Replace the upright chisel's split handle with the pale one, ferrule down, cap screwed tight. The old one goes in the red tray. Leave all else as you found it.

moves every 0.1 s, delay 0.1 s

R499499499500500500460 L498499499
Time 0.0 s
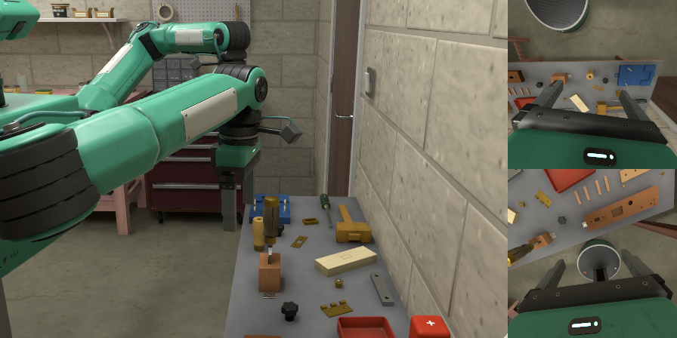C518 R495580441500600500475500403110e446536363 L487566549499600500525500597110e424516617

R501500504500502500460
R505501511500504500460
R510502522500508500474
R515503533500511500500
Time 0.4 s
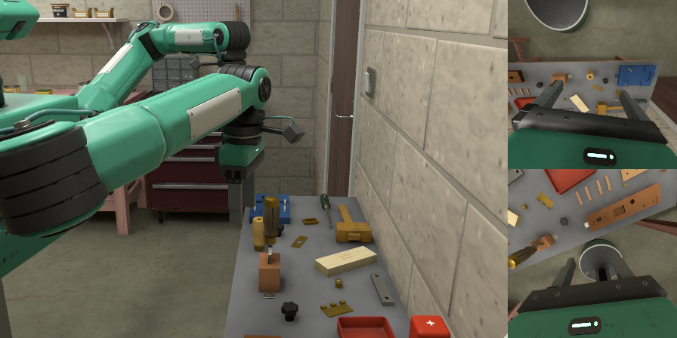C518 R498581446500600500469500405058e449536368 L487566549499600500524500597110e424516617

R516505542500512500500 L499499500
R515506546500513499500
R514506548500512499500
R513505549500512499500
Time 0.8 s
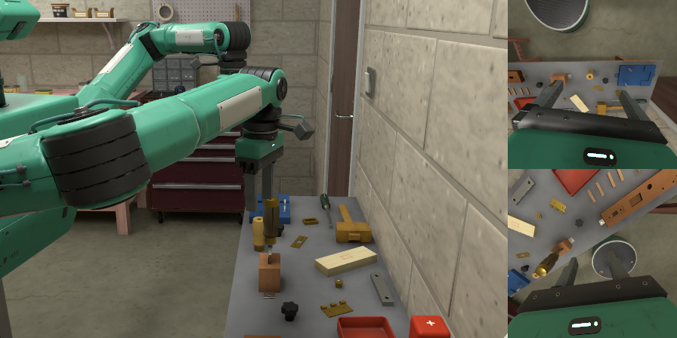C518 R505584467499600499451499413058e457537388 L487566549499600500524501597110e424516617

R511505549501512499500
R509506549501512499500
R506506548500512500500
R504505546500512500500
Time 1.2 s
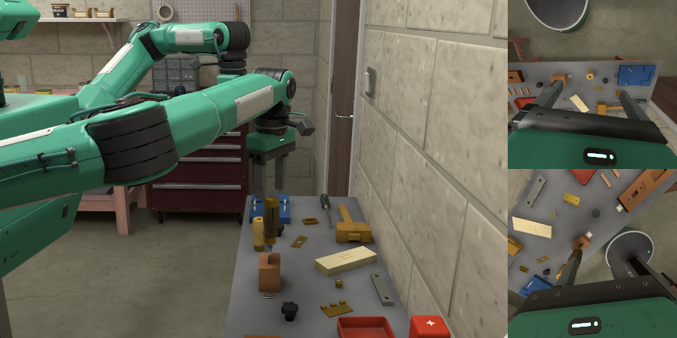C518 R510587489499600499436499423058e460538411 L487566549499600500525500597110e424516617

R501503535501510499500
R499502521501507499500
R499500510500504499500
R499500504500502499500
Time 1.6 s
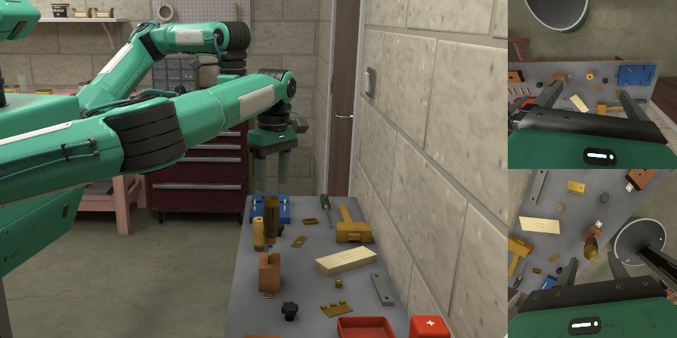C518 R511588500500600500427500432058e460539422 L487566549499600500525501597110e424516617

R499499502
R498499501500501500500
hold
hold
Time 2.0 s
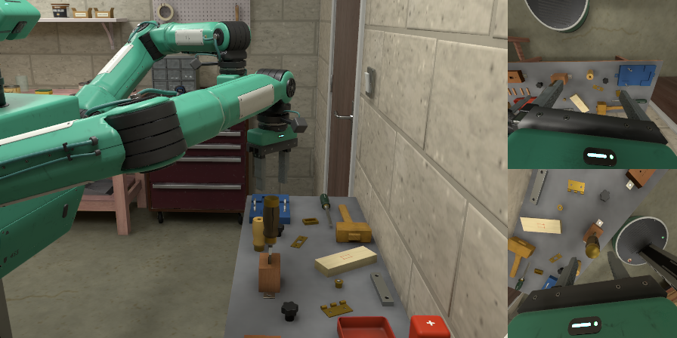C518 R511588501500600500426500433058e460539423 L487566549499600500524501597110e424516617

R499499499
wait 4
R497498498
hold
hold
hold
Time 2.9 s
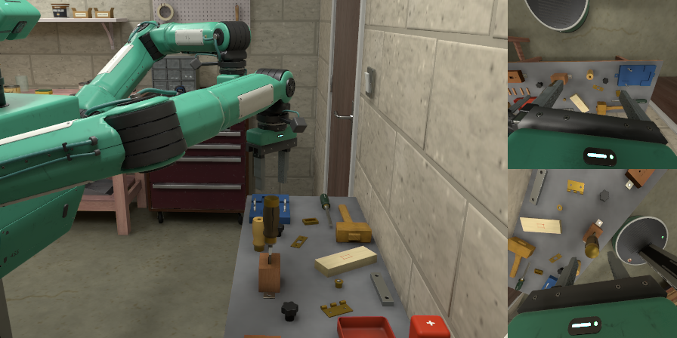C518 R511588501500600500426500433058e460539423 L487566549499600500525501597110e424516617

R498499499500517500500e499496503
R498499499500536500500
R499498499500546500500
R499499499500551500500
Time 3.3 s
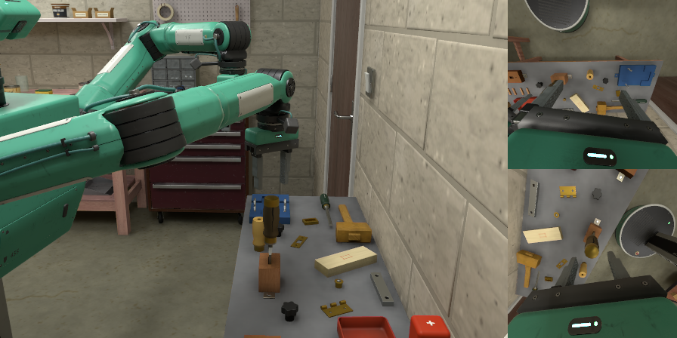C518 R511588501500600500407500463058e459537423 L487566549499600500525501597110e424516617

R499499499500554499500
R498499499500555499500
R498499499500554500500
R498499500500554500500
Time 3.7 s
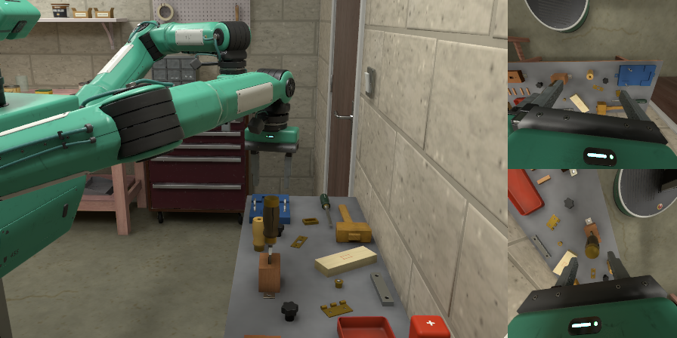C518 R511588501500600500410500543058e459534423 L487566549499600500525501597110e424516617

R499499499500554500500
R499499499500554500500
R499499499499554500500e495491507
R498499499500554500500
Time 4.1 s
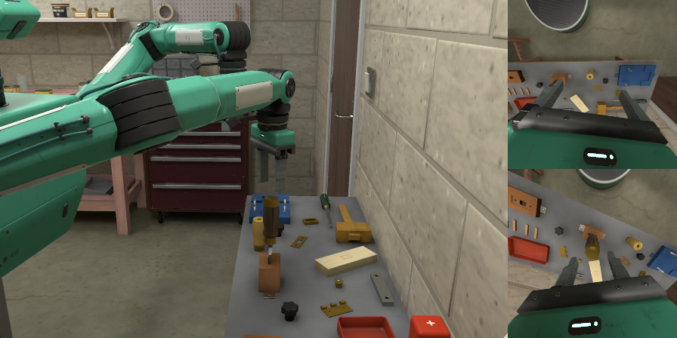C518 R511588501500600500471500596058e457531424 L487566549499600500524501597110e424516617

R498498499500554500500
R499499499500554500500
R499499499499554500500
R499499499499554500500
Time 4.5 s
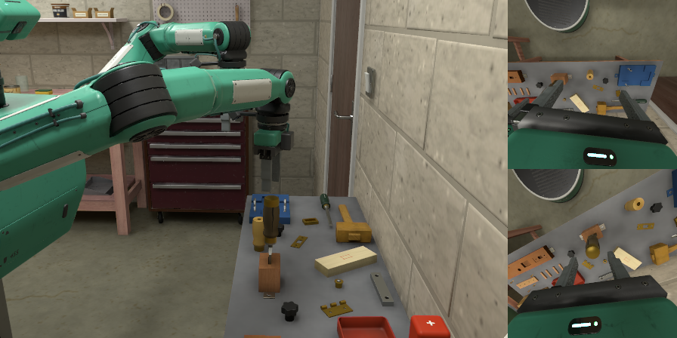C518 R511588501500600500552500586058e455527426 L487566549499600500525501597110e424516617

R498499499500554500500
R498499499500553500500
R498499499500546500500
R498500499499536500500
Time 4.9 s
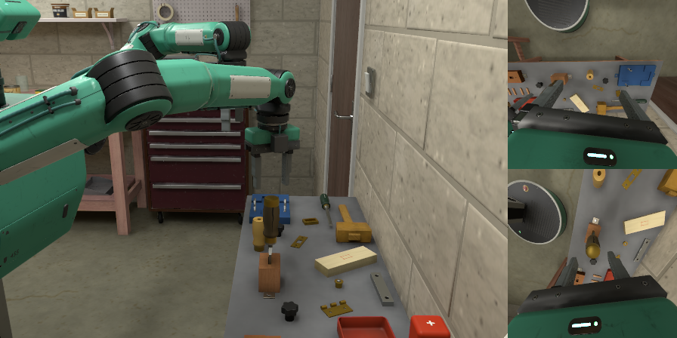C518 R511588501500600500598500522058e454523427 L487566549499600500524501597110e424516617

R499504499500520500500
R499510499500506500500
R499514498500501500500
R498515499
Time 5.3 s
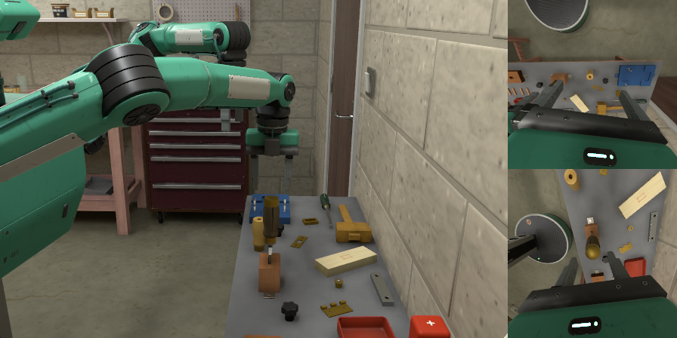C518 R511591501500600500600500496058e454524428 L487566549499600500525501597110e424516617

R499512499
R499508499
R498505499
R498503499
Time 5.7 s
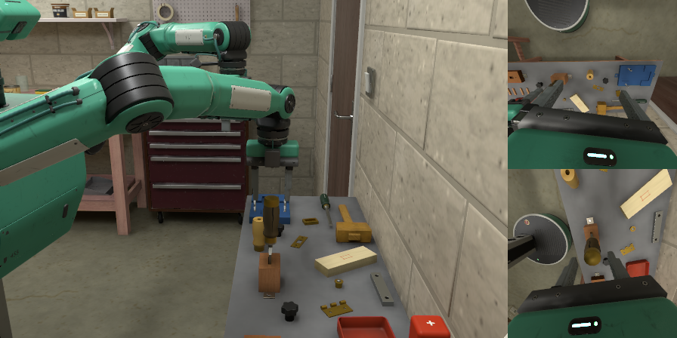C518 R511596501500600500600500496058e455525428 L487566549499600500524501597110e424516617

hold
hold
hold
R499500500
R500502500500500500460
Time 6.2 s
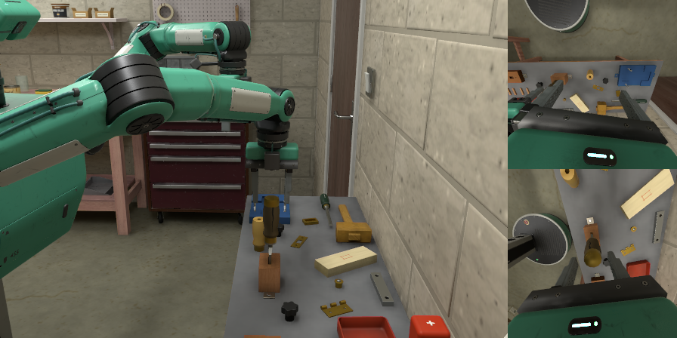C518 R511597501500600500600500496058e455526428 L487566549499600500525501597110e424516617

R500502499500500500460
R499500499500500499460
R498498499500500499465
R499498499500496500500
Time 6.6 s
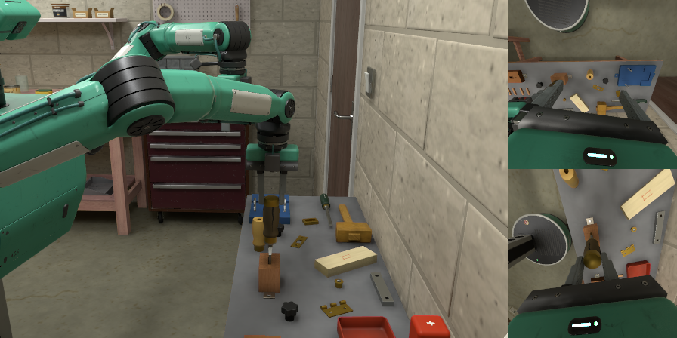C518 R511598501500600500600500496034e455526428 L487566549499600500524501597110e424516617

R499498499500477500500
R499498499501457500500
R499498499501448500500
R499498499501446500500
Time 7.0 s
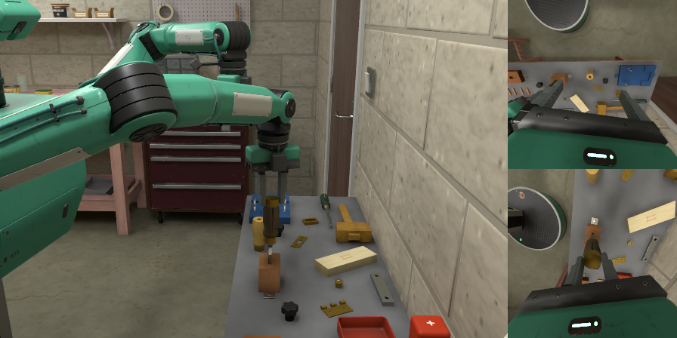C518 R511598501499600500587501549034e457530426 L487566549499600500524501597110e424516617

R498498499500446499500
R498498499500446499500
R498498499500446500500e502508499
R499498499500446500500
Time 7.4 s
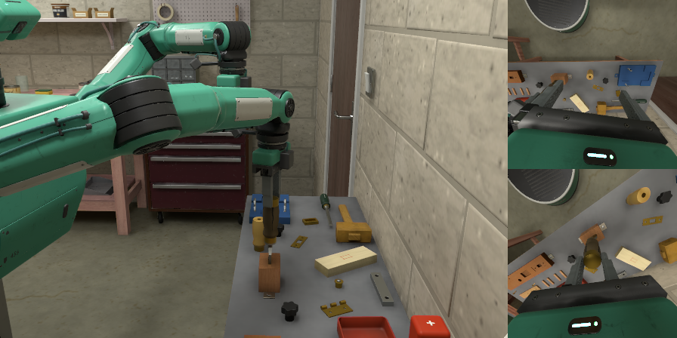C518 R511598501500600500523500597034e458533424 L487566549499600500525501597110e424516617

R499498499500445500500
R499498499500446500500
R499498498500446500500
R498497498500446500500
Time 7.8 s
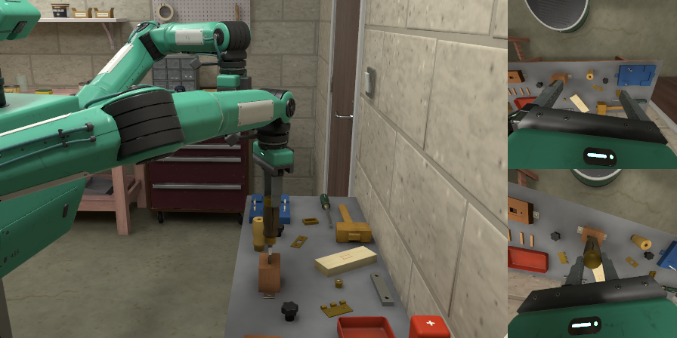C518 R511598501500600501443499582034e459537423 L487566549499600500524501597110e424516617

R499497499500446499500
R499498499499446499500
R499498499500446499500
R499498499500445499500
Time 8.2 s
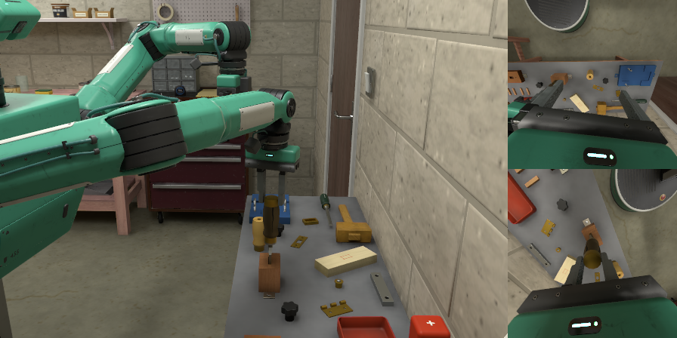C518 R511598501499600500401499513034e460541422 L487566549499600500525501597110e424516617

R499498499500445499500
R499498499500446499500
R499498499500446499500
R499498499500446499500
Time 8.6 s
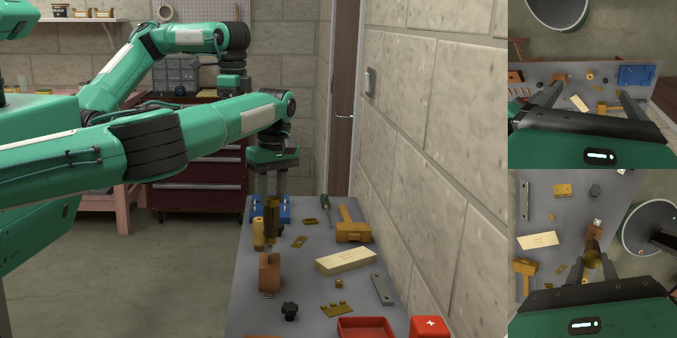C518 R511598501499600500424499435034e461544422 L487566549499600500525501597110e424516617

R499497499501446499500
R499497499501446499500e501503502
R499498499500446499500
R498498499500446499500
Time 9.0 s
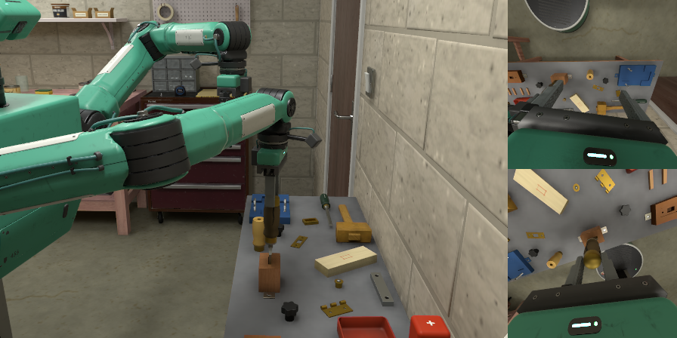C518 R511598501500600500497500400034e461545421 L487566549499600500525501597110e424516617

R498498499500446500500
R499498499500450500500
R499498499500469500500
hold
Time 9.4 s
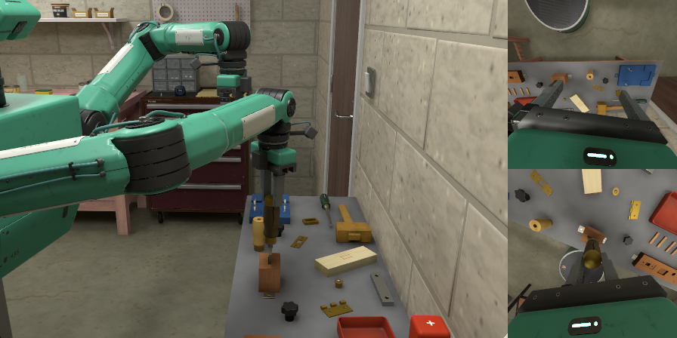C518 R511598501499600501560501420034e462547421 L487566549499600500524501597110e424516617

hold
R498498499499500499500
hold
hold
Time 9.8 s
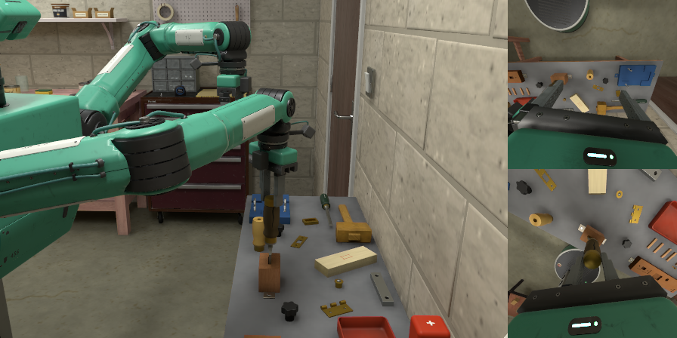C518 R511598501500600501561501421034e462547421 L487566549499600500525501597110e424516617

R499497498499500500512
hold
hold
hold
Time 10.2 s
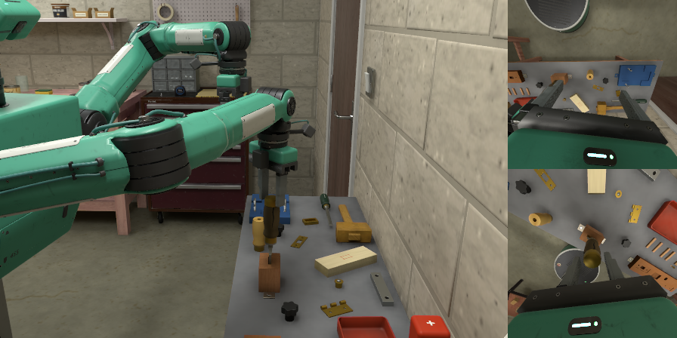C518 R511598501500600500561500421046e462547422 L487566549499600500525501597110e424516617

R499500500500504500500
R499499499500523500500
R498499499500543500500
R498499499500552499500
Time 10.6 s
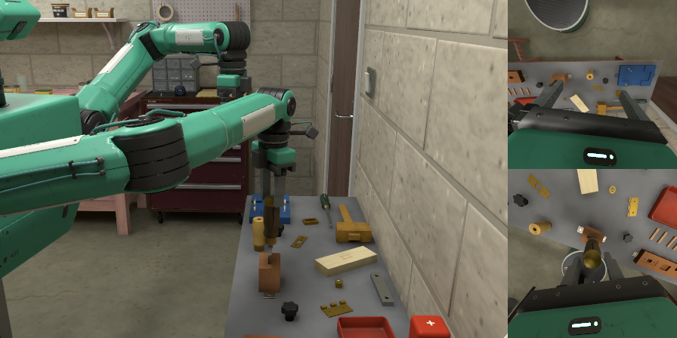C518 R511598501500600500531500405046e462546422 L487566549499600500525501597110e424516617

R499499499500554499500
R499499499500554500500
R498499499500554500500e499494504
R498499500500554500500
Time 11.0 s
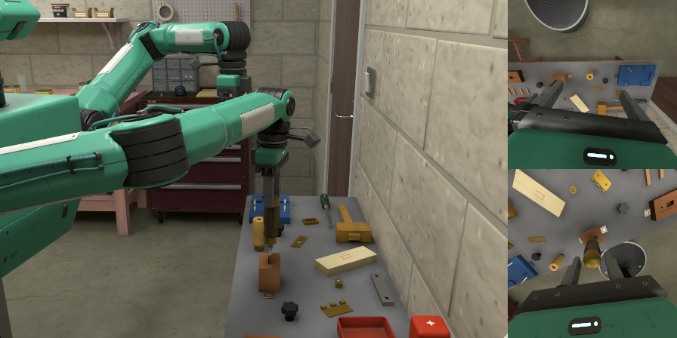C518 R511598501500600500450500413046e461544422 L487566549499600500525501597110e424516617

R498498500500554500500
R499499499500554500500
R499499499500554500500
R499499499500554500500
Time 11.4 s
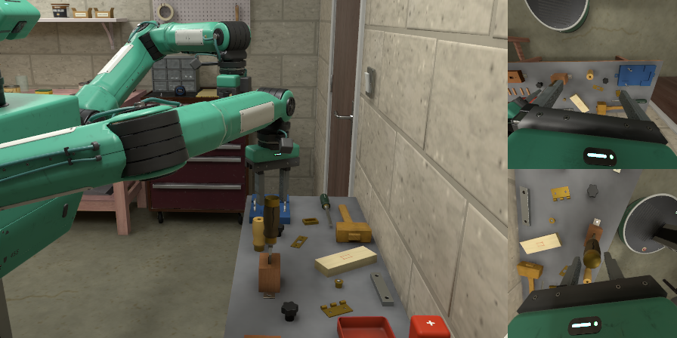C518 R511598501500600500402500478046e461542422 L487566549499600500525501597110e424516617

R498499499500554500500
R498499499500554500500
R499499499500554500500e497492504
R499499499500554500500
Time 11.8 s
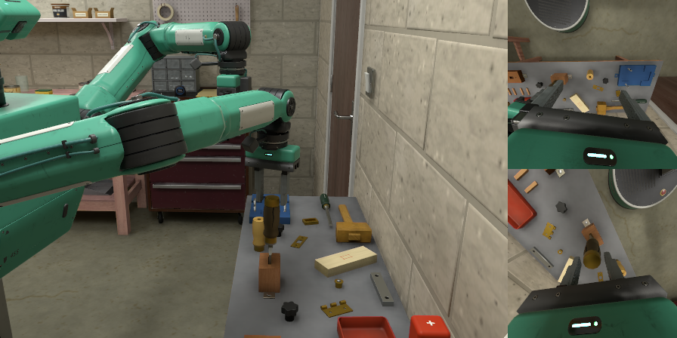C518 R511598501499600500418500558046e460539423 L487566549499600500524501597110e424516617

R498498499499554499500
R498499499499555500500
R499499500500554500500
R499499499500554500500
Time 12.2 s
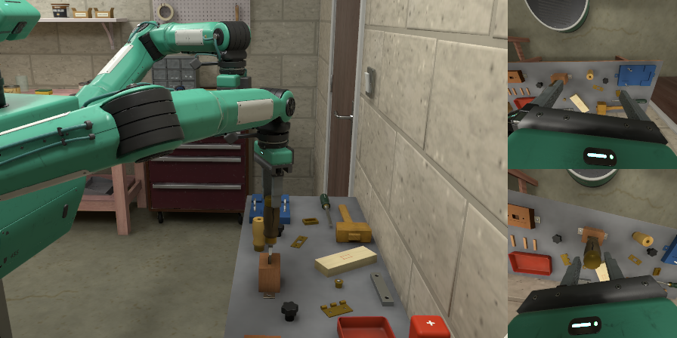C518 R511598501500600500488500599046e459535424 L487566549499600500525501597110e424516617

R498499498500554500500
R498499499500554500500
R499499499499550500500
R499499499499530500500
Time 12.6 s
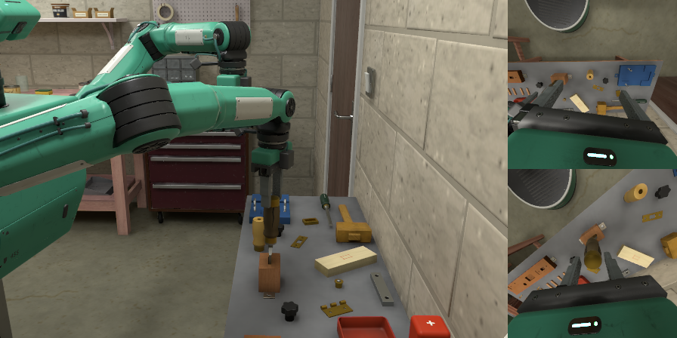C518 R511598501500600500563500577046e457531425 L487566549499600500525501597110e424516617

R499498500500510500500
hold
R498499499500499500460
R498499499500499499460
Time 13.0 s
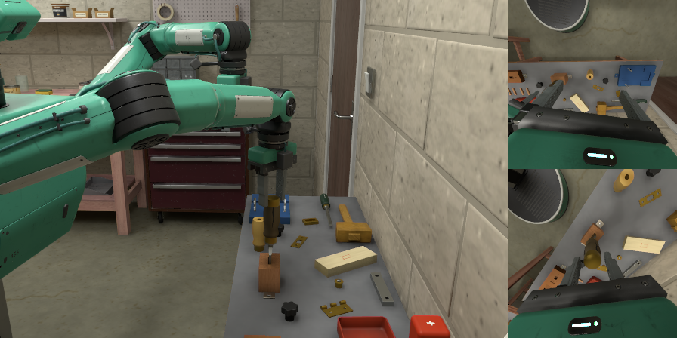C518 R511598501499600500570501572041e457531425 L487566549499600500525501597110e424516617

R499499499500500499460
R499499499500500500490
R499499499500496500490
R499499499500477500490
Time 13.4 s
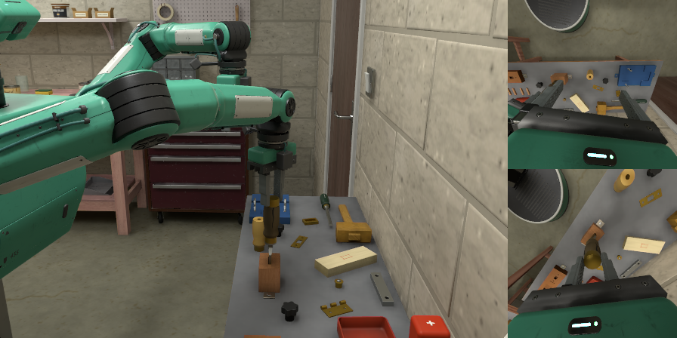C518 R511598501500600500568501573033e457531425 L487566549499600500525501597110e424516617

R499499499501457500500
R499499499501448500500
R498499499501446500500
R498499499501446500500
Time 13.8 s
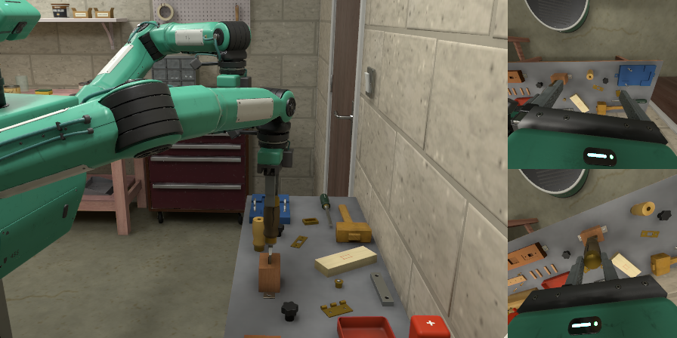C518 R511598501500600500501500600033e459535424 L487566549499600500524501597110e424516617

R499499499500446500500
R499498499500446500500e502507503
R499498499500446499500
R498498499500446499500
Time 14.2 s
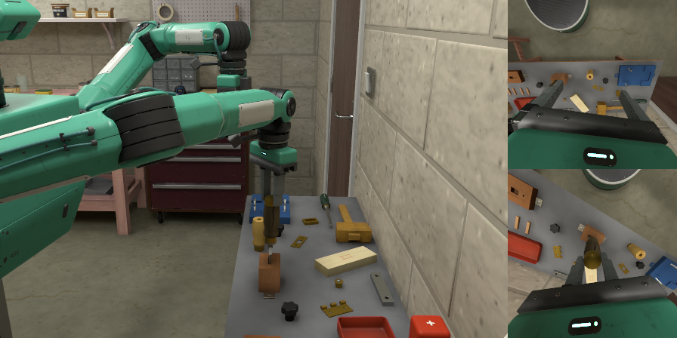C518 R511598501500600500427499568033e460538423 L487566549499600500525501597110e424516617

R499498498500446499500
R499498498500446499500
R499498499500446499500
R499498499500446499500
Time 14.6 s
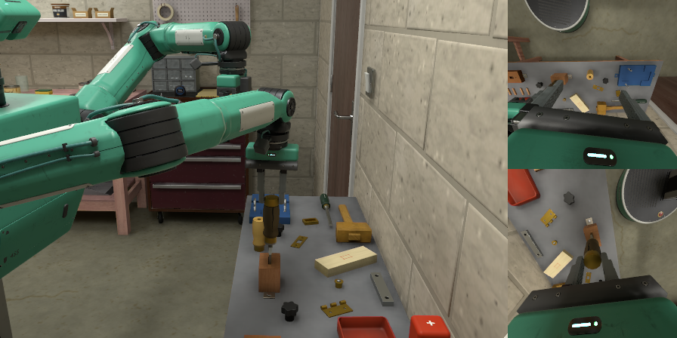C518 R511598501499600500400499492033e461542422 L487566549499600500524501597110e424516617

R499498499500446499500
R499498499500445499500
R499498499500445499500
R499498500500446499500
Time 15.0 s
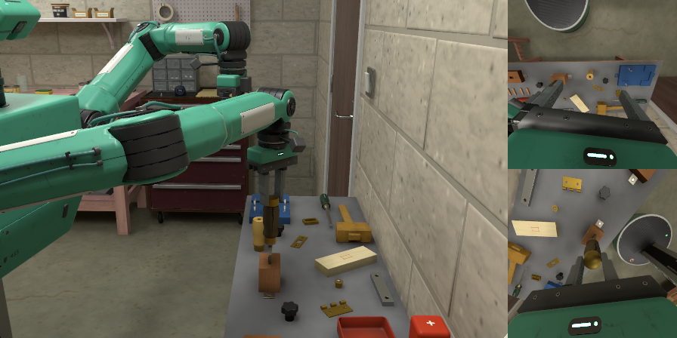C518 R511598501500600500439500420033e461544422 L487566549499600500525501597110e424516617

R499498500500446499500
R499498499501446500500
R499498499501446500500
R498498499500446500500
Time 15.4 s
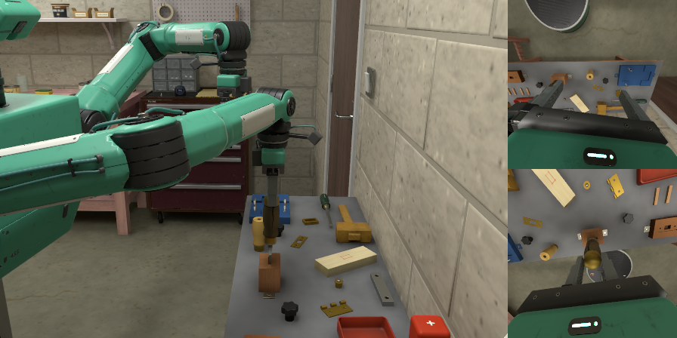C518 R511598501500600500518500402033e462547421 L487566549499600500525501597110e424516617

R498498499500450499500
R498498499500470499500
R499498499499490500500
hold
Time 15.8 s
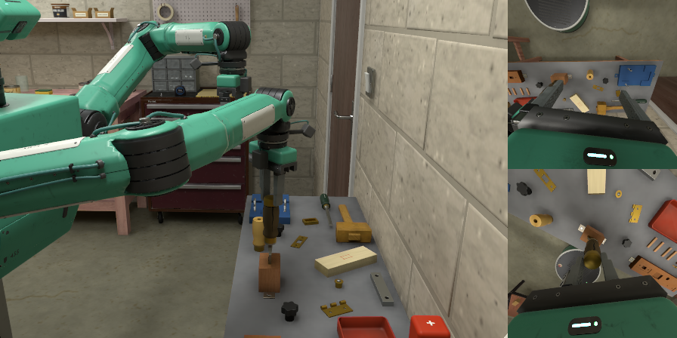C518 R511598501500600501561501421033e462548421 L487566549499600500524501597110e424516617

hold
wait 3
R498497498
hold
hold
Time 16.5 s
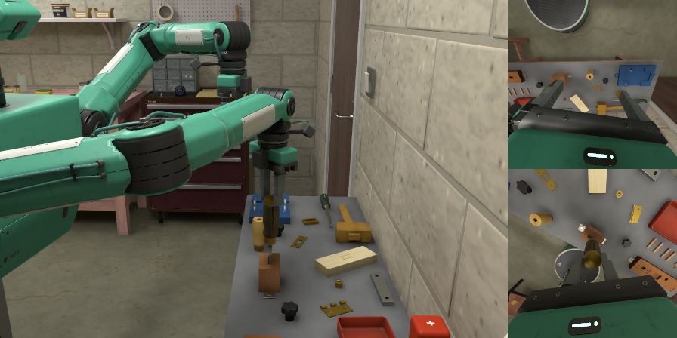C518 R511598501499600500561501421033e462548421 L487566549499600500524501597110e424516617

hold
R499498499500500499512
hold
R499498499499500500500
hold
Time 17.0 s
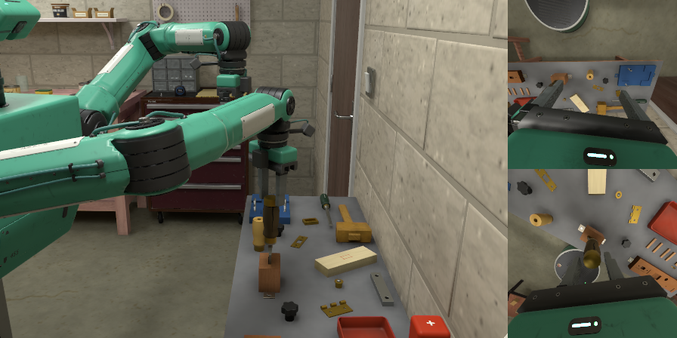C518 R511597501500600500561500421045e462547421 L487566549499600500525501597110e424516617

R498499499500512500500
R498499499500534500500e499495502
R499499499500549500500
R499499499500553500500
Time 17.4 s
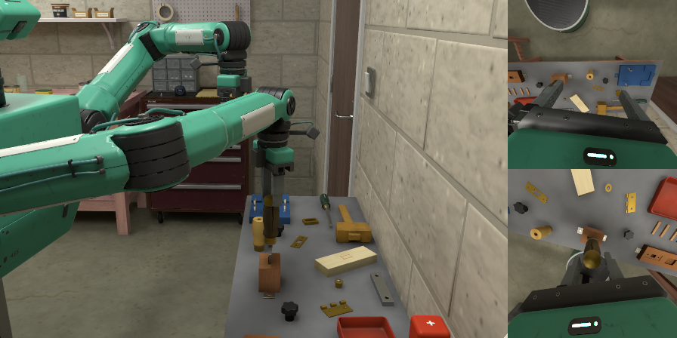C518 R511597501500600500521500402045e461545422 L487566549499600500525501597110e424516617

R498499499500554500500
R498499499500554500500
R499499499500554500500
R499499499500554500500
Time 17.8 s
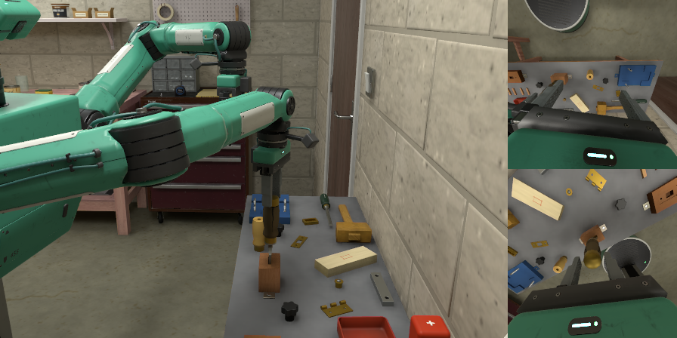C518 R511597501500600500442500419045e461544422 L487566549499600500525501597110e424516617

R498499499500554500500
R498499499499554500500
R499499499499555500500
R499499500500554500500
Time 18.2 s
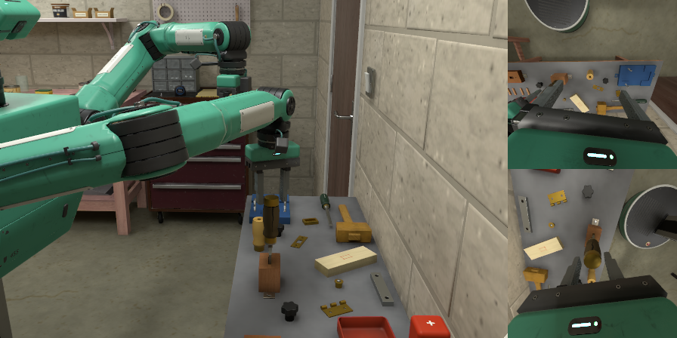C518 R511597501500600499401500489045e461541422 L487566549499600500525501597110e424516617

R498498499500554500500
R498498499500554499500e498492504
R499499499500554499500
R499499499500554500500
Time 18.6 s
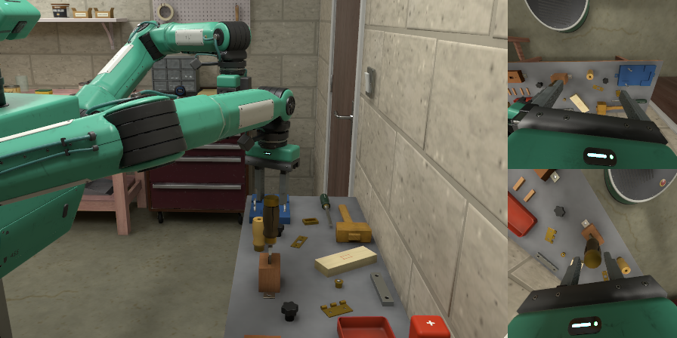C518 R511597501500600500425500566045e460538423 L487566549499600500525501597110e424516617

R498499499500554500500
R498500499500554500500
R498499500500554500500
R499498499499554500500
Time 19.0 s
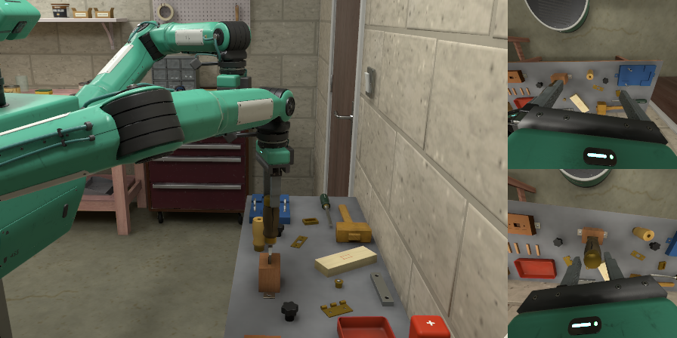C518 R511597501500600500498500600045e459535423 L487566549499600500524501597110e424516617

R499499499499554500500e496491508
R499499499500553500500
R499498499500541500500
R498499499500519500500
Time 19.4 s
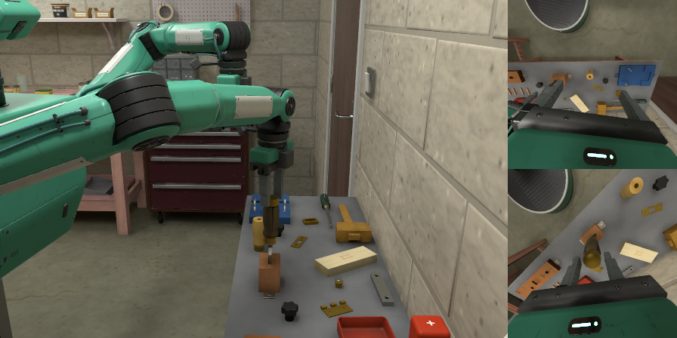C518 R511597501500600500567500574045e457531425 L487566549499600500524501597110e424516617

hold
R499499499500500500500
R499499499500500500460
R498499499500500500460
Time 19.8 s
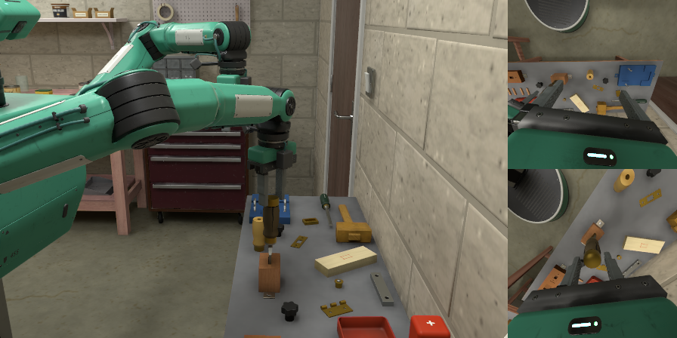C518 R511597501500600500570500572045e457531425 L487566549499600500525501597110e424516617

R498499499500500500460
R499499499500500500490
R499499499500488500490
R499498499500466500490
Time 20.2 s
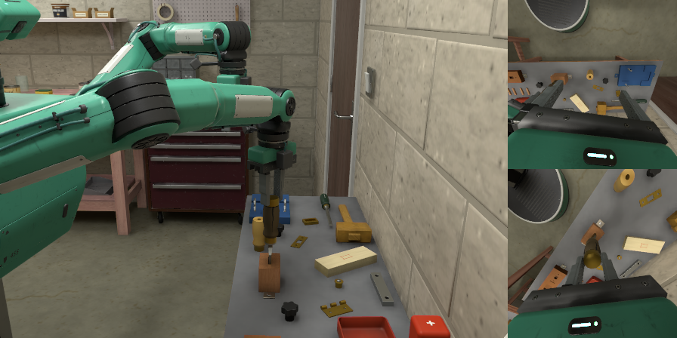C518 R511597501500600500564501577033e457531425 L487566549499600500524501597110e424516617

R499498499501451500500
R498498499501447500500
R498498499501446500500
R498498499500446500500
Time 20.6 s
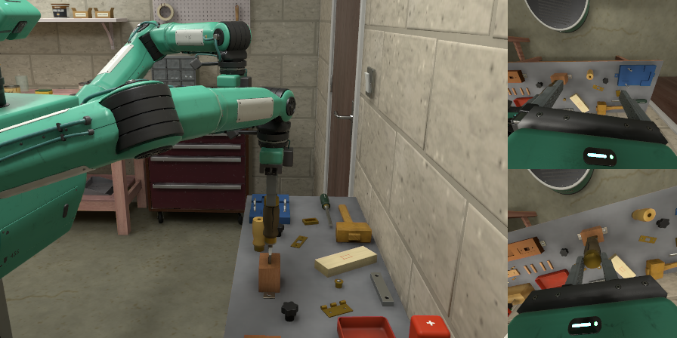C518 R511597501500600500491500600033e459535423 L487566549499600500524501597110e424516617

R499498499500446500500
R499498499500446499500
R499498498500446499500
R499498498500446499500
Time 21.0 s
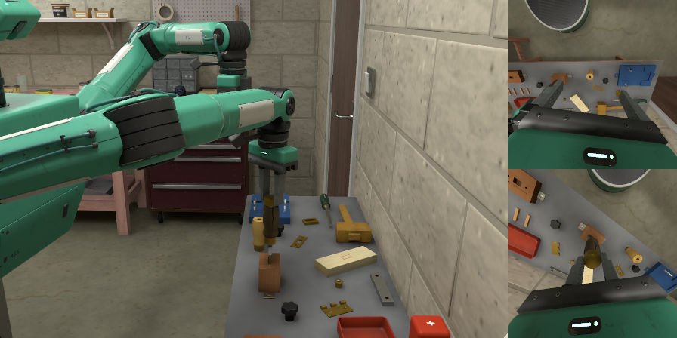C518 R511597501500600500420500561033e460539422 L487566549499600500524501597110e424516617

R499498499500445499500
R499498499500445499500
R499498499500446499500
R499498499500446499500
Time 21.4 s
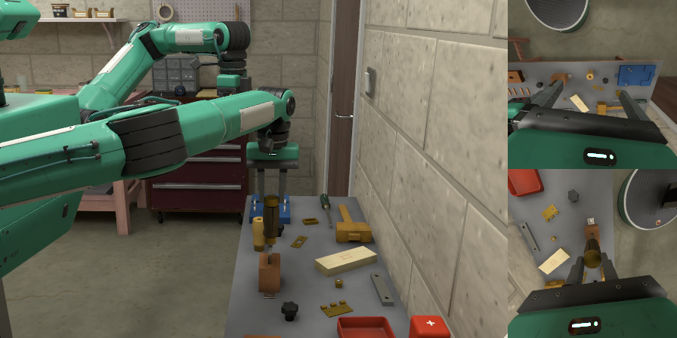C518 R511597501500600500402500481033e461542422 L487566549499600500525501597110e424516617

R499498499500446499500e500503502
R499498500500446499500
R499498500501446500500
R499498499501446500500
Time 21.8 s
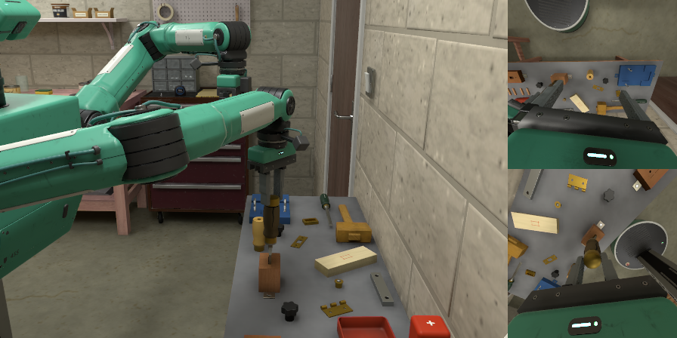C518 R511597501500600500448500415033e461544422 L487566549499600500525501597110e424516617

R498498499501446500500
R498498499500445500500
R498498499500446499500
R498498499500447500500
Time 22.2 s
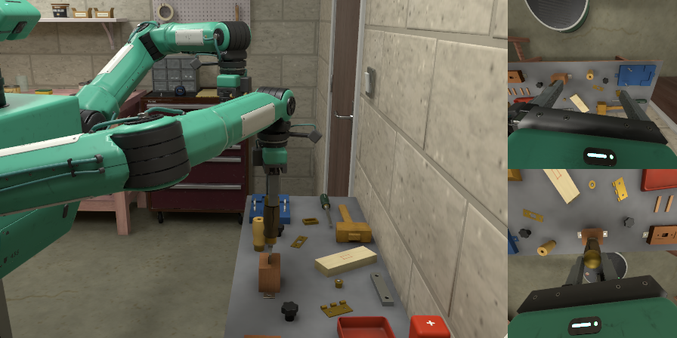C518 R511597501500600501528501404033e462546421 L487566549499600500525501597110e424516617

R499498499500459500500
R499498499500481499500
R499498499499495499500
hold
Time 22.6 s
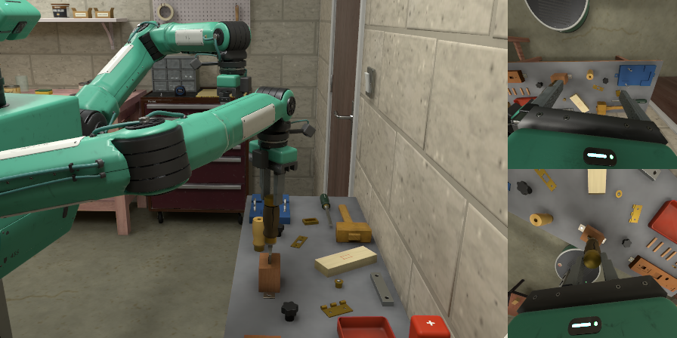C518 R511597501499600501561501421033e462547421 L487566549499600500525501597110e424516617

hold
R499498499500500499512
hold
hold
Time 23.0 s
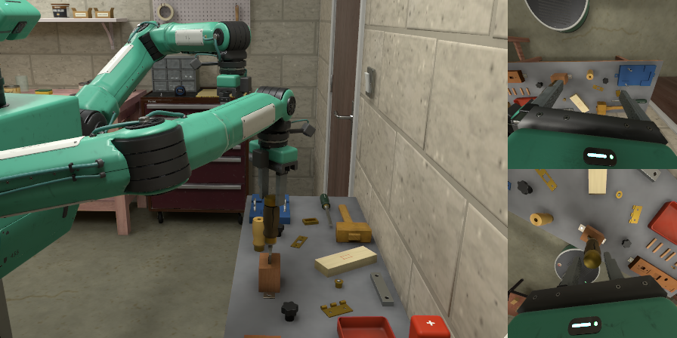C518 R511597501500600501561501421045e462547421 L487566549499600500525501597110e424516617

hold
R498499499499513500500
R498499499499535500500
R499499499500549500500
R499499499500553500500
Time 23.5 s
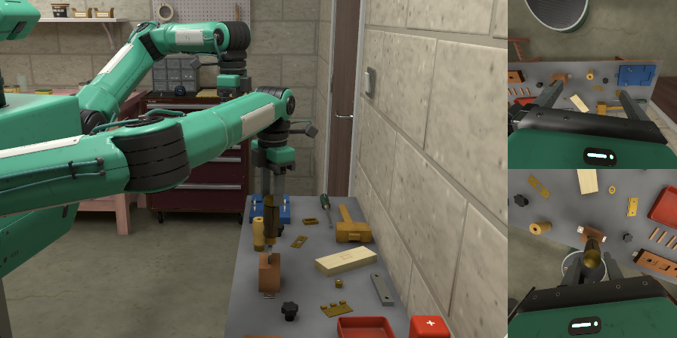C518 R511597501500600500531500405045e462546422 L487566549499600500525501597110e424516617

R499499499500554500500
R498499499500554500500
R498499499500554500500e499493504
R499499499500554500500
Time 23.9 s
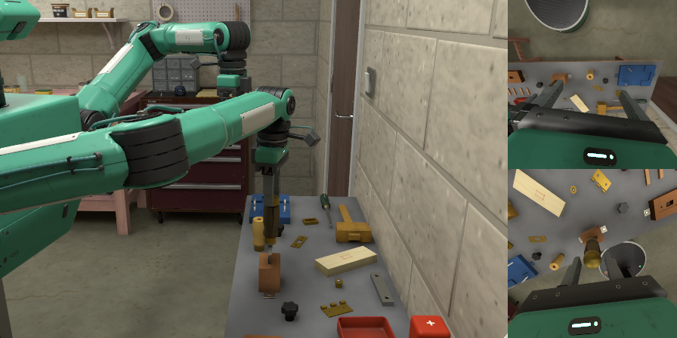C518 R511597501500600500450500413045e461544422 L487566549499600500525501597110e424516617

R499499499500554500500
R498499499500554500500
R498499499500554500500
R498499499500554500500
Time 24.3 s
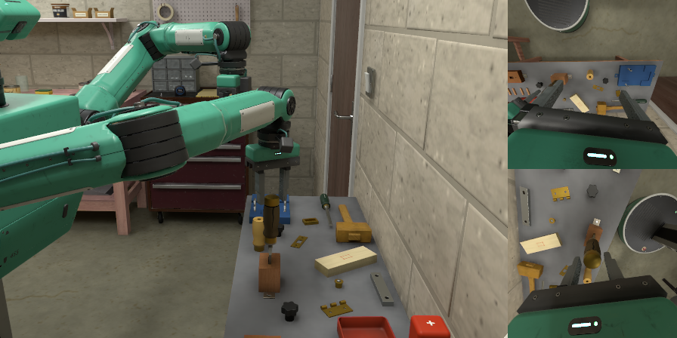C518 R511597501500600500402500478045e461541422 L487566549499600500525501597110e424516617

R499499500499554500500
R499499500499554500500
R498499499500554499500
R499498498500554499500
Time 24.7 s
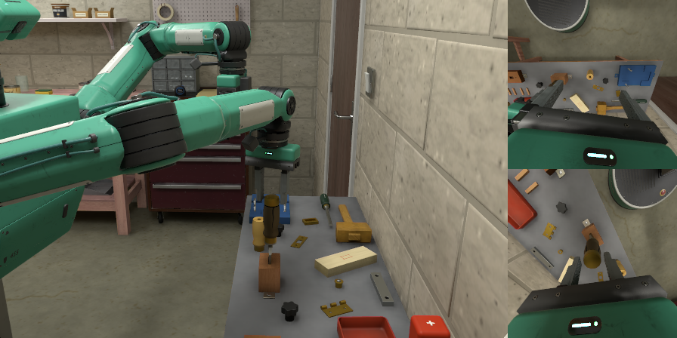C518 R511597501500600500418500558045e460539423 L487566549499600500525501597110e424516617

R499498499500554500500
R498499500500554500500
R498499499500554500500e497490506
R499499499500554500500
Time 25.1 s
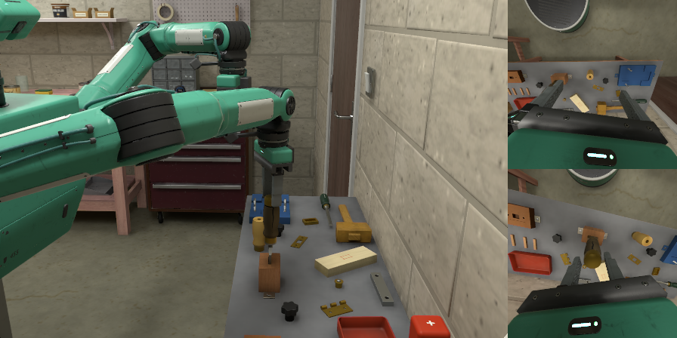C518 R511597501500600500488500599045e459534424 L487566549499600500525501597110e424516617

R499499499499554500500
R499499499499554500500
R498499499500541500500
R498499499500519500500
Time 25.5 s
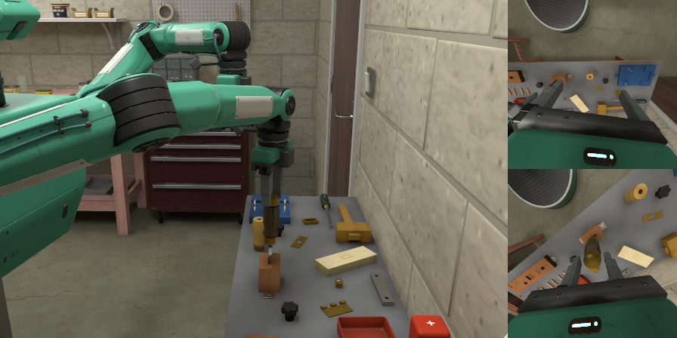C518 R511597501500600500563500578045e457531425 L487566549499600500525501597110e424516617

hold
hold
R499499499500500500460
R499499499500500500460
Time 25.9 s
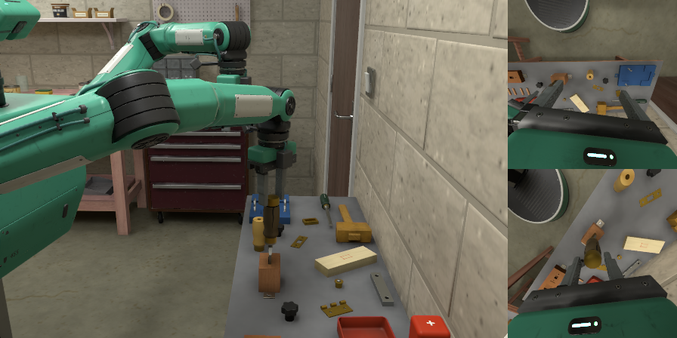C518 R511597501500600500570501571044e457531425 L487566549499600500525501597110e424516617

R498499499500500500466
hold
R499499499501487500500
R499498499501465500500
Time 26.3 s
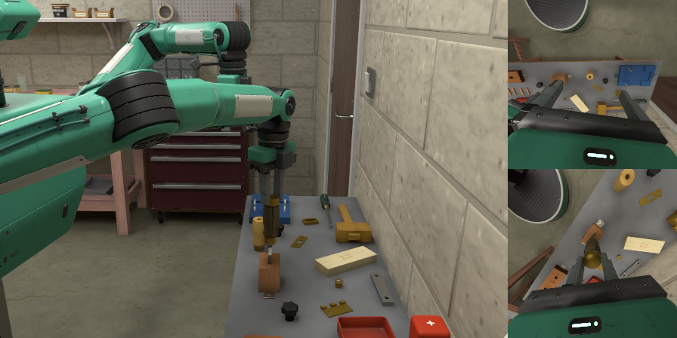C518 R511597501500600500568500573033e457531425 L487566549499600500524501597110e424516617

R499498499500451500500
R498498499500447500500
R498498499501446500500
R498498499501446500500
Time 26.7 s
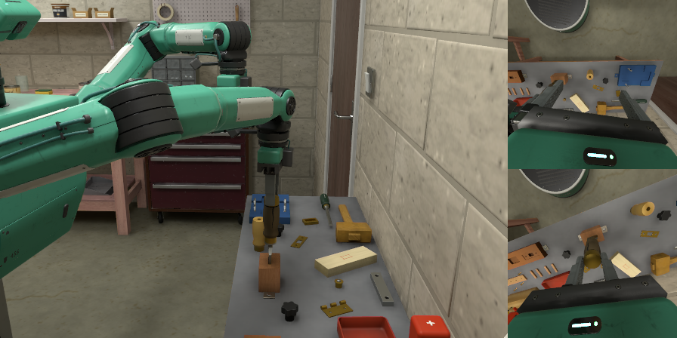C518 R511597501500600500501500600033e459535423 L487566549499600500524501597110e424516617

R499498499500446500500
R499498499500446500500
R498498499500446499500
R498498499500446499500
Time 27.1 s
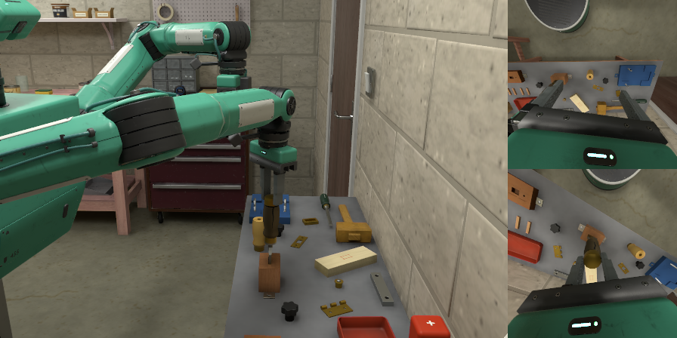C518 R511597501499600500427499568033e460539422 L487566549499600500524501597110e424516617

R499498499500446499500
R499498499500446499500
R499498498500446499500
R500498499500446499500
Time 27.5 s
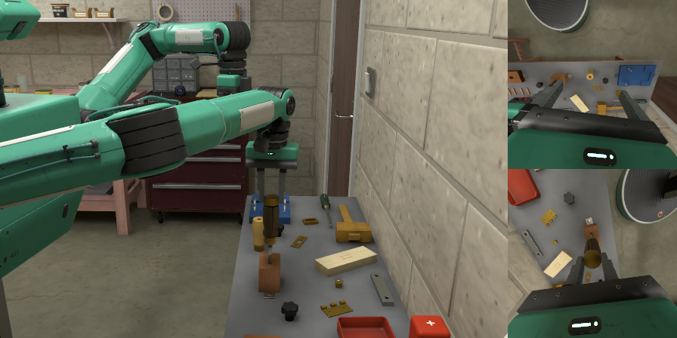C518 R511597501499600501400499492033e461542421 L487566549499600500525501597110e424516617

R500498499500446499500
R499498499500446499500
R499498499500445499500
R499498499500445499500
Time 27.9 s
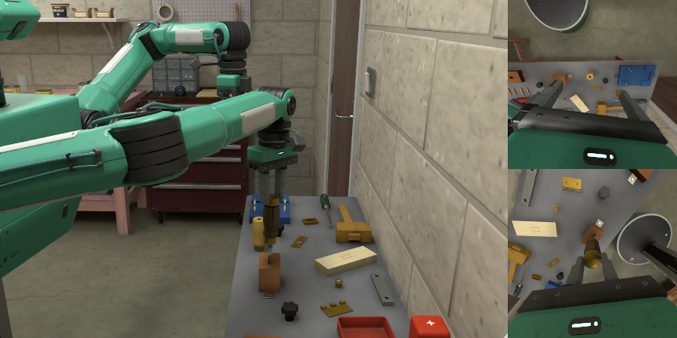C518 R511597501499600500439500421033e461545422 L487566549499600500525501597110e424516617

R498498499501446499500
R498498499501446499500e501502502
R499498499500446499500
R499498499500447499500
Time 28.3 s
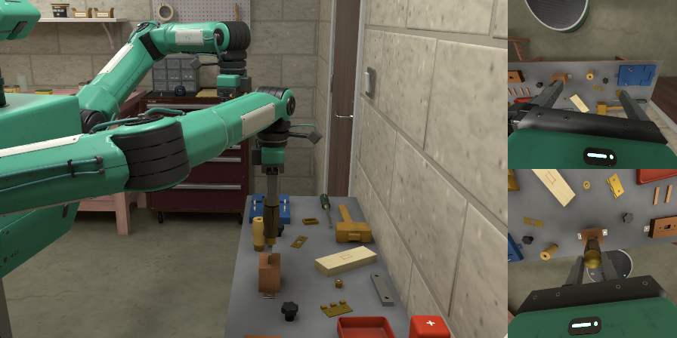C518 R511597501500600500518501402033e462546421 L487566549499600500525501597110e424516617

R499498499500459500500
R499498499500480500500
hold
R498498499499500499500
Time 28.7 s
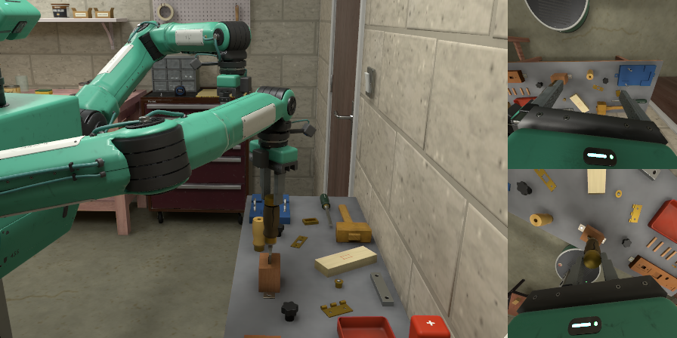C518 R511597501499600501561501421033e462547421 L487566549499600500525501597110e424516617

hold
R499498499
hold
R499498499500500499513
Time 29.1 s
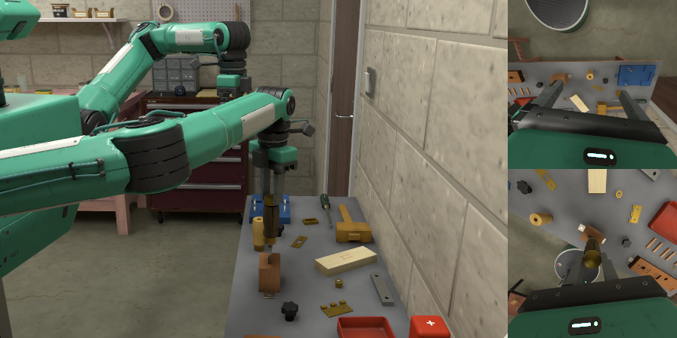C518 R511597501499600500561501421033e462547421 L487566549499600500525501597110e424516617

hold
hold
hold
R499499499500512500500
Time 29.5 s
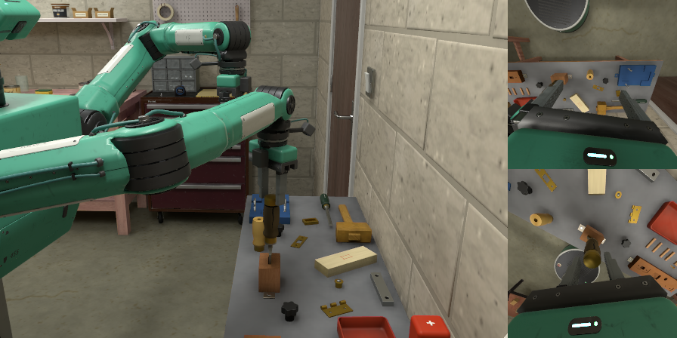C518 R511597501500600500561500421046e462547421 L487566549499600500525501597110e424516617

R499499499500534500500
R498499499499549500500
R498499499500553500500
R498499499500554500500
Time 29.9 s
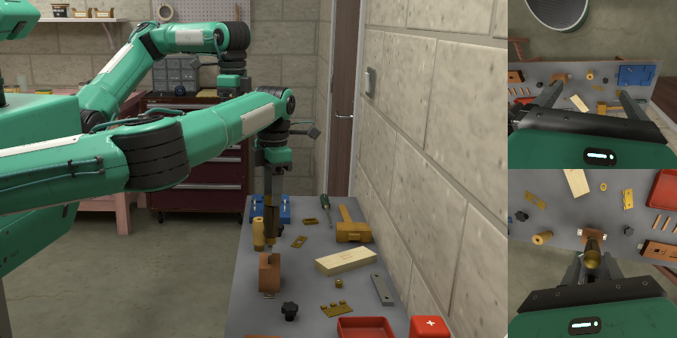C518 R511597501500600500511500401046e461546421 L487566549499600500525501597110e424516617

R499499499500554500500
R499499499500554500500
R498499499500554500500
R498499499500554500500
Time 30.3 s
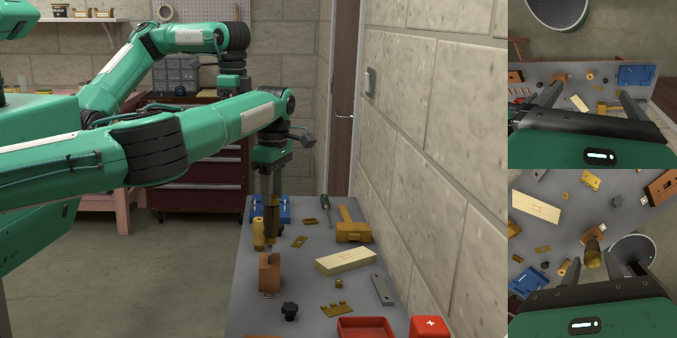C518 R511597501500600500434500425046e461544422 L487566549499600500525501597110e424516617

R499499499500555500500e498493504
R499499500500554500500
R498499499500554500500
R498498499500554500500
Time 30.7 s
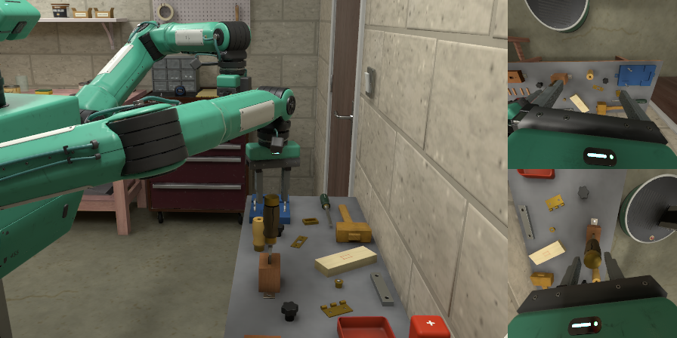C518 R511597501500600500400500499046e460541422 L487566549499600500525501597110e424516617

R499499499500554500500
R499499500500554500500
R499499499499554500500
R498499499499554500500
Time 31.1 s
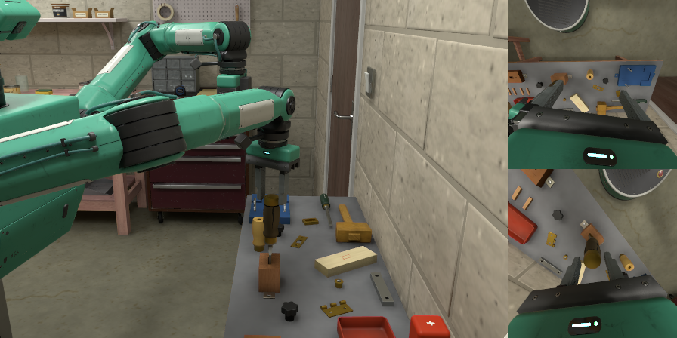C518 R511597501500600500432500573046e460538423 L487566549499600500525501597110e424516617

R498499499500554499500
R498499499500554499500
R499498499500554500500
R499499499500554500500e497491508
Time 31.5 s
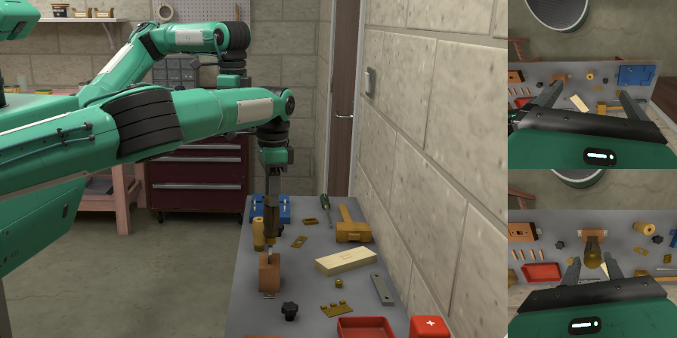C518 R511597501500600500508500600046e459534424 L487566549499600500525501597110e424516617

R499499499500554500500
R498499499500541500500
R498499499500519500500
hold
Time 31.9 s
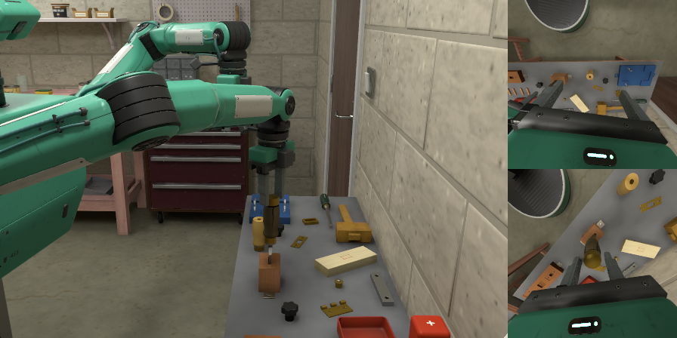C518 R511597501500600500569500572046e457531425 L487566549499600500524501597110e424516617

hold
R499499499500500500460
R499499499500500500460
R498499499500499500460
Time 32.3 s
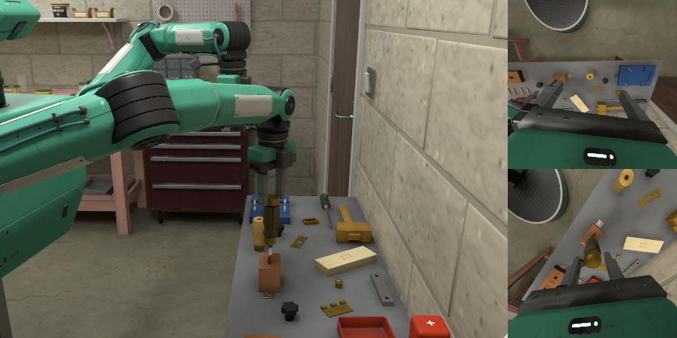C518 R511597501500600500570500571034e457531425 L487566549499600500525501597110e424516617

R498499499500499500490
R499499499500488500490
R499499499500466500490
R499499499500451500500
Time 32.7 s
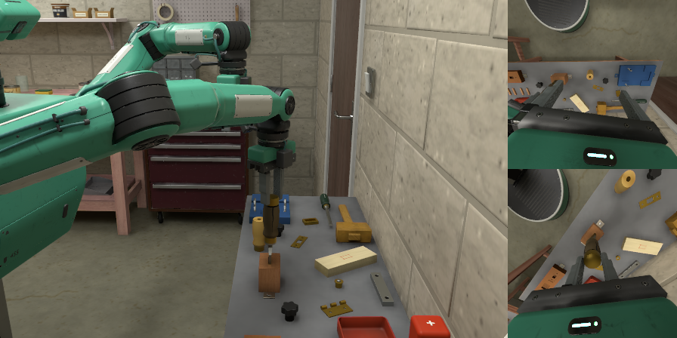C518 R511597501500600500558500581033e458532424 L487566549499600500524501597110e424516617

R499499499500447500500
R498499498500446500500
R498499498500446500500
R499499499500446499500
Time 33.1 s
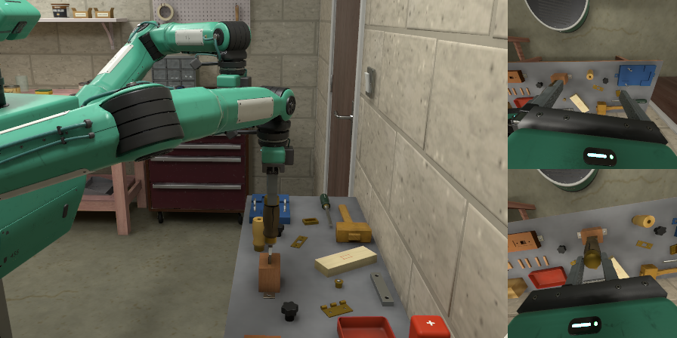C518 R511597501500600501480499598033e459537423 L487566549499600500524501597110e424516617

R499499499500446499500
R499499499499446499500
R499498499499446499500
R499498499500446499500
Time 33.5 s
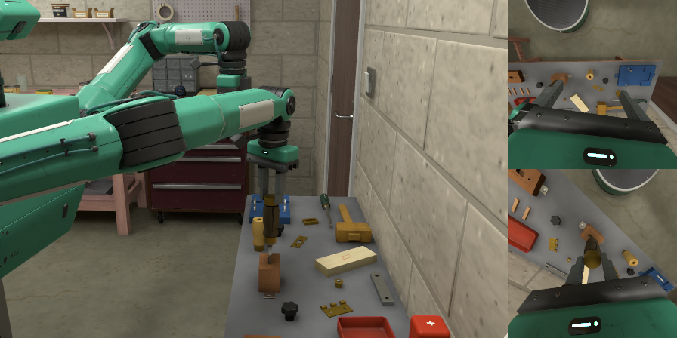C518 R511597501499600500414499552033e460540422 L487566549499600500525501597110e424516617

R499498499500446499500
R499498499500445499500
R499497499501446499500
R499497499501446499500
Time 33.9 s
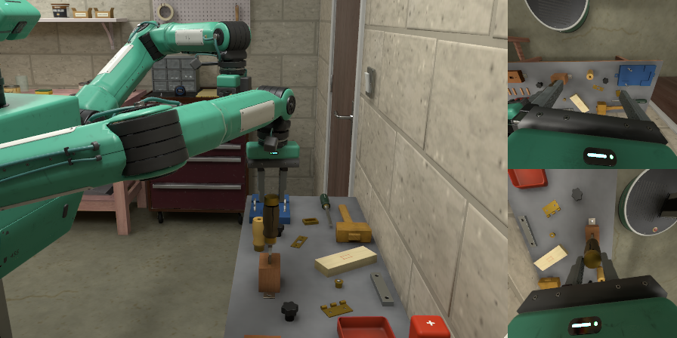C518 R511597501499600500404499471033e461543422 L487566549499600500525501597110e424516617

R499496499501446499500
R499496500501446499500
R499496500500446500500
R499496499500446500500e500501505
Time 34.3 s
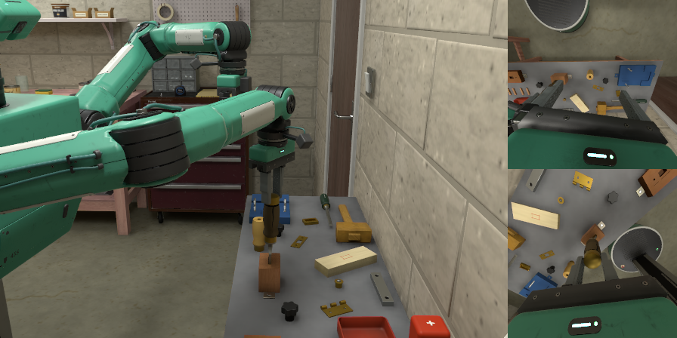C518 R511596501500600500457500410033e461545422 L487566549499600500525501597110e424516617

R498496499500446499500
R498496499500446499500
R499496499500446500500
R499496498500459500500
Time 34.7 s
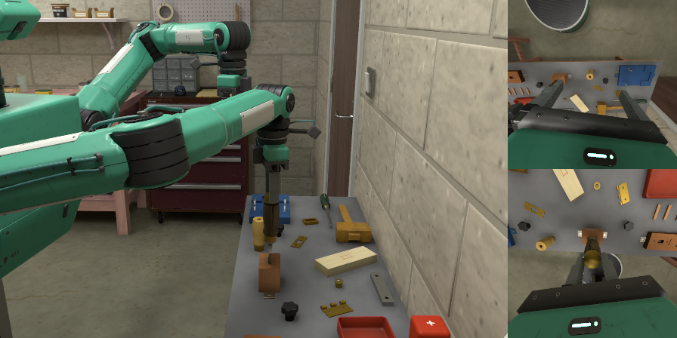C518 R511596501500600500538500407033e462546421 L487566549499600500524501597110e424516617

R498497499500481500500
hold
hold
hold
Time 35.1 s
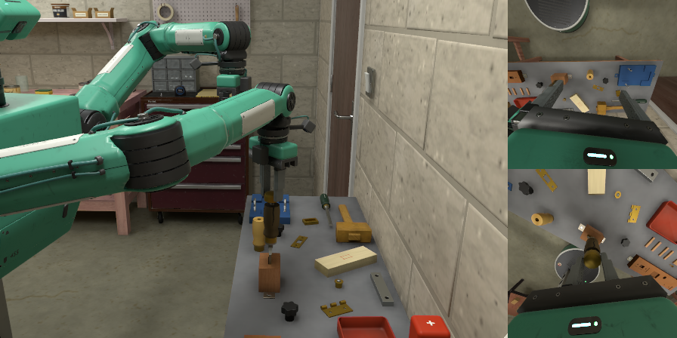C518 R511595501500600500561500421033e462546422 L487566549499600500525501597110e424516617

hold
R499492499
R498484497
R495478492
R492478484
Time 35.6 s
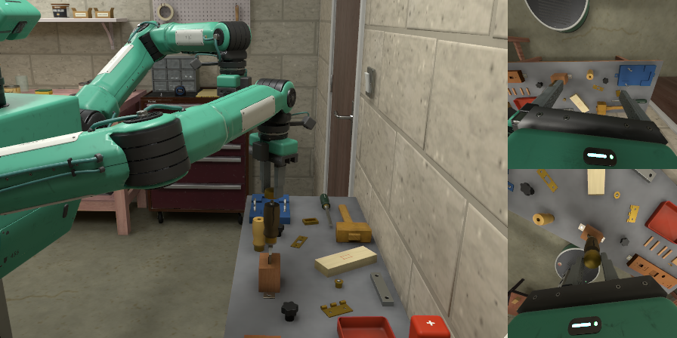C518 R511591500500600500561500421033e461543420 L487566549499600500525501597110e424516617

R488490471
R484507462500500500500
R485525462
R488537468
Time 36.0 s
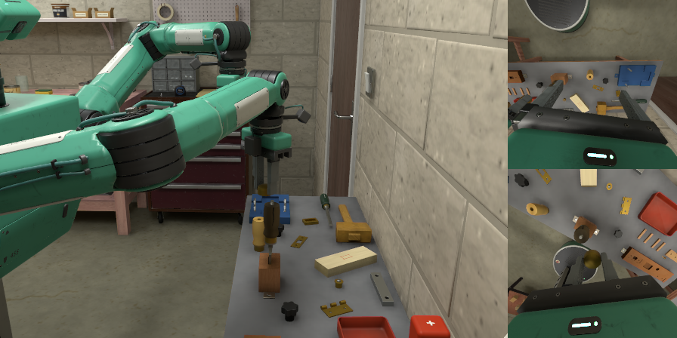C518 R506590487500600500561500421033e461544403 L487566549499600500525501597110e424516617

R490543474
R492545478
R493546479
R493547480
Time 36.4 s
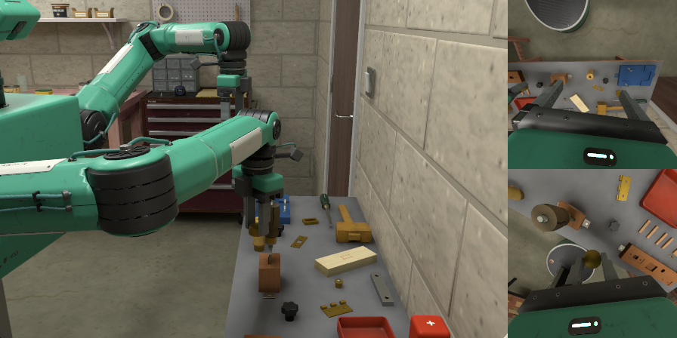C518 R502610476500600500561500421033e461555391 L487566549499600499524501597110e424516617

R495548482
R496546486e499522490
R498540491
R499533495
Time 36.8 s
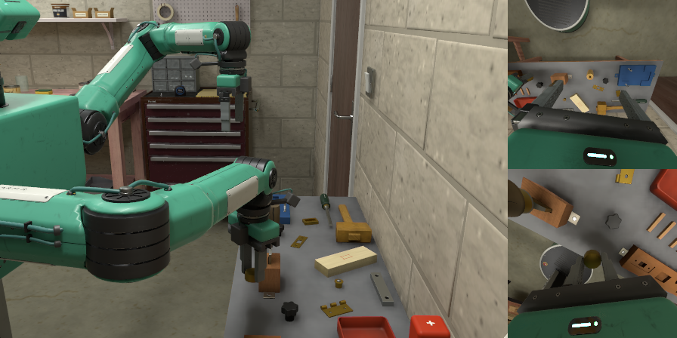C518 R500631469500600500561500421033e460565386 L487566549499600500525501597110e424516617

R499530498
R499527499
R499521499
R498514499
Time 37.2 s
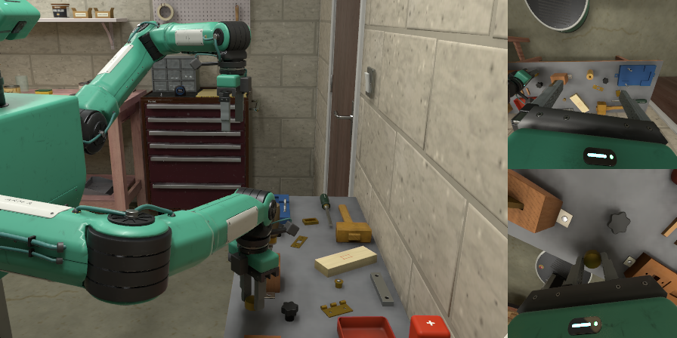C518 R500645468500600500561500421033e460572387 L487566549499600500525501597110e424516617

R498509500
R499506500
R499503500
hold
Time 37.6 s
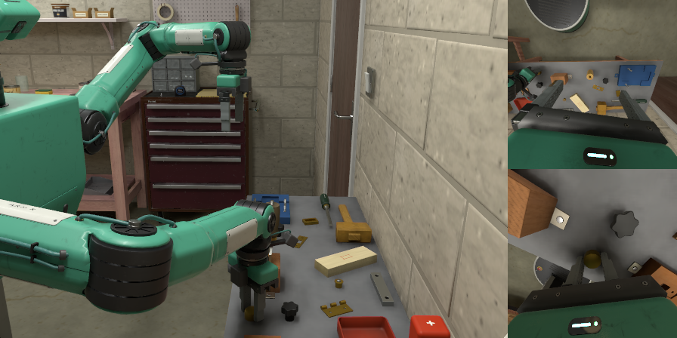C518 R500649468500600500561500421033e460573387 L487566549499600500525501597110e424516617

hold
R499502499500500500514
hold
hold
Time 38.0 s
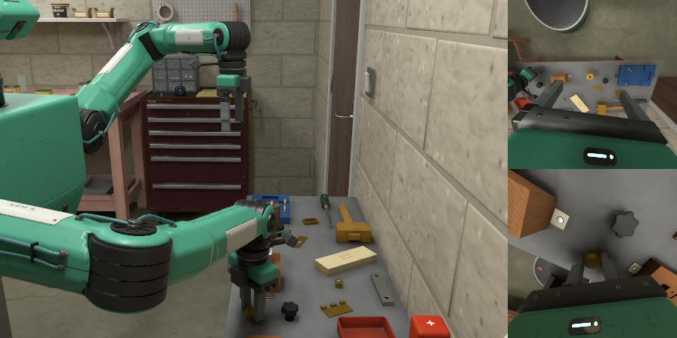C518 R500650468500600500561500421047e460574387 L487566549499600500525501597110e424516617

hold
R499494500 L499497498500499500460
R499486499 L500496496501496501460
R499475499501501499500 L501495493501492504460
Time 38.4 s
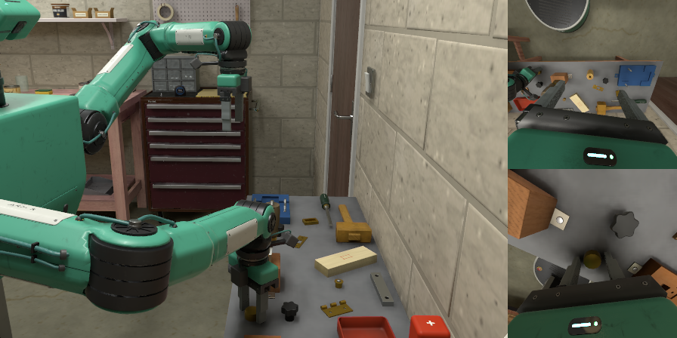C518 R500647468500600500561500421047e460572387 L488565549499600500522500598082e424515616

R498462498502502499500 L503493489501488506460
R496454497503504496518 L505492486501485507476
R494453497505507492500 L505492485500484507500
R493455499507509489500 L505493485500484507500
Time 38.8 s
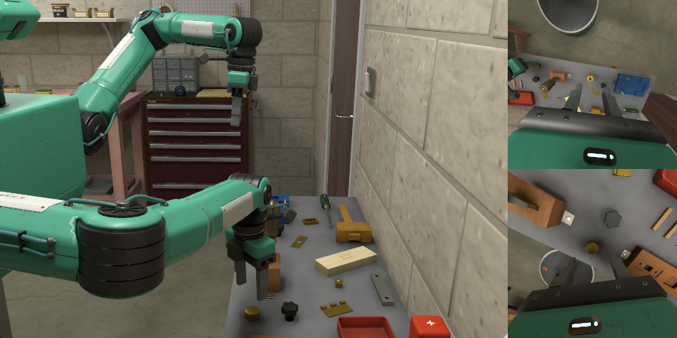C518 R499629468507600505555500417065e458563380 L490563543488599500500500600040e429505607

R493460501508509488500 L505495486499484507500
R494466505508510487500 L506498485498483508500
R495472509507511487500 L507501485498483508500
R495477512506510487500 L508503485498483507500
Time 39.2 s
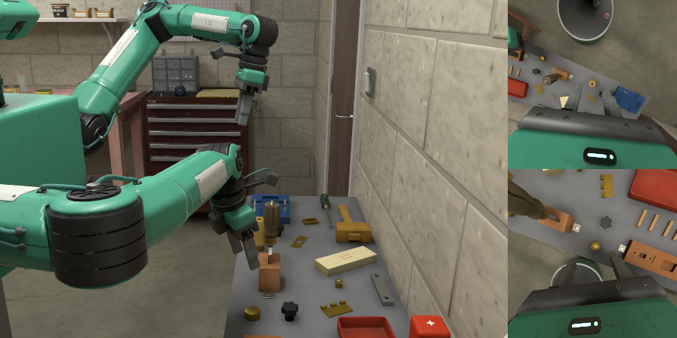C518 R497613470528595513542500409065e455555374 L493562537477597493475500597040e435500600

R496481515506510486500 L507504484497483507500
R496486518506510486500 L507506484497484507500
R497489520505510486500 L507509485497484507500
R498492522504510486500 L508511485496483506500
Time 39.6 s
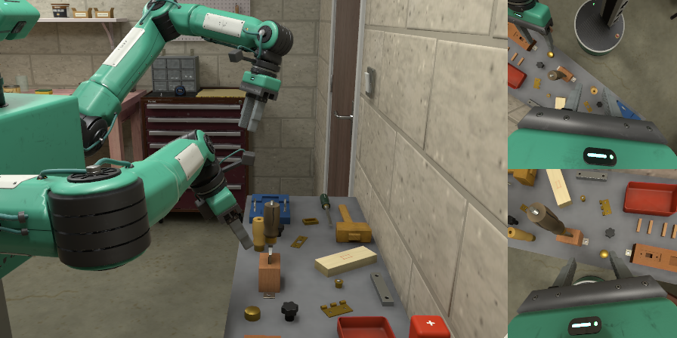C518 R496607478550585514527500404065e457551379 L497565530469593483451500587040e440500595

R499496525504510485500 L508514485495483506500
R500498527503510485500 L508517486494483506500
R501500527502511485500 L508519486494484506500
R502502527502510485500 L508521487494484505500
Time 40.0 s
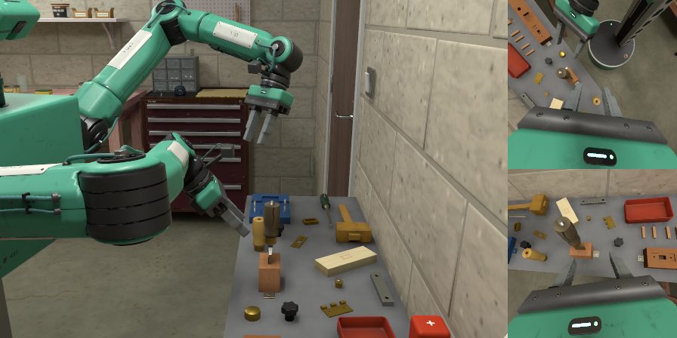C518 R497606490570571507511500401065e461551394 L501573524466588467430500571040e445503594

R503504526502509486500 L508524487494483504500
R503502521501508489500 L508528487494483504500e510513503
R501501513500505493500 L508530489493483504500e510515504
R500500506500502496500 L508533490493483504500
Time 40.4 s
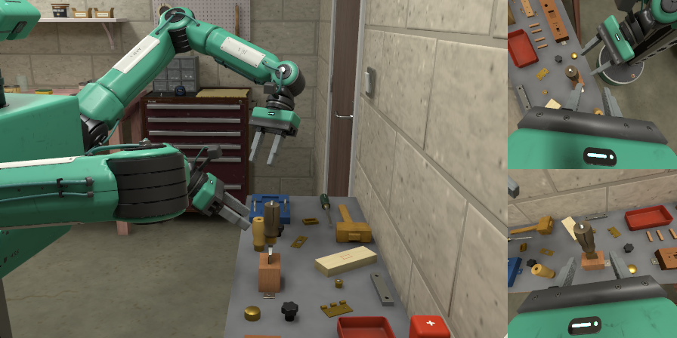C518 R498608499581559500500500400065e463554410 L505585519471582450414500551040e449509596

R499500503500501498500 L507536490493483503500
L507540492492483502500
R499499500 L507544494492483502500
R499499500 L506545495492484501500
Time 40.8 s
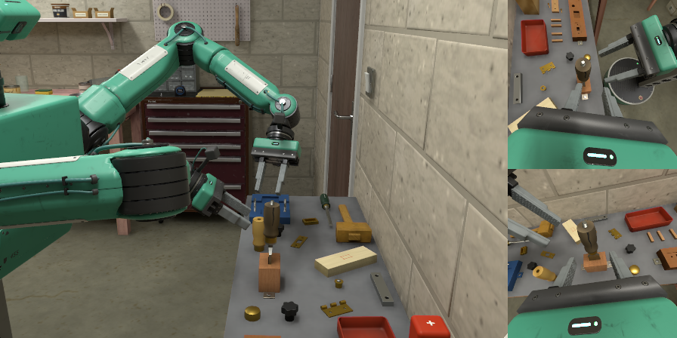C518 R498608500582557499499500400065e463554412 L509604515482574435404499527040e453520601

L505544496493485501500
L504535497494488500500
L502522498496492500500
L500511499498495500500
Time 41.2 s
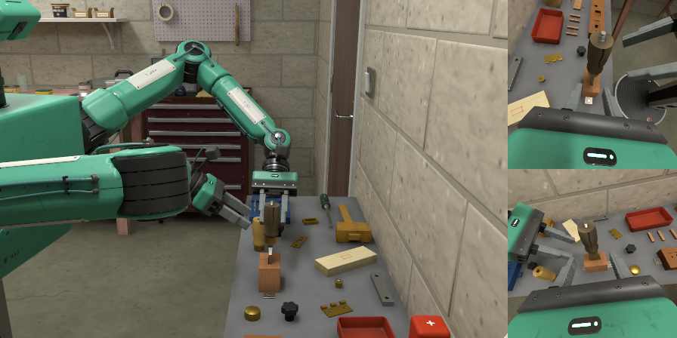C518 R498608501582557499499500400065e463554412 L511620514493567426400499509040e456531605

L500505499
L499502499
hold
L499499500500499500500
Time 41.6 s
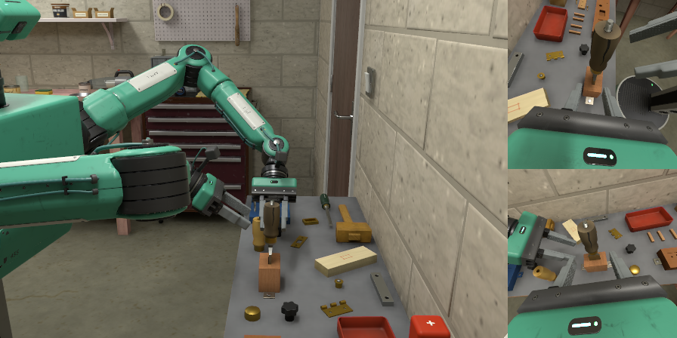C518 R498608501582557499499500400065e463554412 L511622514495567426400500507040e456533606

L499499500
L499499499
hold
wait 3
R499500500 L497498499
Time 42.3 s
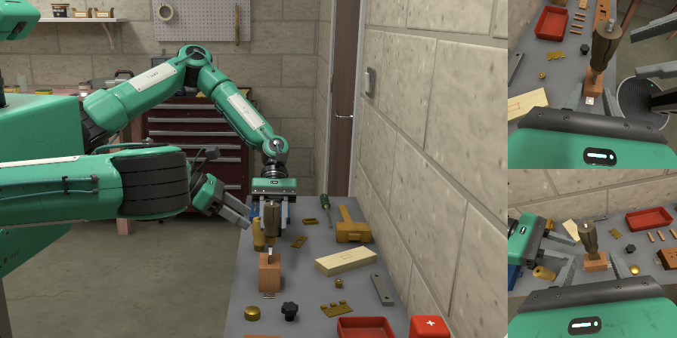C518 R498608501582557499499500400065e463554412 L512622514495567426400499506040e456533606

hold
hold
hold
R505503500 L498503495500500499484
R512508500 L496508491
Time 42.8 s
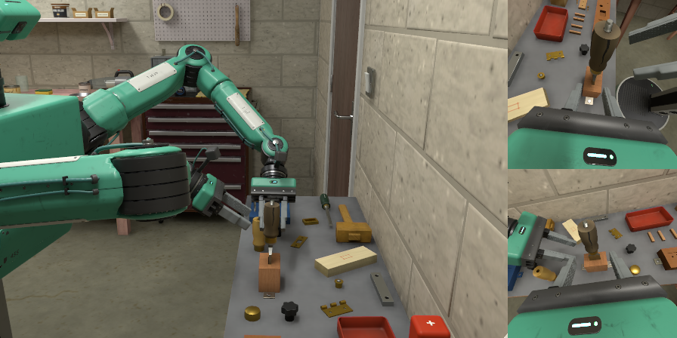C518 R499608501582557499499500400065e463554412 L511622514496567426400500506040e456533606

R518513500 L495513487
R521515500 L496515485
R520514500 L497514485
R517511500 L497512487
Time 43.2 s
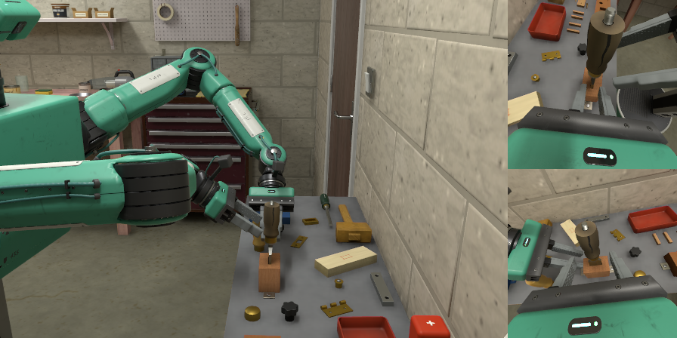C518 R508615501582557499499500400065e463558413 L510628508496567426400500506024e461535602

R513509499 L497509489500500500500
R509506499 L498506491
R505503499 L499503494
R502501499
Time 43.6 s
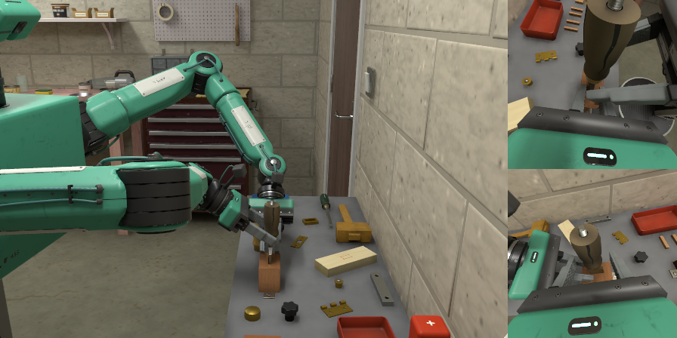C518 R513619501582557499499500400065e463560413 L509632504495567426400500506024e464537600

hold
hold
R499499500500500500460 L499499499500500500476
R499499500500500500460
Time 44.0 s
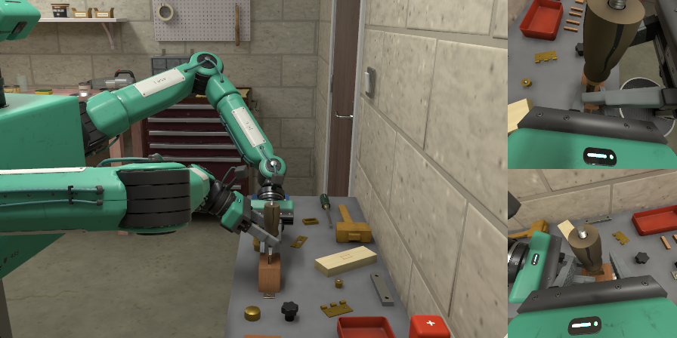C518 R514619501582557499499500400061e463560413 L509632504496567426400500506015e464537600

R499499499500500500460
R499499499500500499461
L498499499
hold
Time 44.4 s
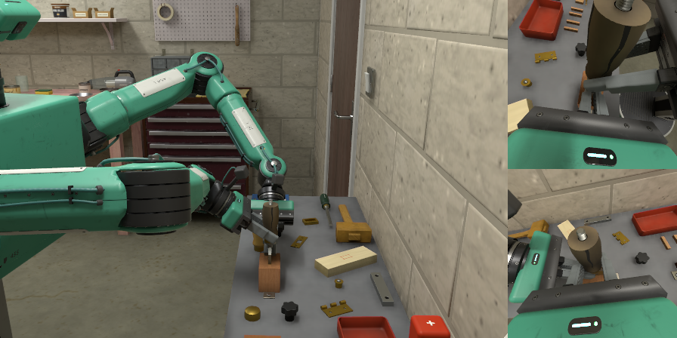C518 R514619501582557499499500400031e463560413 L509632504496567426400500506006e464537600

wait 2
R499494499
R499490499
R499486500
R499484500
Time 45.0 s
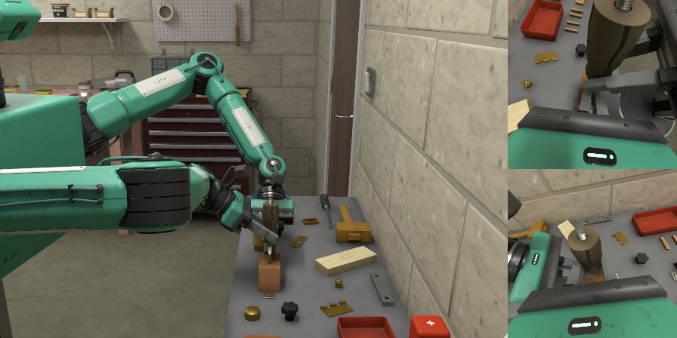C518 R514618501582557499499499400031e463559413 L509631503495566425400500506006e464537600

R499481499
R499479499
R497471499
R497466499e499488497
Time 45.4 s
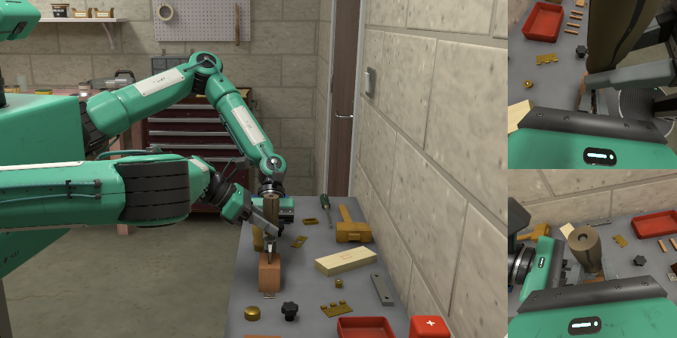C518 R514612501582557499499499400031e463554412 L510630503495566425400500506006e463537600

R498466499e499490497
R498469499e499489498
R498469499e498485499
R498472499e498486500
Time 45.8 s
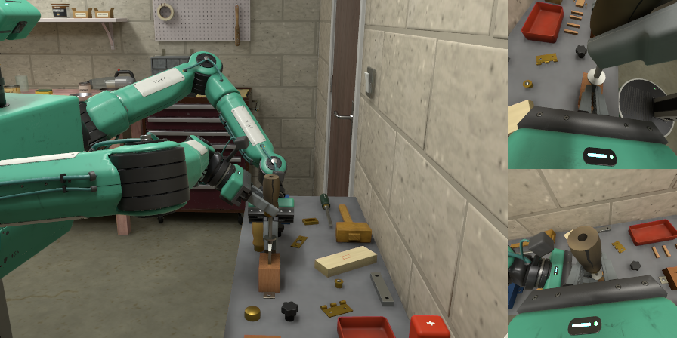C518 R514600501582557499499500400031e463550410 L509631503495566425400500506006e463537600

R498466499e497483500
R498465498e497483499 Le507500493
R498469498e498488500
R498473499e498489500
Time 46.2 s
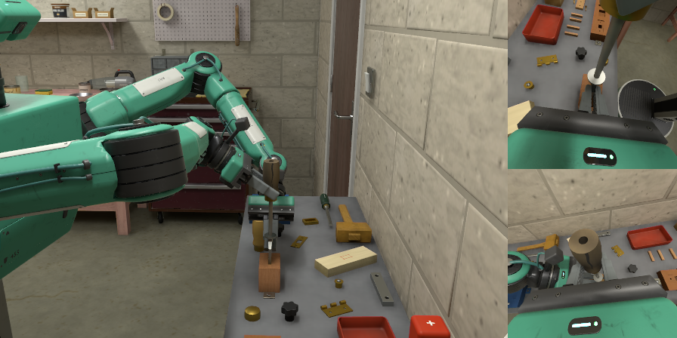C518 R514590501582558499499500400031e462544410 L509629503495565424400500506006e464536600

R497488500e499495502
Re500500502
R498502499
hold
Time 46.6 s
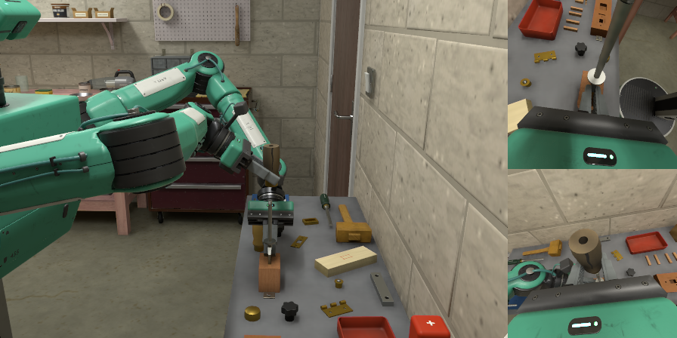C518 R514584501583556499499500400031e461542410 L509633503495567426400500506006e464537599

R498500498500501501500 L499498499500500500525
R496500494500502503500
R495499488500504505500 L499498500
R494497480501508507500
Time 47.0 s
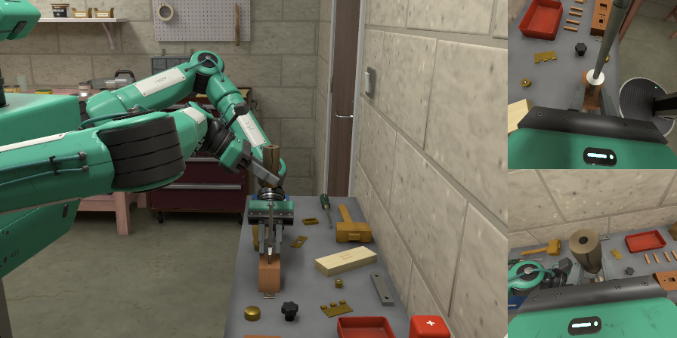C518 R513584499581559497496500400031e461542408 L509632503495567426400500506031e464536599

R494501473501511510500
R493502468502512512500
R493500467503513513500 L499498500
R494499467503513513500 L499494505
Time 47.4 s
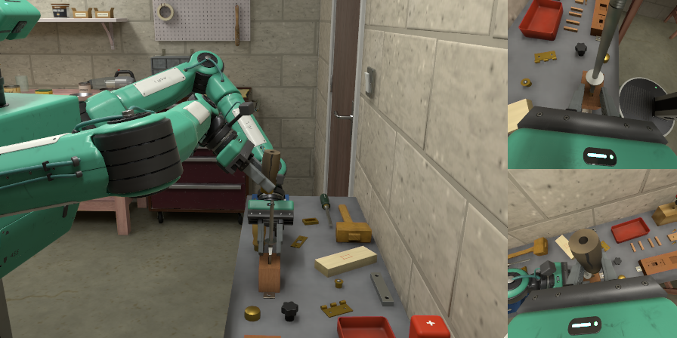C518 R511585487569571487480501402031e461542402 L509632504495567426400500506031e464536599

R495500468503513513500 L499488513
R497501470504514512500 L500479523
R499502471505514512500 L503473532500501500533
R500504472506513512500 L508475539500504500500
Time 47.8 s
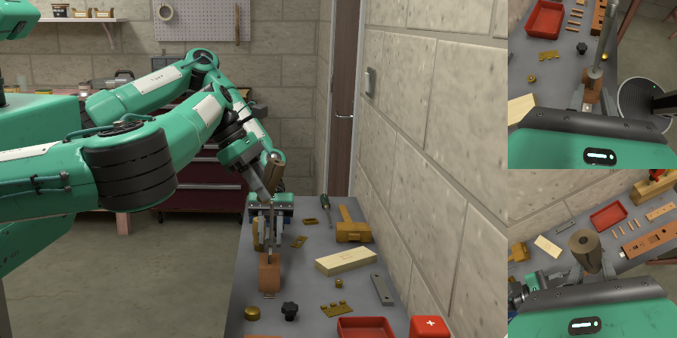C518 R509586474550584479460501408031e460545394 L510626511495567426400500506031e456533606

R503506472506513511500e496500482 L511481544500507500500
R505507473507513511500e496498484 L509483547501507500500
R506506475508513510500 L503484549501507500500
R507508476508513510500 L495488549500508500500
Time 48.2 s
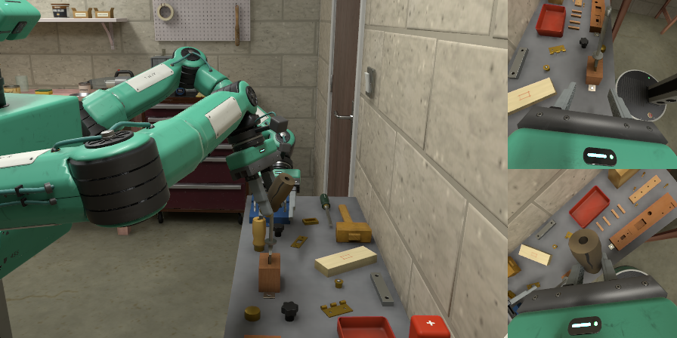C518 R511589462530593481442502419031e458546386 L514617531489567427401500515064e448535613

R509509477508513510500 L489496549501509500500
R510511479509513509500 L484510541501508500500
R511512481509513508500 L482521530500507500500
R513513482510513508500 L485520518500505500500e499509503
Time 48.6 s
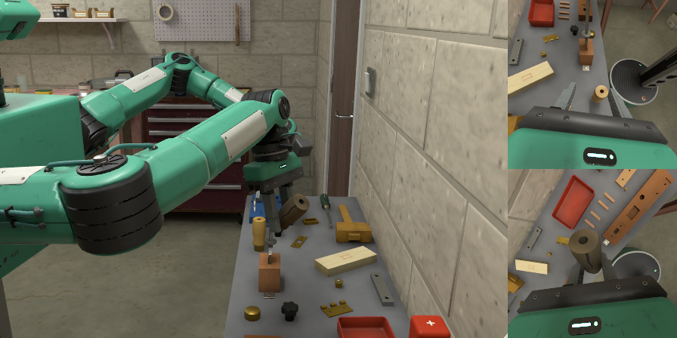C518 R516594452513599490426502432031e458553380 L510619550480567428404500527064e441541619

R515513483510513507500 L491512509e503502499
R516514485511514507500 L495506502501501500500e504500498
R516515488511514506500 L496503501501501500500
R517517490511513505500
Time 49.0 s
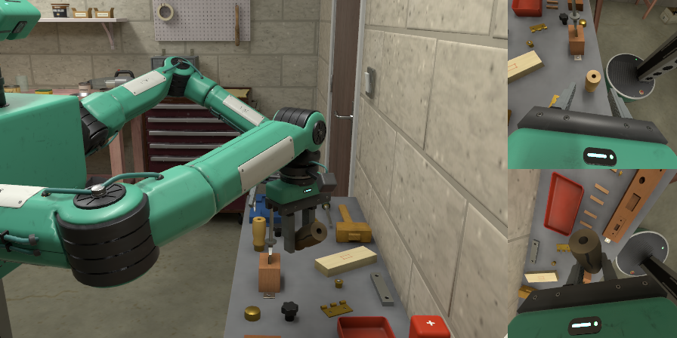C518 R523600445500600505414503450031e457561378 L507624554478567429405500530064e441542619

R519517491512513505500 L498500500
R520518493512513504500
R521518495512513504500
R522519497512513503500
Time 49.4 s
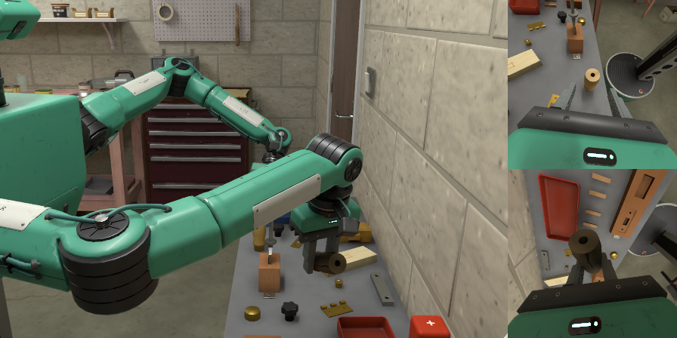C518 R532609442495597523405503469031e457569378 L506625554477567430405500530064e441542619

R523520500513513502500
R523520502513513501500
R524521503513514501500
R523521504512513501500
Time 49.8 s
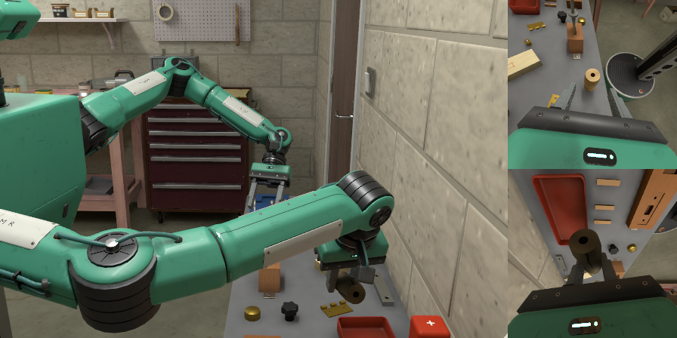C518 R543618442499590543401504489031e458577383 L506625554477567430405500530064e441542619

R521518505511511500500
R516513504508509499500
R509508503505506499500
R503503501
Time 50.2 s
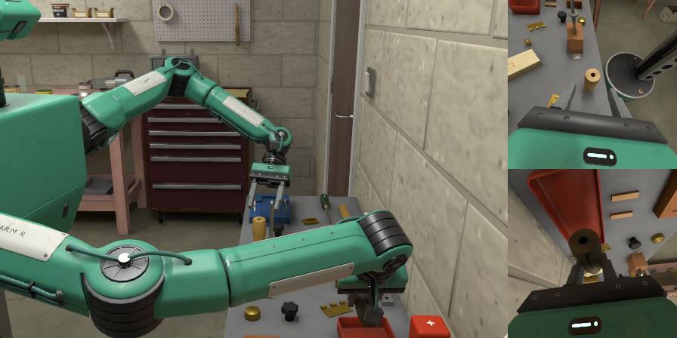C518 R552626444506583555400503506031e458582387 L506625555477567430405500530064e441542619

hold
R498498499500500500500
hold
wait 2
R500506500 L498504495
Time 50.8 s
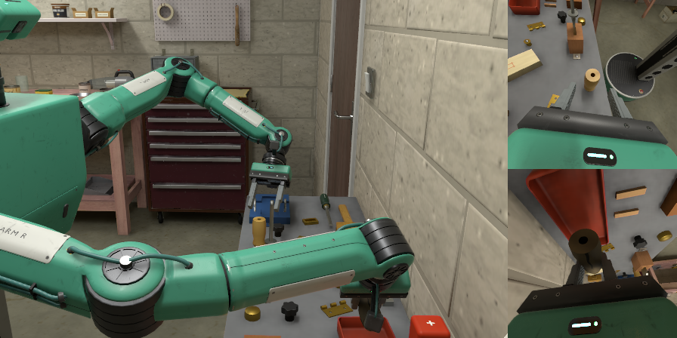C518 R552627444507582556400504507031e458582388 L506625554477567430405500530064e441542619

R502514500 L497511490
R502522499 L496514486
R502525498 L495514484
R501525499 L494514484
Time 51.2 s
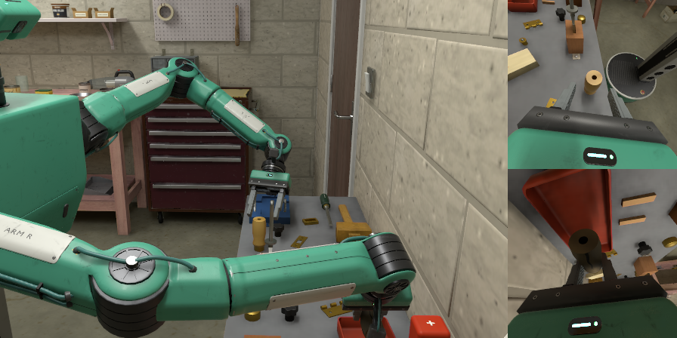C518 R554636444506582556400503507031e459585393 L505631549477567430405500530064e445543617

R499523500 L494513485
R498518500 L494510487
R498512499 L495508490
R498508499 L497504494
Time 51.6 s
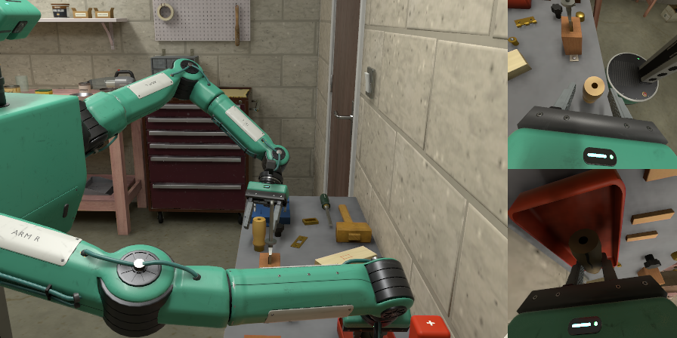C518 R555645444507582556400504507031e459588397 L503636544477567430405500530064e448543615

R498506500 L498501497
R498503500
R497500499
hold
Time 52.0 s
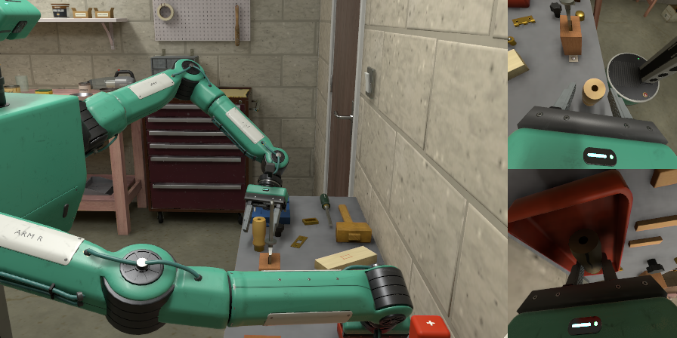C518 R555647444507583556400504507031e459589399 L503637543477567430405500530064e448544615

R497498499501501500510 L499498499500500500460
L499498500500500500460
R498499499500500500500 L499499500500500500460
L499499500500500500490
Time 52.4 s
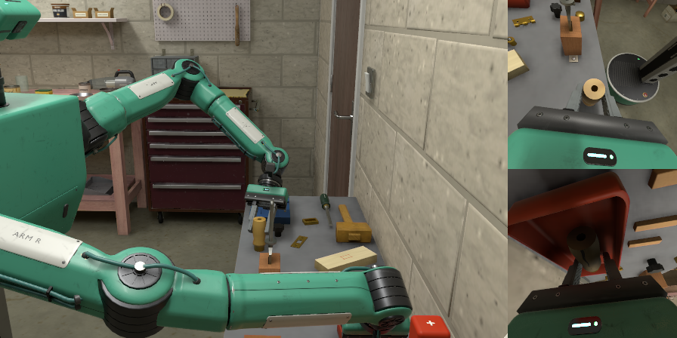C518 R555647444507582557400503507041e459589398 L503637543477567430405500530036e448544615

L499499499500500500490
L498499499500500500490
hold
hold
hold
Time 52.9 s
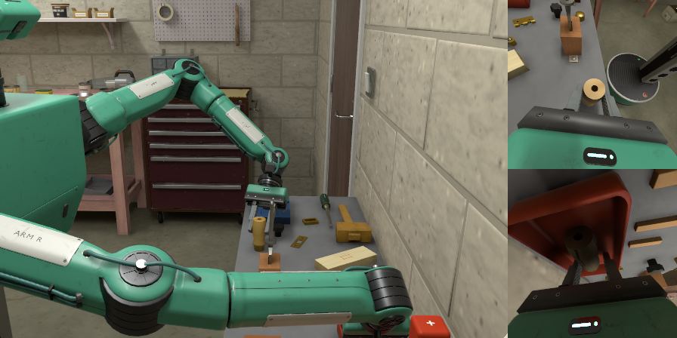C518 R555647444507582556400503507041e459589398 L503637543477567429405500530036e448544615

hold
hold
R497498500
hold
R497498499
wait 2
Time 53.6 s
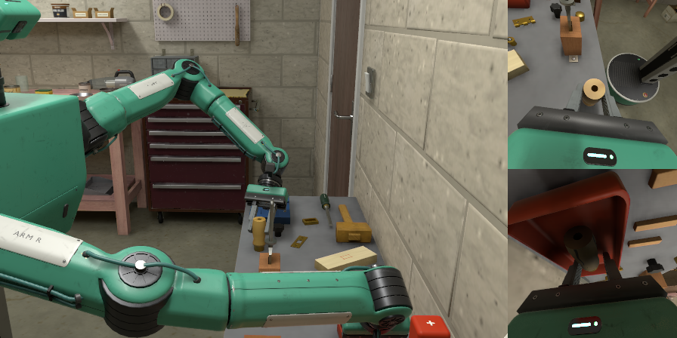C518 R554647444507582556400503507041e459589398 L503637543477567429405500530036e448544615

hold
R497490500 L499491500
R497479500 L499482499
R496465500500499500500 L499469498
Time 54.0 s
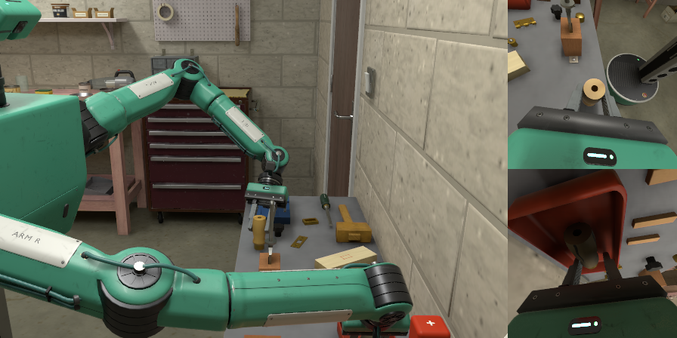C518 R554643444507582556400503507041e459588395 L503634543477567429405499530036e447543616

R493456502499498500522 L500459497
R481457511496494500500 L503453493500501499500
R470464519494490500500 L506452488
R462473525493486500500 L508453483500501500500
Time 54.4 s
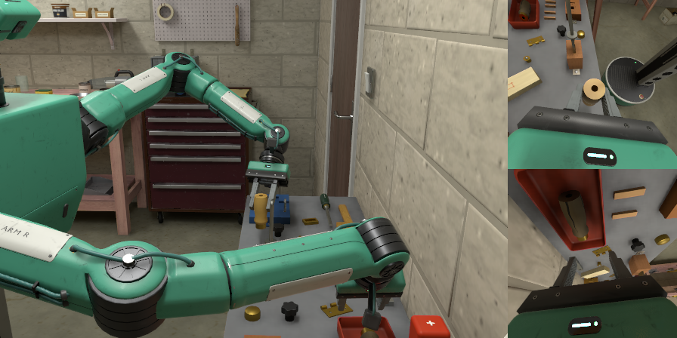C518 R547625449502585552400503498063e458582387 L505614540477567430405500531036e442536617

R457482527491484499500 L509454480500502501500e510474484
R455490526490484499500 L510455477
R456496524491484499500 L509456475500502500500
R457501523491484498500 L508458473
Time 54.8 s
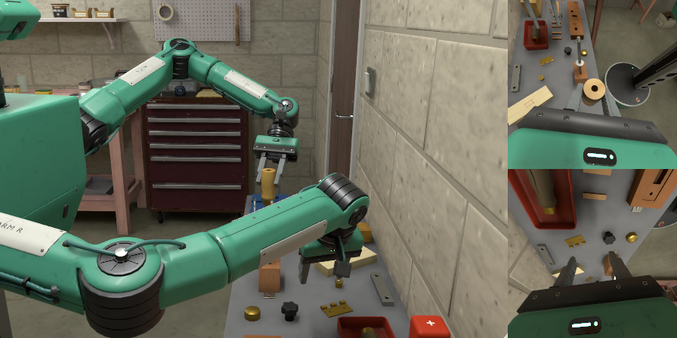C518 R529621461493592539403503474063e458579384 L510595530475567431406499534036e446525610

R458505521491484498500 L507460470499501499500
R461509517491483497500 L505462466499502500500
R464512513491483496500 L504465463500502500500
R468513510492484496500 L501470458500503500500
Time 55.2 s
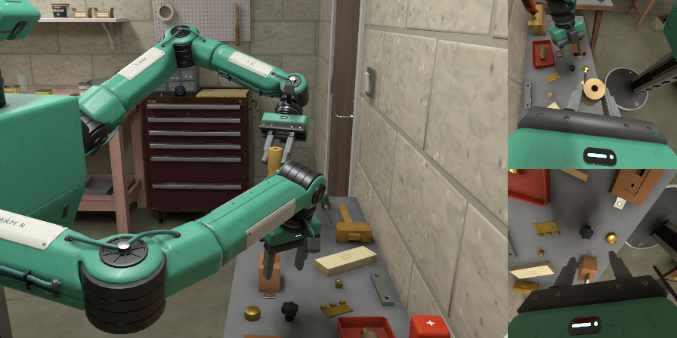C518 R512625470490597522413502450063e458578385 L513579516473567431407499536036e451516601

R471514506492484496500 L497477456500503500500
R476513502492484495500 L491488459500503499500
R481512499493484494500 L485498464499503499500
R487509495493485494500 L485505475499502500500
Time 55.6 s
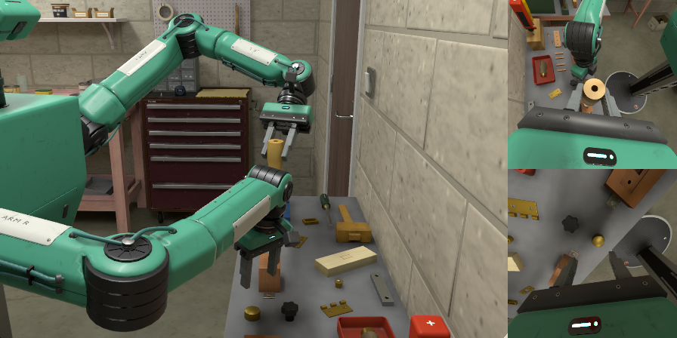C518 R501631471494599508428501430063e459577386 L509573498470568433409500541036e456510592

R492507492494487494500 L488507487
R496504493496490496500 L493506495500501500500
R498502494497493497500 L497504498
L499503499
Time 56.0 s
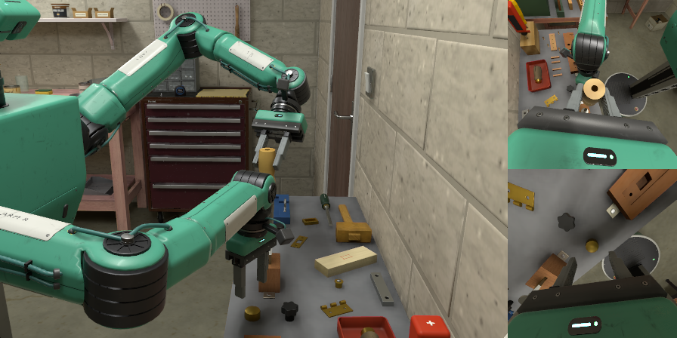C518 R500633468500600500441500419063e459576385 L507576495469567433409500542036e457511590

L498502500
hold
hold
L499499499
hold
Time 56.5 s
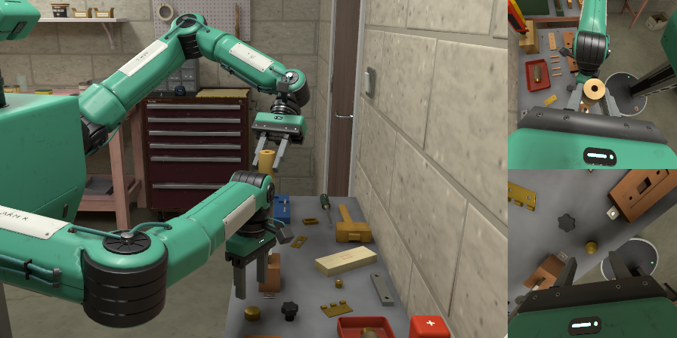C518 R500634468500600500441500419063e459576385 L506577495469567433409500542036e457511591

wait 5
R500499499
hold
R499499500
hold
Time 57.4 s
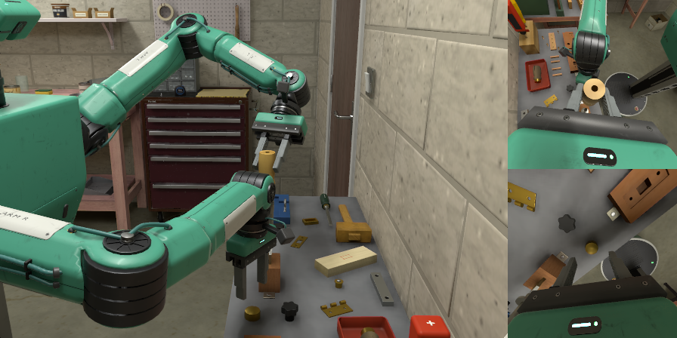C518 R500634468500600500441500419063e459576385 L506577495469567433409500542036e457511591

hold
L502502504
L505505508
L506508509e504504499
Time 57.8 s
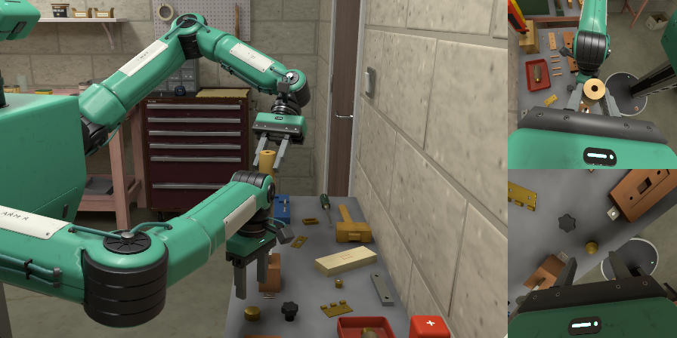C518 R500634468500600500441500419063e459576385 L507578496469567433409500542036e457512591

L505508508
L503507505
L500508502
L499508499
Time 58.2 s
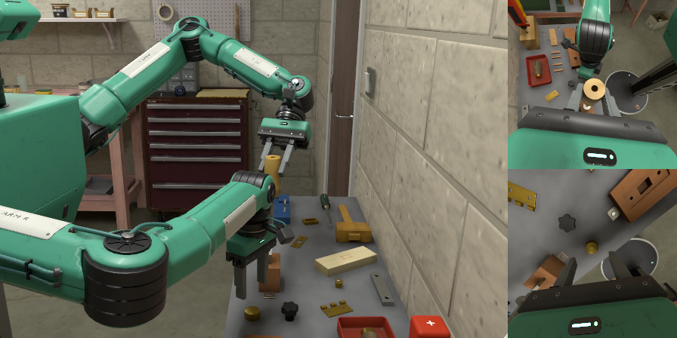C518 R500634468500600500441500419063e459576385 L510582499469567433409500542036e458514591

L499508499
L498508499
L498510499
L499513499
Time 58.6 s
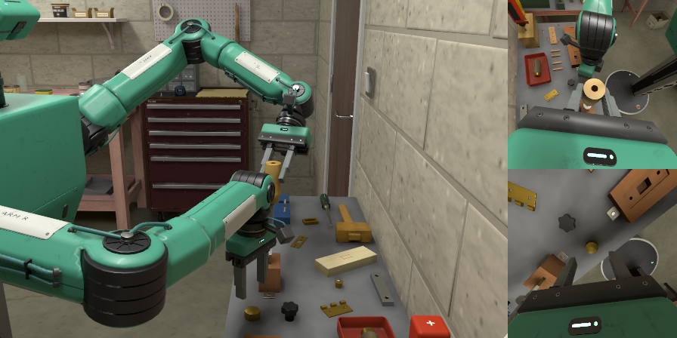C518 R500633468500600500441500419063e459576385 L510585499469567433409500542036e459515591

L499515499
hold
hold
L499518499
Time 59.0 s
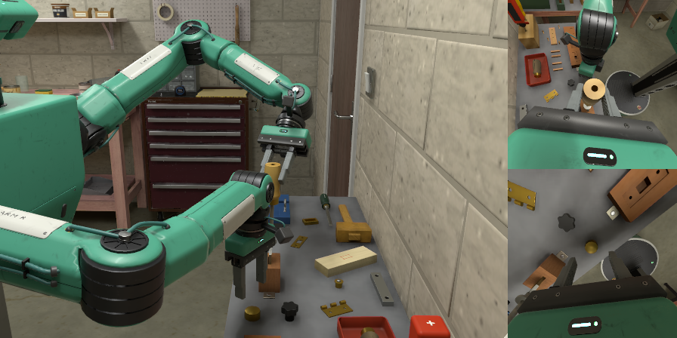C518 R499633468500600500441500419063e459576385 L510585499469566432409500542036e460516592

L499522499
L499525499
L499525498
L499521498
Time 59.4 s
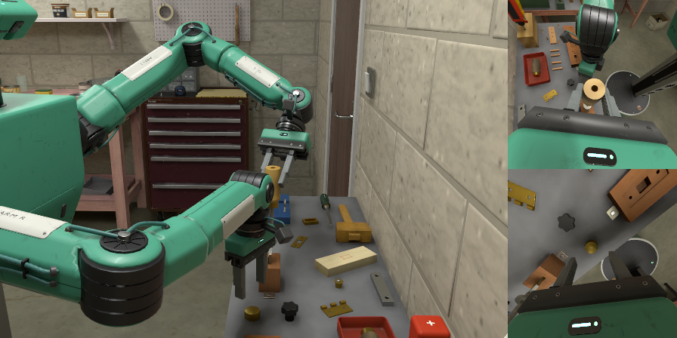C518 R499633468500600500441500419063e459576385 L510588499468566432409500542036e461518592

hold
hold
L499523498
L499531498
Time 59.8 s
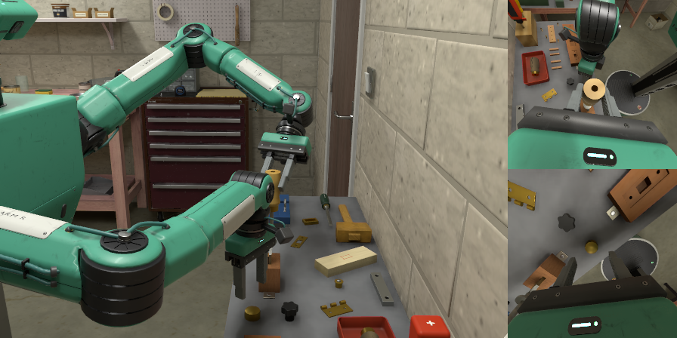C518 R499633468500600500441500419063e459576385 L510590499468566432409500542036e462518591

L499537498502499500500
L498539498
L498540498502500500500
L498540498
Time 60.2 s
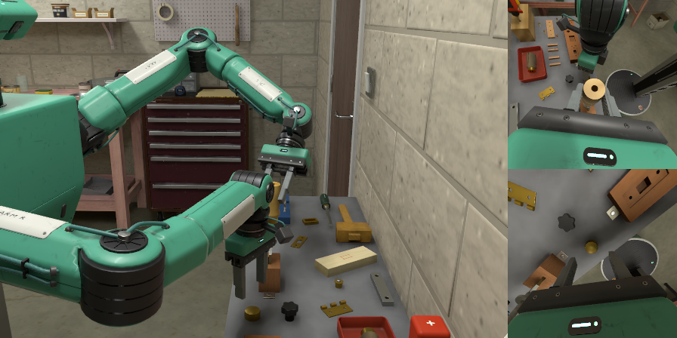C518 R500633468500600500441500419063e459576385 L509599499468566432409499542036e465523591

R500500499 L498538498
L498533498
L498525498
hold
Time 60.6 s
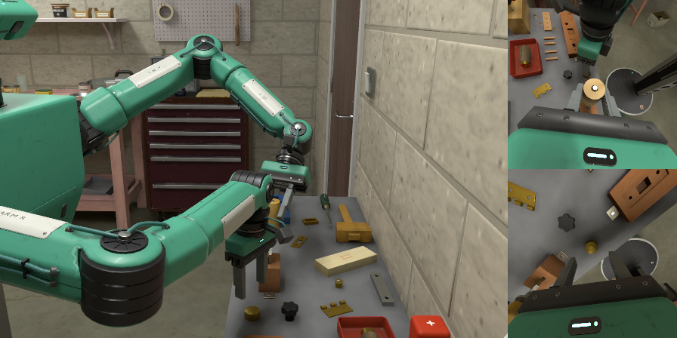C518 R499633468500600500441500419063e459576385 L509608499467566432409498542036e467526590

hold
L499515498
hold
L499517498
L499519498
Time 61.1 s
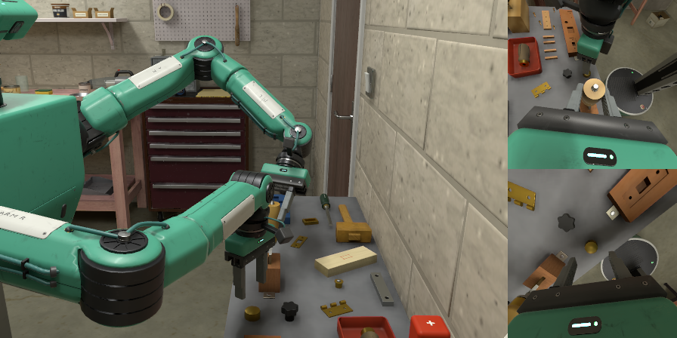C518 R499633468500600500441500419063e459576385 L509609499467566432409498542036e467526590

L499520498
L499521498
L499520499
hold
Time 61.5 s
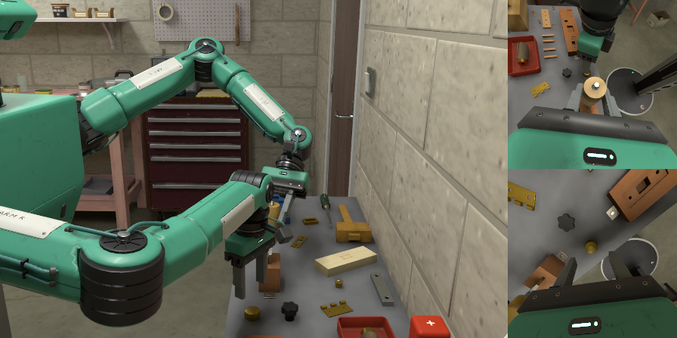C518 R500633468500600500441500419063e459576385 L509611499467566432409498542036e468527590

hold
R500507500 L499511499
R501514500 L499507499
R501520500 L499504499
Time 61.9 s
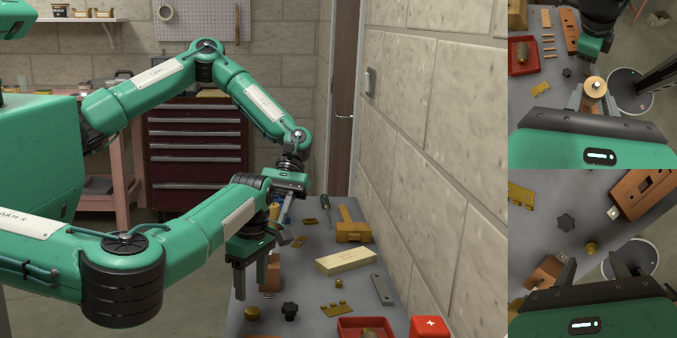C518 R500637468500600500441500419063e459578385 L509611499467566432409498542036e468527590

R500522500 L499501499
R499520500 L499500499
R499516499
R499513499 L499500499
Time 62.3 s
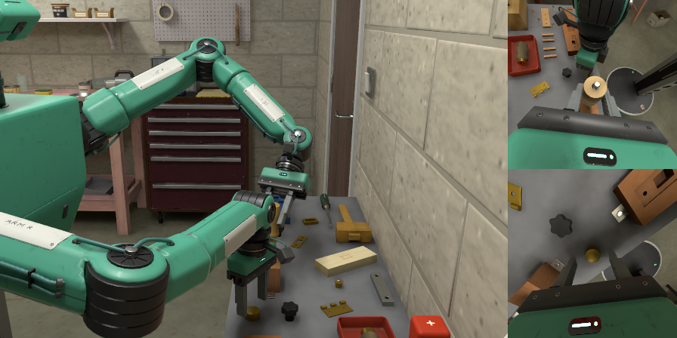C518 R500646469500600500441500419063e458582386 L509611499467566433409498542036e468527590

R498510500
R498506500
R499503499
hold
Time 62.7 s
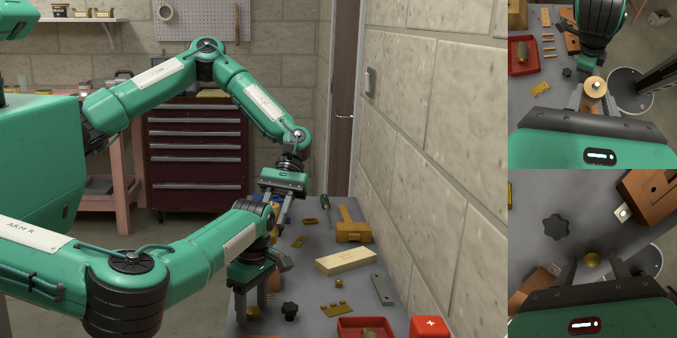C518 R500649469500600500441500419063e458584386 L509611499467566433409498542036e468527590

hold
R499499499500500500460 L500500500501500499526
R499499499500500500460
R500499500500500500460
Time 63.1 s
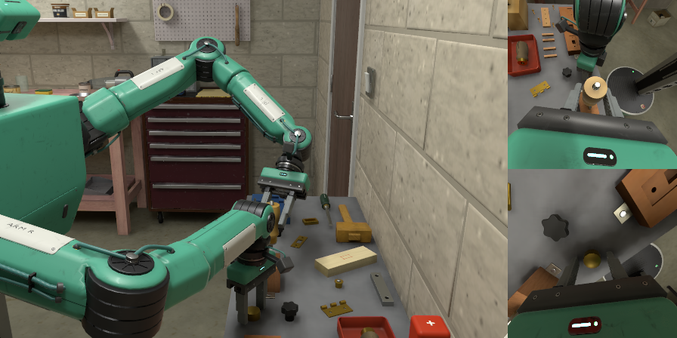C518 R500649469500600500441500419034e458584386 L509611499467567433409498542062e468527590

R499499500500500500466
L498499499
hold
hold
R499491499 L501494505
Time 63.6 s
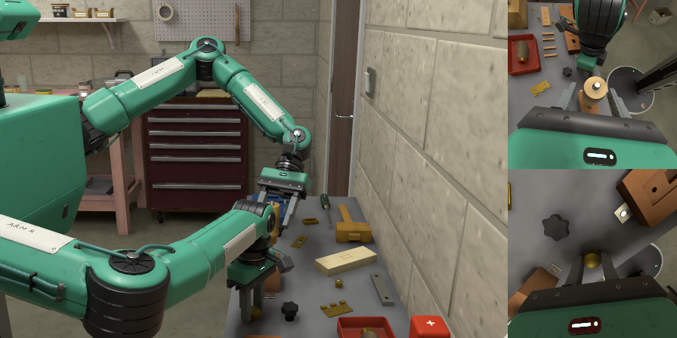C518 R500649469500600500441500419033e458584386 L509611499468567433409498542062e467526590

R499481499 L504487511
R500467500500499500500 L508478520e493494505
R502457501500498500500 L512472529e489493509
R506451504500495500500e504479506 L513472536498498501500e487500515
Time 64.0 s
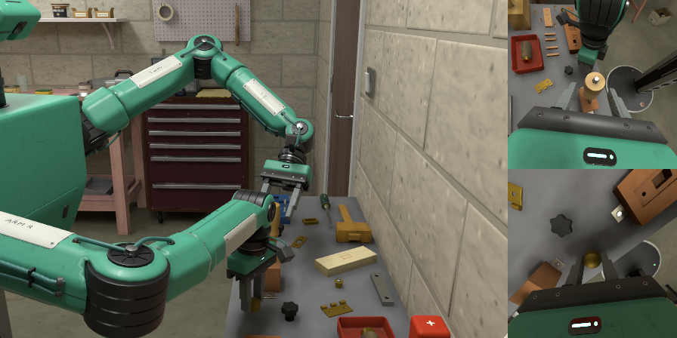C518 R500638469500600500442500419033e459577386 L513604506468567433409498542062e463524594

R511450508500492500500 L514477541496497502500e487508518
R513451511500490500500 L514483545494496502500e488514520
R514450512500489500500 L513486546492495502500e488516520
R514451514500488500500 L512488544492495502500
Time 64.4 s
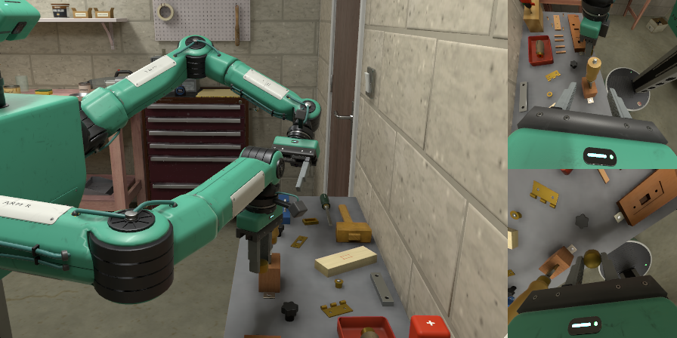C518 R506617473500600500453500412033e461566392 L520595525470561427407499537062e456528604

R512452516500487499500 L511489539493495502500
R511452518500487499500 L507492529495497502500
R511453520500486500500 L504494518497498501500
R510457524500484500500 L501496507
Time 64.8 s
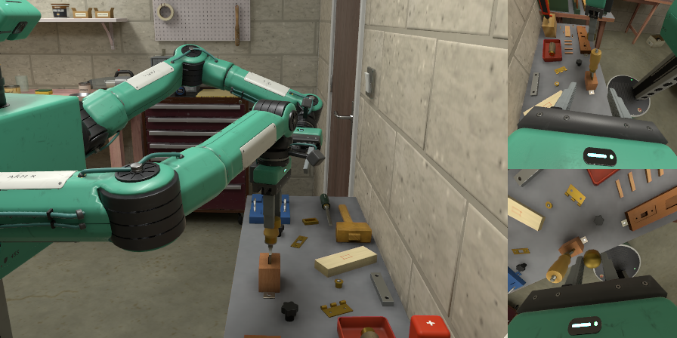C518 R512595481500600500471500404033e463553405 L524591541473552419405499531062e453533608

R507463527500483499500e497473539
R502474528501483499500e495475534 L498499499
R498488527501482500500
R495506522500483500500
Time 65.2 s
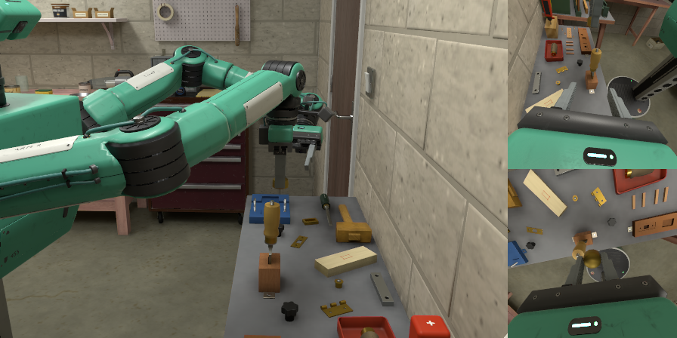C518 R515582493500600500497500400033e461544420 L525591542474552419405500531062e453533609

R492518518500485499500
R492520513500488499500
R493515508500489500500
R495507503501476500500
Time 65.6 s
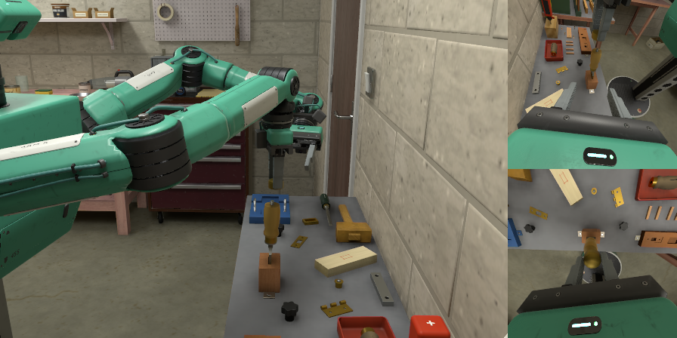C518 R512589501500600500519500402033e462548424 L525591542474552419405500531062e453533608

R497502500501464500500
R498502498500475500500
R499504499
R499503499500499500500
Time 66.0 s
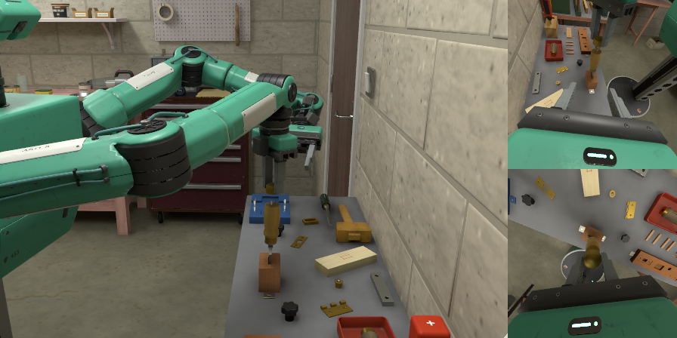C518 R512591501500600500554500416033e462549423 L525591542474552419405500531062e453533608

R498502499
hold
hold
hold
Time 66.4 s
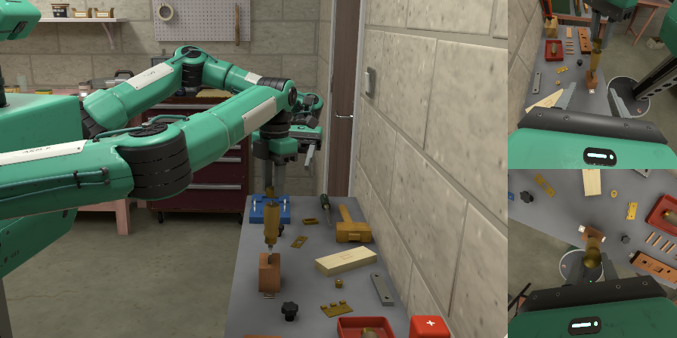C518 R512592501500600500554500416033e462550423 L525591542474552419405500531062e453533608

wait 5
R498500498
R497502498
R497504498
R498505499
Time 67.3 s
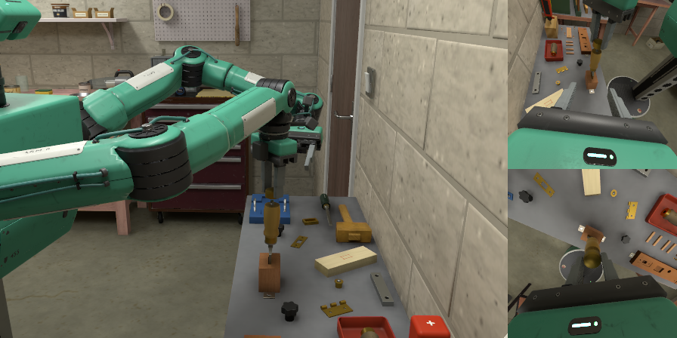C518 R511594501500600500554500416033e462550422 L525591542474552419405500531062e453533608

R499505499
R499505499
R498504499
R498504499
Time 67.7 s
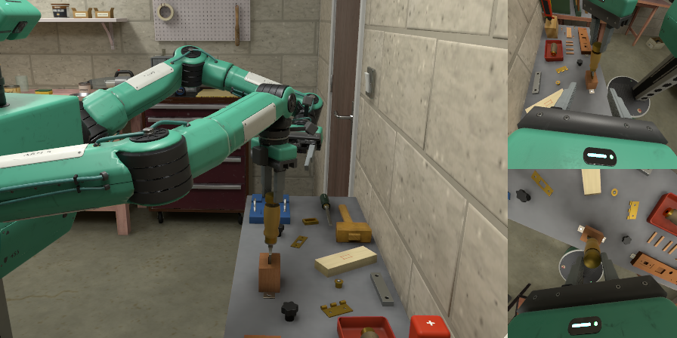C518 R511597501499600500554500416033e462552422 L525591542474552419405500531062e453533608

R499502499
hold
hold
R499501499500522499500
R499501499500545499500 L499499499
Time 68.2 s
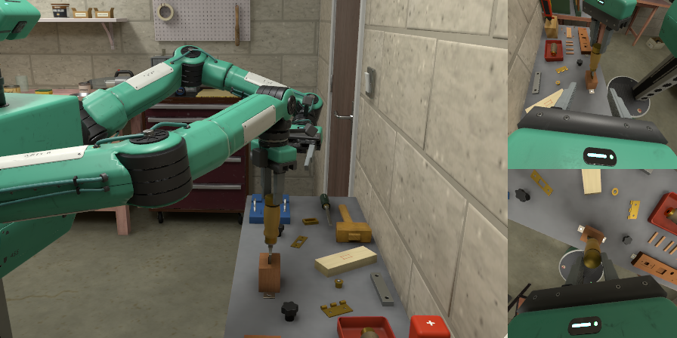C518 R511597501499600500550500413033e462552421 L525591542474552419405500531062e453533608

R499501499500554500500
R499501499500555500500
R499501500500555500500
R499501500500555500500
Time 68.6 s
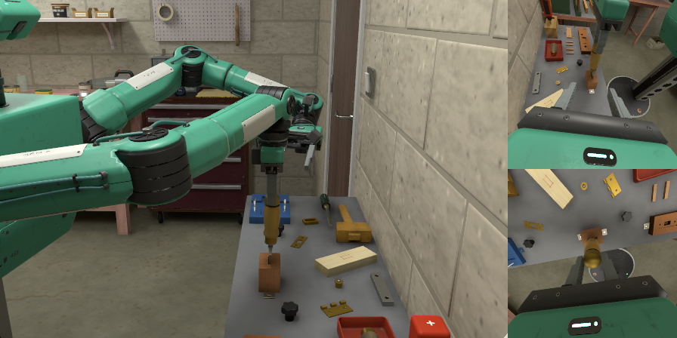C518 R511597501500600500472499404033e462551422 L525591542474552419405500531062e453533608

R499501500501555499500
R499501500501555499500
R500501500501555499500
R500501500501555499500
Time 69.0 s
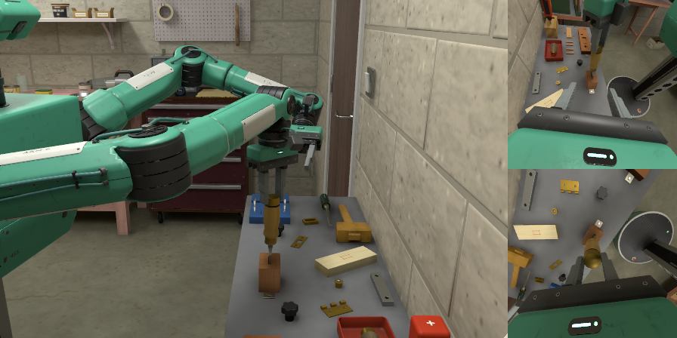C518 R511597501499600499410499457033e462550422 L525591542474552419405500531062e453533608

R500501499500555499500
R499500499500555499500
R499500499500555499500
R499500499500555499500
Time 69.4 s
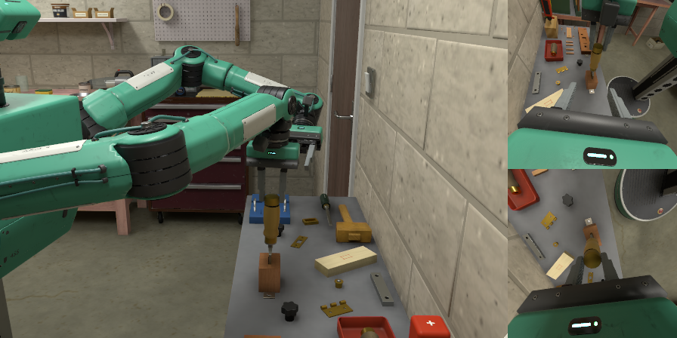C518 R511597501499600500407499538033e462549422 L525591542474552419405500531062e453533608

R499500499499555499500
R499500499499554499500
R499500499500554499500
R499500499500554499500
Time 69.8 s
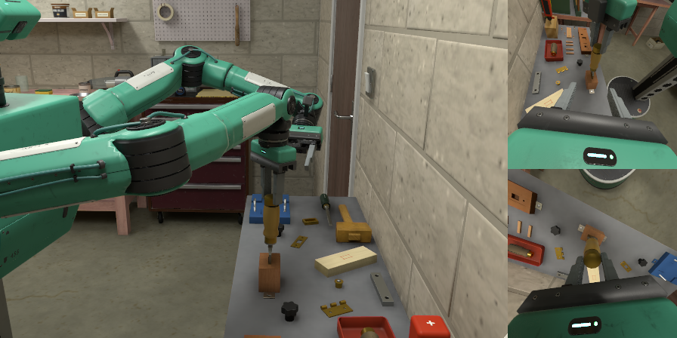C518 R511597501500600500466500594033e462547422 L525591542474552419405500531062e453533608

R499500499500554500500e500502503
R499500499500554500500
R499500500500554500500
R499500500500555499500
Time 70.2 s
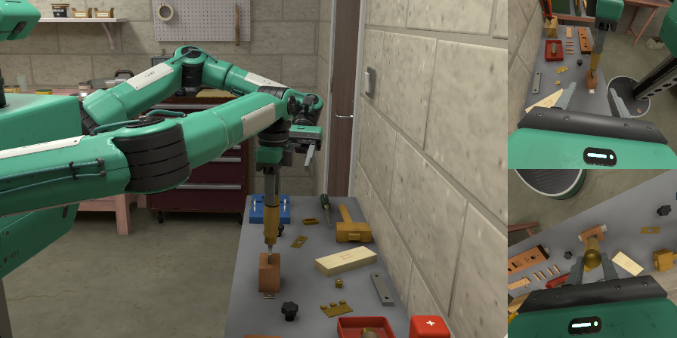C518 R511597501499600499547501588033e462546422 L525591542474552419405500531062e453533608

R499500500500555499500
R499500500501554499500
R500500500501554499500
R500500500501550499500
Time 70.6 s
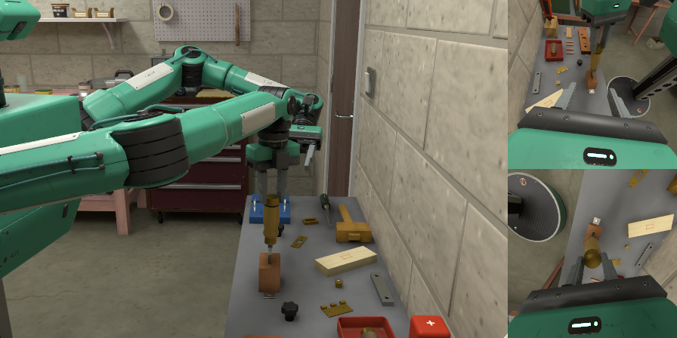C518 R511597501499600499597501525033e461545422 L525591542474552419405500531062e453533608

R500500500500530499500
R500500499500510499500
hold
R499500499
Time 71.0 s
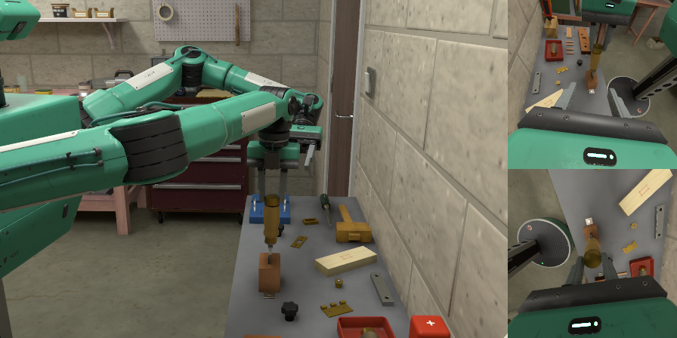C518 R511597501498600500599502487033e461544422 L525591542474552419405500531062e453533608

R499501499500499498512
hold
R499500500500500499500
hold
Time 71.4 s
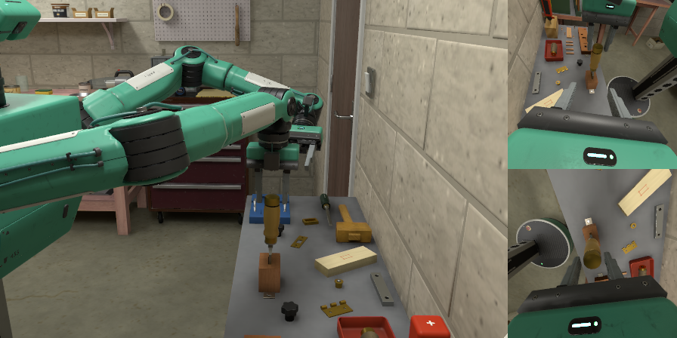C518 R511598501500600500599500487045e461544422 L525591542474552419405500531062e453533608

R498498499500496500500
R499498499500477500500
R499499499501457500500
R499499499501448500500
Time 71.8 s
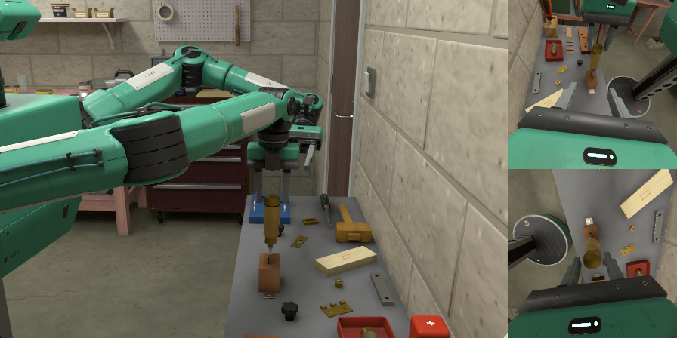C518 R512597501499600500599501511045e461545422 L525591542474552419405500531062e453533608

R499499499500446499500
R498499499500446499500
R498499499500446500500
R498499499501446500500
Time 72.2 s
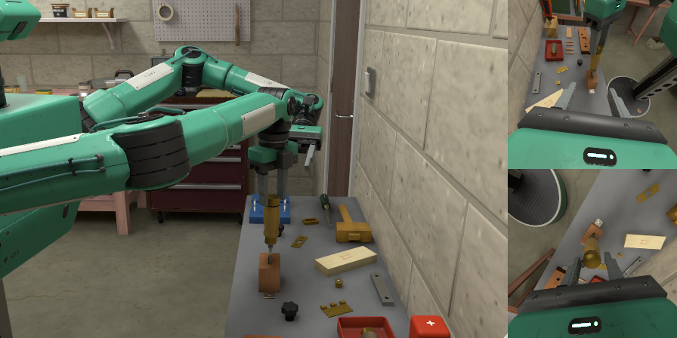C518 R511597501500600500559500581045e462546422 L525591542474552419405500531062e453533608

R499499500501446500500
R499498499500445500500
R498498499500445499500
R498499499501446499500
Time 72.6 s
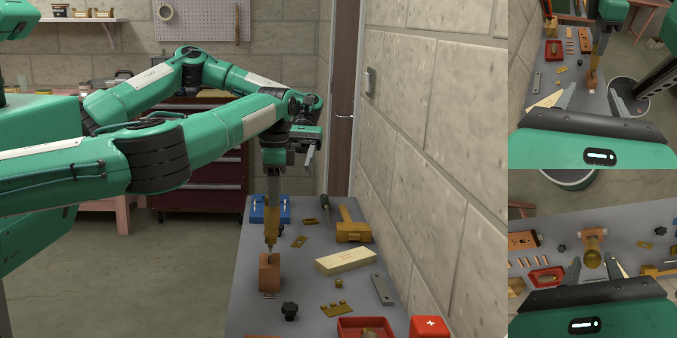C518 R512597501500600500479500598045e462548422 L525591542474552419405500531062e453533608

R499499499500446500500
R499499499500446500500
R498499500500446500500
R498499499500446500500
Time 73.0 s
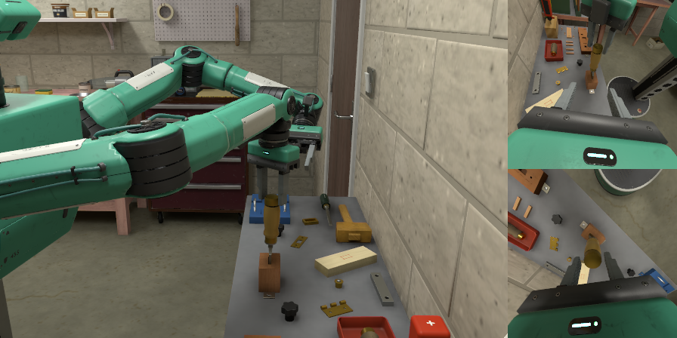C518 R512597501500600500414500550045e462549422 L525591542474552419405500531062e453533608

R499499499501446500500
R499499499501446500500
R499499499500446500500
R498499499500446500500
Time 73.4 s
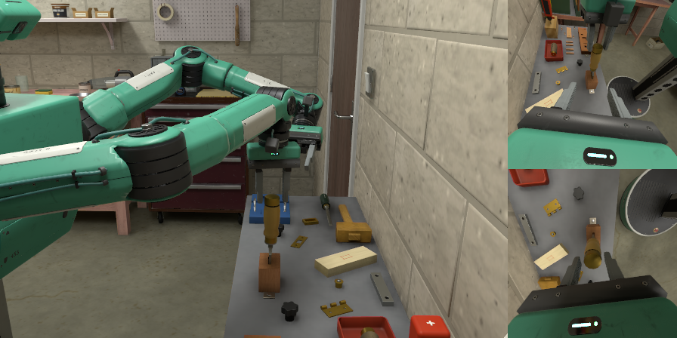C518 R512597501500600500405500470045e462550422 L525591542474552419405500531062e453533608

R498499499500446500500
R499498499500446500500
R499498499501450500500
R498499500501470500500
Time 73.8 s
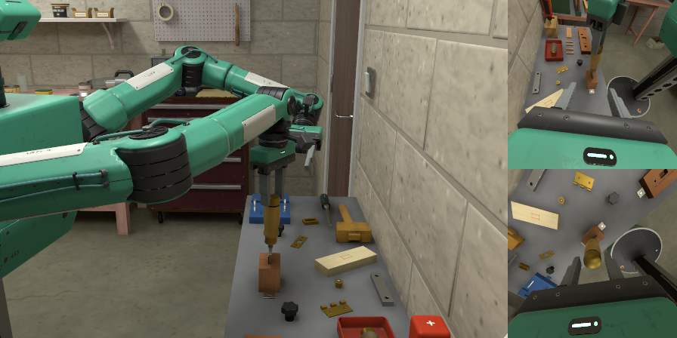C518 R512597501500600500457500410045e462551422 L525591542474552419405500531062e453533608

R498500499500490500500
hold
R499499499500500500460
R499498499500501500460
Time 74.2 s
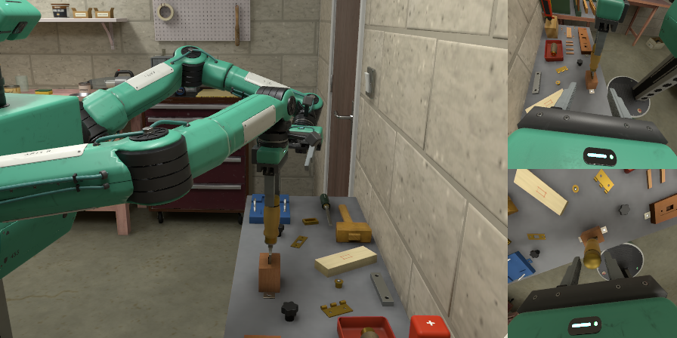C518 R511597501500600500474500403045e462551422 L525591542474552419405500531062e453533608

R499499499500501499463
hold
R498499499500504500500
R498499500500522500500
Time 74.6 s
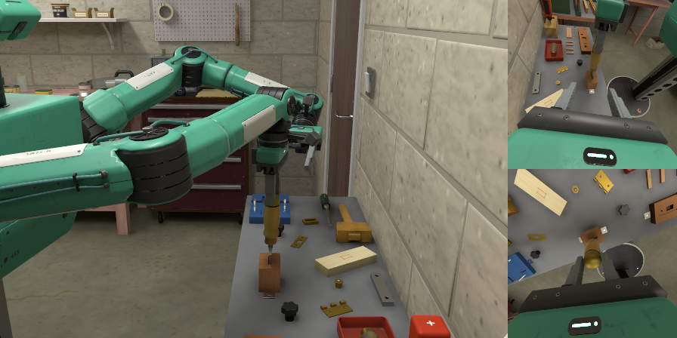C518 R511597501500600500472500404034e462551422 L525591542474552419405500531062e453533608

R499499500500543500500
R499499499500552500500
R498499499501554499500
R499499500501554499500
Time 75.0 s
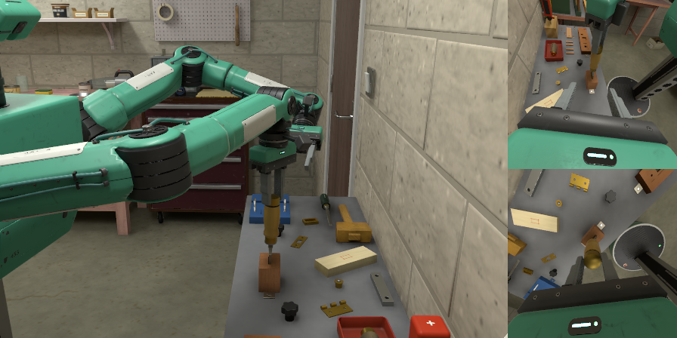C518 R511597501500600499420499439034e462550422 L525591542474552419405500531062e453533608

R500499500501554499500
R499499500500554499500
R499499499500554499500
R499499499500554499500e500502501
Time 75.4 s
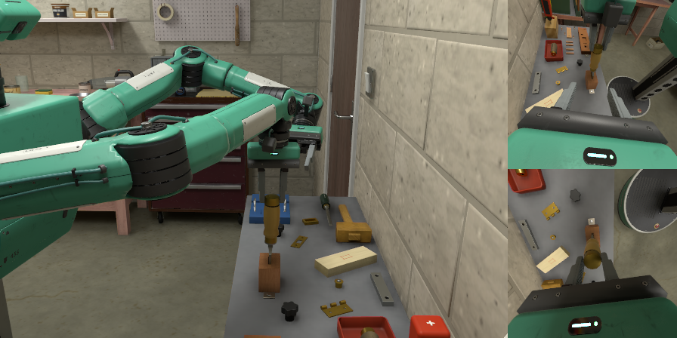C518 R511597501499600499402499518034e462549422 L525591542474552419405500531062e453533608

R500499499500555499500
R500499499500555499500
R499499499500554498500
R499499499499554499500
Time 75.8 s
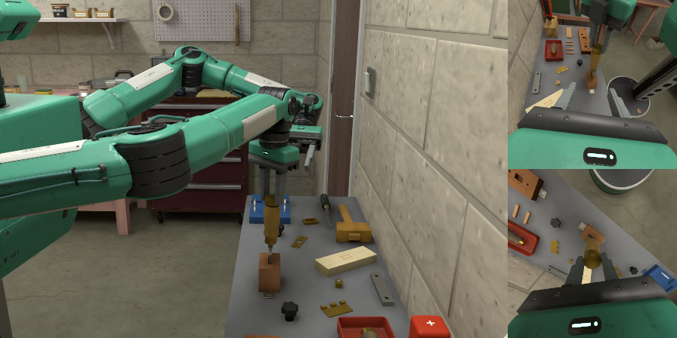C518 R511597501499600500448499585034e462549422 L525591542474552419405500531062e453533608

R499499499499554500500
R499499499500554500500
R499499499500554499500
R499499499500554499500
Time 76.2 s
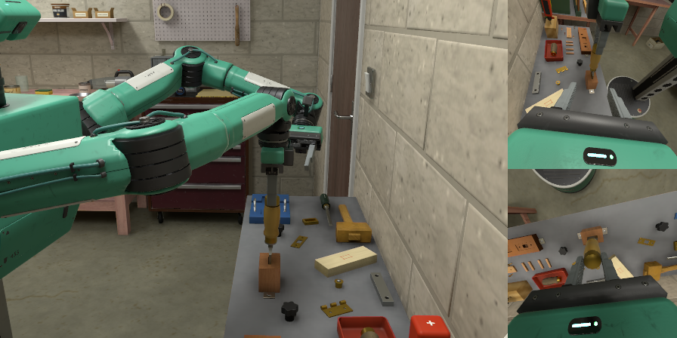C518 R511597501499600500528501596034e462547422 L525591542474552419405500531062e453533608

R499499499500554500500
R499499500500555499500
R499499500500555499500
R500499500501554499500
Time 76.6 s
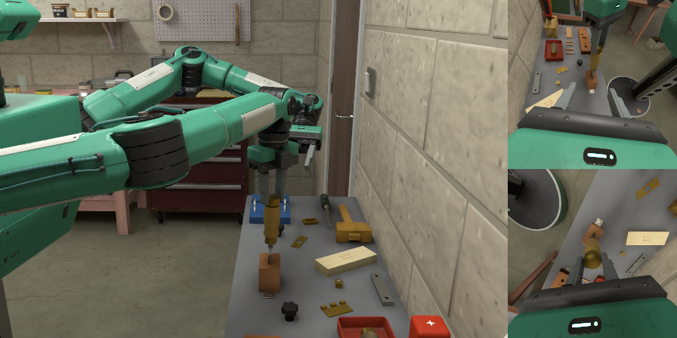C518 R511597501499600499590501544034e461545423 L525591542474552419405500531062e453533608

R500499499501549499500
R500499499500530498500
R499499499500510498500
hold
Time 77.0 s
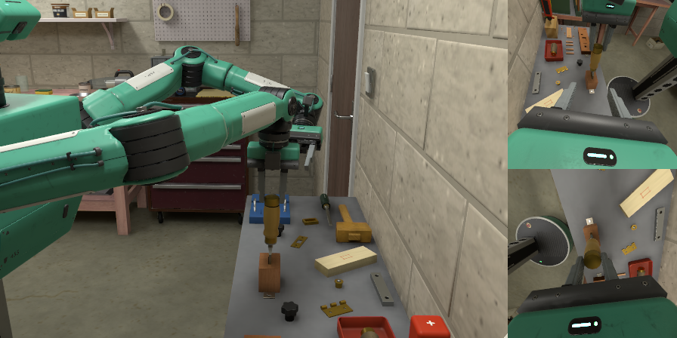C518 R511597501499600500599501488034e461544422 L525591542474552419405500531062e453533608

hold
R500499499500500499512
hold
hold
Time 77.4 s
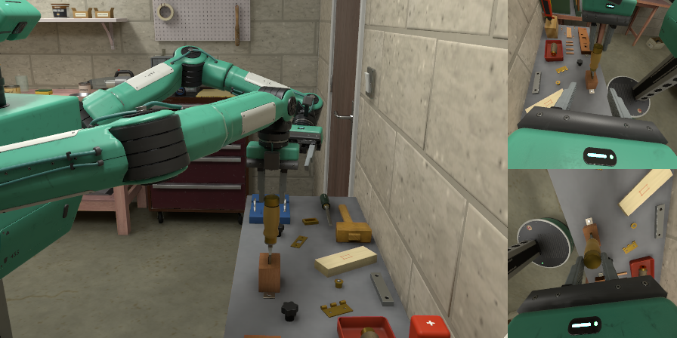C518 R511597501499600500599501487046e461544422 L525591542474552419405500531062e453533608

hold
R498499499500496499500
R498499499501477499500
R499499499501457500500
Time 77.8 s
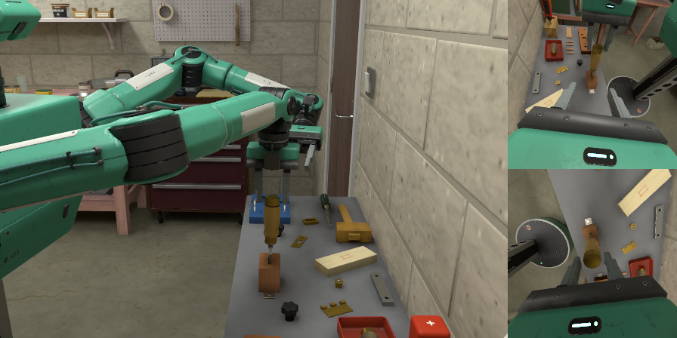C518 R511597501500600500600500495046e461544422 L525591542474552419405500531062e453533608

R499499499500448500500
R498499500500446500500
R498499500500446500500
R499499499500446499500
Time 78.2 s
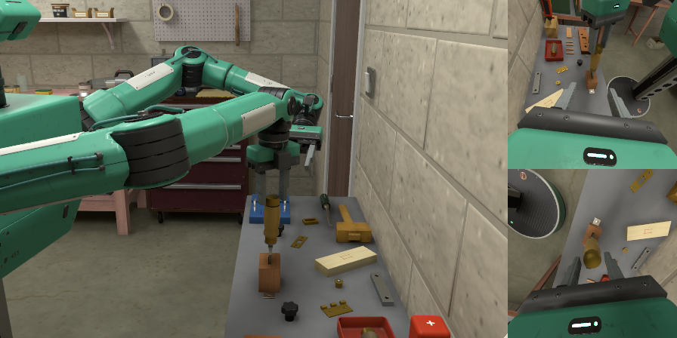C518 R511597501499600500574501567046e461546422 L525591542474552419405500531062e453533608

R499499499501446499500
R498499499501446500500
R498499499500446500500
R499499499500446500500
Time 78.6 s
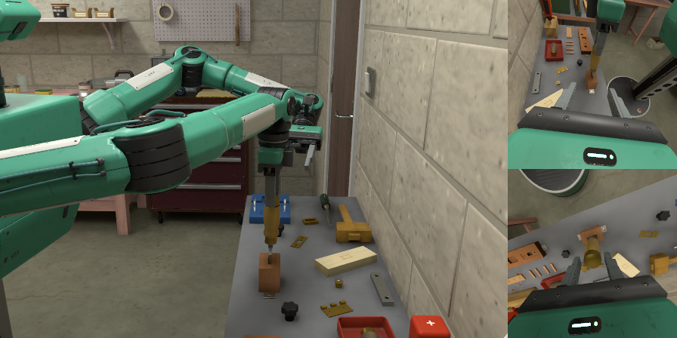C518 R511597501500600500500500600046e462548422 L525591542474552419405500531062e453533608

R499499499500446500500
R498499499500446500500
R498499499501446500500
R499499499501446500500
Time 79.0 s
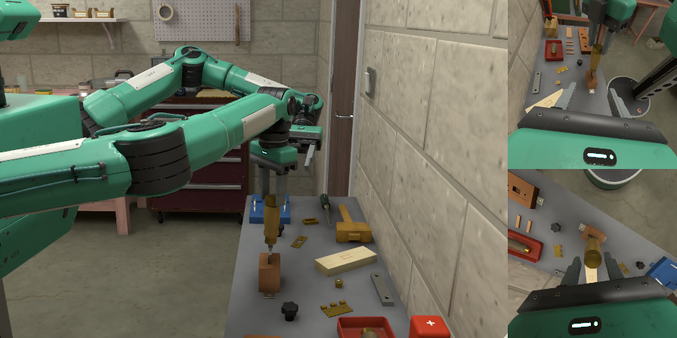C518 R511597501500600500426500567046e462549422 L525591542474552419405500531062e453533608

R499499499500446499500
R498499500500446499500
R498498499501445500500
R499498499500445500500
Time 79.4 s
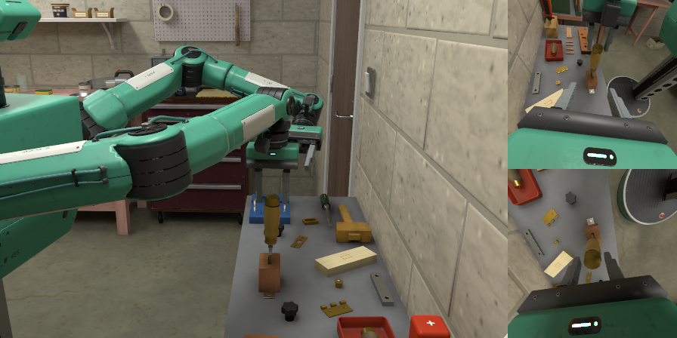C518 R511597501500600500400500491046e462550421 L525591542474552419405500531062e453533608

R499499499500446500500
R499500499500446500500
R499499499500446500500
R498499499500451500500
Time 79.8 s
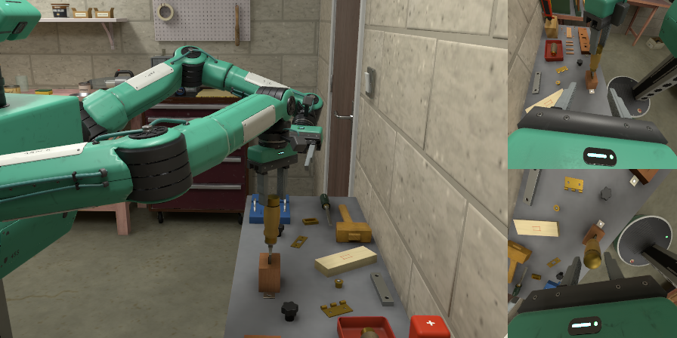C518 R512597501500600500440500420046e462551422 L525591542474552419405500531062e453533608

R498499499500470500500
R498499499500490500500
hold
R499499500500500500460
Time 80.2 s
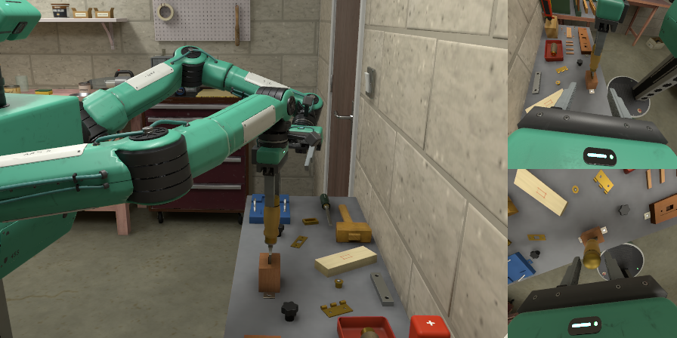C518 R511597501500600500474500403046e462551421 L525591542474552419405500531062e453533608

R499499499500500500460
R498499499500500500463
hold
R499499499500504500500
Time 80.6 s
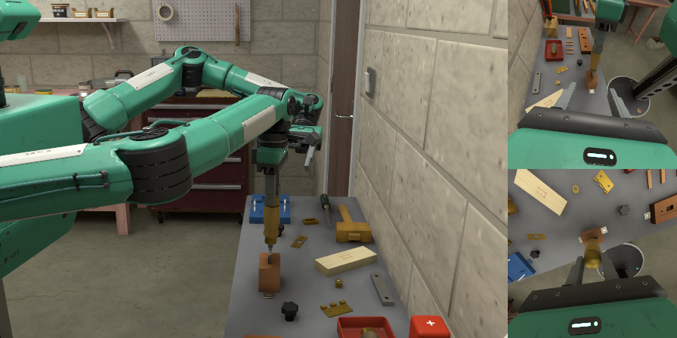C518 R511597501500600500474500403033e462551422 L525591542474552419405500531062e453533608

R499499499500523500500
R498499499500543500500
R498499499500552500500
R499499499501554500500
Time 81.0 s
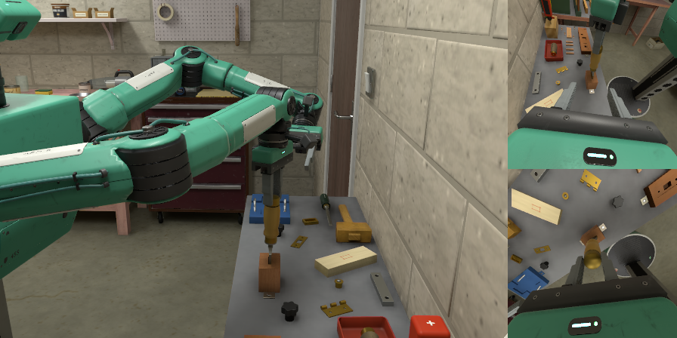C518 R511597501500600499435499424033e462550422 L525591542474552419405500531062e453533608

R499499500501554499500
R499499500500554499500
R500499500500554499500e500502503
R500499499500555499500
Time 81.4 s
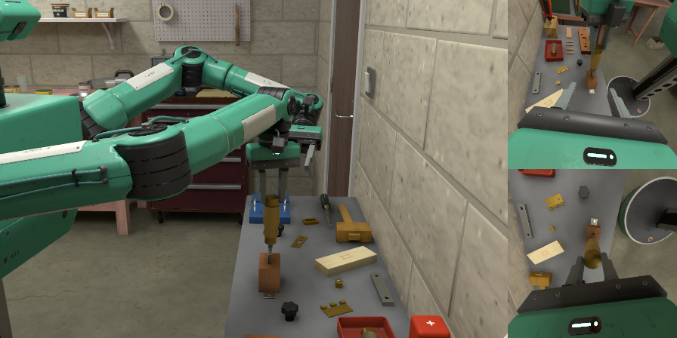C518 R511597501499600499400499497033e462550422 L525591542474552419405500531062e453533608

R499499499500555498500
R499499499500554498500
R500499499500554498500
R500499499499554499500
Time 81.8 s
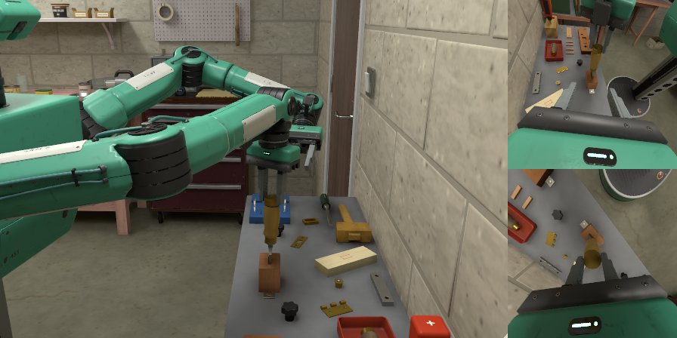C518 R511597501499600500431499572033e462549422 L525591542474552419405500531062e453533608

R499499499499554499500
R499499499499554499500
R499499498500554500500
R499499498500554500500
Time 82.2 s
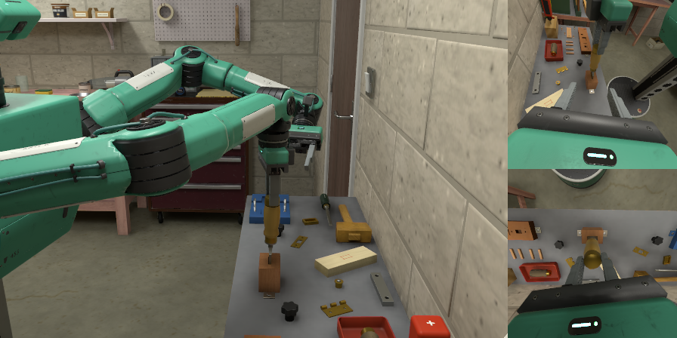C518 R511597501500600500507500600033e462547422 L525591542474552419405500531062e453533608

R499499499500554500500
R499499500500555500500
R499499500500555499500
R499499500500554499500
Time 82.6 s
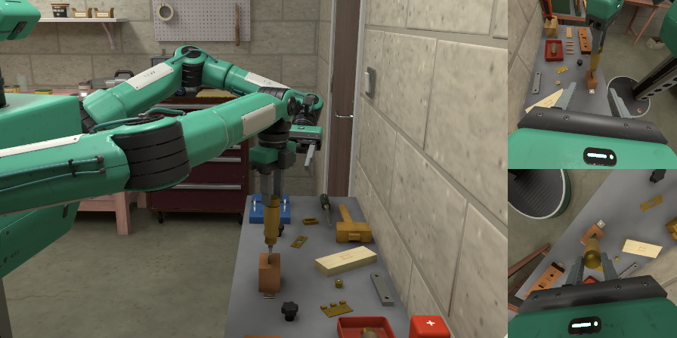C518 R511597501499600499579501561033e461545422 L525591542474552419405500531062e453533608

R499499500500553499500
R499499499501549499500e501501501
R500499499501531499500
hold
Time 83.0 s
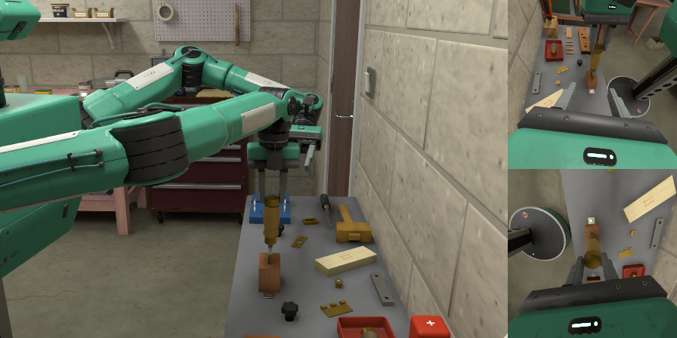C518 R511597501499600500600501491033e461545422 L525591542474552419405500531062e453533608

hold
R499499499500500498500
hold
hold
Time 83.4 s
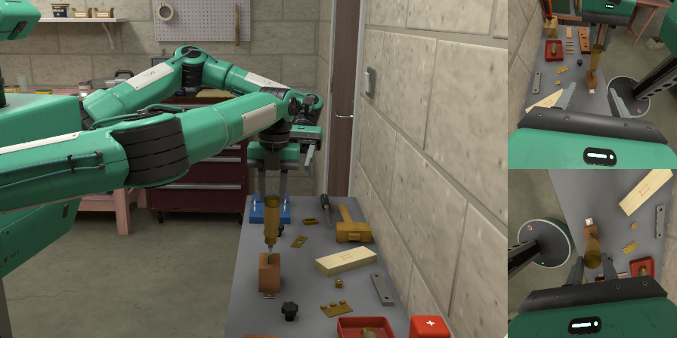C518 R511597501499600500599501487033e461545422 L525591542474552419405500531062e453533608

R500499499500500499512
hold
hold
hold
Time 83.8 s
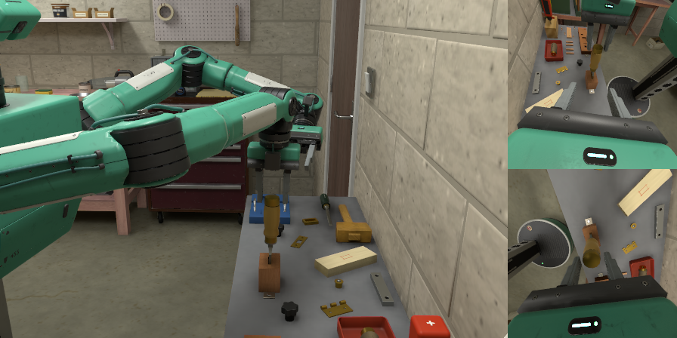C518 R512598501499600500599501487045e461545422 L525591542474552419405500531062e453533608

R498499499500496499500
R498499499500477499500
R498499500500457500500
R498499500500448500500
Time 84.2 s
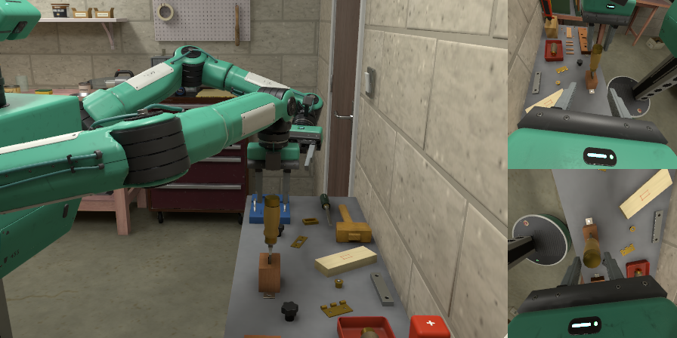C518 R511597501500600500599500512045e461545422 L525591542474552419405500531062e453533608

R499499499501446500500
R499499499501446500500
R499499499500446500500
R498499499500446499500
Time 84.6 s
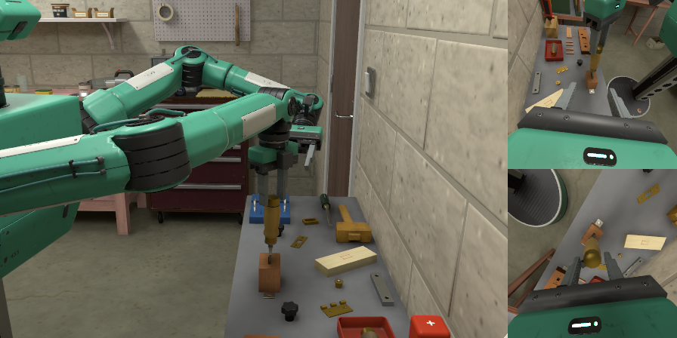C518 R512598501499600500558500581045e462547422 L525591542474552419405500531062e453533608

R498499499501446499500
R499499499501446500500
R499499499500446500500
R498499499500446500500
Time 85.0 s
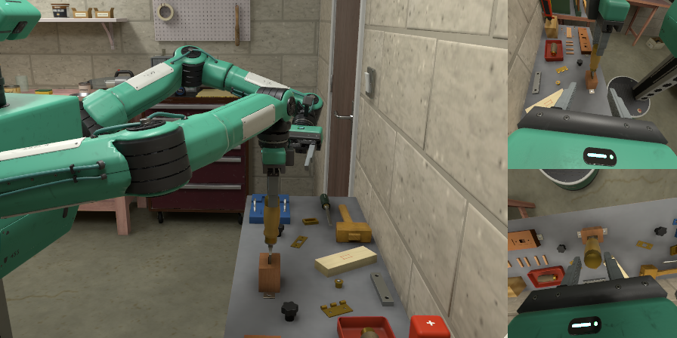C518 R512598501500600500479500598045e462548422 L525591542474552419405500531062e453533608

R498499500500446500500
R499499499501446500500
R499499499501446500500
R499499499500446499500
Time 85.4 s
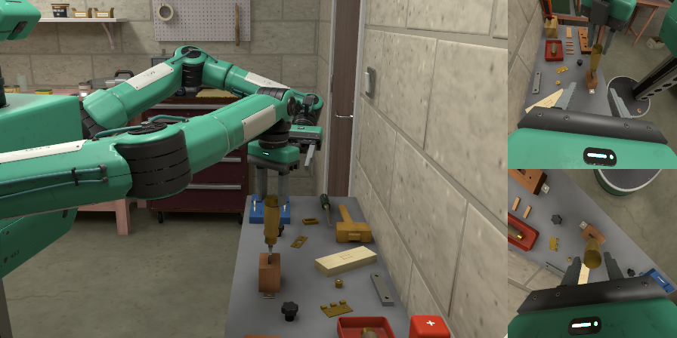C518 R512598501500600500414500551045e462550421 L525591542474552419405500531062e453533608

R498499500500446499500
R498498500500446500500
R498499499500446500500
R499499499500446500500
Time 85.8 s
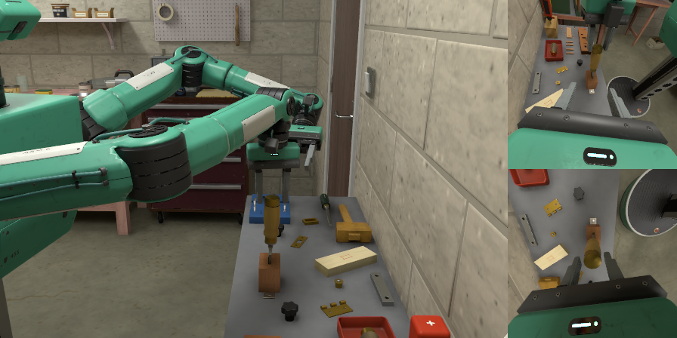C518 R511597501500600500405500470045e462550422 L525591542474552419405500531062e453533608

R499499499500446500500
R498499499501446500500
R498499499500450500500
R499499499500470500500
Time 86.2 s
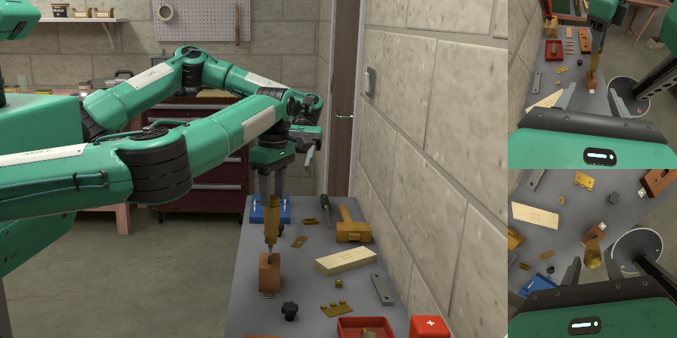C518 R511598501500600500457500410045e462551421 L525591542474552419405500531062e453533608

R499499499500490500500
hold
R498499499500500500460
R498499499500500500460
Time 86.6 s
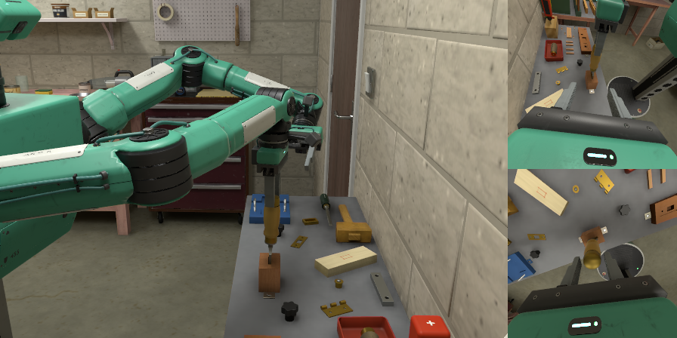C518 R512598501500600500474500403045e462551421 L525591542474552419405500531062e453533608

R499499499500500500463
hold
R499499499500504500500
R498499499500523500500
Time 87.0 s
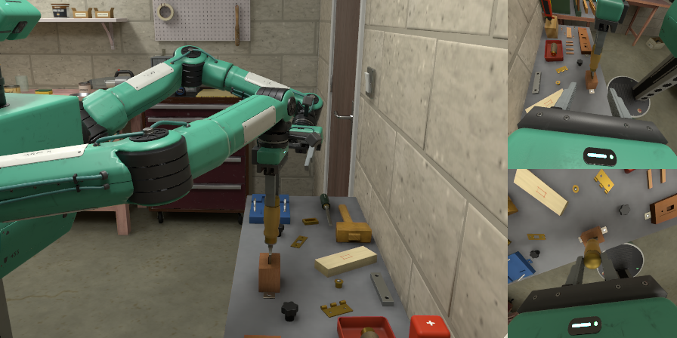C518 R512598501500600500473500404033e462551422 L525591542474552419405500531062e453533608

R498499499500543500500
R499499499500552500500
R499499500500554500500
R499499500500554499500
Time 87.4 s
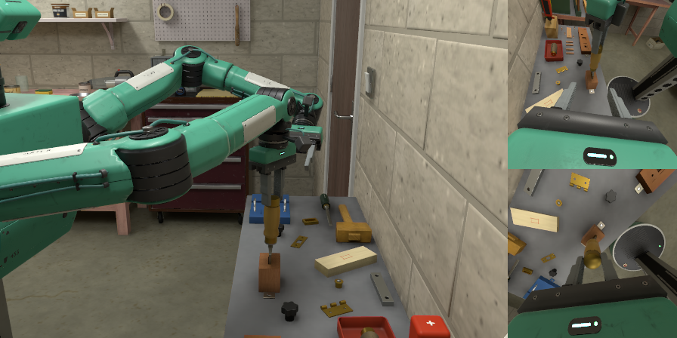C518 R511598501499600499420499439033e462550422 L525591542474552419405500531062e453533608

R499499500501554499500
R499499499501555499500
R499499499500555499500e500502501
R499499499500554498500
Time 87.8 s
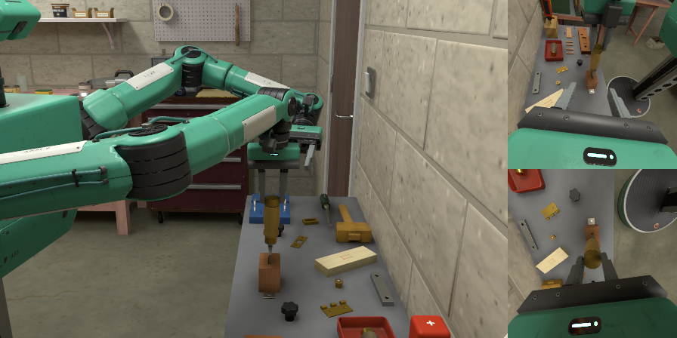C518 R511598501499600500402499519033e462550422 L525591542474552419405500531062e453533608

R500499499500554498500
R500499499500554499500
R499499499499554499500
R499499499499554499500
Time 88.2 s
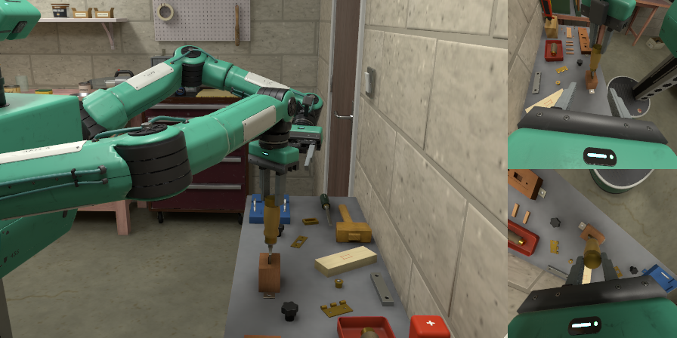C518 R511598501499600500447499585033e462549422 L525591542474552419405500531062e453533608

R499499499499554499500
R499499499500554499500
R499499499500555499500
R499499499500554500500
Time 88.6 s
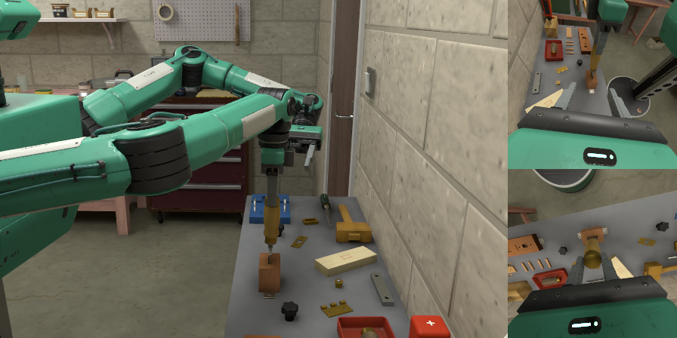C518 R511598501500600500528500596033e462547422 L525591542474552419405500531062e453533608

R499499500500554500500
R499499500500554499500
R499499500501554499500
R499499500501554499500
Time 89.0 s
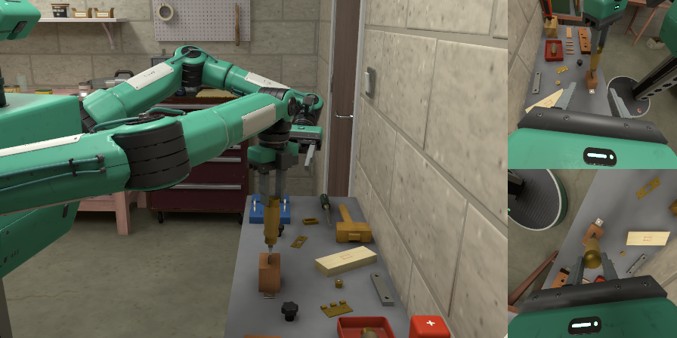C518 R511598501499600499590502544033e461545422 L525591542474552419405500531062e453533608

R500499499500550498500
R500499499500531498500
hold
hold
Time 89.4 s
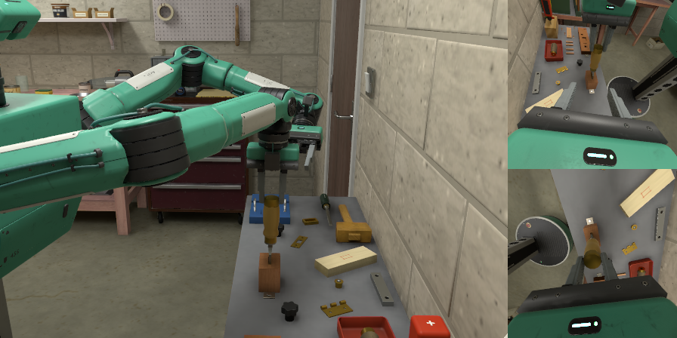C518 R511598501498600500599502487033e461544422 L525591542474552419405500531062e453533608

hold
R500499499500500498513
hold
hold
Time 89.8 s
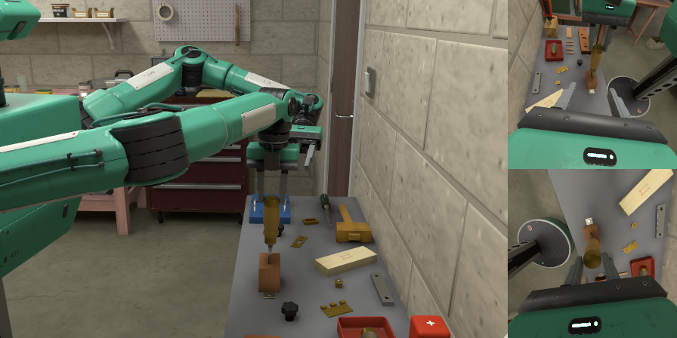C518 R511598501499600500599501487046e461544422 L525591542474552419405500531062e453533608

hold
R498499499501492499500
R498499499501479500500
R499499499500465500500
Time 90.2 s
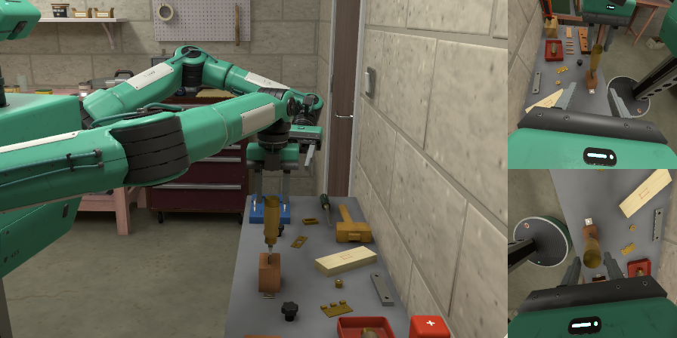C518 R511598501500600500600500502046e461545421 L525591542474552419405500531062e453533608

R499499500500454500500
R498499500500448500500
R498499499500446500500
R499499499501446500500
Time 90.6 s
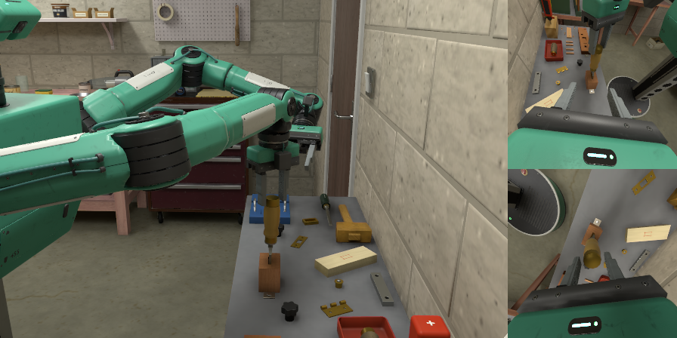C518 R511598501499600500571501571046e462546422 L525591542474552419405500531062e453533608

R499499499501446500500
R499499499500446499500
R498499499500446499500
R498499499501446500500
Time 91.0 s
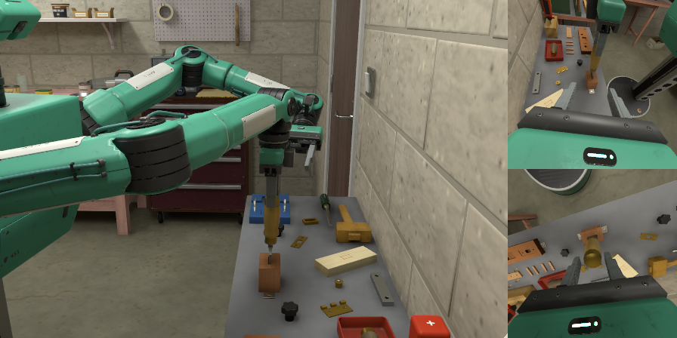C518 R511598501500600500495500600046e462548422 L525591542474552419405500531062e453533608

R499499499501446500500
R499499499500446500500
R498499499500446500500
R498499499500445500500
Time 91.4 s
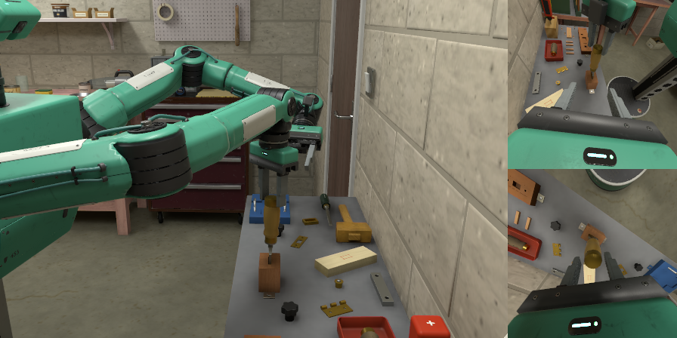C518 R511598501500600500423500564046e462549422 L525591542474552419405500531062e453533608

R499499499501445499500
R499498500501446500500
R499498499500446500500
R498499499500446500500
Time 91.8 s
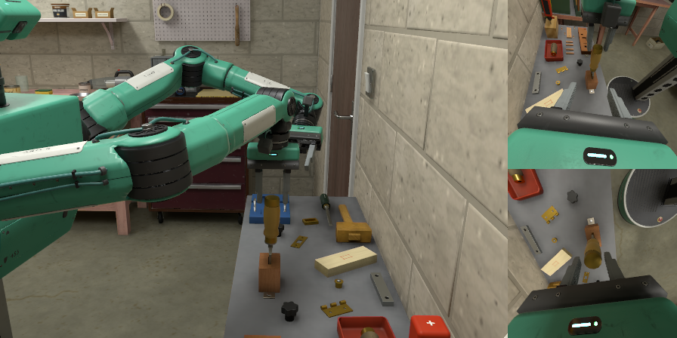C518 R512598501500600500401500485046e462550422 L525591542474552419405500531062e453533608

R498500499500446500500
R499499499501446500500
R499499499501446500500
R498499499500446500500
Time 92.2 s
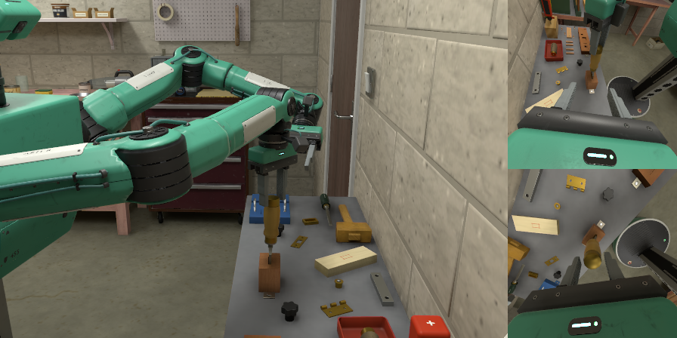C518 R512598501500600500444500417046e462551421 L525591542474552419405500531062e453533608

R498499499500446500500
R499499500500453500500
R499499499500466499500
R498499499500480499500
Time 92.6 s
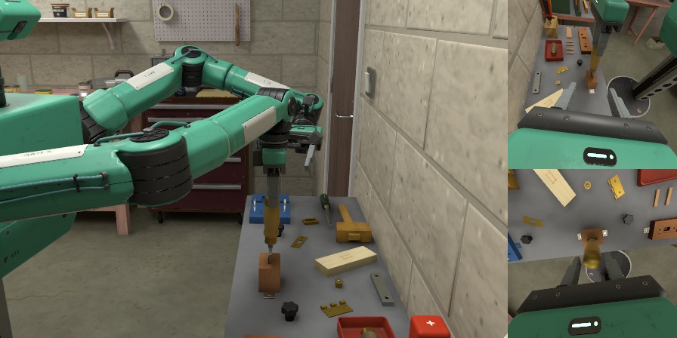C518 R512598501500600500510500401046e462552422 L525591542474552419405500531062e453533608

hold
hold
hold
R499499499500500500460
R499499499500500500460
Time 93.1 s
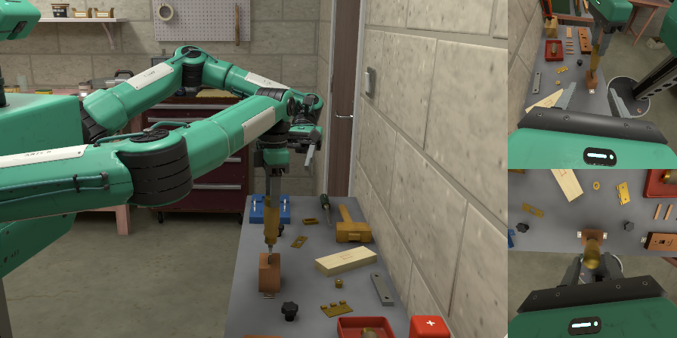C518 R511598501500600500517500401046e462552421 L525591542474552419405500531062e453533608

R498499499500500500461
hold
R499499499501512500500
R499499499501535500500
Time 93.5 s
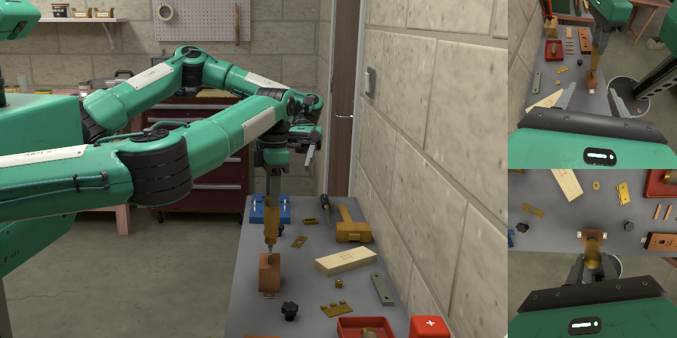C518 R511598501500600500514500401034e462552421 L525591542474552419405500531062e453533608

R499499500500550500500
R499499500500553500500
R499499500501554500500
R499499500501554499500e500505500
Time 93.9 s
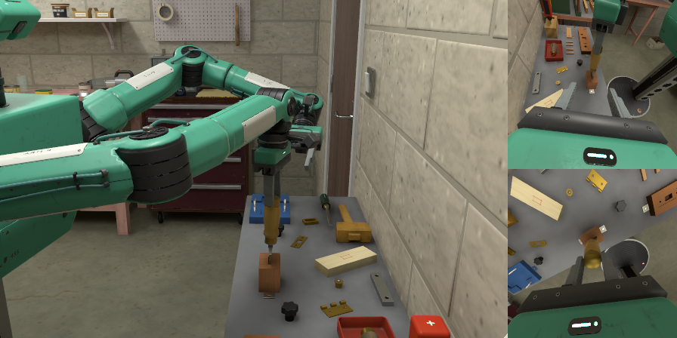C518 R511598501499600499444498417034e462551422 L525591542474552419405500531062e453533608

R499499500501554499500
R499499500501554498500
R499499499501554498500
R500499499501555498500
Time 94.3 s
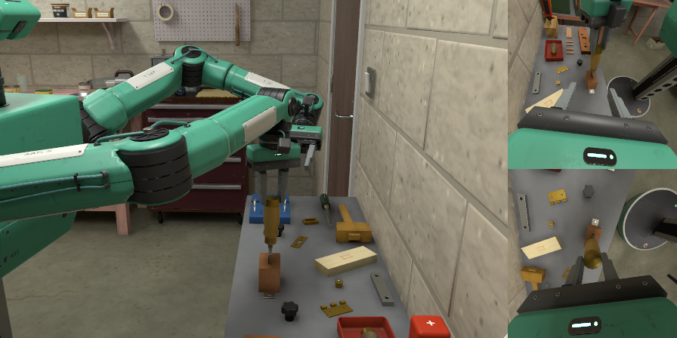C518 R511598501499600499401499485034e462551422 L525591542474552419405500531062e453533608

R500499499500555498500
R500499499499554498500
R500499499499554498500
R500499499499554499500
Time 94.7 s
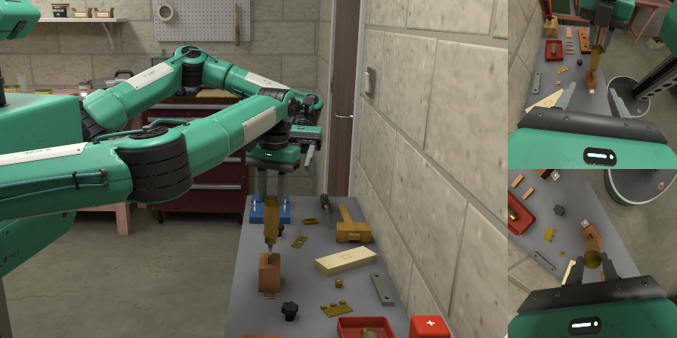C518 R511598501499600500423499564034e462550422 L525591542474552419405500531062e453533608

R500499499499554499500
R499499499499554499500
R499499499499542499500
R499499499500519499500
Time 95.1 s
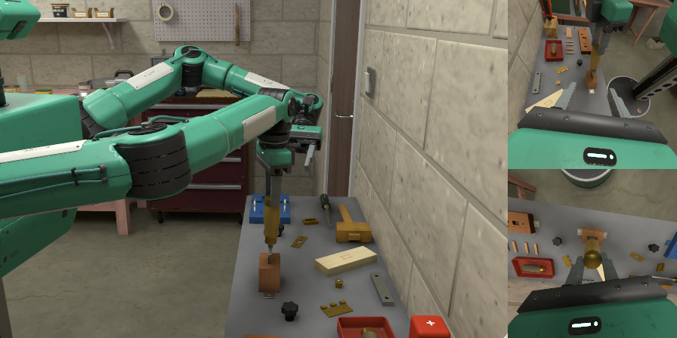C518 R511598501499600500493500600033e462549422 L525591542474552419405500531062e453533608

R499499499500505499500
hold
hold
R499499499500522499500
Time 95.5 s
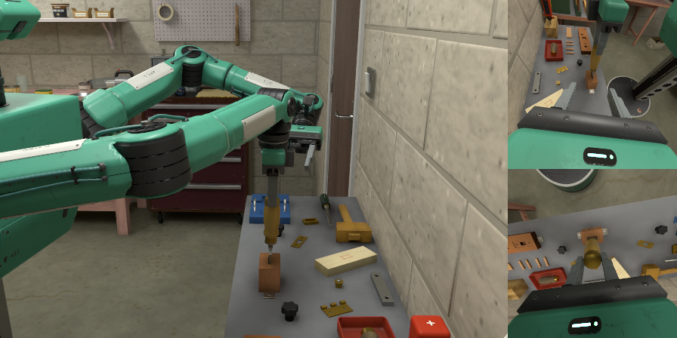C518 R511598501499600500503500600033e462549422 L525591542474552419405500531062e453533608

R499499499500545499500
R499499499500553500500
R499499499500554500500
R499499499500554500500
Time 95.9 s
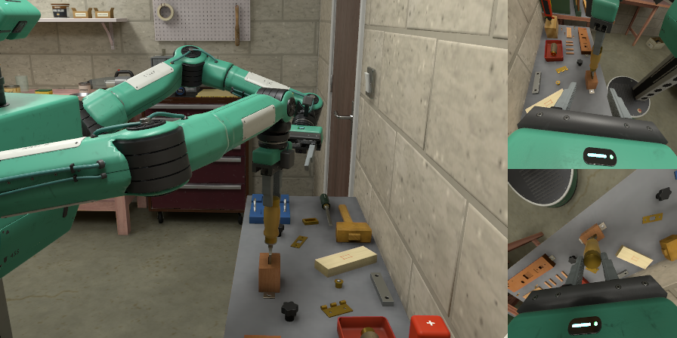C518 R511598501499600500563501578033e462547422 L525591542474552419405500531062e453533608

R499499500500550499500
R500499499500531499500
hold
hold
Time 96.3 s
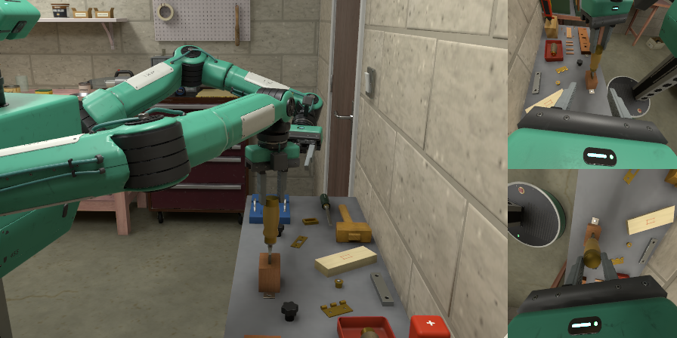C518 R511598501499600499595501532033e462546422 L525591542474552419405500531062e453533608

hold
R499499500501501499500
R499499500501503499500
R499499500500514499500
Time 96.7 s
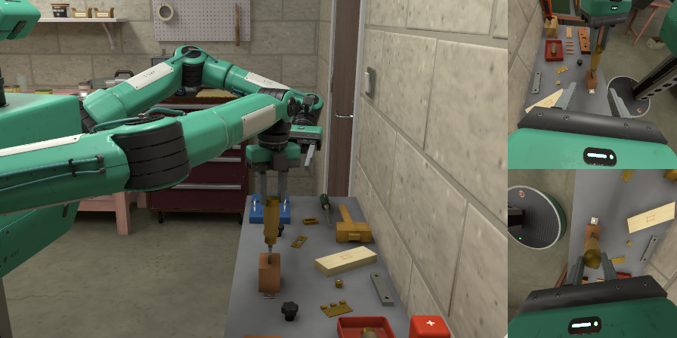C518 R511598501500600500595501531033e462546422 L525591542474552419405500531062e453533608

R500499500500525500500
R500499499500519500500
hold
hold
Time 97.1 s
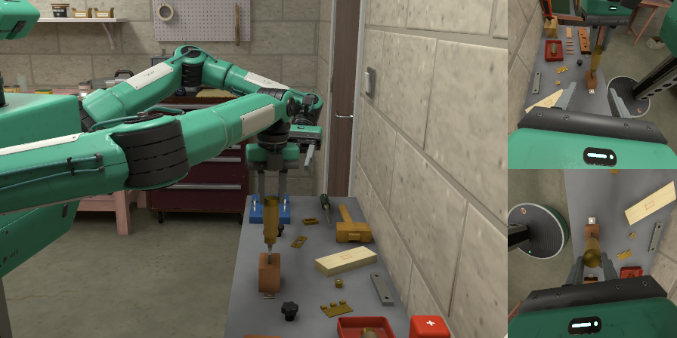C518 R511598501499600500600501509033e461546422 L525591542474552419405500531062e453533608

R501499500500516499500
R501499500500528499500
R501499499501520499500
R501499499501509499500
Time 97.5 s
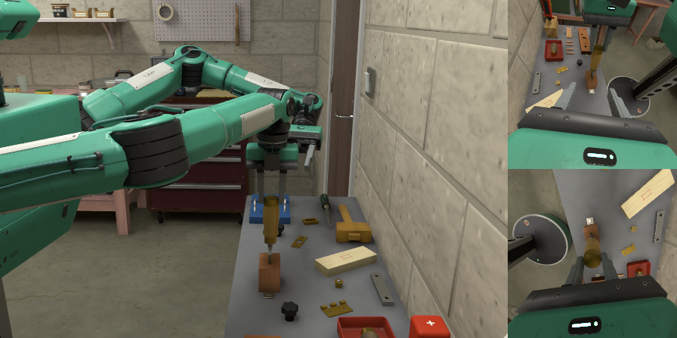C518 R511598501499600500599501487034e461545422 L525591542474552419405500531062e453533608

hold
hold
R501499499500502499526
hold
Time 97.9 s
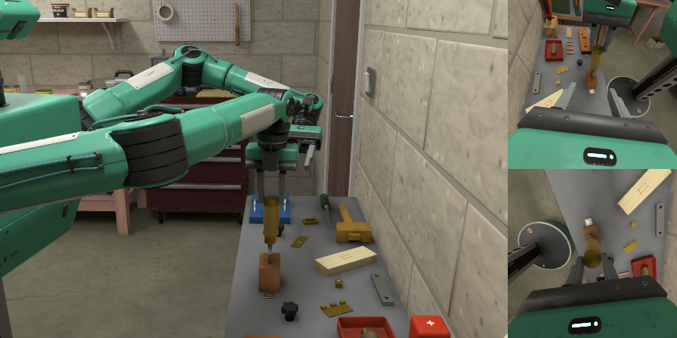C518 R511598501499600500599501484034e461545422 L525591542474552419405500531062e453533608

hold
hold
R498497499
R498490499500500500500
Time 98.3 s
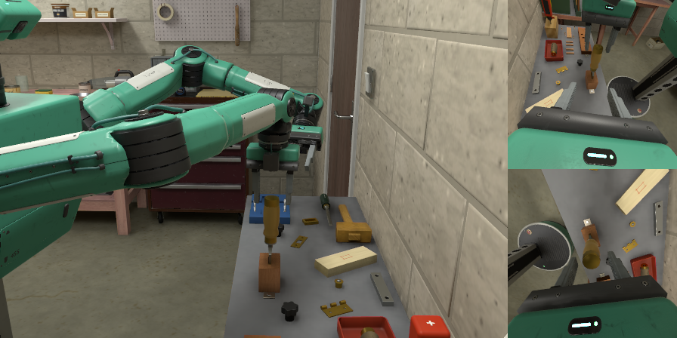C518 R512598501500600500598500482059e461545422 L525591542474552419405500531062e453533608

R498482498
R497470496
R495461491500500500520
R489465477
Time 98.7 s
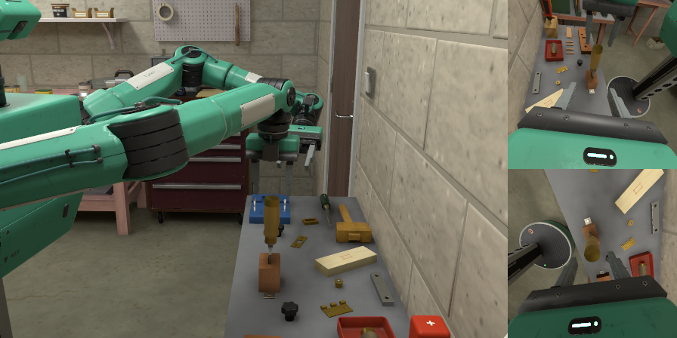C518 R511588500500600500598500482059e460538421 L525591542474552419405500531062e453533608

R482474462
R480481457
R481486460
R486490470
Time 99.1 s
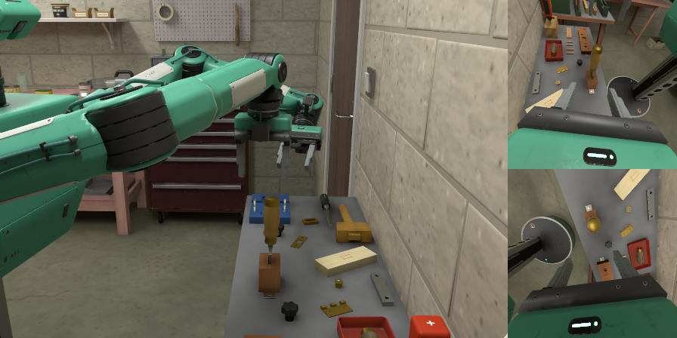C518 R504577485500600500598500482079e458533401 L525591541474552419405500531062e453533608

R490494481
R494497491
hold
hold
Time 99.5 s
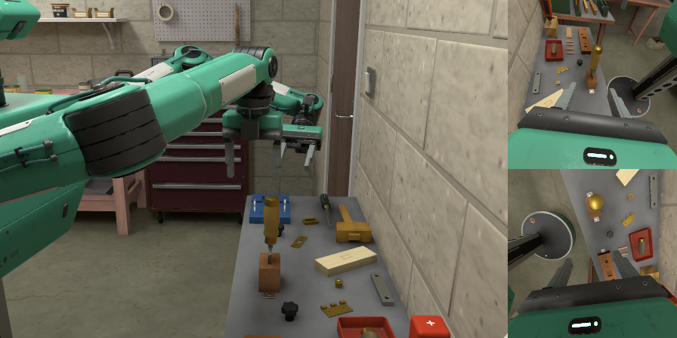C518 R501575478500600500598500482079e457532396 L525591542474552419405500531062e453533608

hold
hold
hold
hold
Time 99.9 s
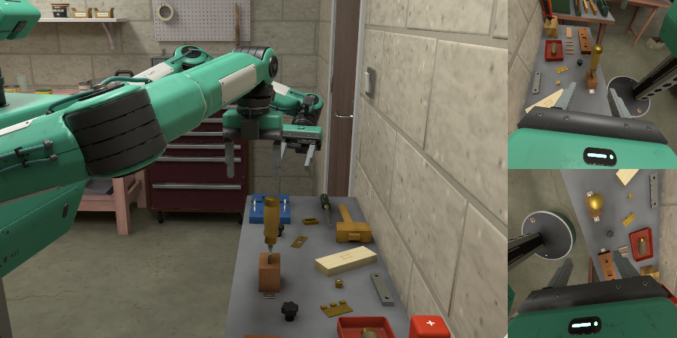C518 R501575478500600500598500482079e457532396 L525591542474552419405500531062e453533608

hold
hold
hold
hold
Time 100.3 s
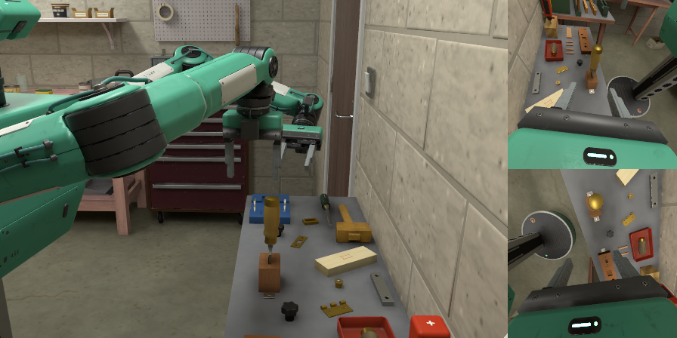C518 R501575478500600500598500482079e457532396 L525591542474552419405500531062e453533608

done
